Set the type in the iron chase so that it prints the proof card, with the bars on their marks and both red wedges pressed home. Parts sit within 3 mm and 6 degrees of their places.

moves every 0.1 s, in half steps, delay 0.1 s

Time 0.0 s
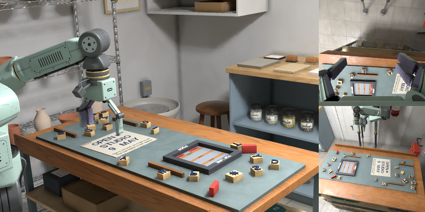C516 R454605561500600500423500564120e371577576

hold
B502501500
B506505500
B511511500
B517517500
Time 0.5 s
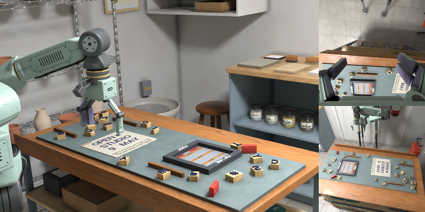C516 R454605563500600500423500564120e371577577

B522522500
B527526501
B531530501
B535534501
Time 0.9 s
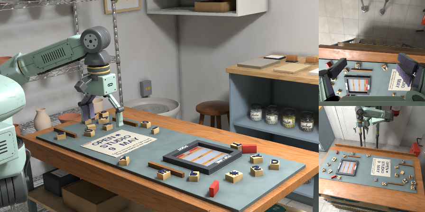C516 R453605577500600500423500564120e370577590

B538537500
B540539500
B542541500
B544542501
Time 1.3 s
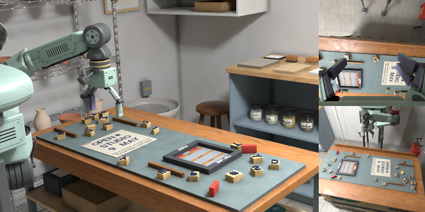C516 R451605601500600500423500564120e368577613

B544543501
B543542501
B541540500
B540539500
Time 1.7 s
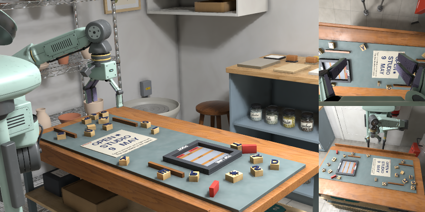C516 R448605628500600500423500563120e366577639

B538537501
B534533501
B530529500
B526525500
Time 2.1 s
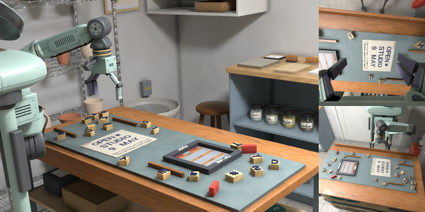C516 R446605650500600500423500563120e364577662

B521521501
B516516500
B511510500
B505505500
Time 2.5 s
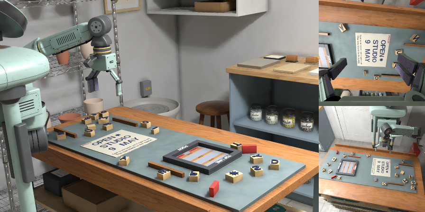C516 R445605663500600500423500563120e362577677

hold
hold
hold
hold
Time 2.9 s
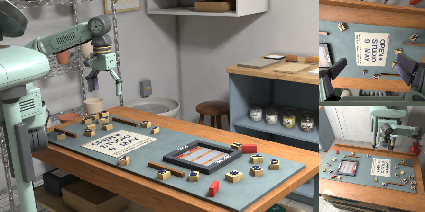C516 R445605663500600500423500563120e362577677

hold
hold
R495506511500494500460
R488512525500486500460
R477522545500476500460
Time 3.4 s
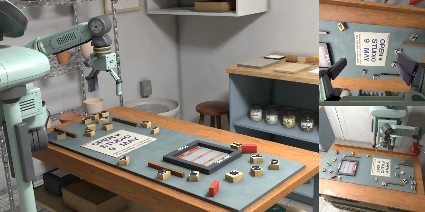C516 R444605664500600500421500562120e361577677

R468532563500466500460
R460542580500456500460e449520489
R455548591500452500460e448520487
R453554598500448500460e451524488
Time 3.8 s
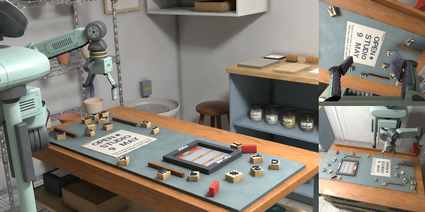C516 R438612677500600500409500541092e353581676

R451560599500446500462e456526489
R453560595503448501500
R453560595503450501500
R458556584503454501500
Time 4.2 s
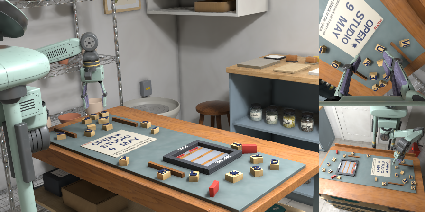C516 R427625698500600499400500502055e343587674

R465552572503460501500
R474544551503472501500
R487534531502484499500
R494524516500492500500
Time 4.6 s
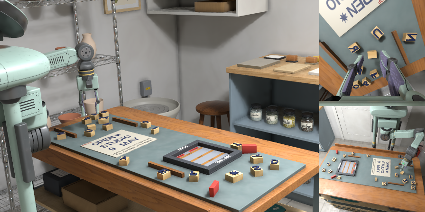C516 R419636713500600500404500473045e340592674

R499516506
R502510499
R502506499
R500502500
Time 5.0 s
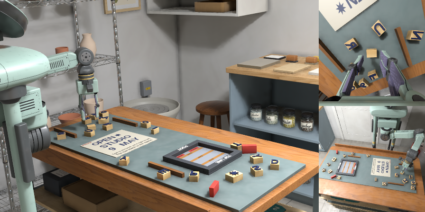C516 R419640715500600499405500470045e340594675

hold
hold
R500510500502494499500
R499520498502490499500
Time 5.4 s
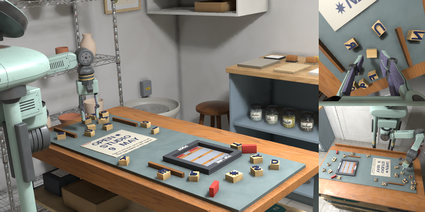C516 R419641715500600500405500470045e339594675

R499526498501492502500
R500528500
R502528499500500500500
R500524500
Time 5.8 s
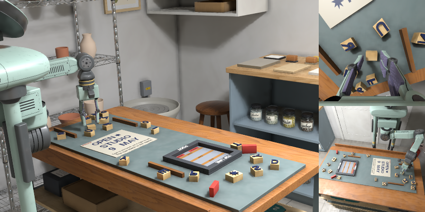C516 R419646715500600501406500465045e339596675

R500516500
R500510500500500500487
R500506500
hold
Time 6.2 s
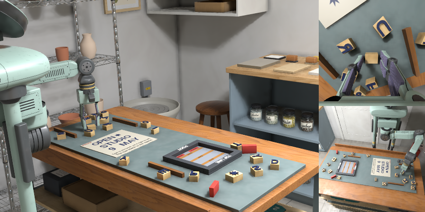C516 R419650715500600501406500465043e338598675

hold
hold
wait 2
R500490500500500500493
R500478500
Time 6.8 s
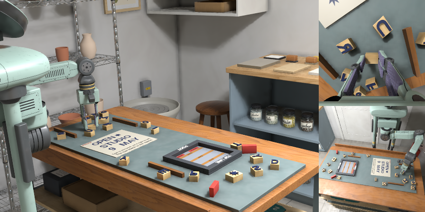C516 R419650715500600501406500465033e338598675

R500464500
R502456499500500500504
R510456490500494500500
R523458480500486500500
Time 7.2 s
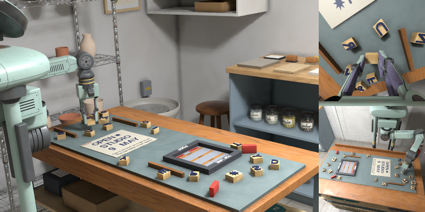C516 R419643715500600501406500465033e339595674

R539462461500476500500e522460497
R555468446500466500500
R571476430500456500500e542478515
R581486420499450498500e551488521
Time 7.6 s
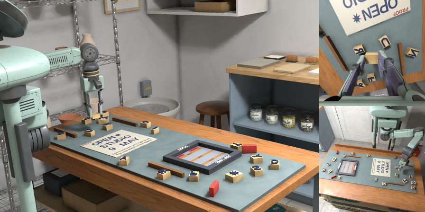C516 R427634707500600501414500449033e344586674

R586494417499448498500e560496527
R588498413499446498500e568498529
R590500412499444498500e577504532
R588500416499444498500e583506530
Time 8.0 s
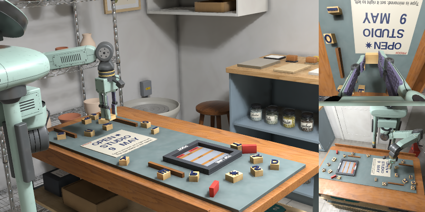C516 R445632689500600501440501420033e357585680

R588502416499444498500e591500523
R585500415499446498500e596504520
R587500414499444498500e604506514
R590500415499444498500e608504506
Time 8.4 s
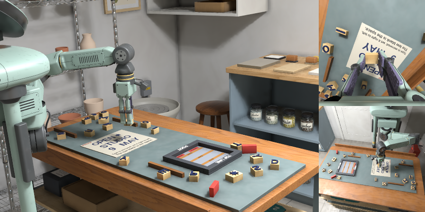C516 R465632670500600501477501403033e377585685

R588500413499444498500e610498495
R587500414500446500500e610500488
R588500416500446500500e612502480
R586502417499446498500e607506473
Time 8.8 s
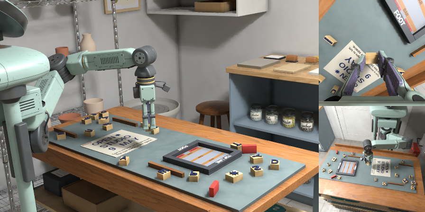C516 R484632651499600500519500402033e402585684

R585504418501446497500e602502465
R583510419501446497500e602514462
R576518427499452498500e592520461
R563526440499460498500
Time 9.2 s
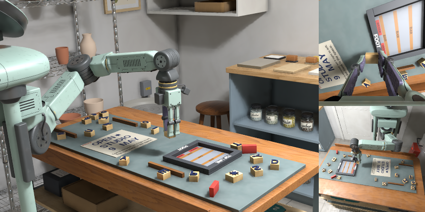C516 R503634633499600500556501417033e426586677

R547526459499470498500
R530524473501482497500
R512520489499492498500
R502516499500496500500
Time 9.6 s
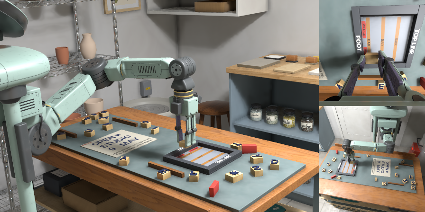C516 R514639623500600500573500432033e438588670

R501508502
R501504502
hold
hold
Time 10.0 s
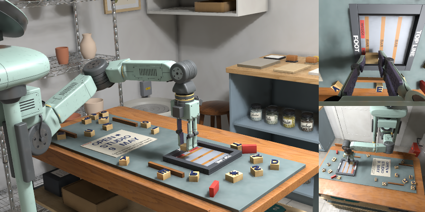C516 R514641622500600500574500433033e438589670

hold
R501510502500502500500
R502522503
R502526503
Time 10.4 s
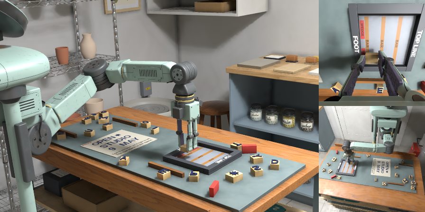C516 R514643623500600500574500433033e438589670

R501526502
R500520500
R500516500
R500510500
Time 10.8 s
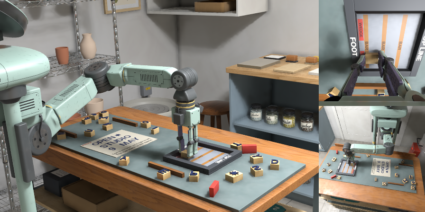C516 R515648623500600500574500433033e439592671

R500506500
hold
hold
R500504500500500500510
R500504500500500500504
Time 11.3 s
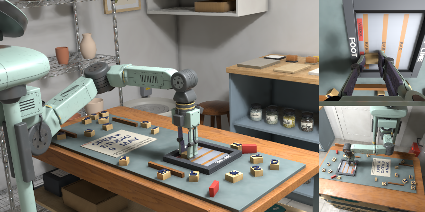C516 R515649623500600500574500433034e439592671

R500498500
R500486500
R500474500
R500466500
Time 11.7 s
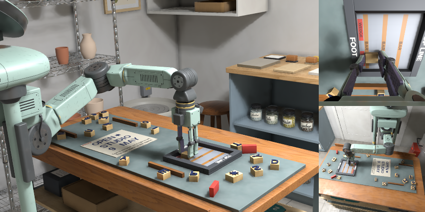C516 R515647623500600500574500433037e438592671

R493458505500498500485
R482454512500494500500
R464458525500488500500
R442462539500480500500
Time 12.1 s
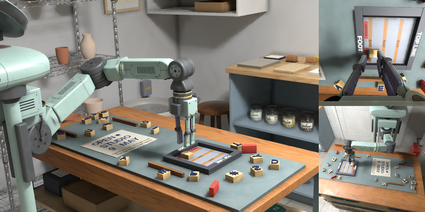C516 R512638625500600500576500435023e436588671

R424472552500472500500e422492541
R407480563498466501500e411518554
R399490569499464503500e400520551
R396496571499464503500e386510542
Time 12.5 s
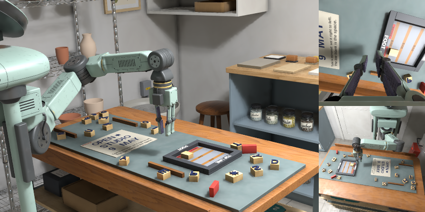C516 R494632637501600499588499453022e419586680

R394500572501462502500e376504531
R394500572501462502500
R394500572499464503500
R393500573499462503500
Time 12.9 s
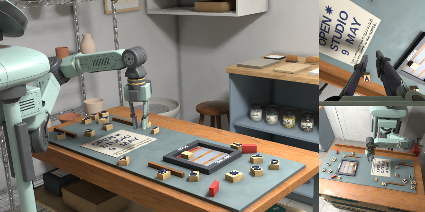C516 R471632652501600500598499479022e393588687

R394502572499462503500
R394502572499462503500e372504476
R393500573501462502500
R393500573501462502500
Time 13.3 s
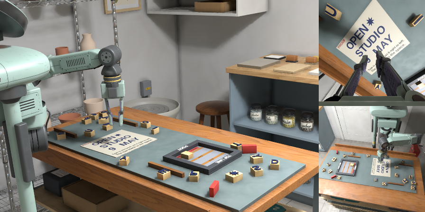C516 R445632670500600500599500511022e357590682

R394500572498462501500
R395500574498462501500
R395500574501464502500
R393502573501464502500
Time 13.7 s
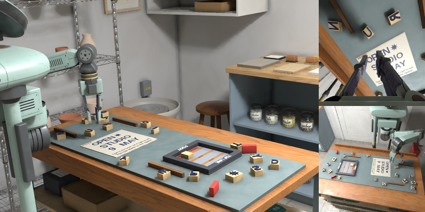C516 R425632683501600499593500535022e340593675

R396504571501464502500e430506444
R397508570501464502500e441488438
R402514566501464502500e453478438
R412522560501468502500e463492453
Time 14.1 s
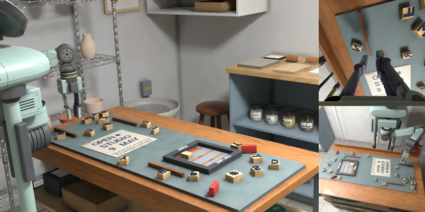C516 R402633699500600500580500559022e324594662

R435526547501478502500
R458528531501486502500
R477526516501490502500
R492518506
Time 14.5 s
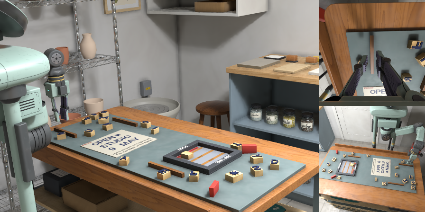C516 R389639707500600500570500571022e318595655

R498510501
hold
hold
hold
R499510503502502499500
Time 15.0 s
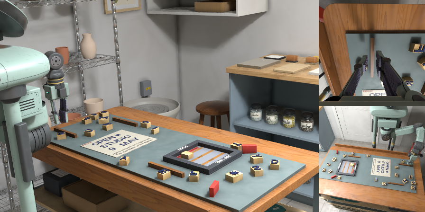C516 R389641708500600500569500572022e318596655

R501520504
R501524504
R501524502
R500526500
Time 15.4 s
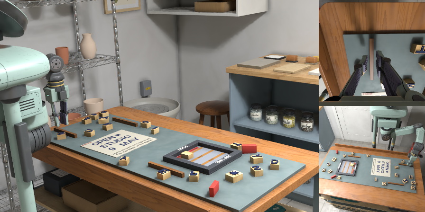C516 R389644708500600501570499571022e317598655

R500522500
R500518500
R500512500
hold
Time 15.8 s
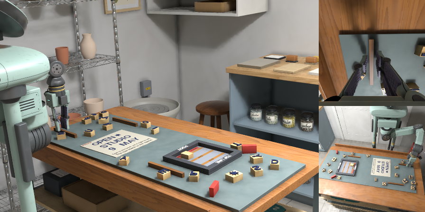C516 R389649708500600501570500571022e317600655

hold
R500500500499500498487
hold
R500500500500500500500
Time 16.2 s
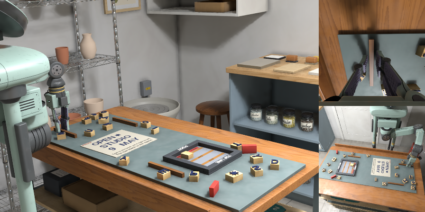C516 R389650708501600500570499571022e316600655

hold
hold
hold
R500490500500500500496
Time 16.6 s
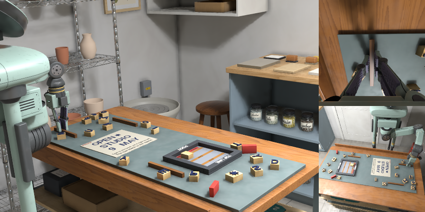C516 R389650708501600500570499572012e316600655

R500478500
R500466500
R502456499
R512452492500504500500
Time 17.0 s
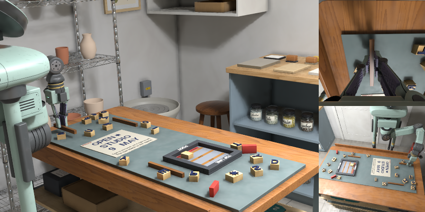C516 R389644708501600500570499571012e317598655

R526454485499510503500
R550460473501516504500
R571466462501524504500
R588474452502530503500e547480541
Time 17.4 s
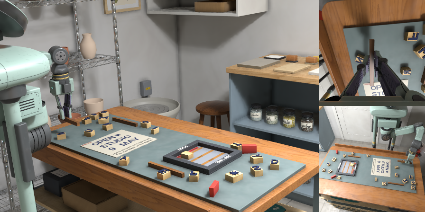C516 R399634703498600501578501563011e323590658

R603484445501534504500
R609494440501536504500
R611498439501536504500
R611500439499536503500
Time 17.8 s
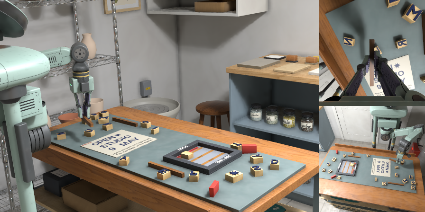C516 R419632692495600503590503543011e334586667

R611500439498538504500
R609502440499538506500e608486548
R608500441501536504500e618514555
R611500439498536504500e627518549
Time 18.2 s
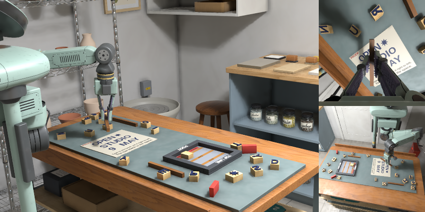C516 R443632678491600504598508516011e355581677

R608502441499536506500e627502527
R609500440499536506500e630492510
R609500440498536504500e630494499
R609500440498536504500e631498490
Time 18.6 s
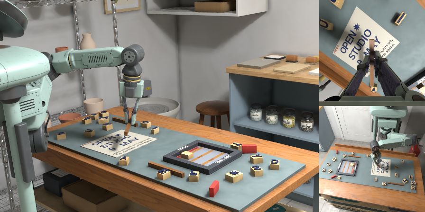C516 R468632665488599506599513489011e384583684

R609500440499536506500e629502480
R611500439497538507500e631506469
R609502443496536505500e624512462
R609506443496536505500e623516453
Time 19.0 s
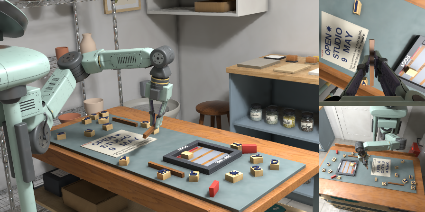C516 R492632652484598508591518461011e414583680

R604512444496534505500e612516443
R596518449498532504500e596512439
R580524458498526504500e581516445
R556528472498518501500
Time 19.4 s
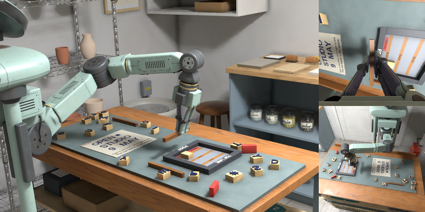C516 R513635640481598509577521440011e439586668

R535530484498512501500
R517522496500506500500
R506514501
R499508503
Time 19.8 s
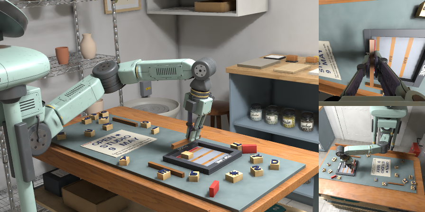C516 R520640636481598510572521434011e448590662

R498506501
hold
hold
hold
R501508502
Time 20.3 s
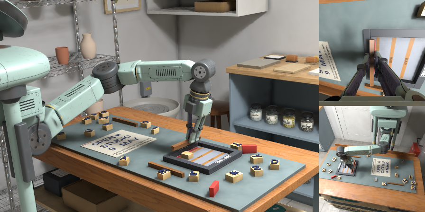C516 R520641637481598510572521434011e448590663

R504514502
R502516503
R501514502499500498500
R501510502
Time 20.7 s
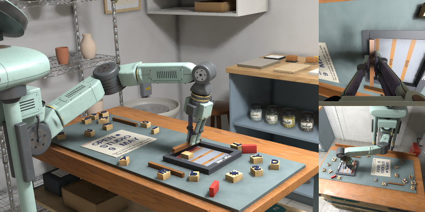C516 R520644637481598510572521434011e448592663

R502504503
R502504503
R504506502
R503512501502500499500
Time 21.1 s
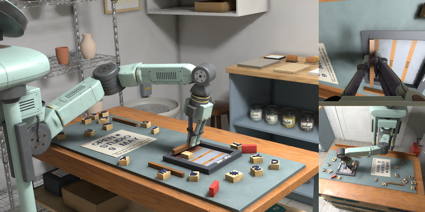C516 R520645637481598509572520434011e448592663

R501514502503500498500
R498512501505500497500
R498508501505500494500
R500506500
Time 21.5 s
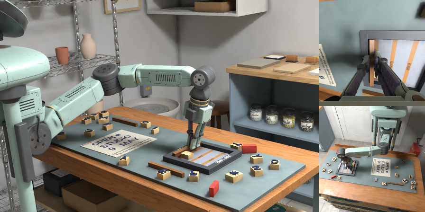C516 R520647637484598513573520435011e447592664

R500504500502500499500
R501504502
hold
hold
R501502502500500500510
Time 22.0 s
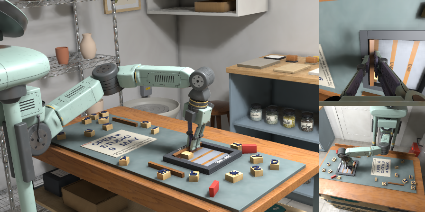C516 R520648637484598513573520435011e447592664

R500502500500500500504
R500496500
R500486500
R500478500
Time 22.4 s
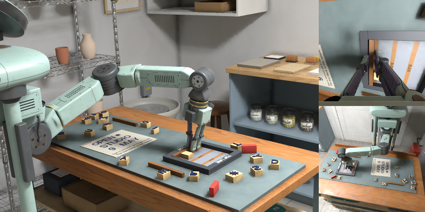C516 R520648637484598513573520435015e447592664

R502474499
R496468505500504500507
R487462516500510500500
R473462535496518501500
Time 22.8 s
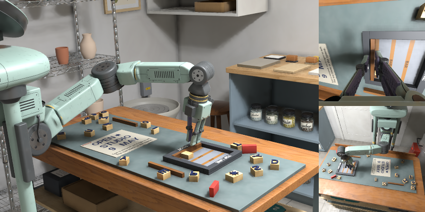C516 R520641638485598514571520433019e445589664

R461466556493528500500
R447474575491538501500
R437484589489544502500
R429492599489550502500
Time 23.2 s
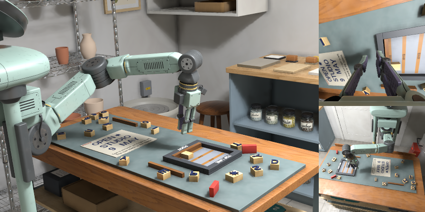C516 R512635649487598512557517420022e435587671

R428496600489552502500
R427498603491552501500
R429500602490552500500
R426502601490554500500
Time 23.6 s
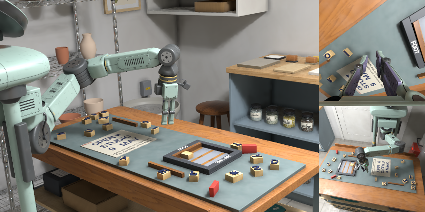C516 R496634671491599509523511403022e415590683

R426502604493554500500e411510522
R427500603494554499500e414500512
R429498599493554497500
R429502599493552497500
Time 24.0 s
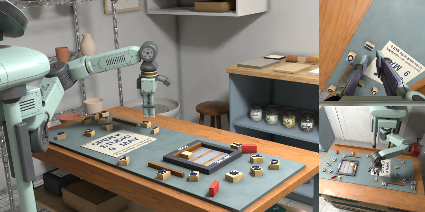C516 R480634693495600505482504402022e395593688

R427508603494552499500e435502501
R433514594496550498500e446500498
R442518578496544498500
R457524561498534497500
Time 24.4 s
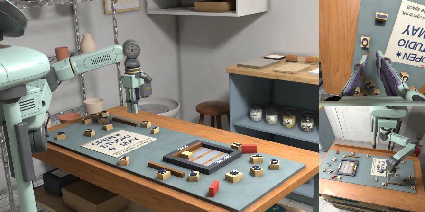C516 R464635715499600501447501415022e381595689

R470524542499522498500
R484518523500512500500
R494514509
R499508503
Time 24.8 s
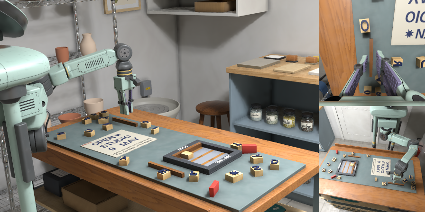C516 R457640724500600500432500427022e376600690

R500504500
hold
hold
hold
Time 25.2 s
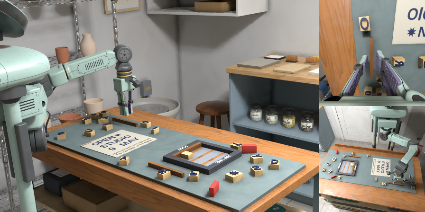C516 R457641725500600500432500427022e376600690

R502508499
R502518499
R503526501
R501528502
R500524500
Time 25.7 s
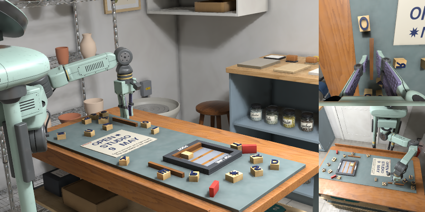C516 R457645725500600500432500427022e376602691

R500522500
R500516500
R500512500
R500506500
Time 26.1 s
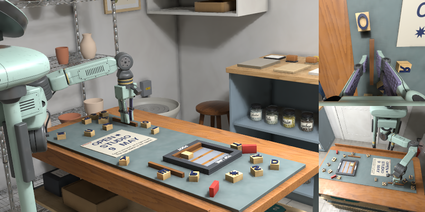C516 R457649725500600500432500427022e375604691

hold
R500500500500500500487
hold
hold
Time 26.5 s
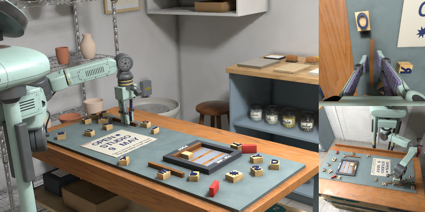C516 R457650725500600500432500427022e375605691

hold
hold
hold
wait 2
R500490500500500500496
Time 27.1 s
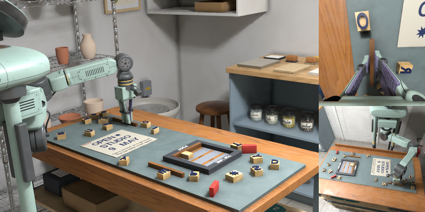C516 R457650725500600500432500427012e375605691

R500478500
R500464500
R501456497
R508454490501496502500
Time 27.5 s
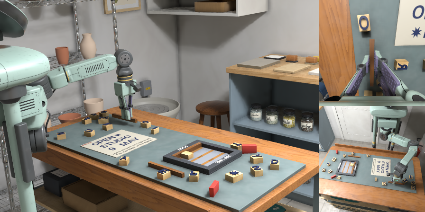C516 R457644725500600500432500427011e375603691

R519458478500490500500
R534462458498482501500
R547466437498474501500
R560476421500466500500
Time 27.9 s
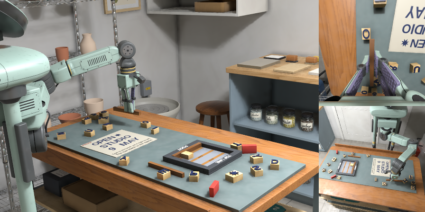C516 R463635718500600500440499420011e379597690

R569486412500460500500
R572494407498460501500
R575498403498458501500
R575500403498456501500
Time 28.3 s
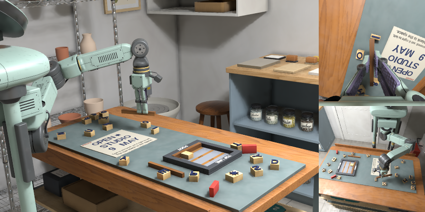C516 R478633698499600499465499406011e389592688

R573500404498458501500
R571500406498458501500
R573500404500458500500
R575500403500458500500
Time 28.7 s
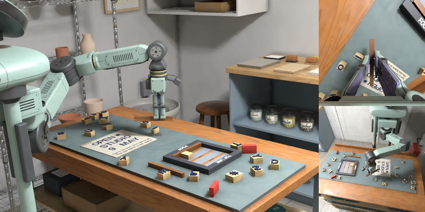C516 R494633677498600498497498400011e404587685

R575500403500458500500
R574500406500458500500
R573498404500458500500e586512463
R573500402498456501500e588520459
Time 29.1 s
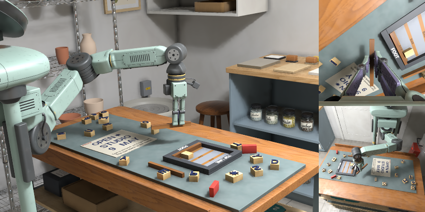C516 R510632656497600498529499404011e422584677

R575502403498456501500e586510449
R575504403500458500500
R571510408501460502500
R562518421500464500500
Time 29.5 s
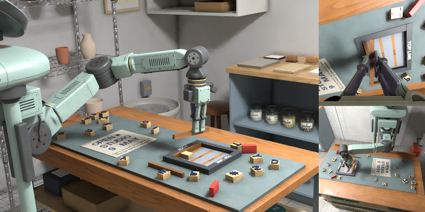C516 R527633635496600497557499418011e442586666

R555524431500468500500
R538528450502478499500
R525526469502486499500
R511520488
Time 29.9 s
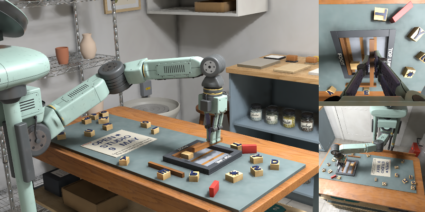C516 R537638621496600497573501431011e454589654

R502514496
R500508500
R501504502
hold
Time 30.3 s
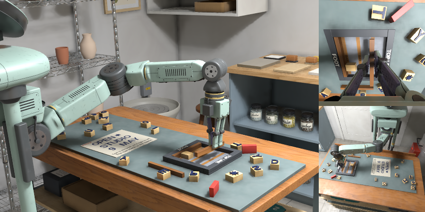C516 R538641620497600497574500433011e455590653

R498502501
hold
R500500500
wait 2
R500508500498498501500
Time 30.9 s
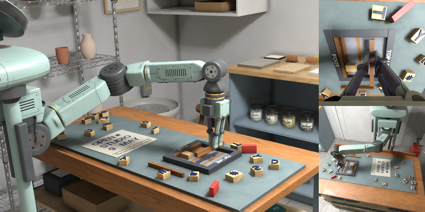C516 R538641621497600497574500433011e455590653

R500516500
R500518500
R500514500
R501508502
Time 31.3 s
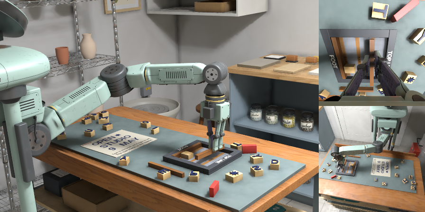C516 R538644621496600496575500433011e456592654

R503504505
R504504502
R502506499
R500510500501500497500
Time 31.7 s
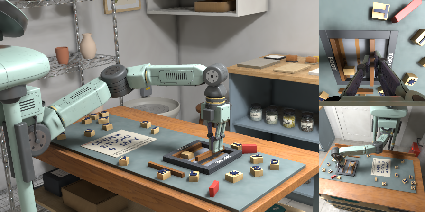C516 R538645621496600496575500433011e456592654

R498512501502500496500
R497510499505500497500
R499510498505500497500
R499508498503500498500
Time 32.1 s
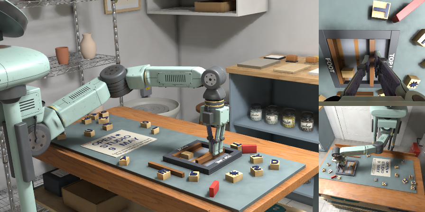C516 R538648621499600498575500433011e455592655

hold
R500502500
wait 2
R500500500500500500510
R500500500500500500504
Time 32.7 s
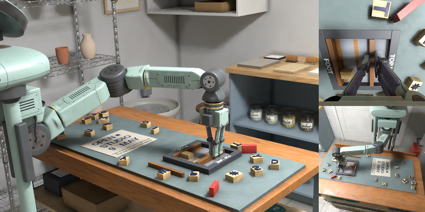C516 R538649621500600500575500433011e455592655

R500496500
R500488500
R500476500
R500468500
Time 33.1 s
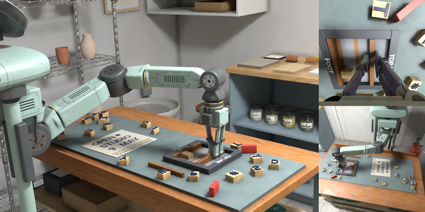C516 R538648621500600500575500433015e455592655

R501466494500500500529
R503468483500502500500
R508472466500504500500
R513476445500504500500
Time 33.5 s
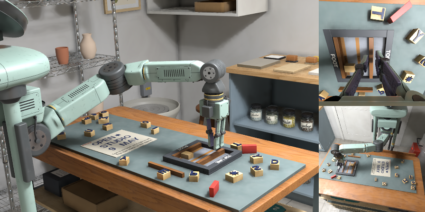C516 R538641619500600500574500433022e455589653

R517482426500504500500
R520486412502506499500
R522494405502508499500
R523502402500508500500
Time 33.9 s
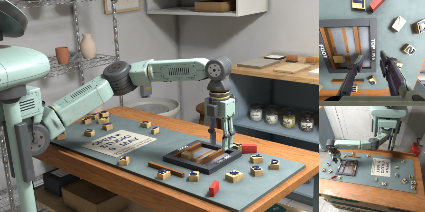C516 R542636604500600500572500430044e461588642

R522510408500506500500
R519512422500506500500
R515514437499506498500
R511516459
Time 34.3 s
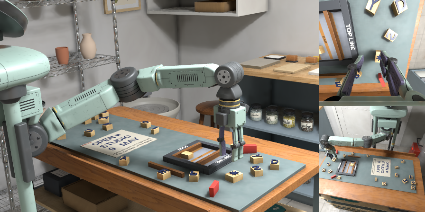C516 R547638584499600500568501427044e468590627

R504514478
R502510492
hold
hold
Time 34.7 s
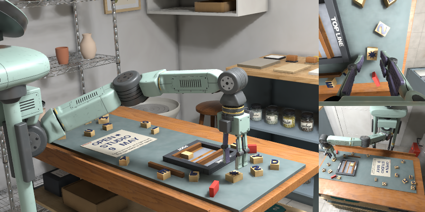C516 R548641578500600500567500426044e470592623

R500500500
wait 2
R500510500501510502500
R499520498501516502500
R501528497500512500500
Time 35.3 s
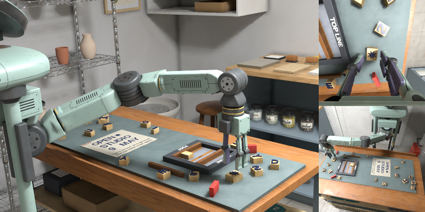C516 R548641578500600500565500424044e470592623

R500528500
R501522502
R501514502500500500487
R500508500
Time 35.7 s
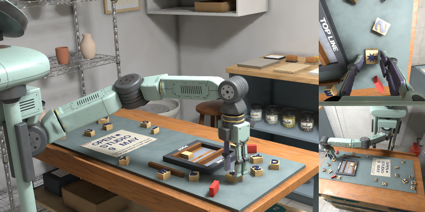C516 R548647578500600500560500420044e471595624

hold
hold
hold
hold
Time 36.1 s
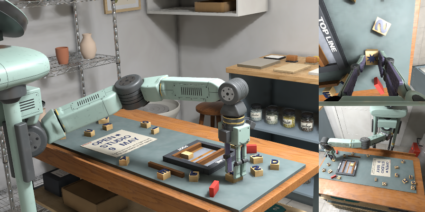C516 R548648578500600500560500420033e471595624

hold
R500490500500500500493
R500478500
R500464500
R498456501500500500504
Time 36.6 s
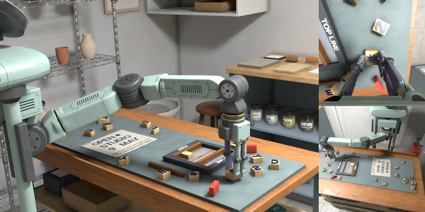C516 R548645578500600500560500420033e471594624

R500460510500498500500
R500468524500496500500
R500474546500494500500
R499478566500492500500
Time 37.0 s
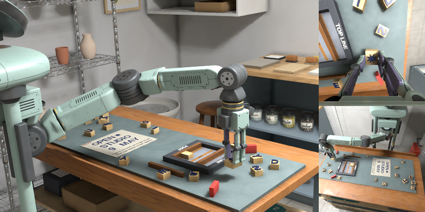C516 R548637582500600500562500421033e470591623

R500484585500490500500
R500490597500488500500
R499498598500488500500
R498506596501488502500
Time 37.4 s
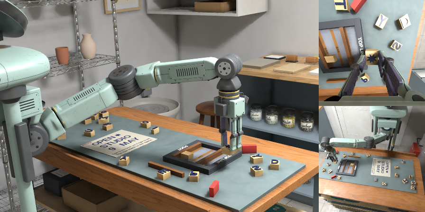C516 R548634601500600500568500427033e466589633

R498510586501490502500
R500514575500492500500
R499516556500494500500
R499516534502496499500
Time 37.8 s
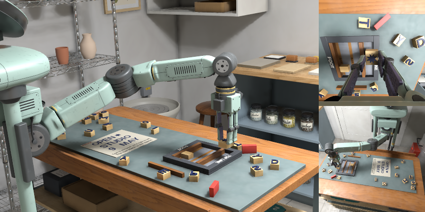C516 R547636619500600500573500432033e462590642

R500512514502498499500
R499508503
hold
R500504500
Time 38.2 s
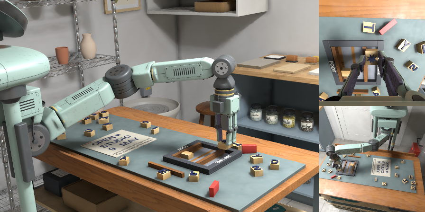C516 R547638622500600500574500433033e461591645

hold
hold
hold
R499506498
R499516498498498501500
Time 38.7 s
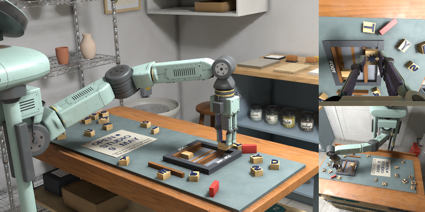C516 R547639622500600500574500433033e461591645

R500524500
R501526502
R500524500
R500518500
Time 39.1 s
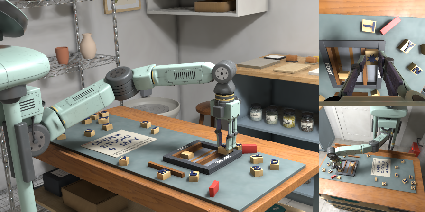C516 R547644622500600500575500433033e461594647

R501512502
R502506503
hold
R500502500
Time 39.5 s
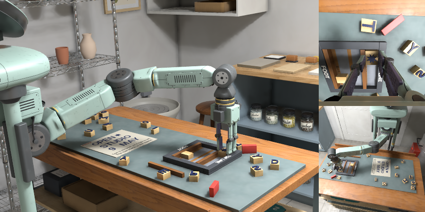C516 R547646622499600499575500433033e461594647

hold
hold
hold
R501500502500500500510
R501500502500500500504
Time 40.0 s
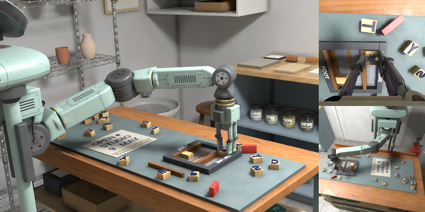C516 R547647622500600499575500433033e461594647

R500496500
R499486498
R500478500
R500476500
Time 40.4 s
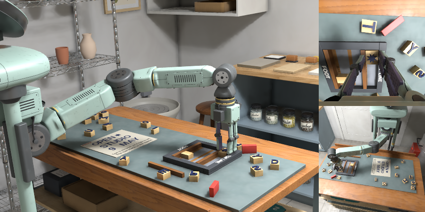C516 R547645622500600499575500433037e461594647

R492472503500500500507
R481464508500498500500
R464458518500492500500
R440462526500488500500
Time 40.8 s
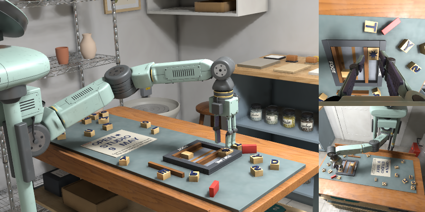C516 R546639623500600500575500434040e460591647

R419472538500486500500
R402482545500482500500e419486584
R395490548498480501500e412496584
R393498549499480503500e411512580
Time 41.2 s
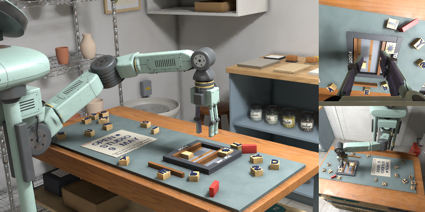C516 R526632631501600500583499444044e440584666

R390498551499480503500e405514574
R390500551499480503500e399504561
R386500553499480503500e390496551
R390500551499480503500e390498541
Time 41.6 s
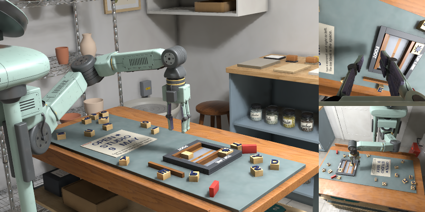C516 R505632641501600500590499455044e423586678

R390500551499480503500
R391502550498480501500
R391502550498480501500
R390500551499478503500
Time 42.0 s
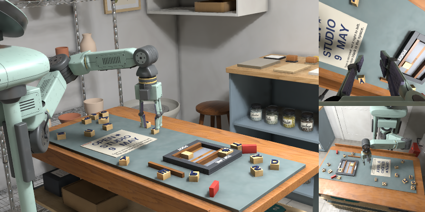C516 R481632652501600500595499469044e398585685

R391500550499480503500
R390500551499480503500e380522494
R388500552499478503500e377518482
R388500552499478503500e377510468
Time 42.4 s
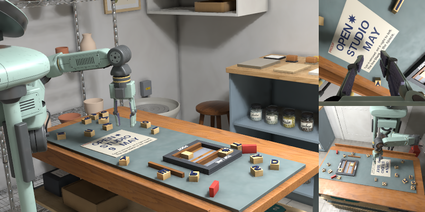C516 R457632663501600500599499484044e371588685

R391500550499480503500e385514462
R390500551498480501500
R391500550500480500500
R390500551501480502500e398504432
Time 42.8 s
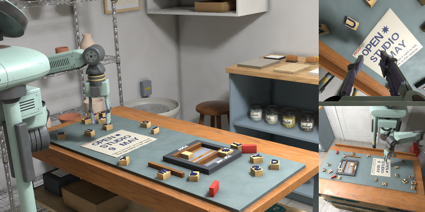C516 R430632675501600500600499502044e339594674

R390504551499480503500e407498423
R395508548499480503500e421502426
R401516546501482502500e433512434
R413522540500484500500e447502437
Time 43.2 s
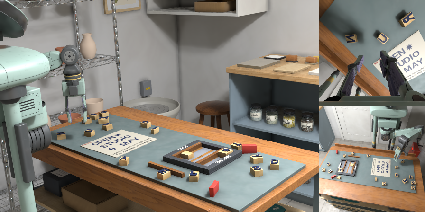C516 R409633684500600500599500516044e324594661

R432526532500488500500e465490444
R454526522501492502500e477496462
R475524512
R492518506
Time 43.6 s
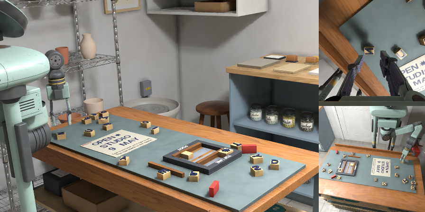C516 R393638691501600500597500525044e315595650

R498510501
hold
R500500500500498500500
hold
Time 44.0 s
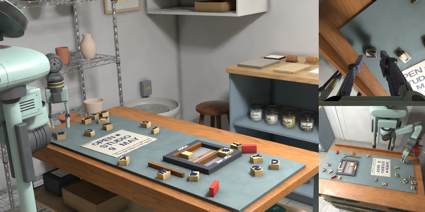C516 R392641692500600500597500525044e314596649

hold
R500510500
R499520498
R497528499
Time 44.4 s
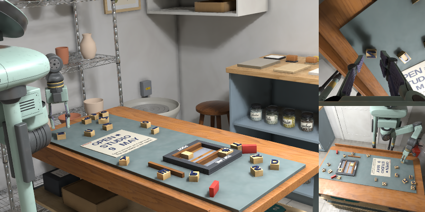C516 R392641692500600500597500526044e314596649

R500528500
R500522500
R500514500500500500487
R500508500
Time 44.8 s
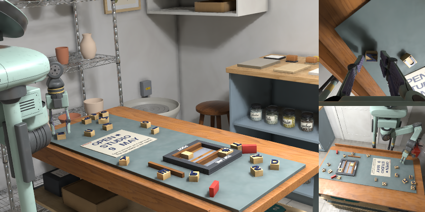C516 R392647692500600500597500526044e313599649

R500504500
hold
hold
hold
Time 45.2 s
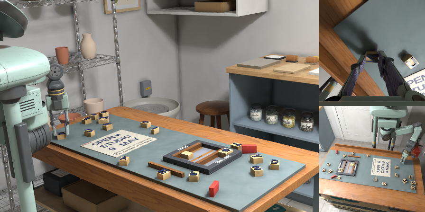C516 R392648692500600500597500526033e313599649

hold
R500490500501500502493
R500478500
R500464500
R502456499499502498504
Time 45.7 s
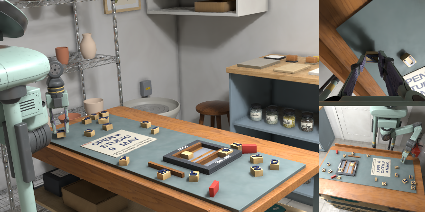C516 R392645692499600500597500526033e313598649

R513452494
R529454485500506500500
R551460472500510500500
R573466462500514500500
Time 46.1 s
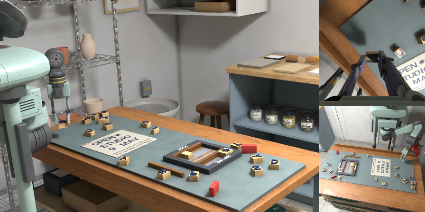C516 R397635689500600500597500523033e316593650

R591476453498518501500
R605484445498520501500e570484571
R612492443499520498500e583502584
R613498442499522498500e593488572
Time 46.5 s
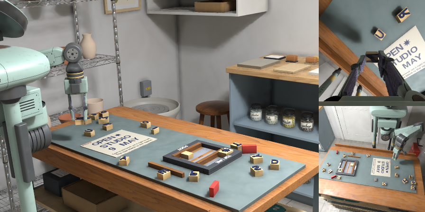C516 R417630679499600500600501509033e328586661

R615502438499522498500e605484566
R616502440501522497500e617500568
R615500441501522497500e624500558
R613500442499522498500e634510551
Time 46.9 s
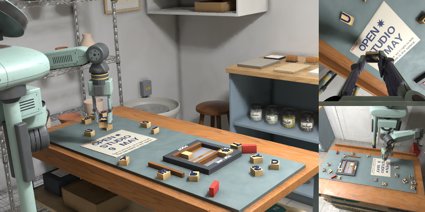C516 R442630666499600500600501492033e351584677

R616500440499522498500e641508540
R616502440499522498500e636494519
R615500441501522497500e631488500
R615500441501522497500e638514500
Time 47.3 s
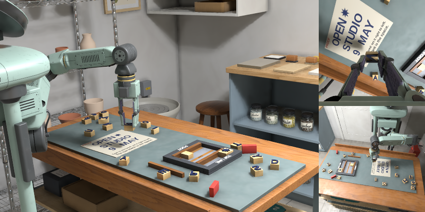C516 R471630651499600500597501474033e388583685

R616500443501522497500e641524494
R616502443499522498500e631510476
R615500441501522497500e621500461
R615500441501522497500e617502452
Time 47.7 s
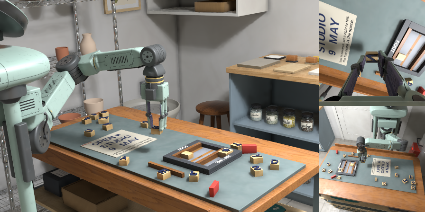C516 R496630638499600500591501458033e418586680

R616500443501522497500e614508444
R617502445501522497500e608506434
R613506445501522497500e601512429
R611510446501520497500
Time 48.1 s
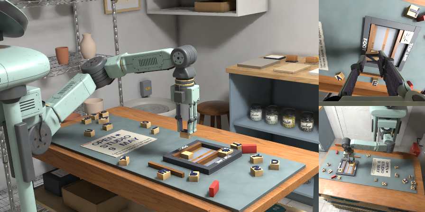C516 R518630626499600499584501445033e437587670

R599520454501518497500
R585526461501516497500
R560528474501512497500
R540528485501508497500
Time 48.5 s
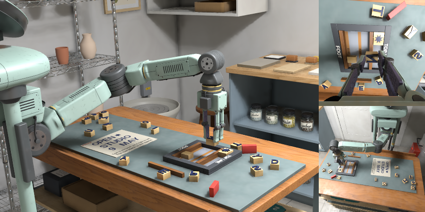C516 R538634616499600499576501435033e456591653

R519524496
R507516503
R501508504
hold
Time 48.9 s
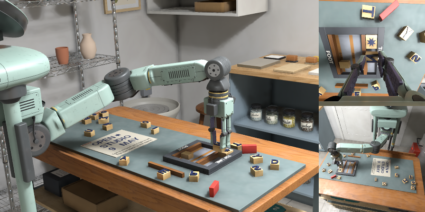C516 R541638615500600500574500433033e460594649

R500502500
R500502500
hold
hold
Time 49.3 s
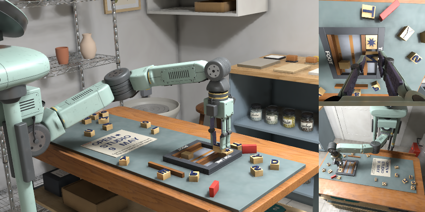C516 R541639615500600500574500433033e460594650

hold
R501506502
R499516503
R501524502
R503528501
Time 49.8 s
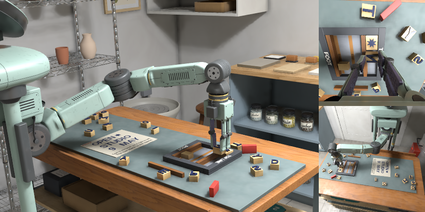C516 R541641615500600500574500433033e460595650

R502524499
R500518500
R499510503
R499506506
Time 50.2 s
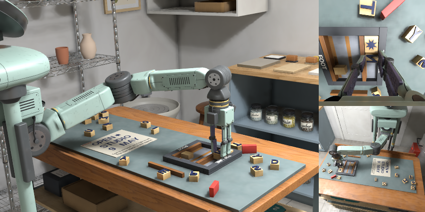C516 R542646615500600500574500433033e460597651

hold
R499502503
hold
hold
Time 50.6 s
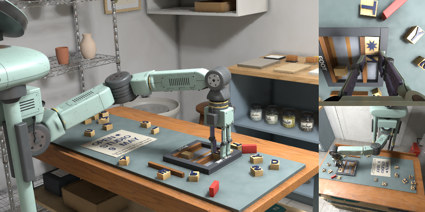C516 R541647616500600500574500433033e460598652

hold
R500500500500500500510
R502500499500500500504
R502496499
R500488500
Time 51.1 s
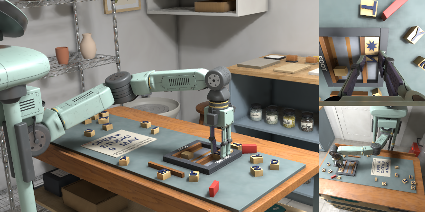C516 R542647616500600500574500433036e460598652

R500478500
R499476498
R495474496500504500507
R488474493500512500500
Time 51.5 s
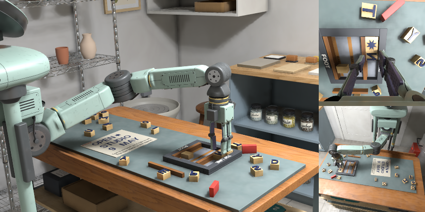C516 R542643616500600500574500433037e460596651

R474474486500524500500
R460476477500540500500
R445482469500554500500
R435486462500564500500
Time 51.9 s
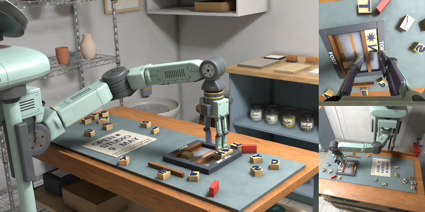C516 R536637613500600500561500421044e457593653

R429492459500570500500
R427498457500574500500
R427500457499572503500
R425500457499574503500
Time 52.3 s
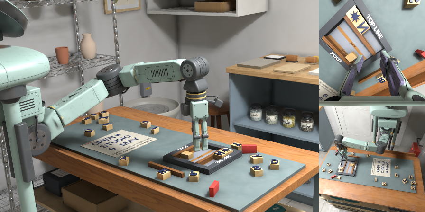C516 R521635604501600500514500401044e452592659

R427502457499572503500
R427506457499572503500e497522514
R433510461498566501500
R440514466498560501500
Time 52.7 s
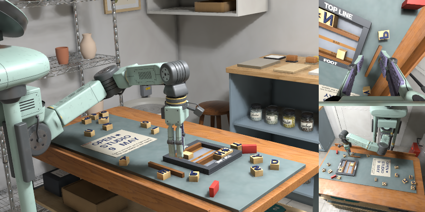C516 R505636595500600500460501409044e450595663

R454516471501546502500
R469518480501530502500e501506502
R483516490498518501500e494492502
R493510497e491484501
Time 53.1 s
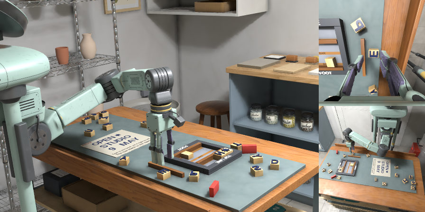C516 R495639588501600501430501428044e450597664

R500504500e493486500
hold
hold
hold
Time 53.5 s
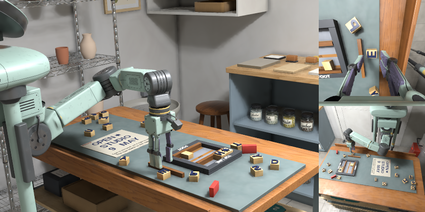C516 R494641588500600500428500431044e448595664

R500510500500496500500
R502522499501494502500
R503528501
R500528500500498500500
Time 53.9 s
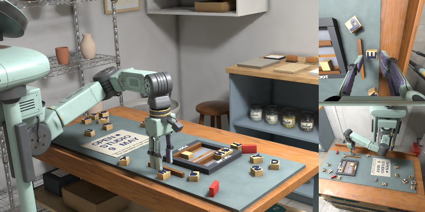C516 R494643588500600500430500429044e448596664

R498522501
R500512500500500500487
R502506499
R500504500
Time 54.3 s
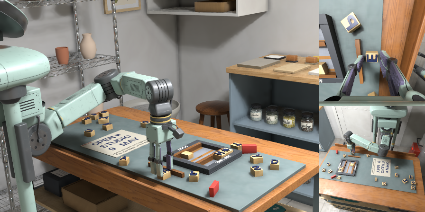C516 R494648588500600500430500428044e449598665

hold
hold
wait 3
R500490500500500500493
R500478500
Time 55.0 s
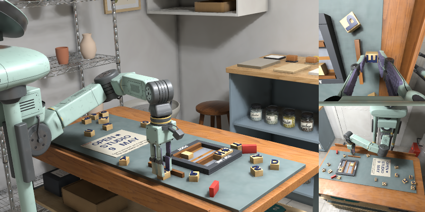C516 R494648588500600500430500428033e449598665

R502464499
R503456501500498500504
R508460504500492500500
R516468509500482500500
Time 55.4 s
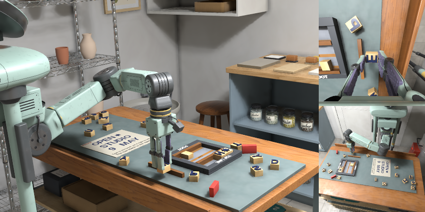C516 R495641588500600500430500428033e448595664

R529474514500468500500
R542478522500454500500
R554484529500442500500
R560490532500434500500
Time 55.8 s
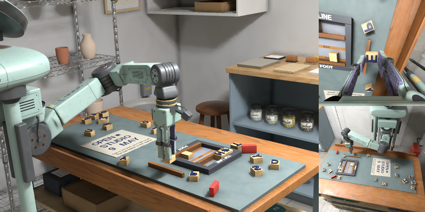C516 R500635591499600500449500414033e448590662

R563496532502432499500
R566500533501428497500
R566500533501428497500
R567500534502428499500
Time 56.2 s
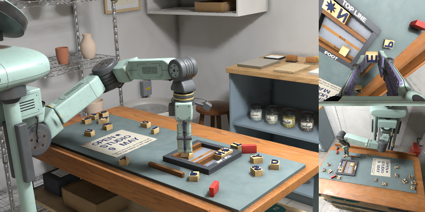C516 R514634598499600500498500400033e449587659

R566504533502430499500
R563508532502430499500
R555510528501440497500
R548514525501448497500
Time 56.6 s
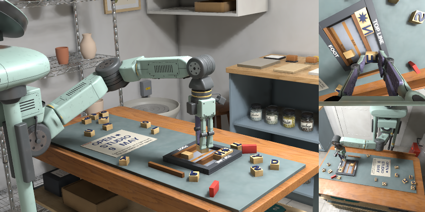C516 R528634606499600500550500413033e453586653

R534516518500464500500
R522516511500478500500
R511512505502488499500
R501508502
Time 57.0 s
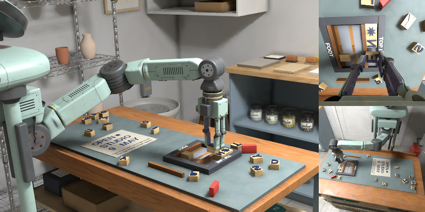C516 R536638610499600499573500432033e456588650

R499504498
R500504500
hold
hold
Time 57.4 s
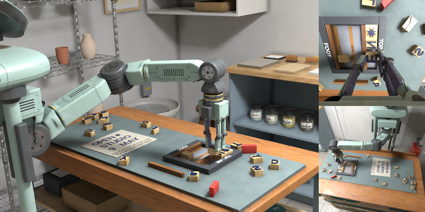C516 R537639610500600500574500433033e457588650

hold
R500508500497500499500
R500516500
R503524501
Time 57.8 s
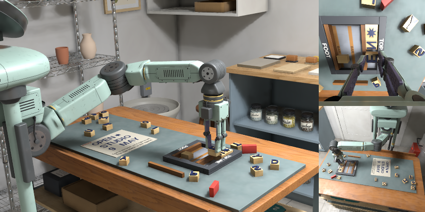C516 R537640610500600499574500433033e456589650

R502526499500502500500
R499524498
R500518500
R502510503
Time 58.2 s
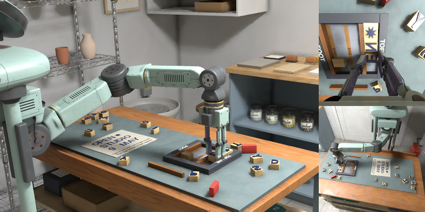C516 R537645610500600499574500433033e457591652

R502508503
hold
hold
hold
R498500501500500500510
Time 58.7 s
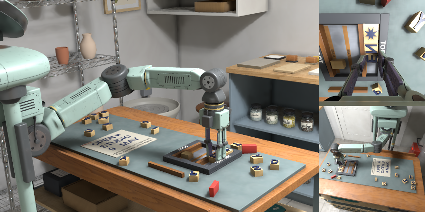C516 R537647610500600499574499433033e457592652

R498500501500500500504
R500496500
R500488500
R500480500
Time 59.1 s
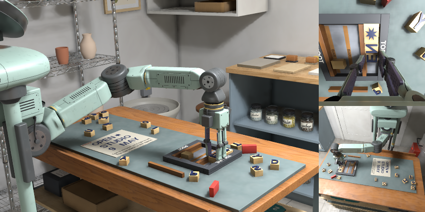C516 R537646611500600499574499433037e457591652

R500476500
R499474498500504500485
R492476496500512500500
R479476490500524500500
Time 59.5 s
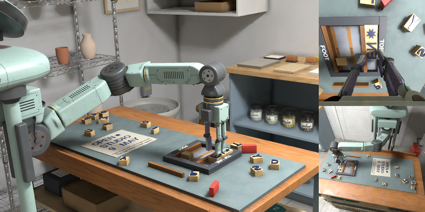C516 R537641610500600499572499431031e456590651

R467480486500538500500
R457484483500552500500
R452490479500560500500e482500524
R447494478500566500500e482506527
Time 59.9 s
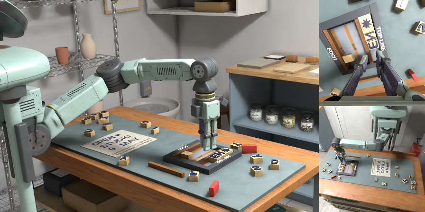C516 R529637607500600499546499411022e453587654

R444498478500570500500e484508526
R443500476500570500500e484508523
R444500475500570500500e487510521
R443502476501572502500
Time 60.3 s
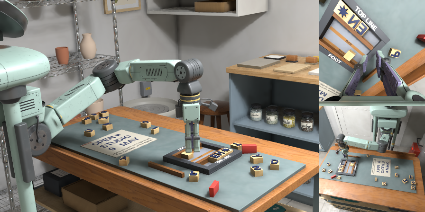C516 R516636602501600500495500400022e449588660

R444504478501568502500
R449508479499562503500
R455512480499558503500
R465514485500546500500
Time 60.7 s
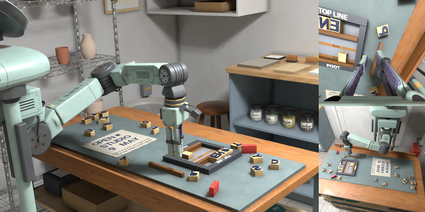C516 R505638597500600500448500415022e447591664

R476514490500530500500
R487514495498514501500
R494510499498506501500
R500506500
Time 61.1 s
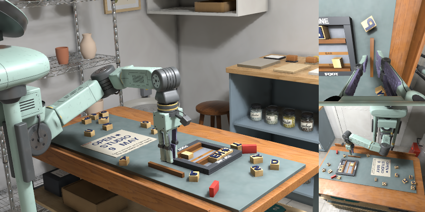C516 R500641595500600500431500428022e446594666

hold
hold
hold
R498508501501498502500
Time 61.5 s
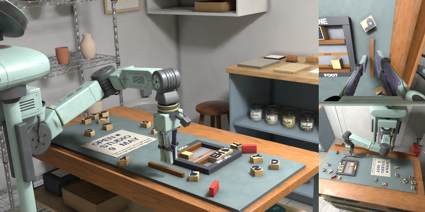C516 R500641595500600500431500427022e446595666

R498518501
R500526500
R500526500
R500524500
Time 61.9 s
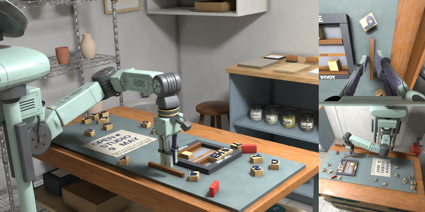C516 R500645595500600500432500427022e446596666

R500522500
R500518500
R500512500
R500506500
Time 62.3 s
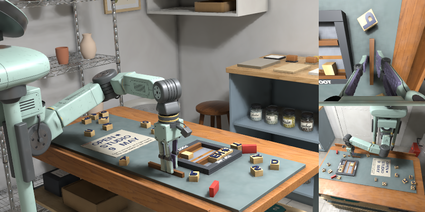C516 R500650595500600500432500427022e447598667

hold
R500500500502500499487
hold
R500500500500500500500
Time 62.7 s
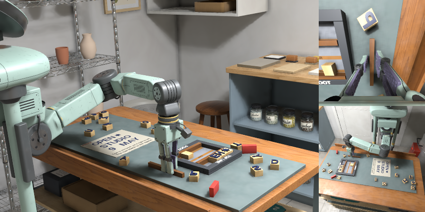C516 R500650595500600501432501427018e447598667

hold
hold
hold
R500490500500500500496
R500478500
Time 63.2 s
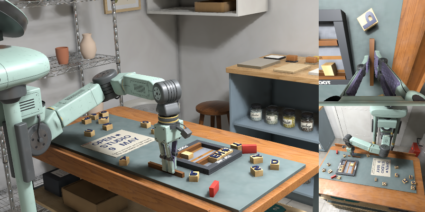C516 R500650595500600501432500427011e447598667

R500464500
R501458502500498500500
R503460505500492500500
R511470512500484500500
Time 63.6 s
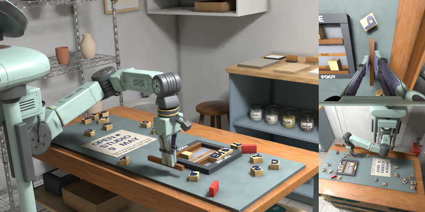C516 R500643595500600500432500426011e446595666

R521474524498468501500
R528480534498454501500
R535486541499444503500
R541492547499436503500
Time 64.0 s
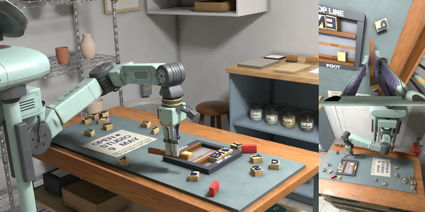C516 R504637600499600499451499413011e444591666

R544496550501430502500e496494501
R543498553500428500500
R542500551501432502500
R543500553499430503500
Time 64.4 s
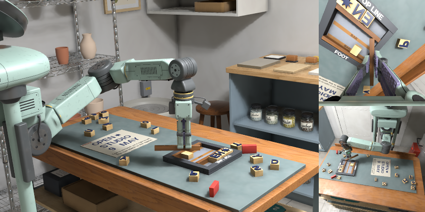C516 R513636611498600498500498400011e444589666

R544504550499432503500
R544506550501432502500
R536510543501440502500
R530514537501450502500
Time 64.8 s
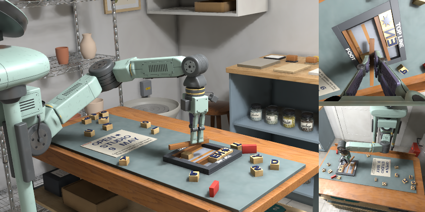C516 R523637622496600496550499414011e445588664

R522516526501464502500
R514516517501476502500
R507512507
R502506503
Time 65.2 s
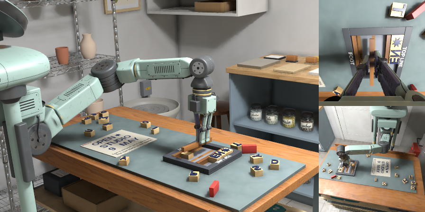C516 R528640628496600496573500432011e447589663

R500504500500500500500
R499504498
hold
R500502500
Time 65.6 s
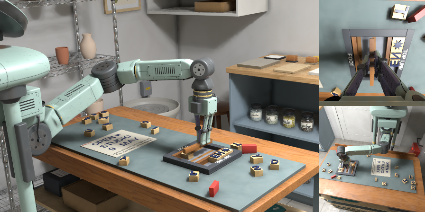C516 R528641629496600496574500433011e447590663

hold
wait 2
R500506500
R498514501
R499518503
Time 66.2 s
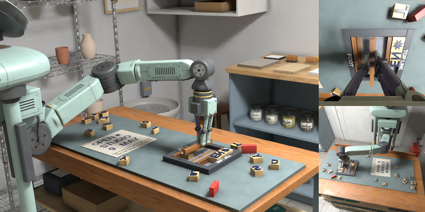C516 R528642629496600496574500433011e447590663

R501514502
R503508501
R504504502
R502504503
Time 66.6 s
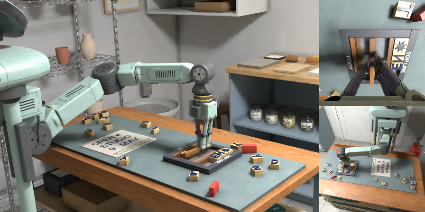C516 R529645629496600496574500433011e447592664

R501506502
R500510500502500496500
R500512500
R500512500505500497500
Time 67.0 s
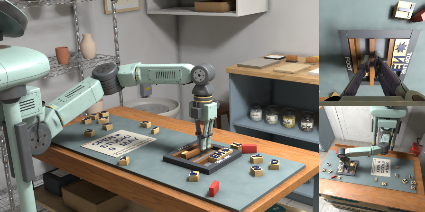C516 R529646629497600496574500433011e447592664

R499510498505500497500
R499508498504500495500
R498506501
hold
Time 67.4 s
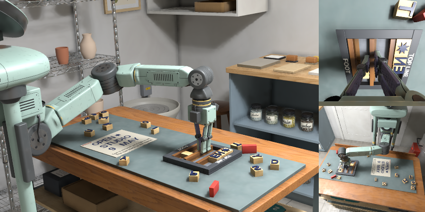C516 R529649629500600499574500433011e446592665

hold
hold
R500500500500500500510
R500500500500500500504
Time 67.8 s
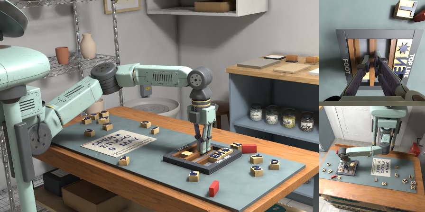C516 R528649629500600499574499433011e445592665

R500496500
R500488500
R500478500
R499468498
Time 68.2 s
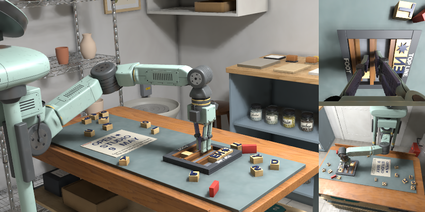C516 R528647629500600499574499433015e445591665

R495462503501500502529
R487456516
R472456534500498500500
R453460551
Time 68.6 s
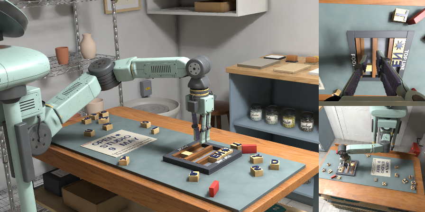C516 R526638631500600500574500433026e444588664

R438468569500496500500e433492548
R425480582e425518561
R418490590500496500500e415520560
R414496595
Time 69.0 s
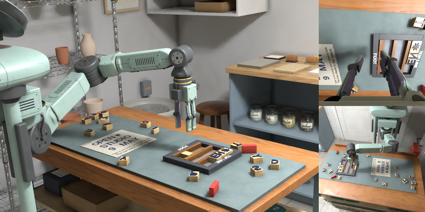C516 R512632647501600500576499435044e430586674

R413498596499496503500
R413502593499496503500
R414502595501496502500
R416500593501496502500
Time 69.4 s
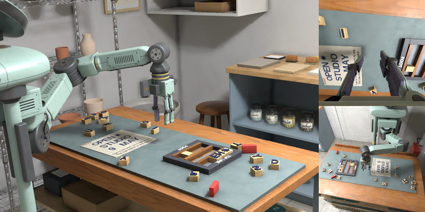C516 R493632667501600500578499437044e408588684

R413500596499496503500
R417500591498496501500e412504506
R416502593500496500500e416502501
R414500595501496502500e422508500
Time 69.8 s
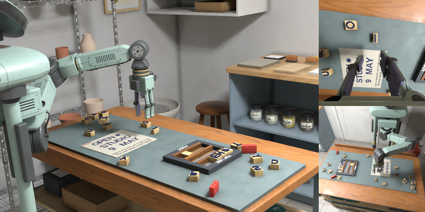C516 R474632688500600499580499440044e388590688

R414500595501496502500
R416500593501496502500
R417500591501496502500
R413500596501496502500
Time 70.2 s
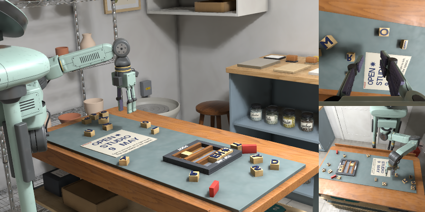C516 R455632709500600499581500442044e372592687

R416500593500496500500
R414502595500496500500
R417504591503496501500
R415508592503496501500
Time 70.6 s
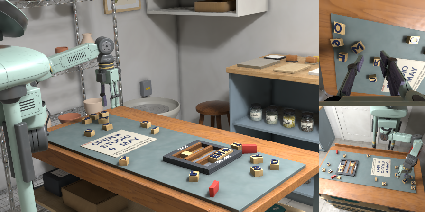C516 R436632729500600499583499444044e362595686

R424514583
R431522576501496502500
R448526559
R467528540
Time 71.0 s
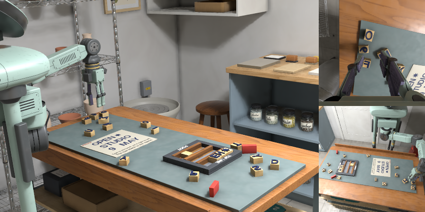C516 R418637748500600499585499447044e358598685

R485524520
R496518508
R499510503
hold
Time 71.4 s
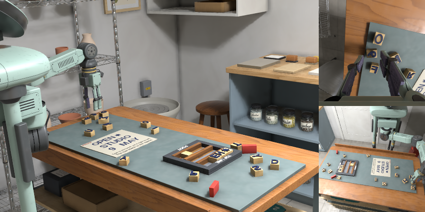C516 R416641751500600500585500447044e357600686

R502500499
hold
hold
hold
R500510500500496500500
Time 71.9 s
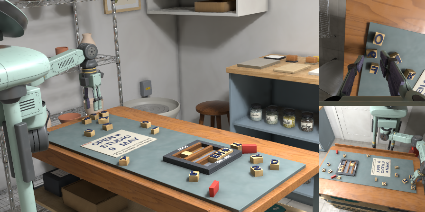C516 R416641751500600500585500447044e357600686

R500520500500492500500
R500528500
R500528500
R500522500
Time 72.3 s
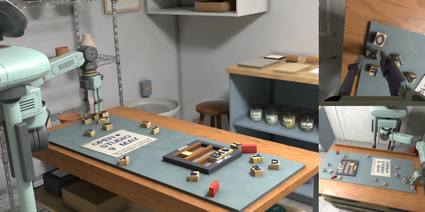C516 R416644751500600500586500450044e356602686

R500514500500500500487
R500508500
hold
hold
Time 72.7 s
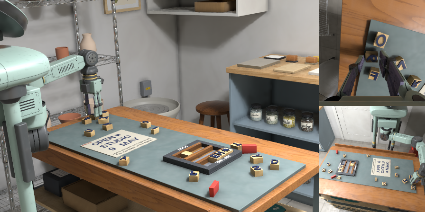C516 R416648751500600500586500450037e356603686

hold
R500490500500500500493
R500478500
R500464500
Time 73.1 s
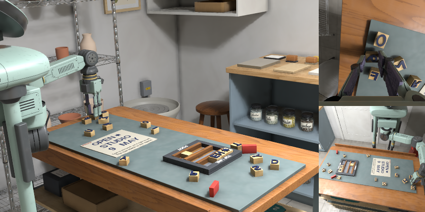C516 R416647751500600500586500450033e356603686

R502454499
R509452489
R518452476500502500500
R532460454
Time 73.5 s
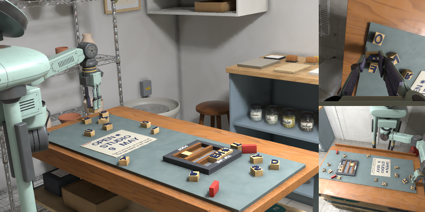C516 R417638750500600500586500450033e358598685

R546464432500504500500
R556474416
R566484405497504499500e501494497
R569494399497504499500e508498502
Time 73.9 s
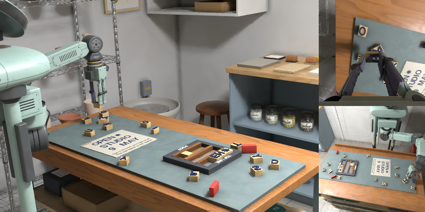C516 R427631736500600501585501448033e357594684

R573500397497504499500
R573500397497504499500
R571500398499506498500
R573500394499506498500
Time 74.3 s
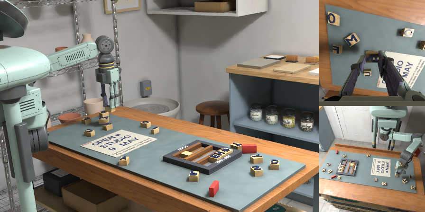C516 R442630715500600500584501445033e360592684

R572500396498504501500
R572500396498504501500
R573502397499504498500
R573500397499504498500
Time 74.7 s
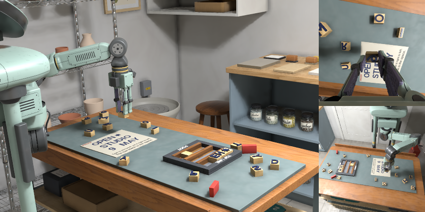C516 R460630689499600501581501442033e373587685

R573500397499506498500
R573500397
R571500398499504498500e589506502
R570500397499506498500e597520504
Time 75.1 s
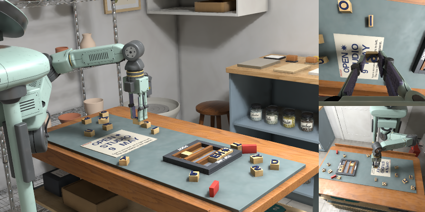C516 R475630666500600501579501439033e391584685

R572500396e603508491
R573500397500504500500
R571500398500506500500
R569504402e602512469
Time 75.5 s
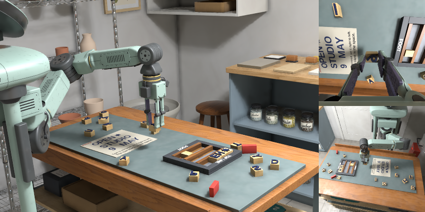C516 R489630646499600501577501436033e408584682

R567510403499504498500e601524467
R561520412499504498500e586518463
R551526426499504498500
R536528446
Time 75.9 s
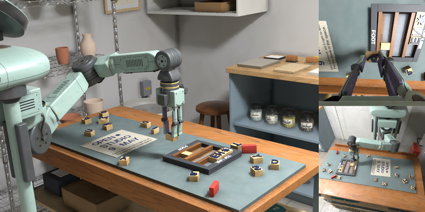C516 R505633623499600500575501434033e434587672

R524528467
R510522486
R503514498
R500508500
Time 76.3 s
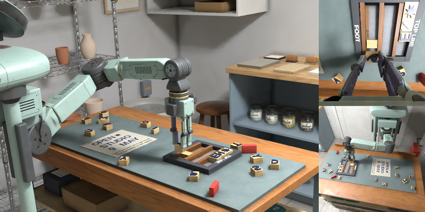C516 R510638617500600500574500433033e438588670

hold
R498502501
hold
hold
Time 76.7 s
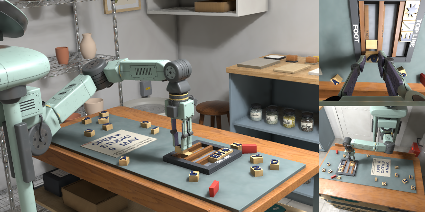C516 R510639617500600500574500433033e437589671

hold
R501508502
R502516503
R504524502500502500500
R503526501
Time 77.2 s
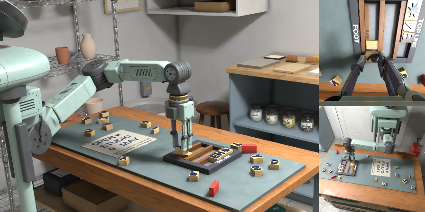C516 R510641618500600500574500433033e438590671

R502524499
R499518498
R497512499
R496506501
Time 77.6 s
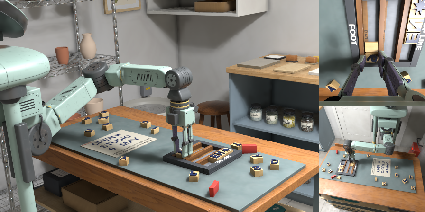C516 R510646617500600500574500432033e438592672

hold
R500502500
R500502500
hold
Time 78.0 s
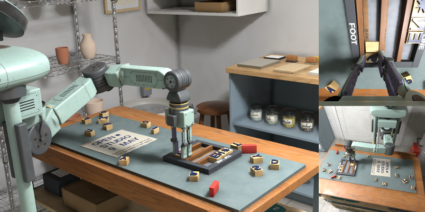C516 R509647617500600500574500433033e438592672

hold
R500500500500500500510
R500500500500500500504
R500494500
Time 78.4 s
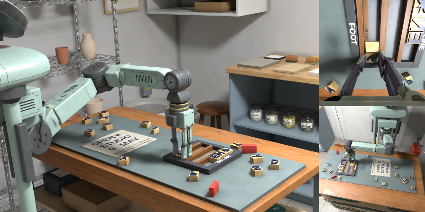C516 R509647617500600500574500433036e438592672

R500486500
R500480500
R500478500
R496472505500496500507
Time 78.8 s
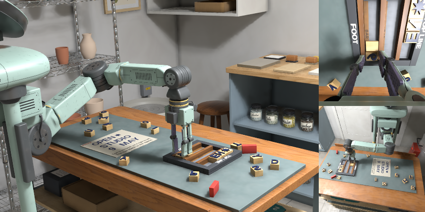C516 R509644617500600500574500433037e437591672

R488462515500490500500
R478458535500482500500
R464464554500470500500
R451472574500460500500
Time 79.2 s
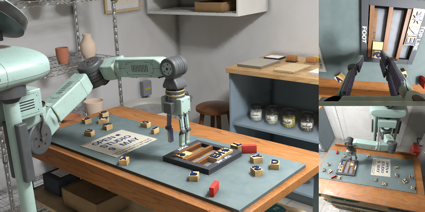C516 R506636623500600500580500441044e433587673

R441480588501452502500e415490539
R436490594501448502500
R434498598498446501500
R432500599498444501500e411522536
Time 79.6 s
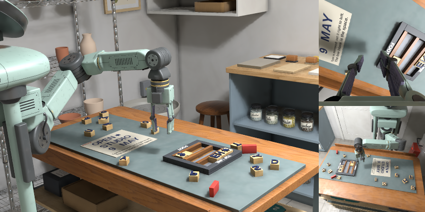C516 R493632642500600500597500474044e415584680

R435500600501444502500e415528531
R435500600501446502500e411514519
R434500598501446502500e414502508
R433500601501444502500
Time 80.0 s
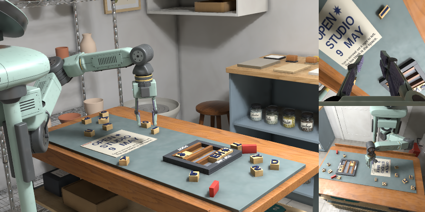C516 R478632664500600500599500515044e395588687

R433500601501446502500
R434500598500446500500
R432500599500444500500
R435500600501446502500
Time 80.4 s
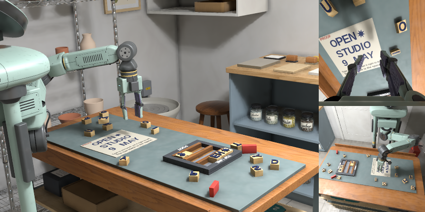C516 R461632688501600499581500559044e372587685

R435500600501446502500e450502490
R435500597501446502500e454504490
R434502598501446502500e462502490
R432502599501446502500
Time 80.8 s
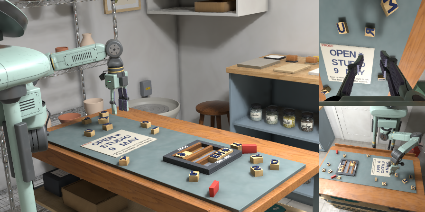C516 R449632707500600499554501584044e364588684

R435506597503446501500
R441514591503450501500
R446524580500456500500
R460528561500466500500
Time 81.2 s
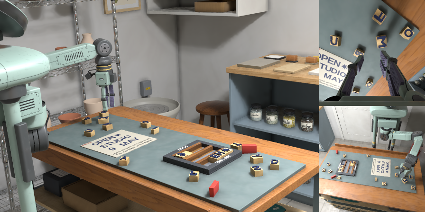C516 R435634728500600500518500598044e359588682

R475528541503478501500
R487524523503488501500
R494518509
R500510500
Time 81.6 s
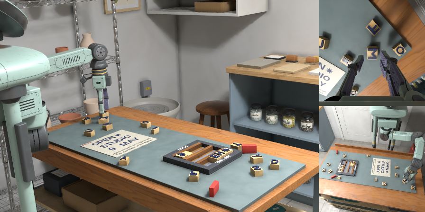C516 R429640736500600500503500600044e357591683

hold
hold
hold
R501510502
R501520502500502500500
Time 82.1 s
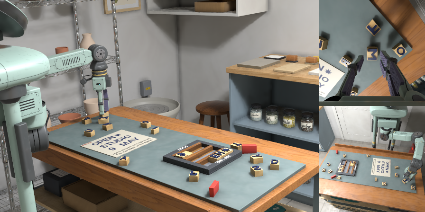C516 R429641736500600500503500600044e357591683

R501526502
R500526500
R500522500
R500514500500500500487
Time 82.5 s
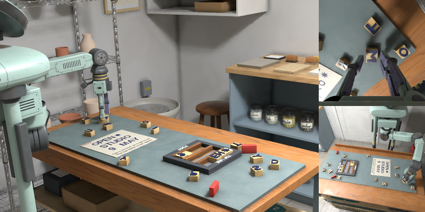C516 R430646736500600500504500600044e357594684

R500508500
hold
hold
hold
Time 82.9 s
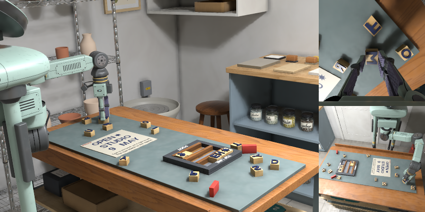C516 R430648736500600500504500600034e356595684

R500490500500500500493
R500476500
R500464500
R501456497500502500500
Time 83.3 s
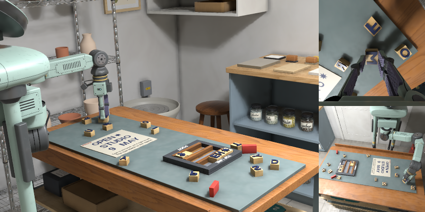C516 R430646736500600500504500600033e357593683

R508454490500506500500
R519454478500514500500
R533460460500524500500e514488500
R548466443500534500500
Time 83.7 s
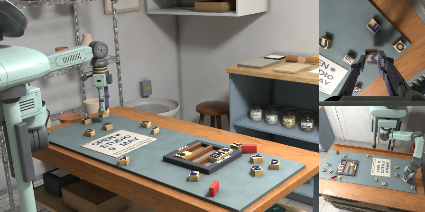C516 R431636734500600500509500600033e358589682

R563476428500544500500
R570484418498550501500
R572494414498552501500
R575498411499554498500
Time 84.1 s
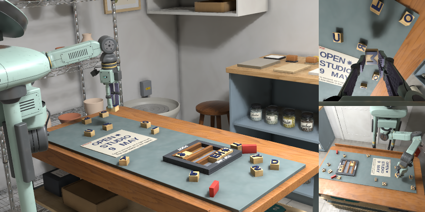C516 R444630719500600501540500592033e363587683

R578500408499556498500
R578500408500556500500e556508515
R574500413500554500500
R574500413497552499500
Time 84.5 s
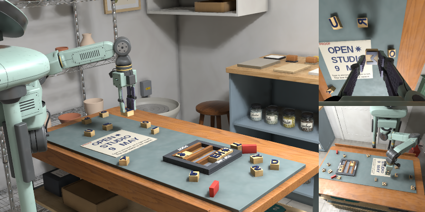C516 R461630699500600501574500567033e374587685

R576500409497554499500
R576500412500554500500
R576500412500554500500
R574500413499552498500
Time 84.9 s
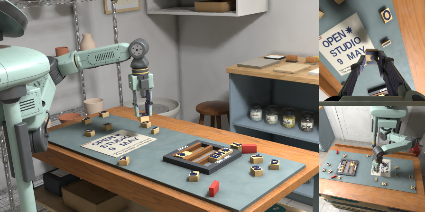C516 R478630679499600500595501532033e390587686

R576502409499554498500
R576502412499554498500e591512484
R576500409499556498500e596514478
R575500411500554500500
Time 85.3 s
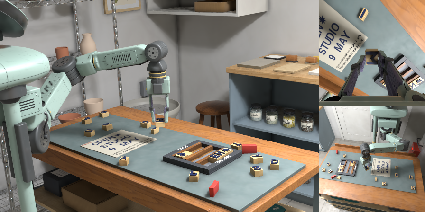C516 R495630660500600500600500491033e410588684

R575504411502554499500
R574510413501552497500
R565518424499546498500
R554526437499538498500
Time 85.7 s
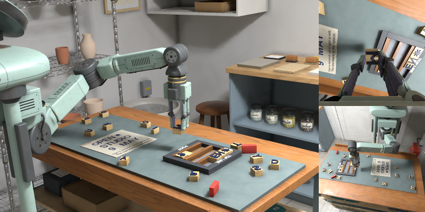C516 R511631640499600501588501452033e431590676

R541528453499528498500
R525528473499518498500
R512520489
R503514498
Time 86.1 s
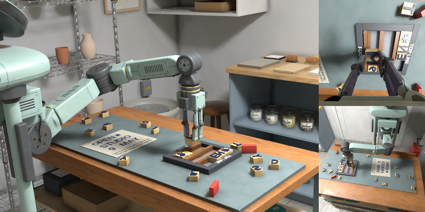C516 R520637630500600500575500433033e441593670

R499508498500500500500
R498504501
hold
R500502500
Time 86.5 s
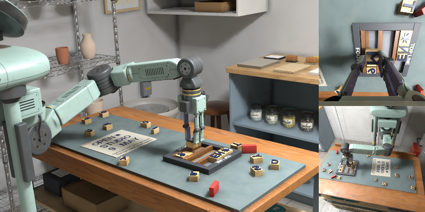C516 R521639629500600500574500433033e442594670

hold
R500500500
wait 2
R500506500502500499500
R500514500
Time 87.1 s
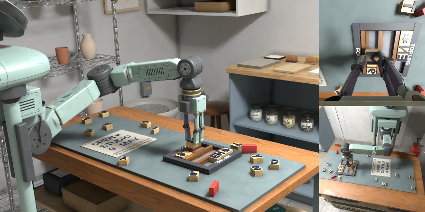C516 R521639630500600500574500433033e442594670

R500522500
R502526499
R502524499
R499518498
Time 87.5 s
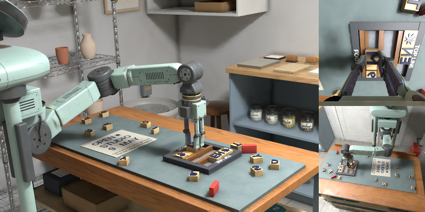C516 R521644629500600501574500433033e442596671

R493512497
R492506496
R496502498
R497502499
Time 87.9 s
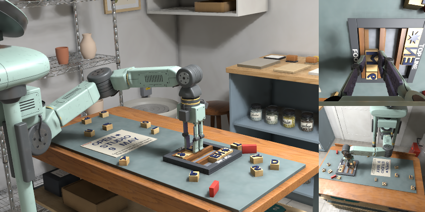C516 R520646629500600501574500433033e441597672

hold
R500500500
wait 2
R500500500500500500510
R500500500500500500504
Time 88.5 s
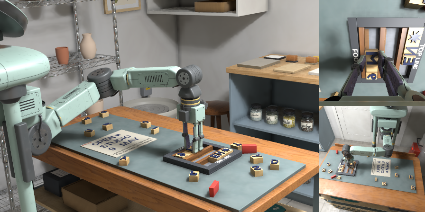C516 R520647629500600501574500433033e441597672

R500498500
R500492500
R500482500
R500478500
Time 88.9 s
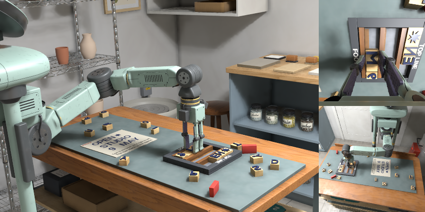C516 R520646629500600501574500433037e441597672

R499476498500502500507
R499476488500508500500
R501474473500516500500
R500476450500532500500e523498480
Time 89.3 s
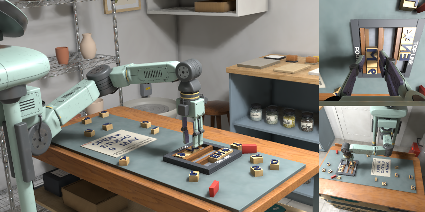C516 R519641628500600500572500431041e441595670

R498482429500546500500
R496488409500558500500
R495492400501564502500
R495498392501570502500
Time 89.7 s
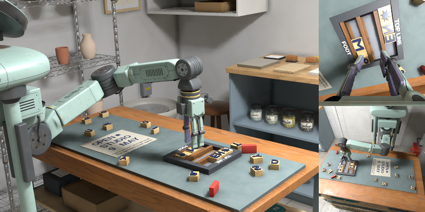C516 R519637613501600500547500412044e447594665

R496504394498568501500
R496512406498560501500
R498514422500552500500
R497516442499538498500
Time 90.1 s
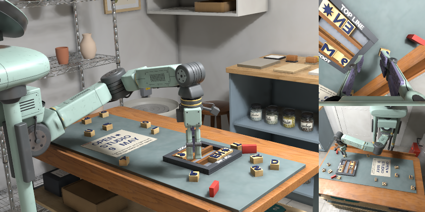C516 R518637591500600501498501400044e457595654

R498516465497522499500
R499512484498510501500
R501508497
R500504500
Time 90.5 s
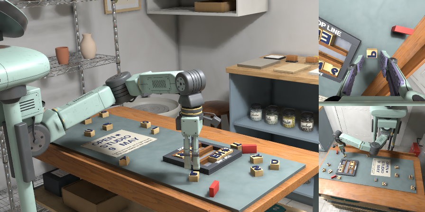C516 R518640582500600500478500403044e461597649

hold
hold
R501508502
R501518502
R501526502
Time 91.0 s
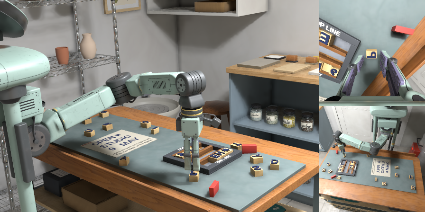C516 R518641582500600500478500402044e461598649

R500528500
R500522500
R500514500499500498487
hold
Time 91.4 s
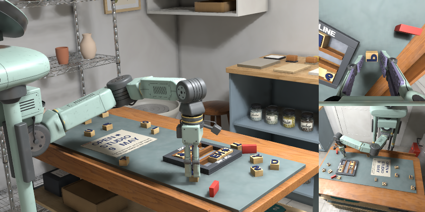C516 R518647582500600500478500402044e461600650

R500502500
R500502500
hold
hold
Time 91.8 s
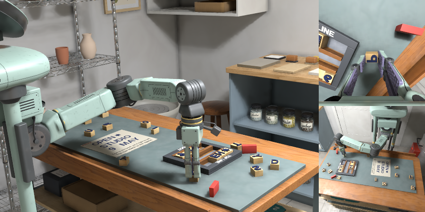C516 R518648582500600500478500402033e461601651

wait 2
R500490500500500500493
R500478500
R500464500
R500458500500498500504
R503462505500492500500e502486492
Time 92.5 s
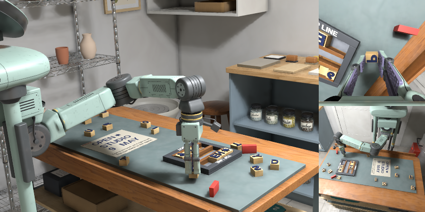C516 R518643582501600500478500402033e461599650

R509470513500482500500
R515476526500468500500
R522482536501454502500
R528486544500442500500
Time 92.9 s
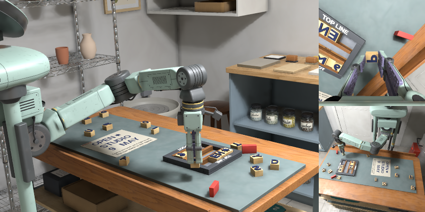C516 R520636585500600500492500400033e460596650

R532492551502436499500
R533498552502434499500
R532504551500432500500
R529510546500438500500
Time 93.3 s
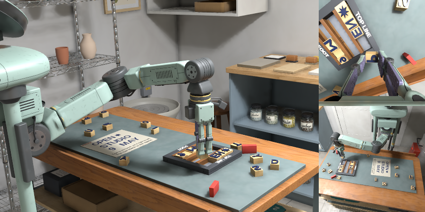C516 R526634595500600500538500408033e458593651

R525512541502448499500
R517512529502464499500
R510512515500478500500
R505510507
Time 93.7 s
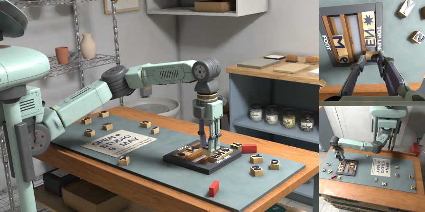C516 R532637604500600500571500429033e457593652

R502508503500496500500
hold
R500504500
hold
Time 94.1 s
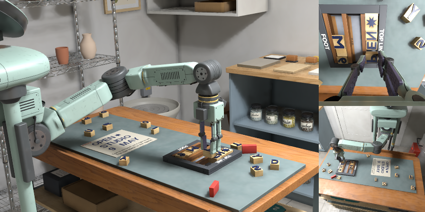C516 R532638605500600500575500433033e457593652

hold
hold
R500508500
R500516500501502497500
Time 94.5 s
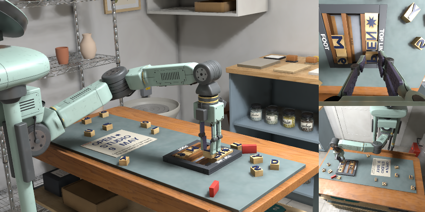C516 R532639605500600500574500433033e457593653

R500524500
R502526499
R502522499
R500518500
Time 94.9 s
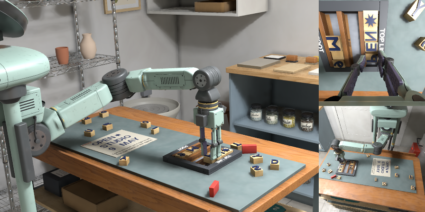C516 R533644605501600501574500433033e457595654

R499512503
R501506504
R501504504
hold
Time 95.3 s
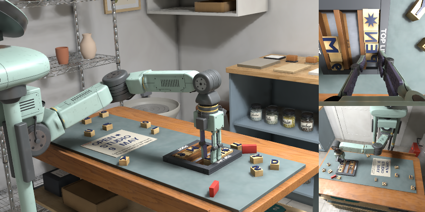C516 R533646606501600501574500433033e457597655

hold
R500500500500500500510
R500500500500500500504
hold
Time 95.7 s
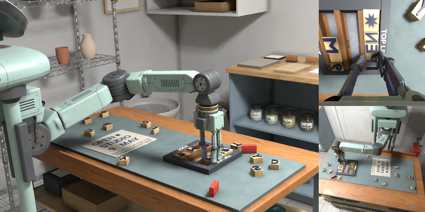C516 R533647606501600501574500433037e457597655

R500492500
R500482500
R499476498
R497476499500500500507
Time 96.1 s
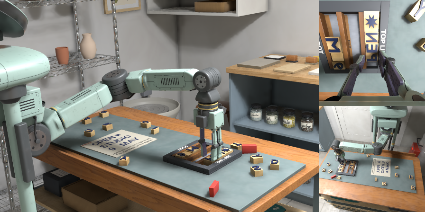C516 R533644606501600501574500433037e457596654

R489472502500504500500e495494503
R475470505500512500500
R449474510501522502500
R428476515501530502500
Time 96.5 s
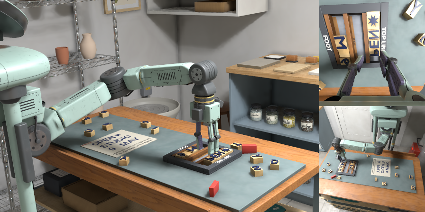C516 R528638606501600500569499428044e455594655

R409484519498538501500
R395490520498544501500
R391496521499546503500
R389498522499546503500
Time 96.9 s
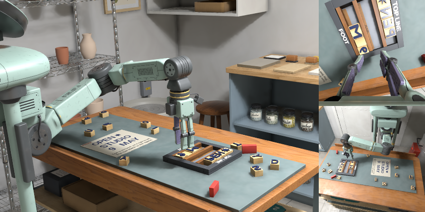C516 R508635610502600500545500411044e443592668

R389500522499546503500e435524554
R386502522499548503500e423506547
R389504522499548503500e414494541
R391506521499546503500e417504537
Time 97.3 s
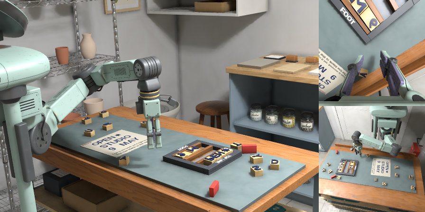C516 R481635616501600500507500400044e422594682

R403514518499540503500e421502530
R421518515501534504500e431500523
R440520512499526503500
R461520507499516503500
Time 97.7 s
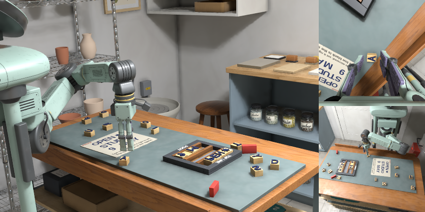C516 R464638619501600500483500401044e409595687

R482514502
R496510501501502502500
hold
hold
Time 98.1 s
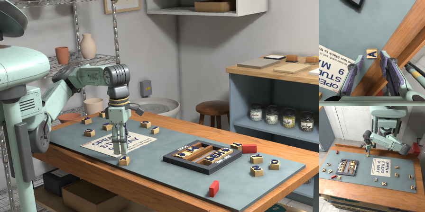C516 R461641619500600501478501402044e405598688

hold
R502510499498498501500
R503520501498496501500
R501524502
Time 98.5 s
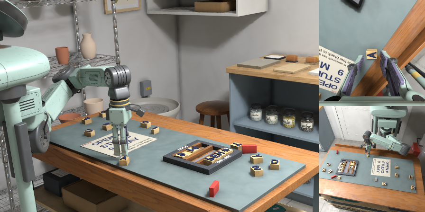C516 R461642619500600500479500402044e406598688

R500524500499498498500
R500520500
R500516500500500500487
hold
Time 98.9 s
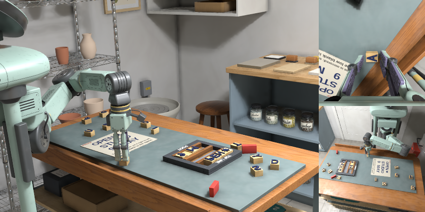C516 R461647619500600499481499402044e405600689

R500504500
R500502500
hold
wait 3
R500490500500500500493
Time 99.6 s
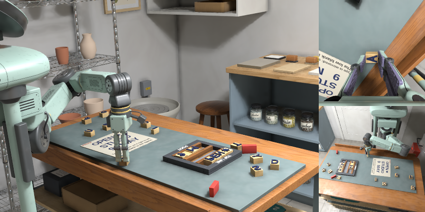C516 R461648619500600500480500402033e405601689

R500478500
R500466500
R502456499500502500504
R508460502500508500500
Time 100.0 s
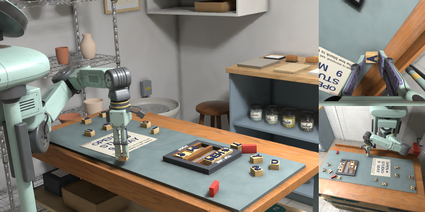C516 R461642619500600500480500402033e405599689

R521466505500518500500
R540470509500536500500e518476488
R555476513500552500500e529480485
R570482518500564500500e543498488
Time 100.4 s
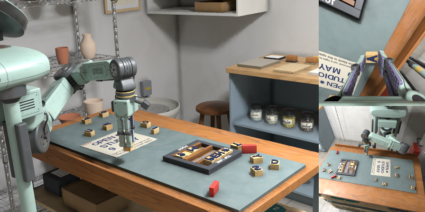C516 R467635621499600499461499408033e408595687

R580490521502574499500e548500485
R585496522501580497500e545496481
R587498521501580497500e544492480
R588500522501582497500e551504480
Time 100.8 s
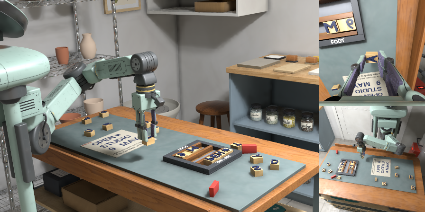C516 R485633625499600499418499443033e418594683

R587502521501582497500e550502478
R585502522501580497500e548498475
R588500522501582497500e553504471
R585504522501580497500
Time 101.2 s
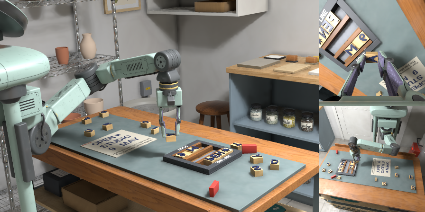C516 R504633630499600499400499501033e429594678

R582508521501576497500e551506468
R576514519503570498500e541494467
R561516514502558496500e535500474
R546518510501542497500
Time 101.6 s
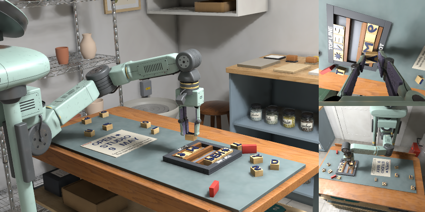C516 R521635634499600500415499553033e440595671

R529518507501526497500
R513514505502514499500
R503510501
R500506500
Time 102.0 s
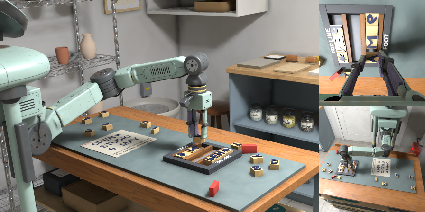C516 R526638636500600500426500567033e444597669

R500504500
R500502500
hold
hold
R499508498
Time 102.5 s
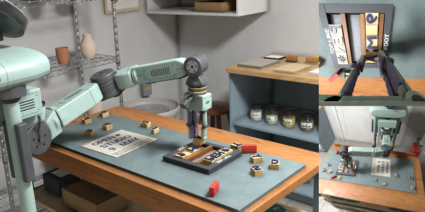C516 R526639636500600501426500567033e444598669

R498516497
R497522499
R498526501497500499500
R498524501
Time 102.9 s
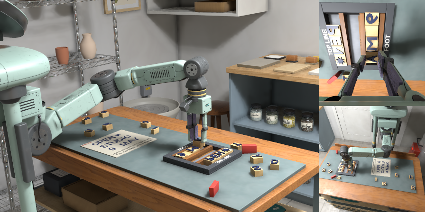C516 R526642636500600501426500567033e444599670

R498518501500500500500
R501512497
R501508494
hold
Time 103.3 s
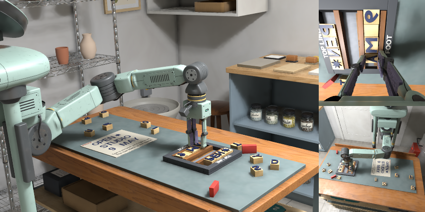C516 R525646635500600500426500567033e444601671

hold
hold
R500502500500500500510
R500502500500500500504
R500498500
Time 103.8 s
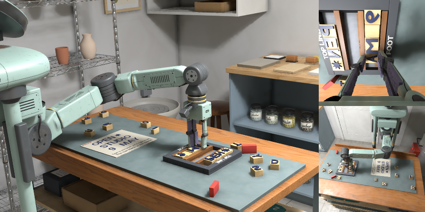C516 R525647635500600500426500567035e444602671

R500490500
R500482500
R500478500
R498474501500500500507
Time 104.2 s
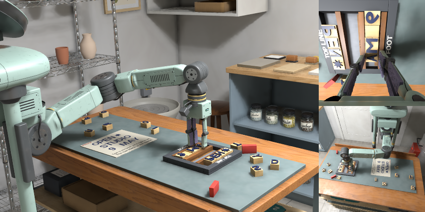C516 R525645635500600500426500567037e444601670

R491466511500496500500
R481460525500492500500
R465460545500484500500
R451468563500478500500
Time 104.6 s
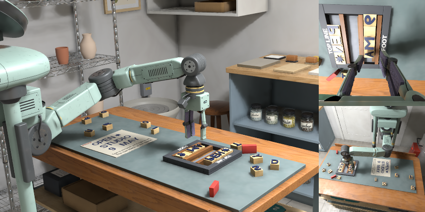C516 R523638638500600500424500565044e442597671

R438478579500474500500
R430486589500472500500
R424494595499468503500
R424498595499468503500
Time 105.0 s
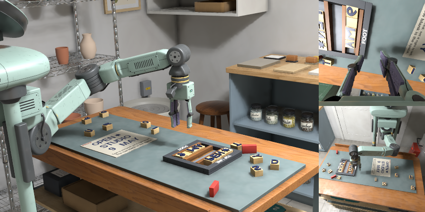C516 R511632654501600500413501549044e427595680

R428500593500468500500
R424500595500468500500
R423500596501468502500
R426500594499468503500
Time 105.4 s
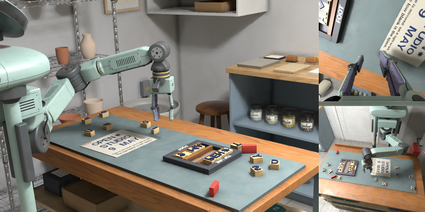C516 R494632675501600500404501526044e407595687

R428500593499468503500
R425502597501468502500e422480500
R424500595500468500500e426474495
R426498594500468500500
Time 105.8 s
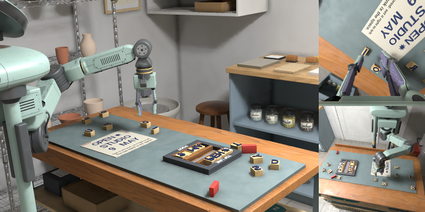C516 R477632695500600500400500502044e390594689

R425500597501468502500
R426502594501468502500
R424500595501468502500
R423500596500468500500
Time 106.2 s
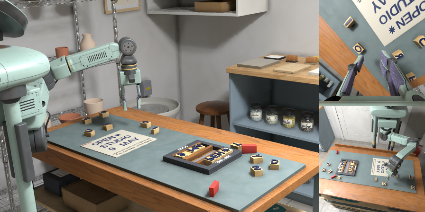C516 R461632716500600499402500478044e378593688

R426500594502468499500
R427500596503468501500
R428504593501470502500
R431512588501470502500
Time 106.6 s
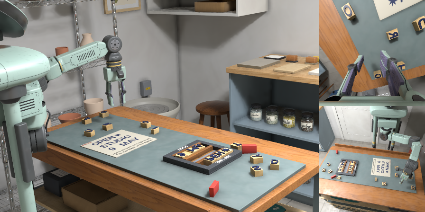C516 R444632737501600499411500455044e372594688

R438520579503472501500
R448526567503478501500
R465528548501484502500
R480528531501490502500
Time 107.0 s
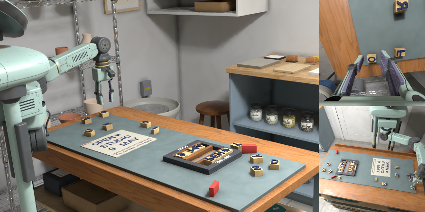C516 R430636754500600499422500438044e372597689

R492520513
R499512503
R502506499
hold
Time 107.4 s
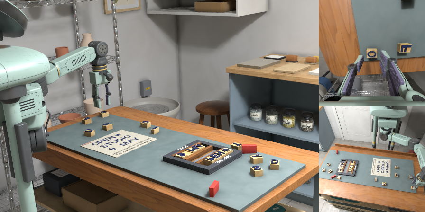C516 R427640758500600500425500434044e372599689

hold
R502502499
R502510499
R500520500
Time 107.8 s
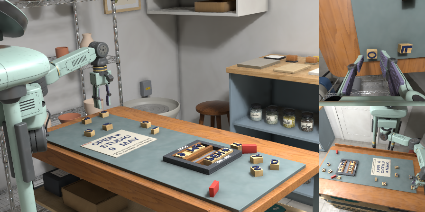C516 R427641758500600500425500434044e372599689

R500526500
R500528500
R500522500
R500514500502500499487
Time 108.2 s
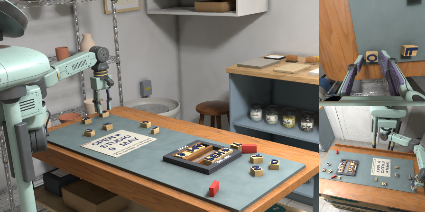C516 R427647758500600500425500434044e371602690

R500508500
hold
hold
R500500500
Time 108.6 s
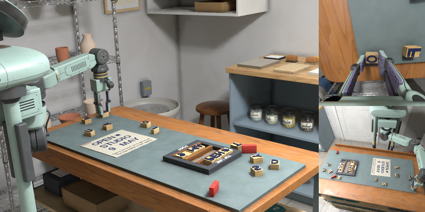C516 R427648758500600501425501434033e370603690

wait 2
R500490500499500498493
R500478500
R500464500500500500500
R500456500501500502504
R500456500
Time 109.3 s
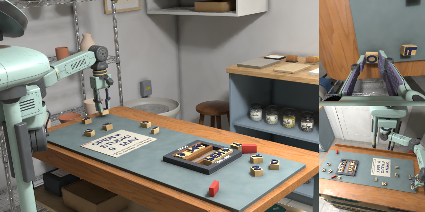C516 R427644758501600500425501434033e371601690

R500462500
R500474500
R500486500
R500494500
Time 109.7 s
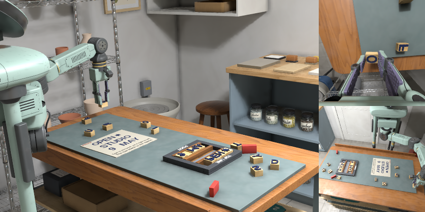C516 R427636758500600501425501434033e373597689

hold
hold
hold
B500498500
B499494500
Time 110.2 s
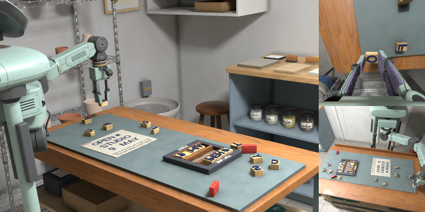C516 R427635758500600501425500434033e373596689

B499487500
B499480500
B499474500
B498469500
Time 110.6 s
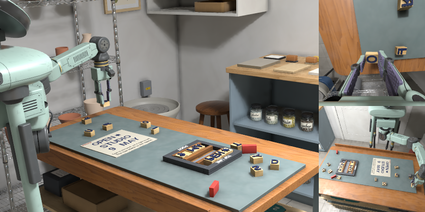C516 R432635754500600500425501434033e379596683

B498466500
B498464500
B498461500
B497460500
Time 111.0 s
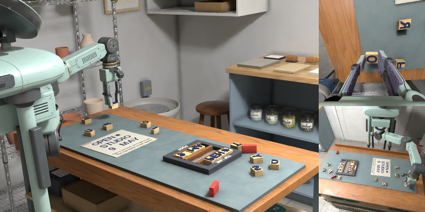C516 R442635745500600501425501434033e388596675

B497460500
B498462500
B498466500
B498469500
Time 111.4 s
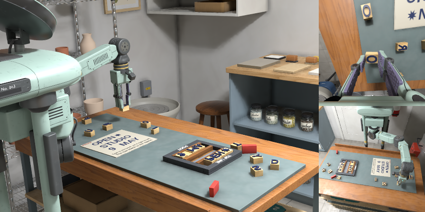C516 R455635733500600501425501434033e400596664

B499474500
B499480500
B499486500
B500493500
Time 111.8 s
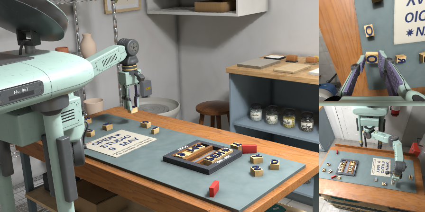C516 R463635725500600501425500434033e409596656

hold
hold
hold
hold
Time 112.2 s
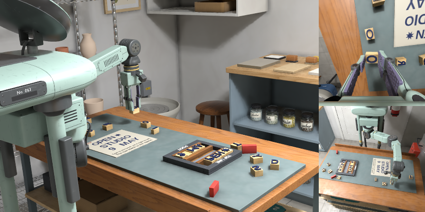C516 R465635724500600501425500434033e411596655

hold
hold
R505500487500504500500
R514500471500510500500
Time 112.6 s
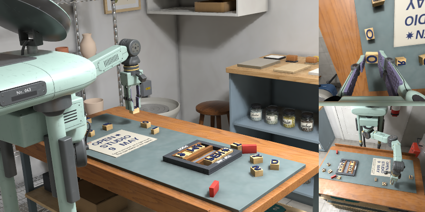C516 R465635724500600501425500434033e411596655

R526500449500518500500
R535500428500524500500
R548502407498530501500
R553502394497536499500
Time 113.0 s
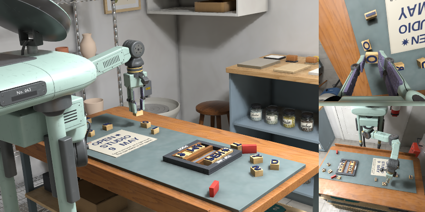C516 R470635713500600502417501444033e405596653

R556502387497538499500
R558502383497540499500
R559504385498540501500
R559504385497538499500
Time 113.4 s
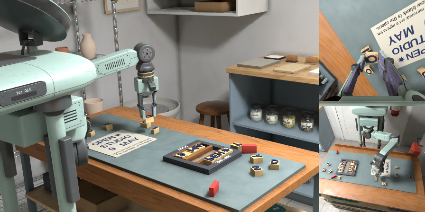C516 R482635689500600502405501469033e402595652

R558504383497538499500
R558504386497538499500
R561504383498540501500
R559504385498540501500
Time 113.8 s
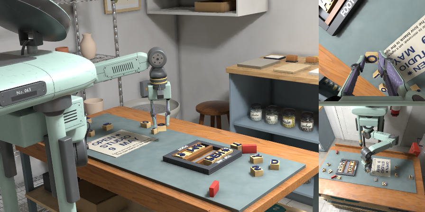C516 R495637664500600501400500498033e407595653

R558504386499538498500
R559502385499538498500
R558502386498538501500
R559504385498540501500
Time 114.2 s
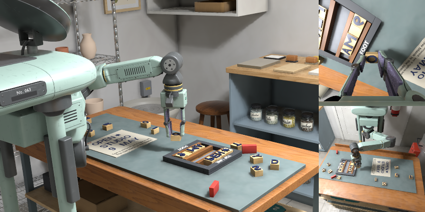C516 R508637639500600501404500527033e420594655

R557504389499538498500
R553502394499536498500
R549502401499534498500
R542502416498528501500
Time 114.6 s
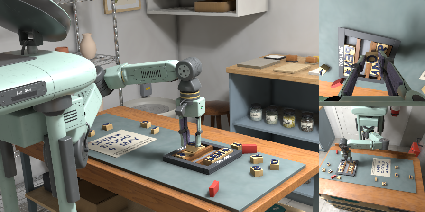C516 R522638612500600501417500556033e445592652

R530502441498520501500
R519502463499512498500
R509502484
R502500496
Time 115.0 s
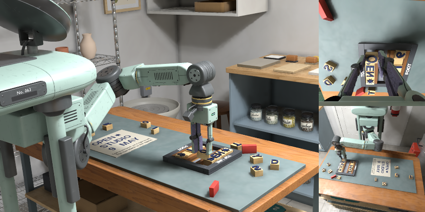C516 R527638601500600501425500566033e453592649

R500502500
hold
hold
R500502500
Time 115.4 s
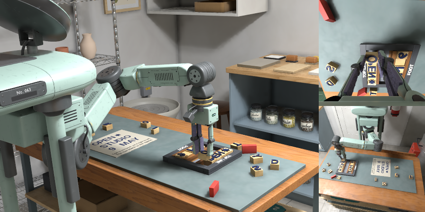C516 R528639600501600500425500567033e453592649

hold
hold
hold
R498506501500502500500
R498512501
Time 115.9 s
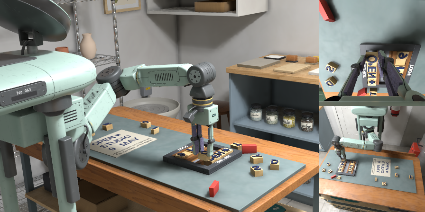C516 R528639600501600500426500567033e453592649

R498514501
R500512500
R504506502
R505502504
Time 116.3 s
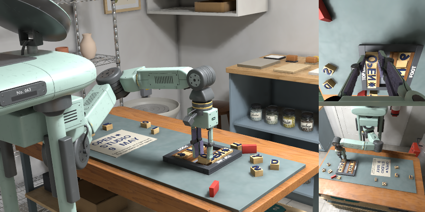C516 R527642600500600500426500567033e453594650

R502502503
R501506502
R499510503
R498514501
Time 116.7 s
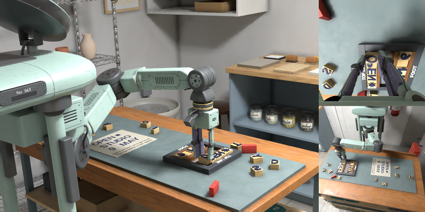C516 R528643601500600500426500567033e453594650

R498516501
R501514502
R500510500
R500508500
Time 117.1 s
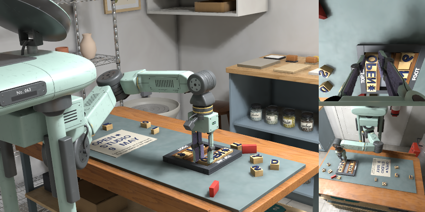C516 R528646601500600500426500567033e453596651

R500504500
hold
hold
R500500500500500500510
R500500500500500500504
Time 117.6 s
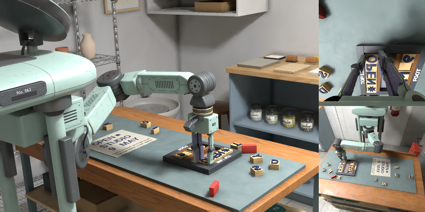C516 R528647601500600500426500567033e453596651

R500496500
R500486500
R500478500
R500476500
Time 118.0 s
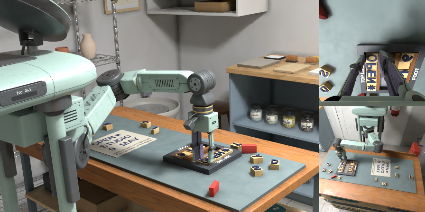C516 R528645601501600500426500567037e453596651

R506476498501502502507
R515476494501506502500
R531476486500514500500
R551478480500522500500
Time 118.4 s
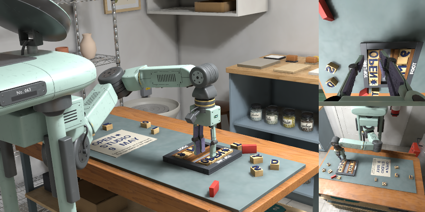C516 R530639600500600501428499570044e455593649

R569484473500528500500
R580490468500532500500
R587496465500536500500
R592504464499538498500
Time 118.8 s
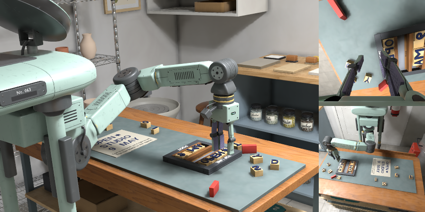C516 R546636594499600500446500584044e469593642

R584510467499534498500
R575514471501530497500
R557514478501524497500
R540516485501518497500
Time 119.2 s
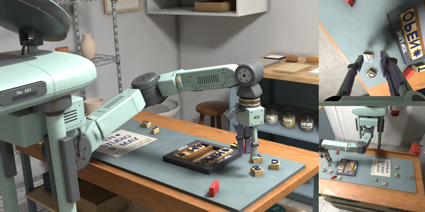C516 R563638587499600500468500595044e485596631

R522514493
R509510499502502499500
R502506499
hold
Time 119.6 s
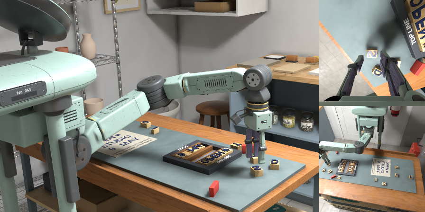C516 R567641585500600500474499596044e489598627

hold
hold
R498508501497504499500
R496520501497508499500
R498528501
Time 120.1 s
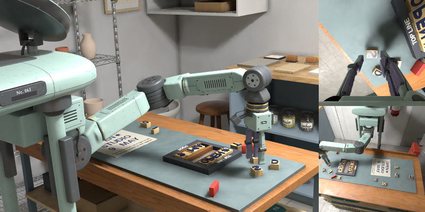C516 R567641585500600500475500597044e489598628

R500528500
R500520500
R498514501500500500487
hold
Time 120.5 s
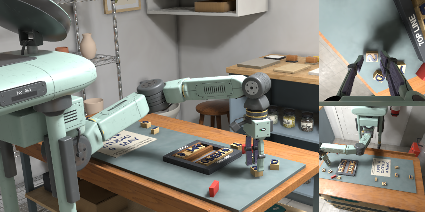C516 R566647585500600499477501597044e489601629

R500504500
hold
hold
R500492500500500500493
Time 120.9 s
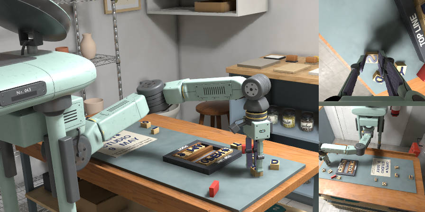C516 R566648585500600499477501597033e488601629

R500478500
R500464500
R498456501
R489458505500496500500
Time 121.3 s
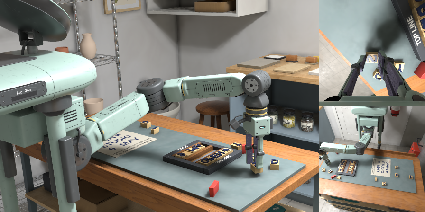C516 R566644585500600499477501597033e488599629

R473466514500490500500
R450472527500482500500
R428476537501474502500
R408482546501466502500e416476557
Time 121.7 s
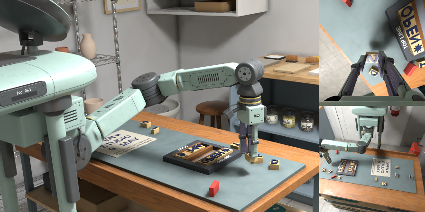C516 R560636588501600499470501595033e483595632

R398490550498462501500
R392498554498460501500
R391504557499460503500
R404510548499466503500
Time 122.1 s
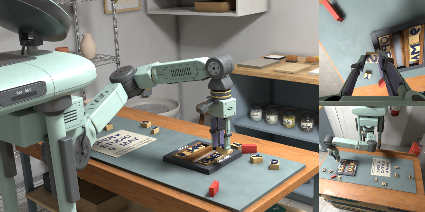C516 R539633599502600500445501583033e462591645

R419516541499470503500
R440518529499478503500
R462516519499486503500
R482512510
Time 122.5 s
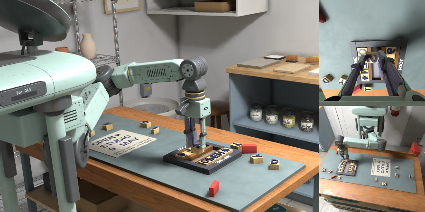C516 R521636608501600500428501569033e444592652

R495510503
R500506500
R500504500
hold
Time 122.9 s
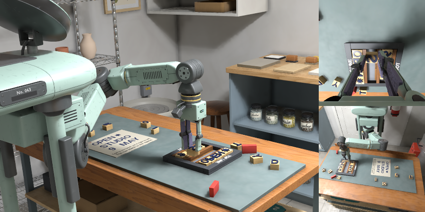C516 R519638609500600500426500568033e442593653

R500502500500498500500
hold
hold
hold
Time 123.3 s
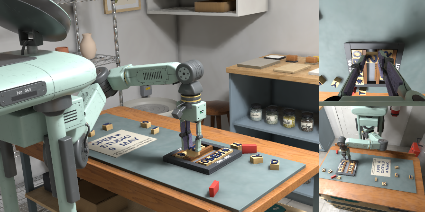C516 R519639609500600500426500567033e442593653

R500506500
R500516500
R500524500
R499528498
R499524498502502499500
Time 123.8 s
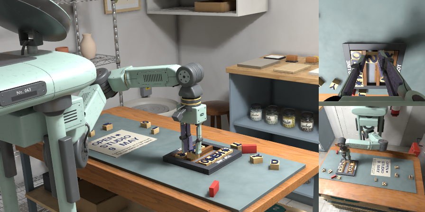C516 R519642609500600500426500567033e442595653

R500518500
R499510498
R498506497
hold
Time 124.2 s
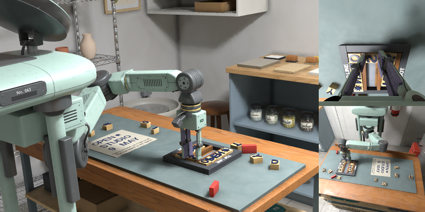C516 R519646609500600501426500567033e441597654

R500502500
hold
hold
hold
R500500500500500500510
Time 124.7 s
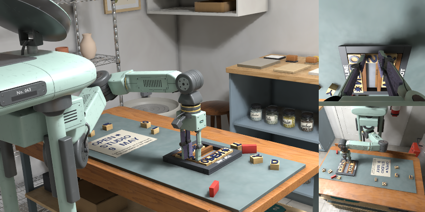C516 R519646608500600501426500567033e441597654

R500500500500500500504
R500496500
R500488500
R500480500
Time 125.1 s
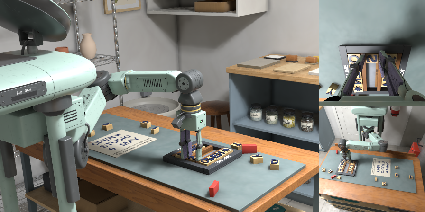C516 R519646609500600501426500567037e441597654

R500476500
R507474500498496501507
R520474501500488500500
R542476501500478500500
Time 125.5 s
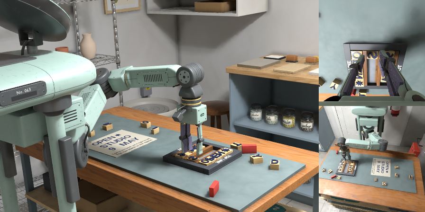C516 R520640609500600500425500566042e442594653

R568478500500464500500
R592484500500450500500
R608490502500442500500
R616496501502438499500
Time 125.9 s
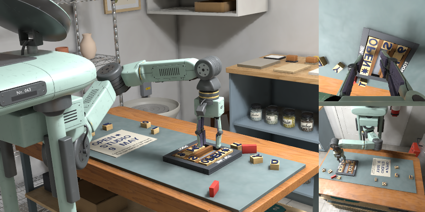C516 R539636609499600500406499534044e459588646

R619504501502436499500
R615510502501436497500
R600514502501444497500
R578516500501458497500
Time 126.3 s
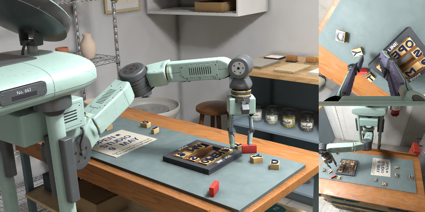C516 R563637609499600499401499489044e478589634

R553518500501472497500
R530516501502484499500
R511512502
R503506501
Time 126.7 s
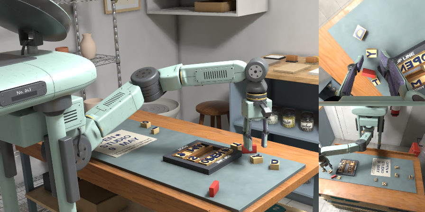C516 R571640609499600500403499475044e484591629

R500504500501500497500
R500502500
hold
hold
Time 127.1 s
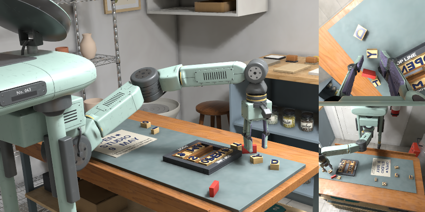C516 R571641609500600500403500475044e484591630

R499508498500498500500
R499518498500496500500
R499528498
R500528500
R500522500
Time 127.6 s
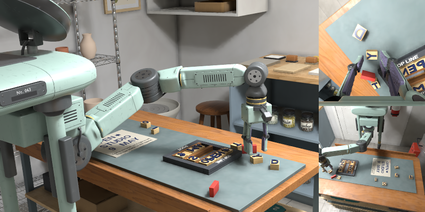C516 R571644609500600500404500474044e484593631

R500514500500500500487
R500508500
R500504500
hold
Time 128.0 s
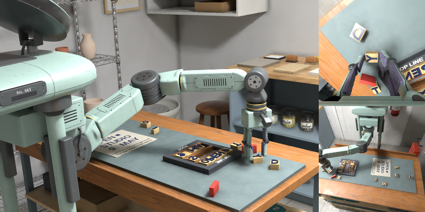C516 R571648609500600500404500474039e484594631

hold
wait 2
R500490500500500500493
R500478500
R500464500
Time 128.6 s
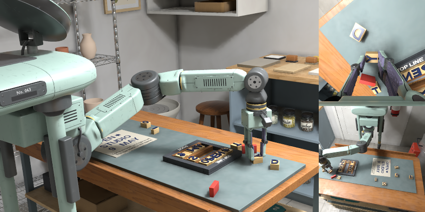C516 R571647609500600500404500474033e484594631

R498456501500500500504
R490458510500506500500
R476466519501516502500
R458472534500530500500
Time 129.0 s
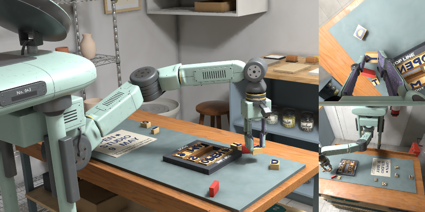C516 R570639610500600500403500475033e483590630

R441478548500544500500
R422484563498556501500
R412490570499562503500
R409498572499566503500
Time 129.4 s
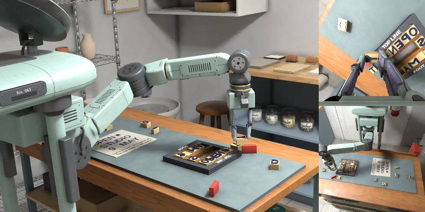C516 R557634620501600500400501506033e470588639

R409506572498566501500
R419512565498558501500e418516539
R430516557501550502500
R454516539501536502500
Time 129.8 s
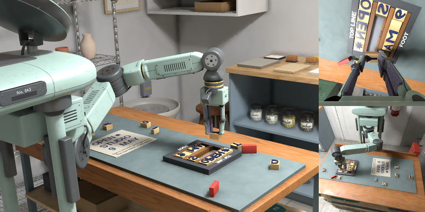C516 R538635635501600500414501552033e450591650

R472516524499522503500
R486514512498510501500
R495510503500502500500
hold
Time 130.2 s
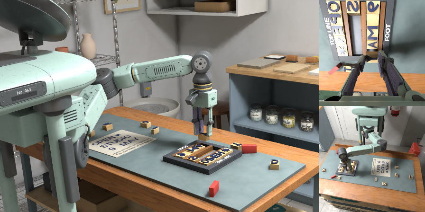C516 R531638641500600499426500567033e443594653

R502502499
R500502500
R500502500
hold
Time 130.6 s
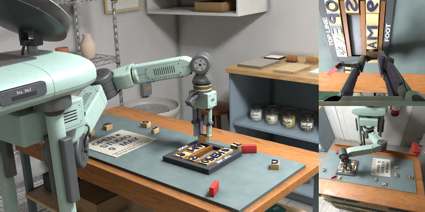C516 R531639641500600500426500567033e443595653

hold
R500508500500502500500
R497514499
R497516499
R499512498
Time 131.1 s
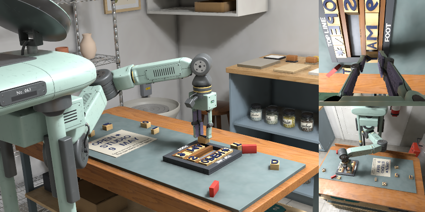C516 R530640641500600500426500567033e443596653

R498508497
R495504496
R496502498
R499504498
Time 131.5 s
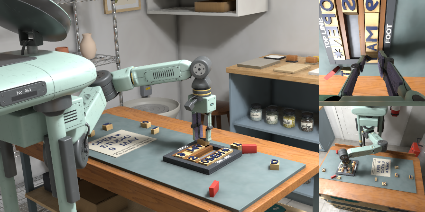C516 R530642640500600500426500567033e442596654

R499510498
R498514501
R498516501
R500514500
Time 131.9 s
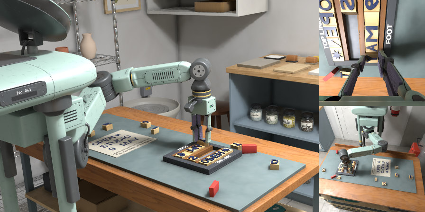C516 R530644640500600500426500567033e442597654

R500510500
R500508500
hold
hold
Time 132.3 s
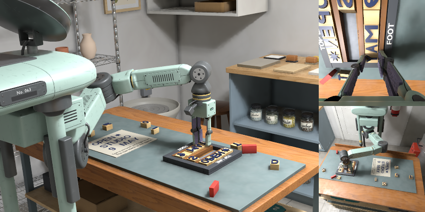C516 R530647640500600500426500567033e442598655

hold
R500500500500500500510
R500500500500500500504
R500496500
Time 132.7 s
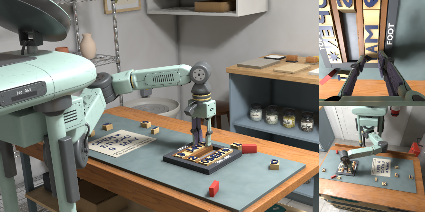C516 R530647640500600500426500567037e442599655

R500488500
R500478500
R500476500
R507476500500500500507
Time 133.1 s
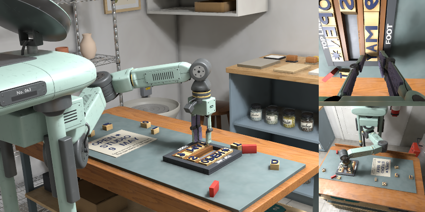C516 R530643640500600500426500567037e442597654

R517476500500502500500
R536478500
R555480499500504500500
R572486499500506500500
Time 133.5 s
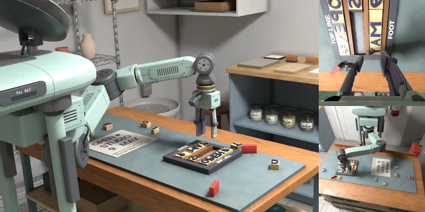C516 R535638640500600500427500568044e446595653

R584490499502508499500
R584498499502508499500
R579504499502506499500
R566512501502506499500
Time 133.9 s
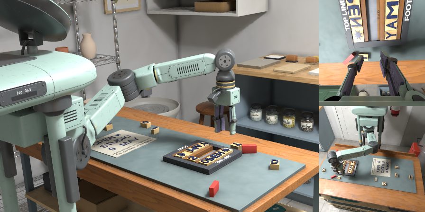C516 R553637640499600499431500572044e463595646

R546516500
R526516502
R510514500
R503510501
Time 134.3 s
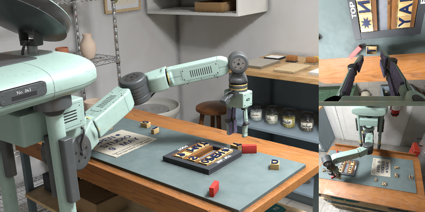C516 R561640640500600500432500574044e473597641

hold
hold
hold
R499510498500506500500
R498520497500508500500
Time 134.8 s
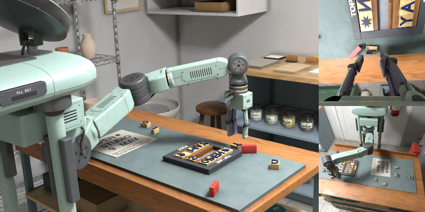C516 R561641640500600500432500574044e473597641

R499528498500506500500
R500528500
R500522500
R500514500500500500487
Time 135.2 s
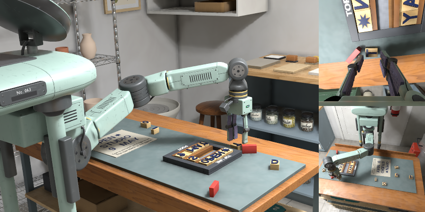C516 R561646640500600500436500577044e472600643

R500506500
R500504500
hold
hold
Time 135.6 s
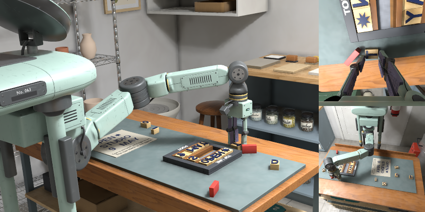C516 R561648640500600500436500577034e472601643

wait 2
R500490500500500500493
R500478500
R500464500
R497458499500500500504
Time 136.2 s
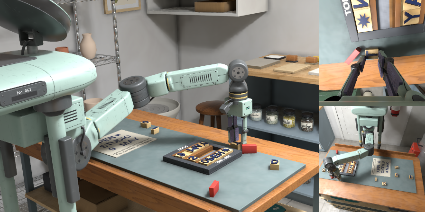C516 R561646640500600500436500577033e472600643

R491460494500498500500
R481466486
R461474475498496501500
R446480467498494501500
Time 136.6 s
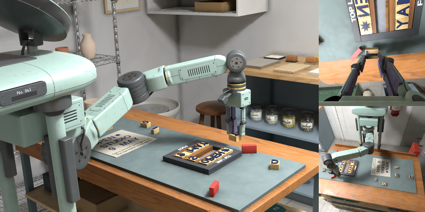C516 R559637638500600501435500576033e471596642

R432484457500492500500
R422490449500492500500
R419498449498492501500
R419504449497490502500
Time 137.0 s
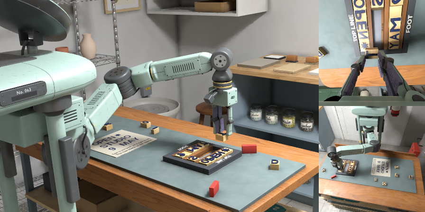C516 R545634629501600501431500572033e458592647

R430510454498492501500
R437514458498494501500
R456516472499496503500
R473516482499496503500
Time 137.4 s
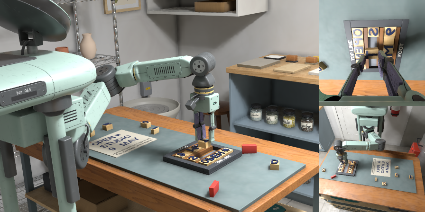C516 R529636619501600501427500568033e446591651

R487512492498498501500
R496508498
R500506500
hold
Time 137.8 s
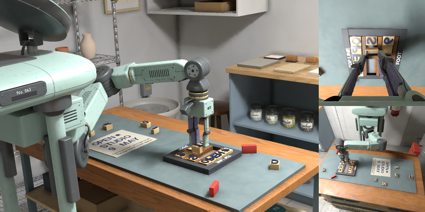C516 R526638617500600500426500567033e444592652

R500502500
hold
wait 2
R500508500
R500518500
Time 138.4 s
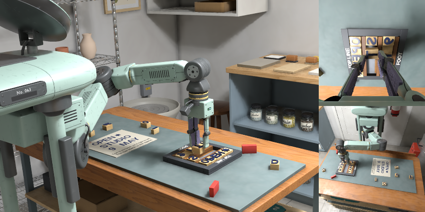C516 R526639617500600500426500567033e444593652

R500524500
R498528501e495506503
R498524501
R500516500
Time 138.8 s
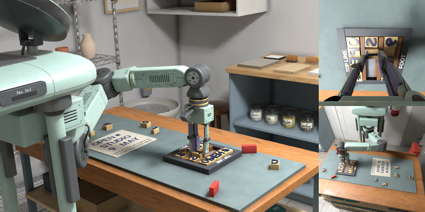C516 R526645617500600500426500567033e444594653

R501512497
R499508496
hold
R501500497
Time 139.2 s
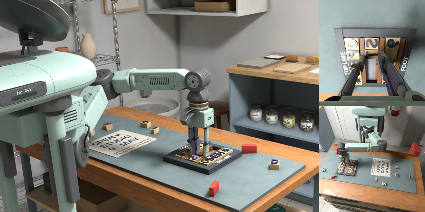C516 R525647616500600500426500567033e443595653

R502500499
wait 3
R500500500500500500510
R500500500500500500504
hold
hold
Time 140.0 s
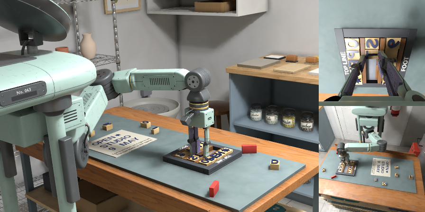C516 R526647616500600500426500567033e444595653

hold
hold
R500496500
R500488500
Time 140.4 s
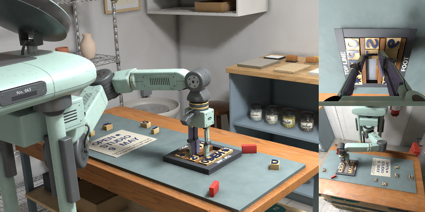C516 R526647616500600500426500567037e444595653

R500480500
R500476500
R493472505500494500507
R483464511500486500500
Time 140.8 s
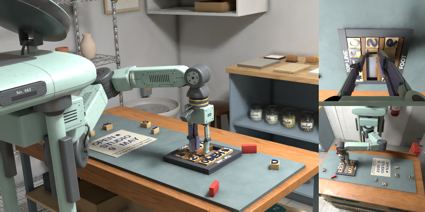C516 R526643616500600500426500567037e444594653

R470462523500472500500
R453466537500456500500
R436472548500442500500
R423482557498430501500
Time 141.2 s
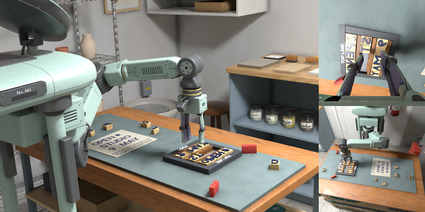C516 R519635621501600501413500550044e435589652

R414490566498422501500
R411496568500420500500
R414498566500420500500e403502486
R414500566498418501500e409514487
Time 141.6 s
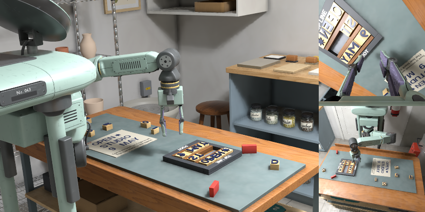C516 R501633635501600500400501496044e413586651

R414502568499418503500e412506478
R411502568499418503500e411492466
R411500565501420502500
R412500567501420502500
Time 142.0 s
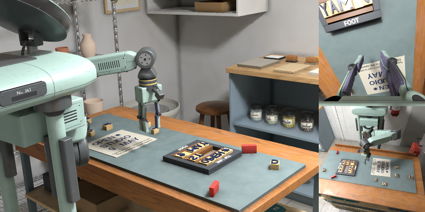C516 R482633649500600500422500438044e392587646

R412500567500420500500
R412500567500420500500e441504463
R414498566501420502500e452518475
R414500568501418502500
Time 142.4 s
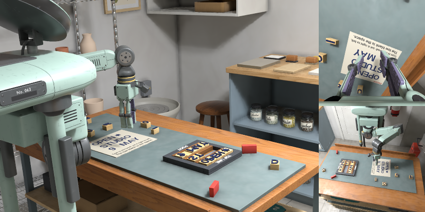C516 R462633664501600500471500404044e377586636

R412500567500420500500
R411500568500418500500
R412502567501420502500e473516485
R414508566501420502500e477524491
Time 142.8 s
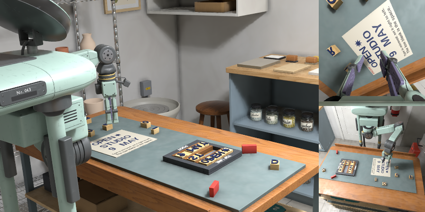C516 R443632678501600500533499405044e368586630

R421516561501426502500
R431520552501436502500
R448524540501452502500
R463528530501466502500
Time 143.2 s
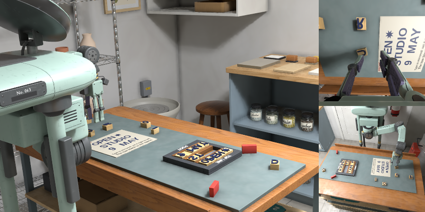C516 R425635692500600500578500437044e364590627

R480524516500482500500
R493516505500494500500
R500510500
hold
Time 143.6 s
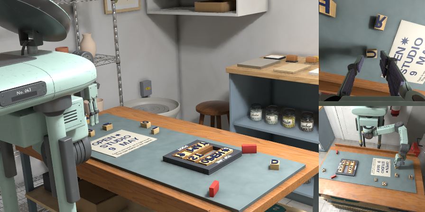C516 R420640696500600499587499452044e363591627

hold
hold
R500508500502498499500
R500518500502496499500
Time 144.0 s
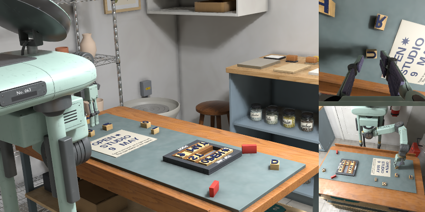C516 R420641696500600500587500452044e363591627

R500526500
R501528502
R500522500
R500514500500500500487
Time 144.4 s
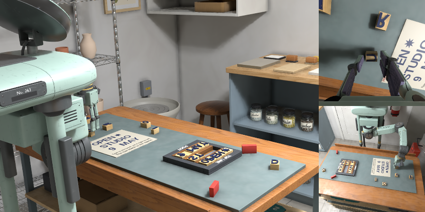C516 R420647696500600500588500453044e362594627

R500508500
hold
hold
hold
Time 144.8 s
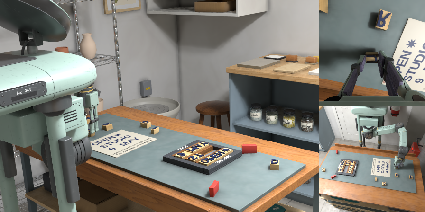C516 R420648696500600500588500453033e361595627

R500490500500500500493
R500478500
R500464500
R502456499500502500500
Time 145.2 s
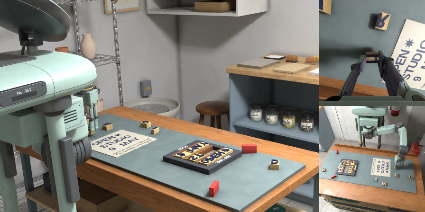C516 R420645696500600500588500453033e362594627

R510454493500510500500
R521454485499520503500
R541462472498536501500
R558466458500552500500
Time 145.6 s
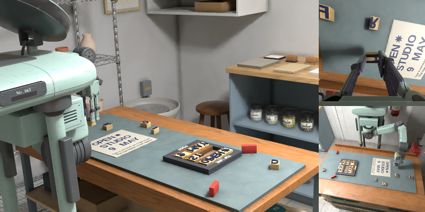C516 R424635694500600500582500443033e364589627

R573476448500564500500
R582486442498574501500
R587494439498580501500
R591498435499582498500
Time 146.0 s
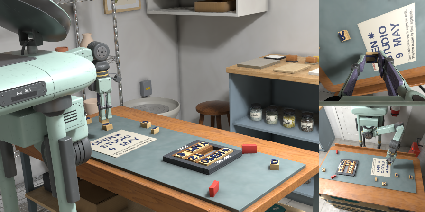C516 R440630682499600501544501410033e367588630

R590500436499580498500
R588500438497580499500
R591500435497582499500
R591500435500580500500
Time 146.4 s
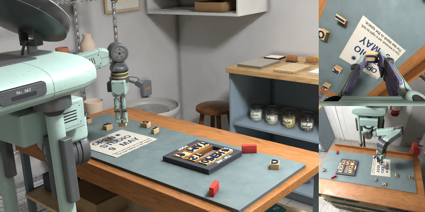C516 R460630668500600500483500402033e376590638

R590500436500580500500
R588500438499580498500
R590502436497580499500
R591500435497582499500
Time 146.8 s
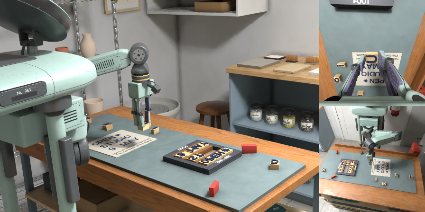C516 R480630654500600500429500430033e391593647

R591500435499582498500
R590500436499582498500e591490516
R591500435499582498500e593476505
R590500436499580498500e597490504
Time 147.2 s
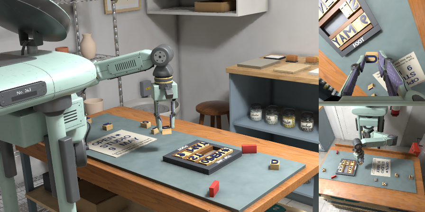C516 R500630640499600500401499485033e412593654

R587506439499578498500
R587512439499578498500
R577518445501570497500
R565522453501560497500
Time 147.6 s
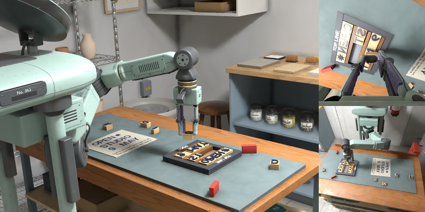C516 R519632626499600499410499543033e434593654

R545526467499542498500
R530526480500526500500
R513520491502512499500
R503514498
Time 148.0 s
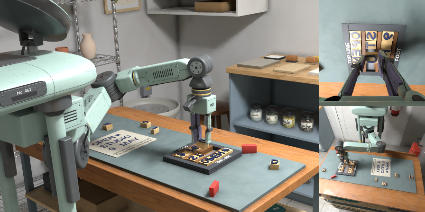C516 R528637620499600500425499567033e447597653

R498508501
hold
R500502500
hold
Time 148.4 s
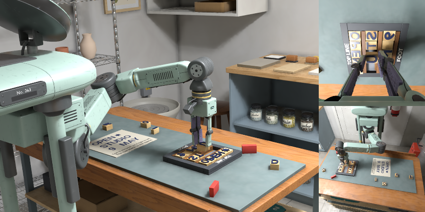C516 R528639620500600500426500567033e447599653

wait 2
R499506498
R499514498497500499500
R499524498
R498528501
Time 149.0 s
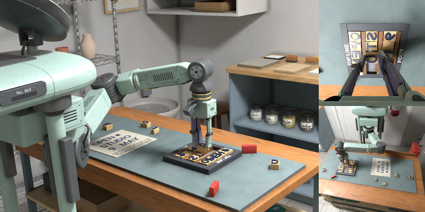C516 R528640619500600499426500567033e447600654

R498524501
R500518500
R501510497
R499506496
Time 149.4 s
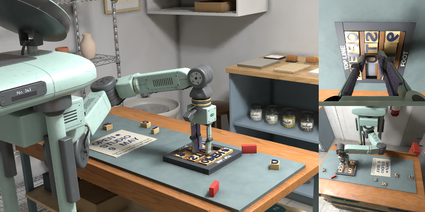C516 R528646619500600499426501567033e446602654

R499504498
hold
hold
hold
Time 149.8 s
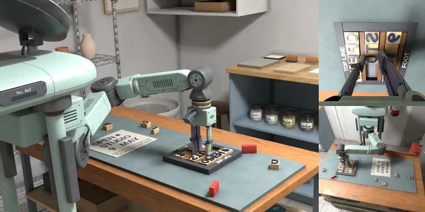C516 R528647619500600499426501567033e446603655

R500500500500500500510
R500500500500500500504
R500496500
R499488498
R499480498
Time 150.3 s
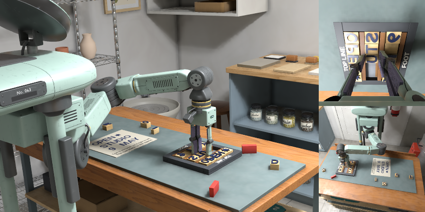C516 R528646619500600499426501567037e446603655

R500476500
R506474498500496500507
R513472494501488502500
R525474490501474502500
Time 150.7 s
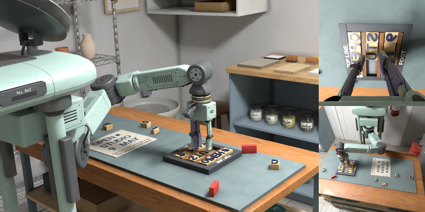C516 R528641619500600499425501566037e447600654

R539476483500458500500
R553482478500446500500
R564488473502434499500
R571494469502428499500
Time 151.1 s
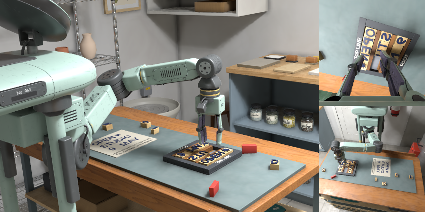C516 R536636615499600499409500541044e455594649

R572498468500424500500
R573500469500424500500
R573500469502424499500
R573500469502424499500
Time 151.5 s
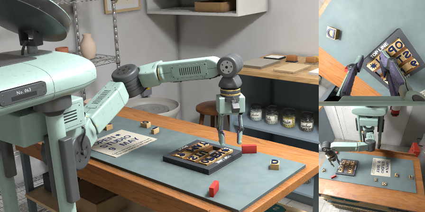C516 R552635609499600499401499486044e469590640

R575500468502422499500
R573504469502424499500
R573506469501424497500
R566510472501430497500
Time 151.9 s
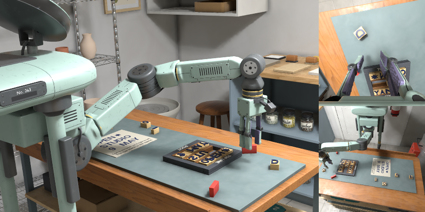C516 R570636601499600499430499429044e487588625

R556514476502440499500
R545518481502454499500
R533518487502468499500
R517516493502482499500
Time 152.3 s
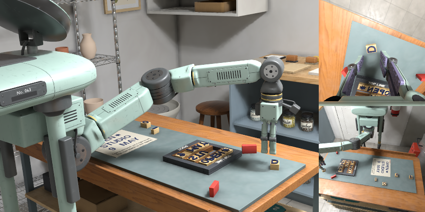C516 R582639596499600500464499407044e496591615

R506512498501492497500
R500506500
R500502500
hold
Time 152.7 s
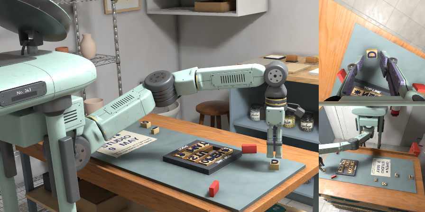C516 R583641596500600500470500405044e496592616

hold
hold
R500510500501498502500
R502520499499494503500
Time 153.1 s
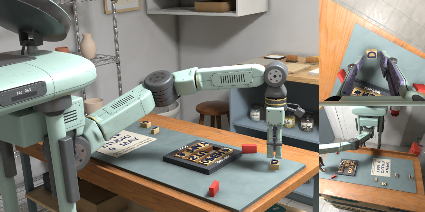C516 R583641595500600500470500405044e496592616

R502528499
R500528500
R498522501
R500514500500500500487
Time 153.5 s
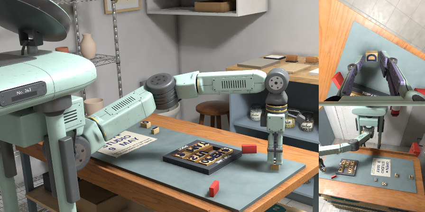C516 R583647595499600500472499404044e496594616

hold
R500504500
hold
hold
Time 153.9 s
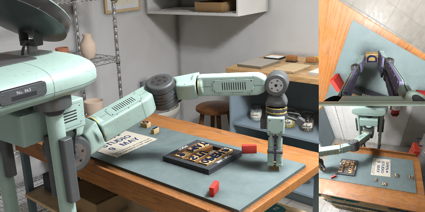C516 R583648595499600500472500404033e496595617

R500492500500500500493
R500478500
R500462500
R498456501
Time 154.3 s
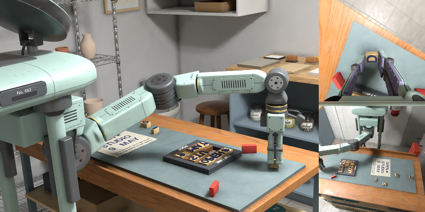C516 R583644595499600500473500404033e496593616

R489460505500494500500
R477466513500484500500
R458470526500472500500
R440476536500462500500
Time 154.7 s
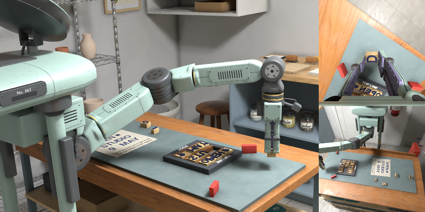C516 R580637597500600500480500402033e494589617

R424482545500452500500e431482569
R411488551498444501500e420488574
R408496553499442503500e419504572
R406498557499440503500e414502566
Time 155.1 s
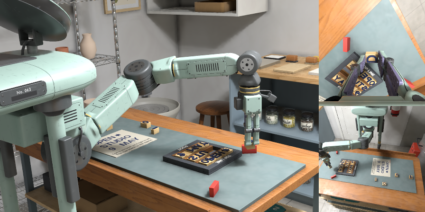C516 R563633607501600500518500402033e479585631

R407504556499440503500e412508560
R408506553498442501500e413514554
R419512548498448501500e420510542
R433516541499456503500e430502528
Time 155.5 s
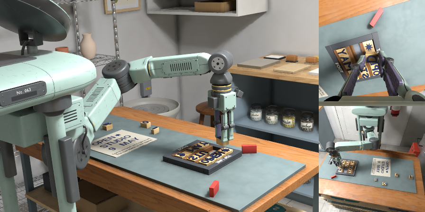C516 R542634619501600500558499419033e459586644

R451518528499468503500
R469516519499480503500
R485512510500490500500
R497508502
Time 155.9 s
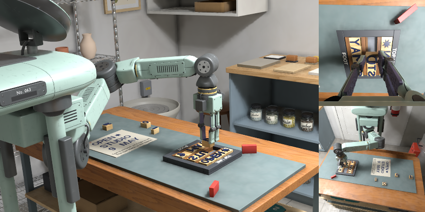C516 R533638624499600499574500433033e447587649

R502506499
R502504499
R500502500
hold
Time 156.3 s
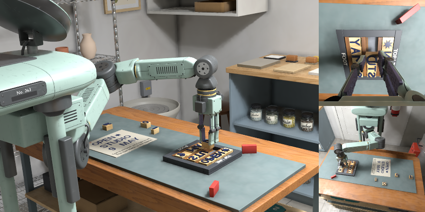C516 R533639624500600500574500433033e447587649

R500502500
hold
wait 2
R500506500
R501514502
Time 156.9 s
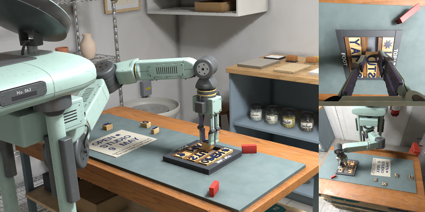C516 R533639624500600499574500433033e447587649

R503524501
R503528498
R501524497
R499518498
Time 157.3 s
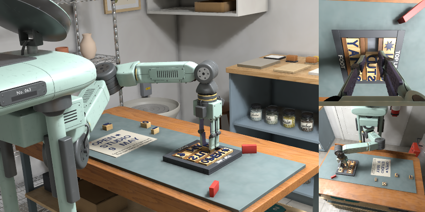C516 R533644624500600500574500433033e447589650

R497510499
R496506501
hold
R498502501
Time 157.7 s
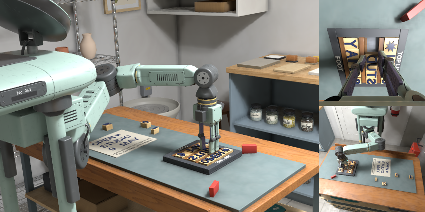C516 R533646624500600500574500433033e447590651

hold
hold
hold
R500500500501500502510
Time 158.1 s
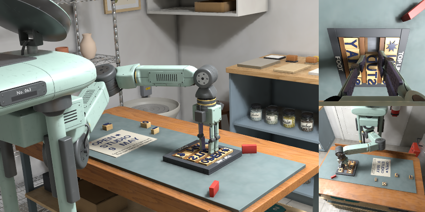C516 R533647624500600500574500433033e446591651

R500500500501500502504
R500494500
R500486500
R500480500
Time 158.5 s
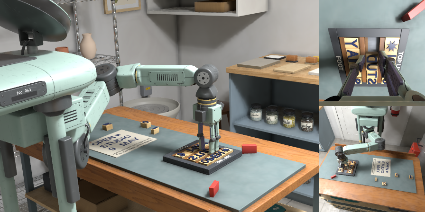C516 R533646624499600500574501433037e447590651

R500478500
R495474506500496500507
R488470518498488501500
R476470536500474500500
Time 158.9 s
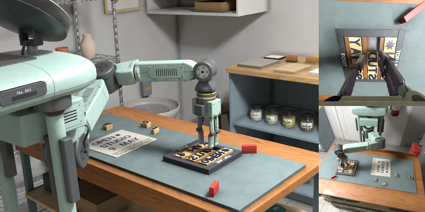C516 R531639626499600500577501436042e445587650

R462474558500460500500e452502511
R448478579500446500500e437518518
R437486596500436500500e427510513
R432494602501430502500e423494504
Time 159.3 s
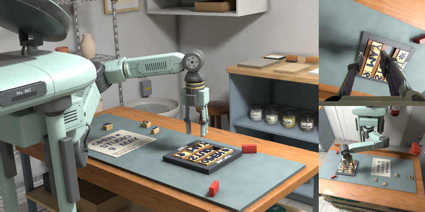C516 R522635640500600499593500464044e436588652

R428498604501426502500e425492500
R428500607500426500500
R429500609500426500500
R429502609501426502500
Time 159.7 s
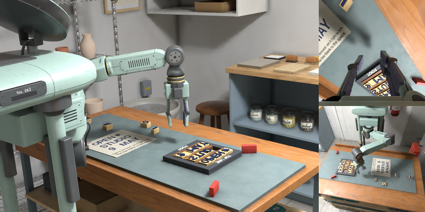C516 R507635663500600499598500519044e420587652

R430504603503428501500
R436510594503434501500
R441516588501440502500
R457520565501454502500
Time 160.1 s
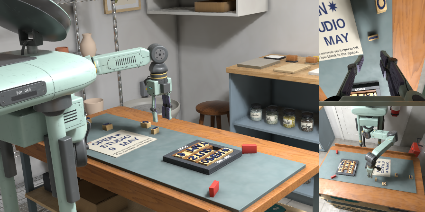C516 R492636685500600499575500566044e409586650

R472522544503470501500
R484518526502484499500
R494512509
R500506500
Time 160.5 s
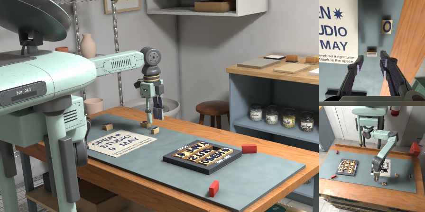C516 R486640693500600500560500580044e407588651

R502502499501500502500
hold
hold
hold
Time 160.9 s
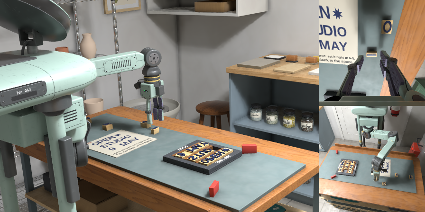C516 R486641693500600500560500580044e407588651

R501510497
R502522496
R502528499
R501528502
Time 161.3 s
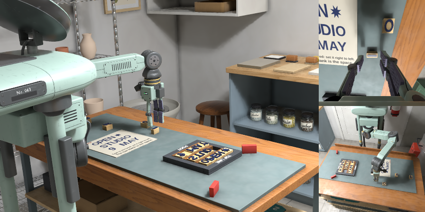C516 R486644693500600500560500580044e407589651

R500522500
R500514500499500498487
R500506500
R500504500
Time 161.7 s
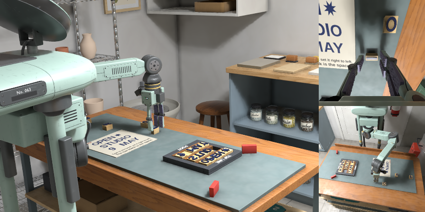C516 R486648693500600500560500580040e406591652

hold
hold
R500492500500500500493
R500478500
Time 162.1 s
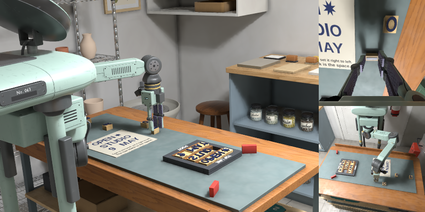C516 R486648693500600500560500580033e406591652

R502464499
R502456496500502500500
R508456490500508500500
R519462478500518500500
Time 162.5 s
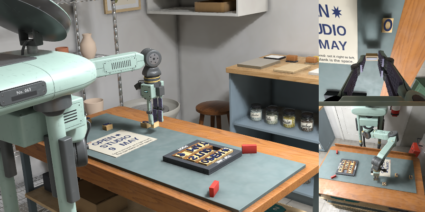C516 R487640693501600500561500580033e407588651

R535468455501534502500
R550474435501548502500
R564480420500560500500e535500505
R572488410498566501500e544506508
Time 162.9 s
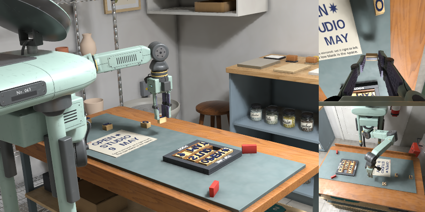C516 R495633681500600501581500559033e411585650

R578496401498572501500
R578498398498574501500
R576500402499574498500
R578502401499574498500
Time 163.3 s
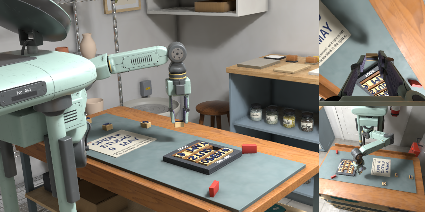C516 R512632660499600500600501507033e422585652

R577504404499572498500
R575508403497572499500
R566514416498562501500
R555518428499552498500
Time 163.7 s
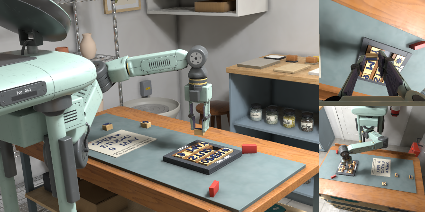C516 R529633639499600500589501454033e439588651

R540520449499538498500
R525518469499524498500
R513514484499512498500
R504510495
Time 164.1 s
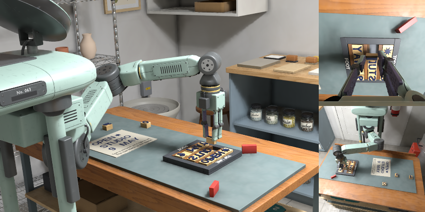C516 R537637629499600499575500433033e450590650

R500506500500500500500
R498504501
R498504501
hold
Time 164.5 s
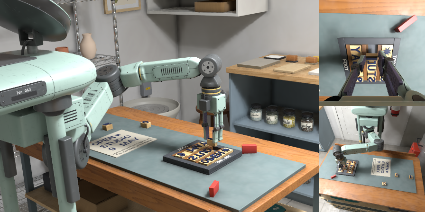C516 R537639629500600499574500433033e450591650

hold
hold
R502506499
R502514499
R502524499
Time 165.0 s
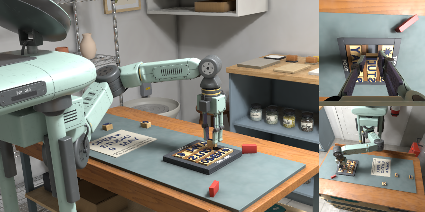C516 R537640629500600499574500433033e450592650

R502528499
R500524500e497518507
R499516498
R497510499
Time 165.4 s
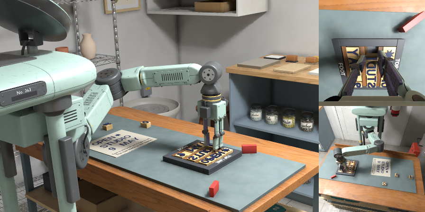C516 R537645629500600499574500433033e450594651

R497506499
R497504499
hold
R498502501
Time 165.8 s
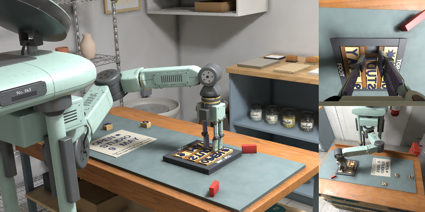C516 R536646628500600499574500433033e450595652

hold
R500500500
hold
R500500500500500500510
R500500500500500500504
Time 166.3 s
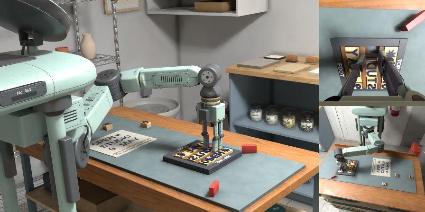C516 R536647628500600499574500433033e450595652

R500498500
R500490500
R500482500
R500478500
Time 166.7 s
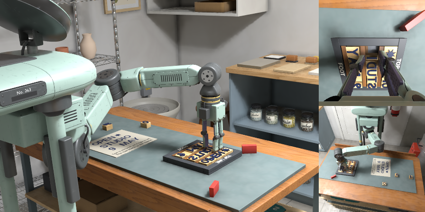C516 R536645628500600499574500433037e450595651

R498476501500500500507
R492472510
R485468525
R470468545500498500500
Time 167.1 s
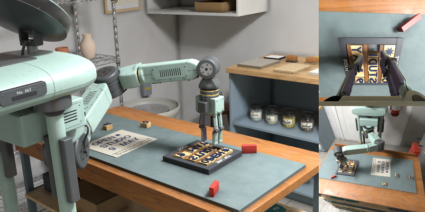C516 R535639630500600499574500433044e449593651

R455472565
R441480581500498500500
R437488592500496500500
R434496595
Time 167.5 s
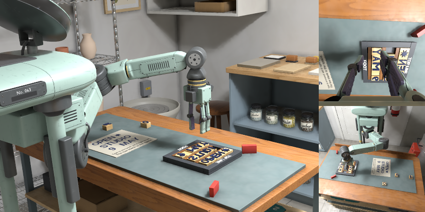C516 R524634645500600499575500434044e438591653

R431500598501498502500
R431500598501496502500
R433500597
R431500598500496500500e452516504
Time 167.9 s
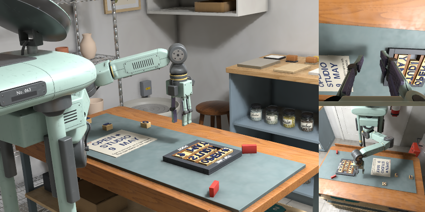C516 R509634666500600499577500436044e424593654

R429500599
R431500598503498501500
R431502601503496501500
R433504597
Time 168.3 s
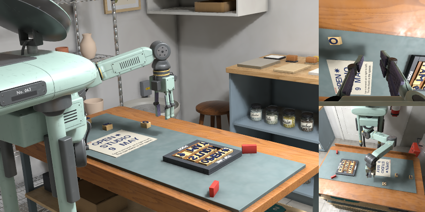C516 R494634688500600500578500438044e414596655

R432510595501496502500
R441516584
R450520573
R466522550
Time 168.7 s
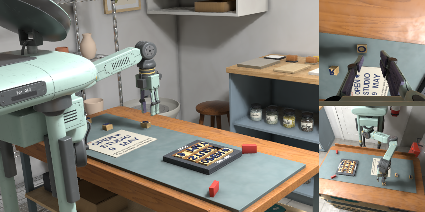C516 R479637709500600499580500440044e411598655

R478522532502498499500
R491518516
R498512504
hold
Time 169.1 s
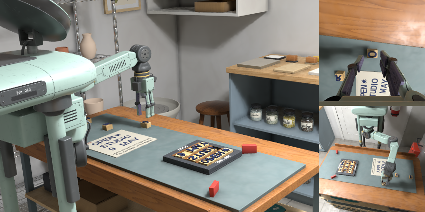C516 R476640714501600500580499440044e410600655

hold
R500500500
hold
R500502500
R502510499501502502500
R503520501
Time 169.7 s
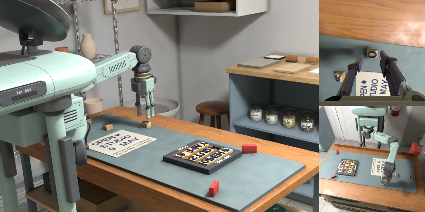C516 R476642714500600500580500440044e410601656

R503526501
R500528500
R500522500
R500514500500500500487
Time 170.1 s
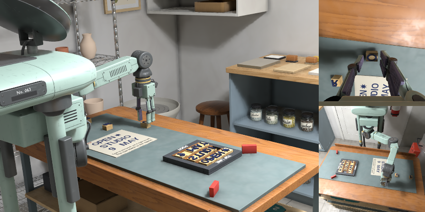C516 R476647714500600500580501440044e409603656

R500508500
hold
hold
hold
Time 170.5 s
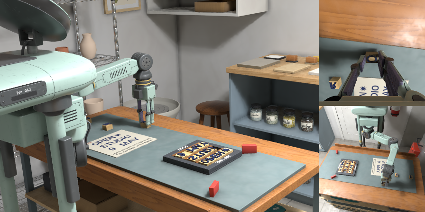C516 R476648714500600500580501440034e409604656

R500490500500500500493
R500478500
R500464500
R501456497
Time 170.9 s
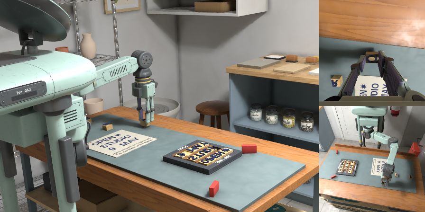C516 R476645714500600500580501440033e409603656

R509454489
R519460478
R534464458498502501500
R549470440
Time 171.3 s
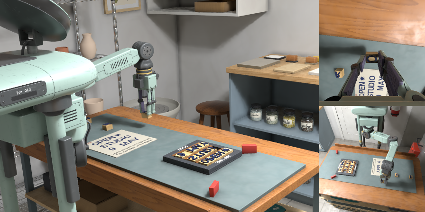C516 R479636710500600500580501440033e411598655

R559478426500502500500
R569488412
R571496408499504498500e524500503
R574498406
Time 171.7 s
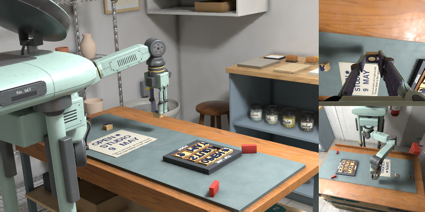C516 R492632693499600501579501438033e414594654

R574500406497502499500
R574500406498502501500
R574500406500504500500
R576500405499504498500
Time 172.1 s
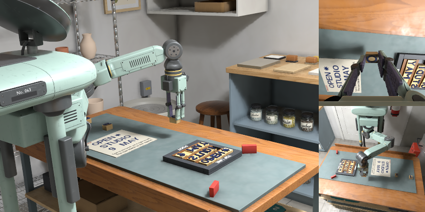C516 R511632670499600501577501436033e425593654

R576500405499504498500
R576500405
R574504406499502498500
R572508410499502498500
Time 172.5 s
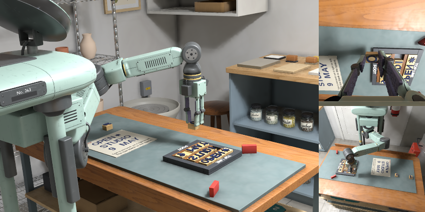C516 R527632649500600500576500435033e439590652

R561516422500504500500
R553520432
R538522452
R526522470
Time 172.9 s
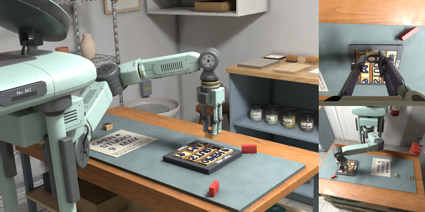C516 R538635636499600501574501433033e450590650

R511518488499500498500
R502512496
R500506500
R500504500
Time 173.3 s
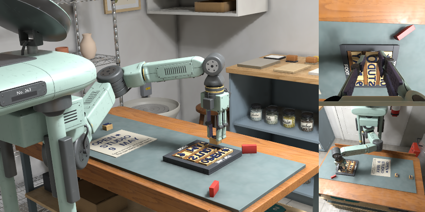C516 R540639633500600500574500433033e453592649

hold
hold
R500500500
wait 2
R502506499
R501514497e501514504
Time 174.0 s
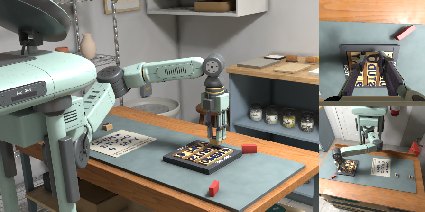C516 R540639633500600500574500433033e453592649

R501516497
R500512500
R499508498
R495504496
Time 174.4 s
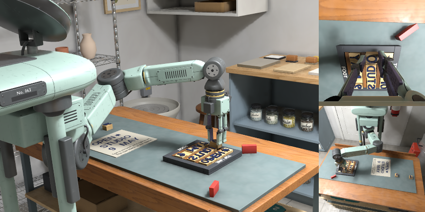C516 R540642632500600500574500433033e453594650

R495500496
R497498495
R498502497
R499504498
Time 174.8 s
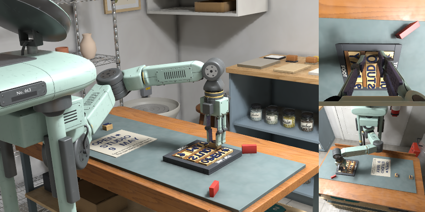C516 R540642631500600500574500433033e452594650

R500510500
R500514500
R499516498
R499514498
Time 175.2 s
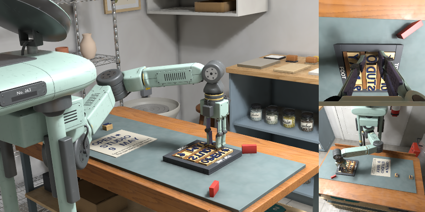C516 R540645631500600500574500433033e452595651

R500510500
R500508500
hold
R500502500
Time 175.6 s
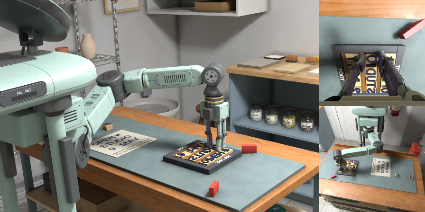C516 R540647631500600500574500433033e452596651

hold
hold
R500500500500502500510
R500500500500502500504
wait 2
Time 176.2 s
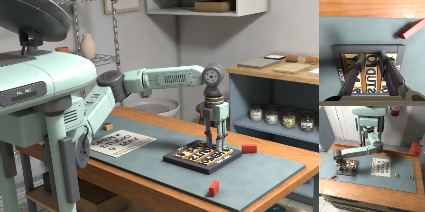C516 R540647631500600500574500433037e452596651

R500496500
R500488500
R500480500
R500476500
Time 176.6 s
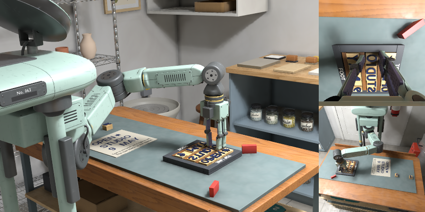C516 R540645631500600500574500433037e452596651

R507472500500504500487
R516470499500514500500
R532474497500528500500
R553478496500544500500
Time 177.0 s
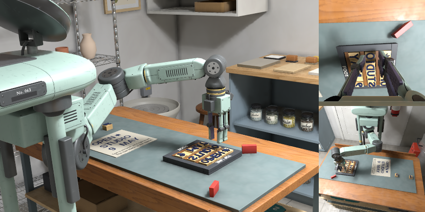C516 R542639631500600500569500427031e454593649

R569482494500560500500
R576488494500568500500
R575496493500568500500
R570504493502564499500
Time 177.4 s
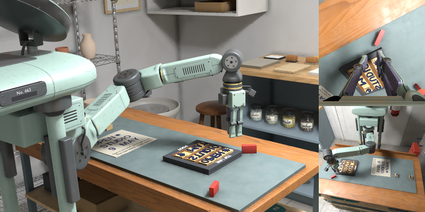C516 R557636630499600499530500405024e468594643

R559510494502552499500
R539516497502536499500
R523518499501520497500
R510514500501508497500
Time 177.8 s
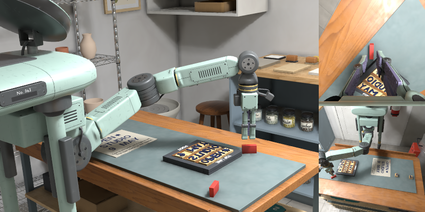C516 R568638629499600500495500400024e480597635

hold
R500502500
hold
hold
R500510500
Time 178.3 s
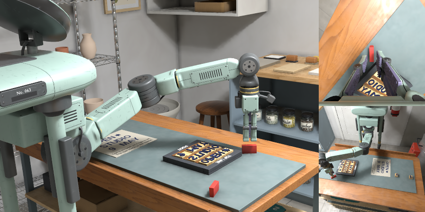C516 R569640629500600500493500400024e481598636

R500520500500498500500
R499526503
R499526503
R500522500
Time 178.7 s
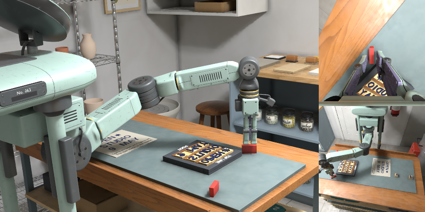C516 R569643629500600500494500400024e480600636

R500516500500500500487
R500508500
hold
hold
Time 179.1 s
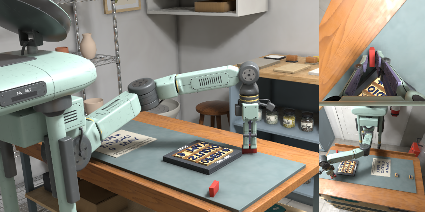C516 R569647629500600500494500400018e480601637

hold
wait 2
R500490500500500500493
R500478500500500500493
R500464500500500500493
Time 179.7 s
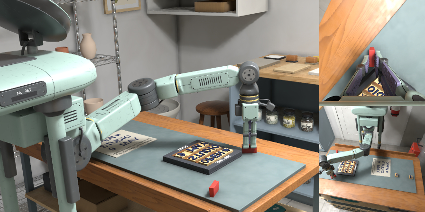C516 R569646629500600500494500400013e480601637

R497456499
R487460502501494502500
R469470504502484503500
R442474508505472504500
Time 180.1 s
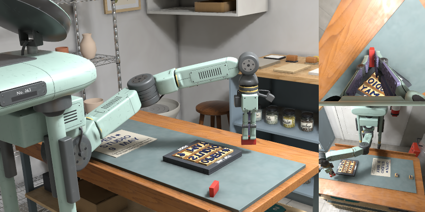C516 R568638629500600500496500400013e480597636

R420478511506462505500
R399484515509452506500
R385492516510444508500
R378498516511442509500
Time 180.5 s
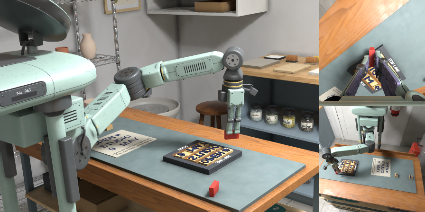C516 R551633632496600505523506403013e467592643

R380504516513442508500e410480527
R394510514512448507500
R407516513511454505500
R434518509508468504500
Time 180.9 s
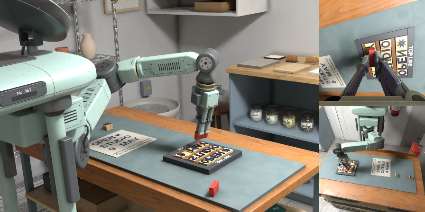C516 R523634635488599512563517425013e442586650

R458516506507480503500
R481512504
R494508502501496502500
R500506500
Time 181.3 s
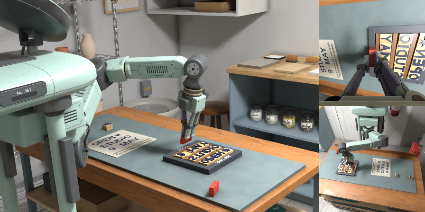C516 R516637636485598514572521434013e438585650

R502504499
R500502500
R500502500
hold
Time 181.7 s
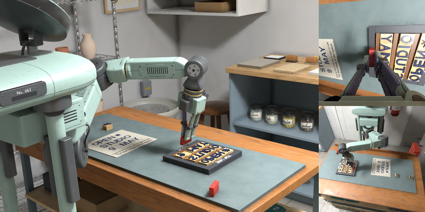C516 R516638636484598514573521435013e438585650

hold
hold
R500508500499500498500
R500514500
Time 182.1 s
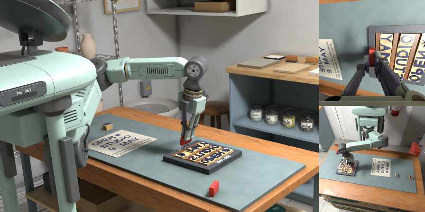C516 R516638636484598514573521435013e438586650

R501516502
R500514500
R500510500
R500506500
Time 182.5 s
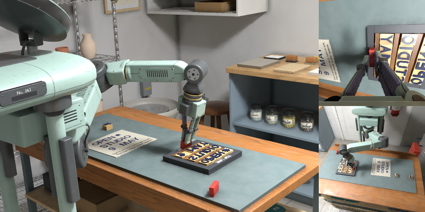C516 R516642636485598514573520435013e438587651

R500504500
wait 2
R502502499
R503502498
R507502495
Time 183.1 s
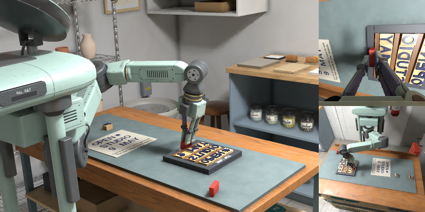C516 R516642636485598514573521435013e438587651

R507502493
R507502493498502497500
R505502494495502496500
R503502498490500490500
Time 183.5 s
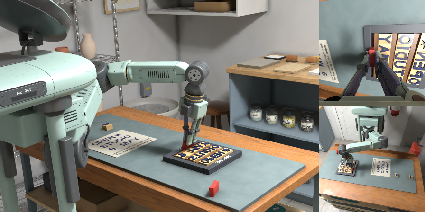C516 R517642635486598512572519434013e439588651

R500502500483498482500
R497502502482500481500
R498502504484500484500
R500502507492500491500
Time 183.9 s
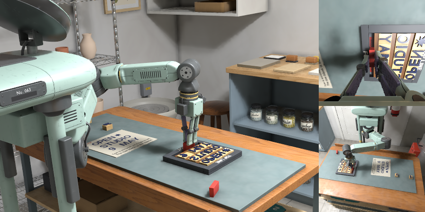C516 R517643635498600502574503433013e432592654

R506502513
R512502518
R516502520
R516502520
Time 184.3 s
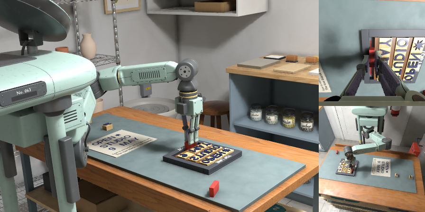C516 R519643638500600499574499433013e430595655

R513502515
R507506507
R503508501
R500506500
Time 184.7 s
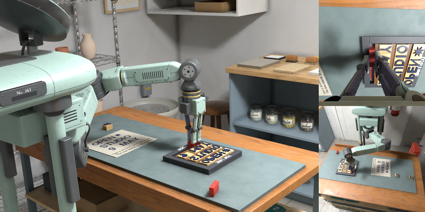C516 R521644641500600500574500433013e433595655

hold
hold
hold
R500510500
R500516500
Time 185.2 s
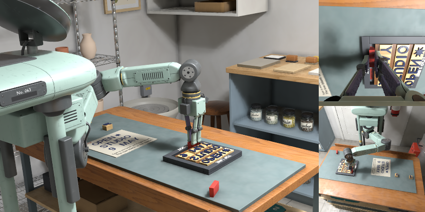C516 R521645641500600500574499433013e433596655

R500518500
R500522500
R500526500
R500528500
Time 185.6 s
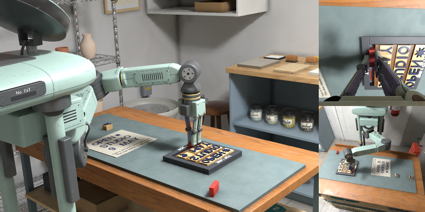C516 R521646641501600500574500433013e433596655

R500530500
R500532500
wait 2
R500522500
R500512500
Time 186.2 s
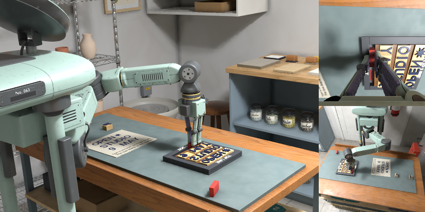C516 R521646641501600500574499433013e433596655

R500506500
R500500500
R500498500
hold
hold
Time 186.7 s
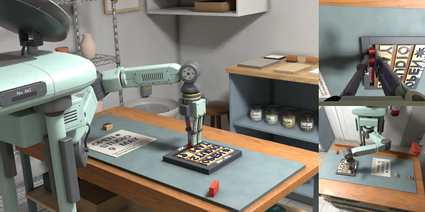C516 R521646641501600500574499433013e432596655

R499498498500500500510
R499498498500500500504
hold
hold
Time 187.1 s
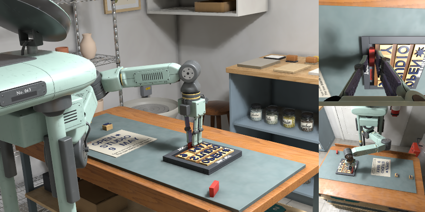C516 R521645641501600500574499433017e432596655

R500496500
R500488500
R500480500
R500476500
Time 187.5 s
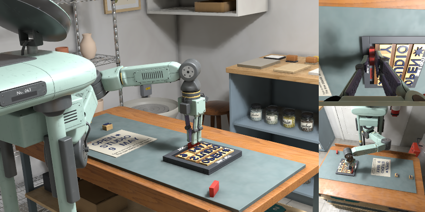C516 R521643641500600500574499433017e432595655

R503472493500500500507
R503470483500498500500
R503472462500496500500e513486494
R506474438500492500500e519484492
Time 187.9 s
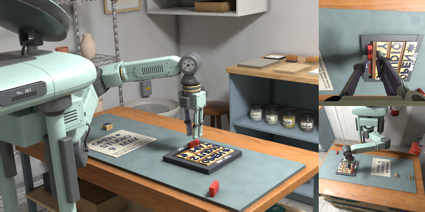C516 R522637638501600500575499434024e433592654

R510478418500490500500
R510486401500488500500
R510494394500488500500
R512498390498488501500e555494485
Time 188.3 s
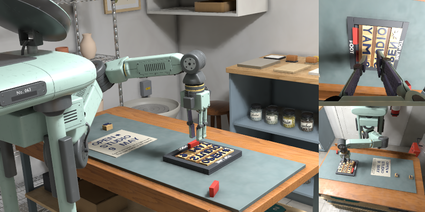C516 R524633619501600500580500440024e439587651

R512500390498488501500e566508487
R512500390498488501500e563496479
R511500388500486500500e570498474
R511500391500486500500e576508473
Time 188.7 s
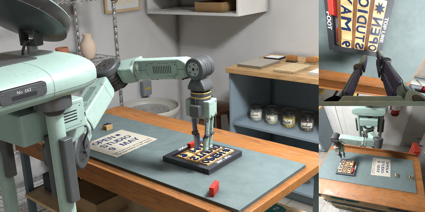C516 R526633594500600500585500448024e452585647

R511502391497488499500e573500465
R512506393498488501500e574502459
R512510400500488500500e576514458
R511516413499490498500e562510460
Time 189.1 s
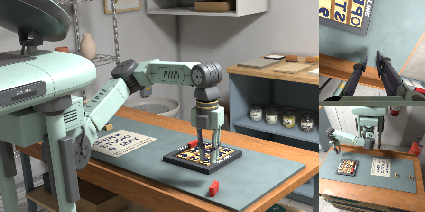C516 R529634570499600500590501456024e469586639

R506520431499492498500
R503520454498494501500
R502518474
R503514491
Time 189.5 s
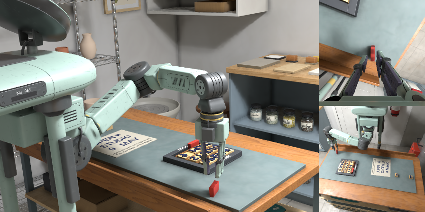C516 R530638557499600500592501461024e479586631

R500508500499500498500
hold
R500500500
hold
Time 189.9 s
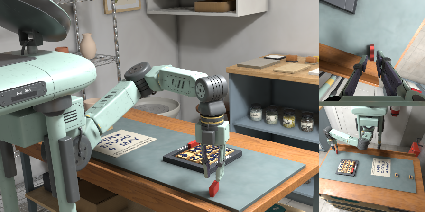C516 R530639556500600500592500461024e480587631

hold
R501510504500504500500
R501520504500506500500
R502526503500504500500
R501528502
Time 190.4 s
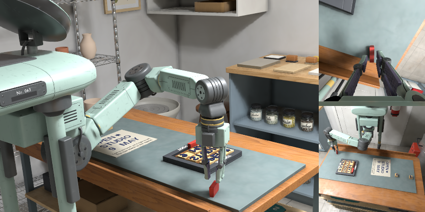C516 R530642557500600500591500459024e480589632

R500522500
R500514500500500500487
R500508500
hold
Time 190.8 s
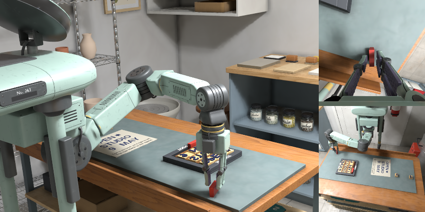C516 R531646557500600500591500459023e481590632

hold
hold
hold
hold
R499490498500500500493
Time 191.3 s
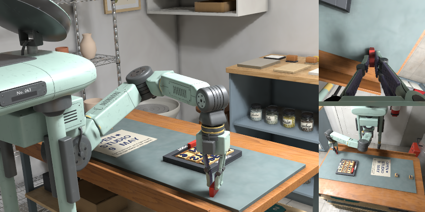C516 R531647557500600500591500459013e481590632

R499478498500500500493
R500464500500500500493
R499456503
R496460512500502500500
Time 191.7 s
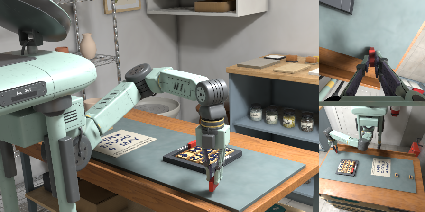C516 R530640557500600500591500459013e480587632

R494466526500504500500e483496511
R485472549501506502500e469504529
R477476569501508502500
R472482587500512500500
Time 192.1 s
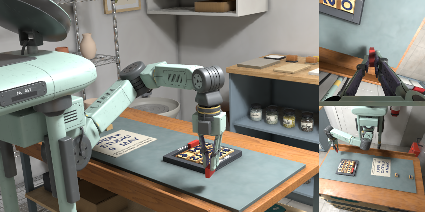C516 R528634565500600500589500455013e476587635

R468490599500514500500
R467496605501512502500
R467500607501512502500e423532547
R466500606501514502500e416522540
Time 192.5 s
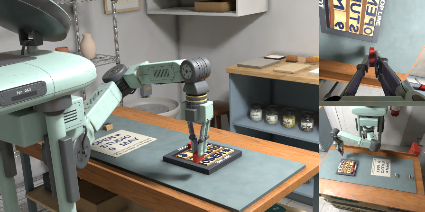C516 R521632587500600500585500447013e460591646

R466502606500514500500e407502530
R466502606502514499500e409504523
R468506602503512501500e414498515
R471514592501512502500e426500509
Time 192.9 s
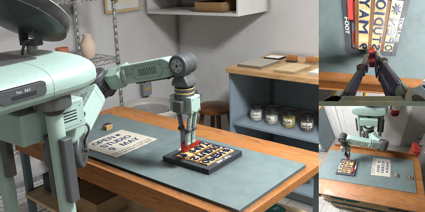C516 R513632610500600499579499438013e440594654

R477516576501510502500e445510508
R482520556500508500500e456504503
R489518534e466486496
R494514516e482486495
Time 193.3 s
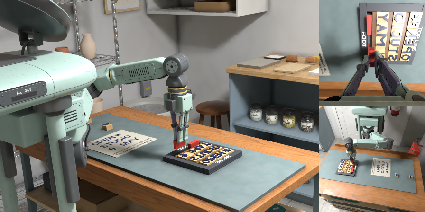C516 R508636625500600499574500433013e427595655

R499508503
R500506500
R500504500
hold
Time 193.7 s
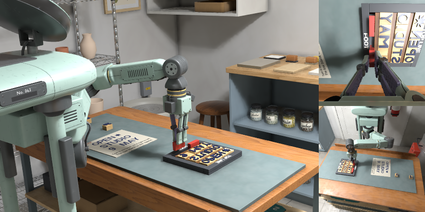C516 R508638626500600499574500433013e424594655

hold
hold
R502510499
R502520499503502501500
R502522499
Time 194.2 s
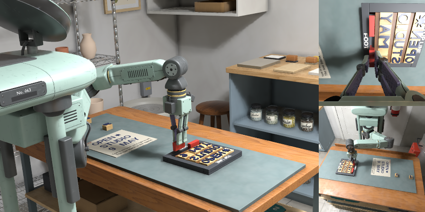C516 R508640626500600500574500433013e424594655

R500518500
R500516500
R500516500
R500510500
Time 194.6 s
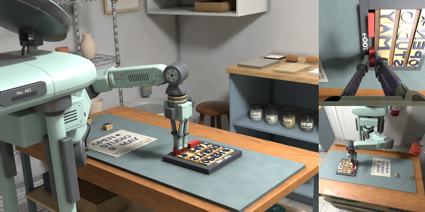C516 R508644626500600501574501433013e424596655

hold
hold
R500508500
R500516500
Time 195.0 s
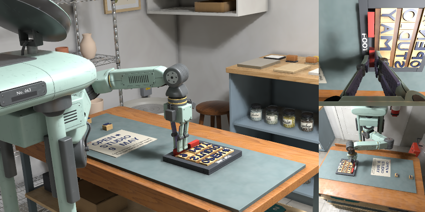C516 R508645626499600501574501433013e424596656

R500518500
R500522500
R500526500
R502528499
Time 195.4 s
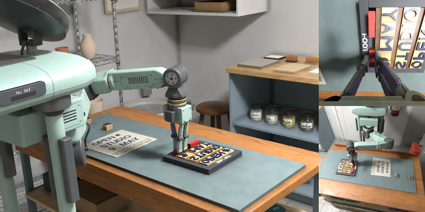C516 R508646626500600501574500433013e424597656

R502530499
R502532499
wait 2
R502522499
R502514499
R502506499
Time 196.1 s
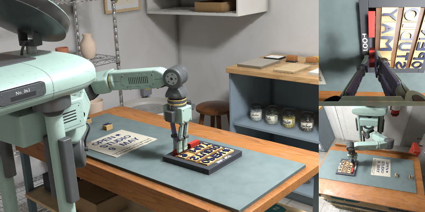C516 R508646626500600501574501433013e424597656

R502500499
hold
R502498499
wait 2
R502498499500500500510
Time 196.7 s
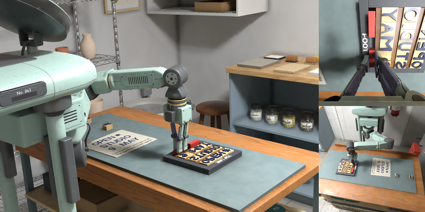C516 R508646626500600501574501433013e424597656

R502498499500500500504
hold
hold
R500498500
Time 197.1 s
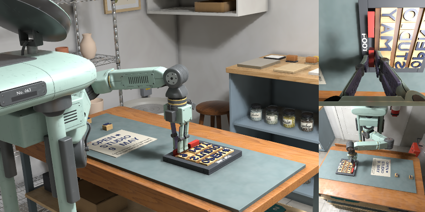C516 R508645626500600501574501432017e424596656

R500490500
R500480500
R500474500
R503464501500500500540
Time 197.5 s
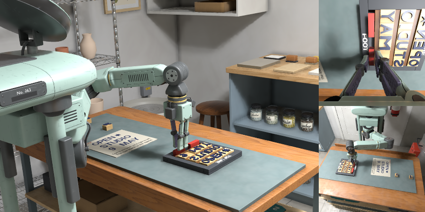C516 R508642626500600501574501433017e424595655

R510454500500500500540
R518448502500500500540
R529448504500500500540
R538450506500500500540
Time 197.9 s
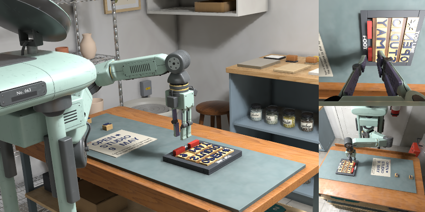C516 R511632626500600501574500433032e426590654

R543452507500500500540
R548456506500500500540
R546462507500500500540
R546464507500498500537
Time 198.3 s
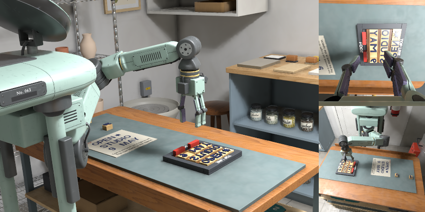C516 R521622628500600500574500432067e436585651

R548468506
R545474506
R541480506
R531484506
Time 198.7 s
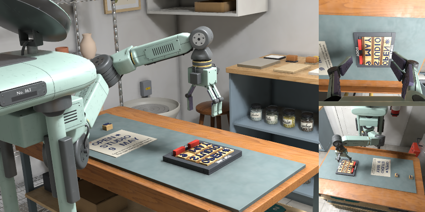C516 R532614629499600500574500433100e448581646

R522490504
R514494503
R506496501
R502496499
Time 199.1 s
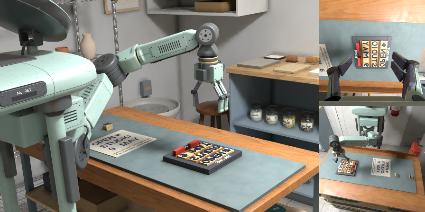C516 R535613630499600500574500433100e451581645

hold
hold
hold
hold
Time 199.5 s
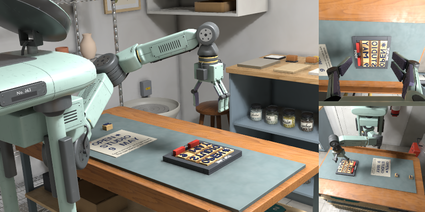C516 R535612630500600500574500433100e451580644

hold
hold
hold
hold
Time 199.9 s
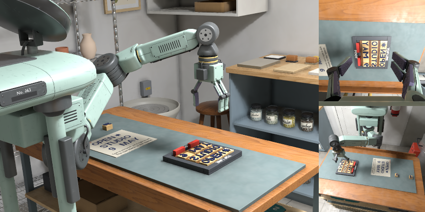C516 R535612630500600500574500433100e451580645

hold
hold
hold
hold
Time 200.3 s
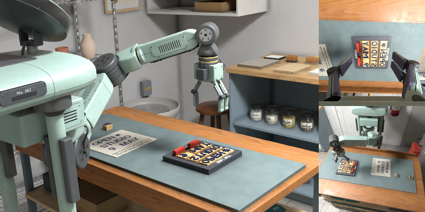C516 R535612630500600500574500433100e451580645

done
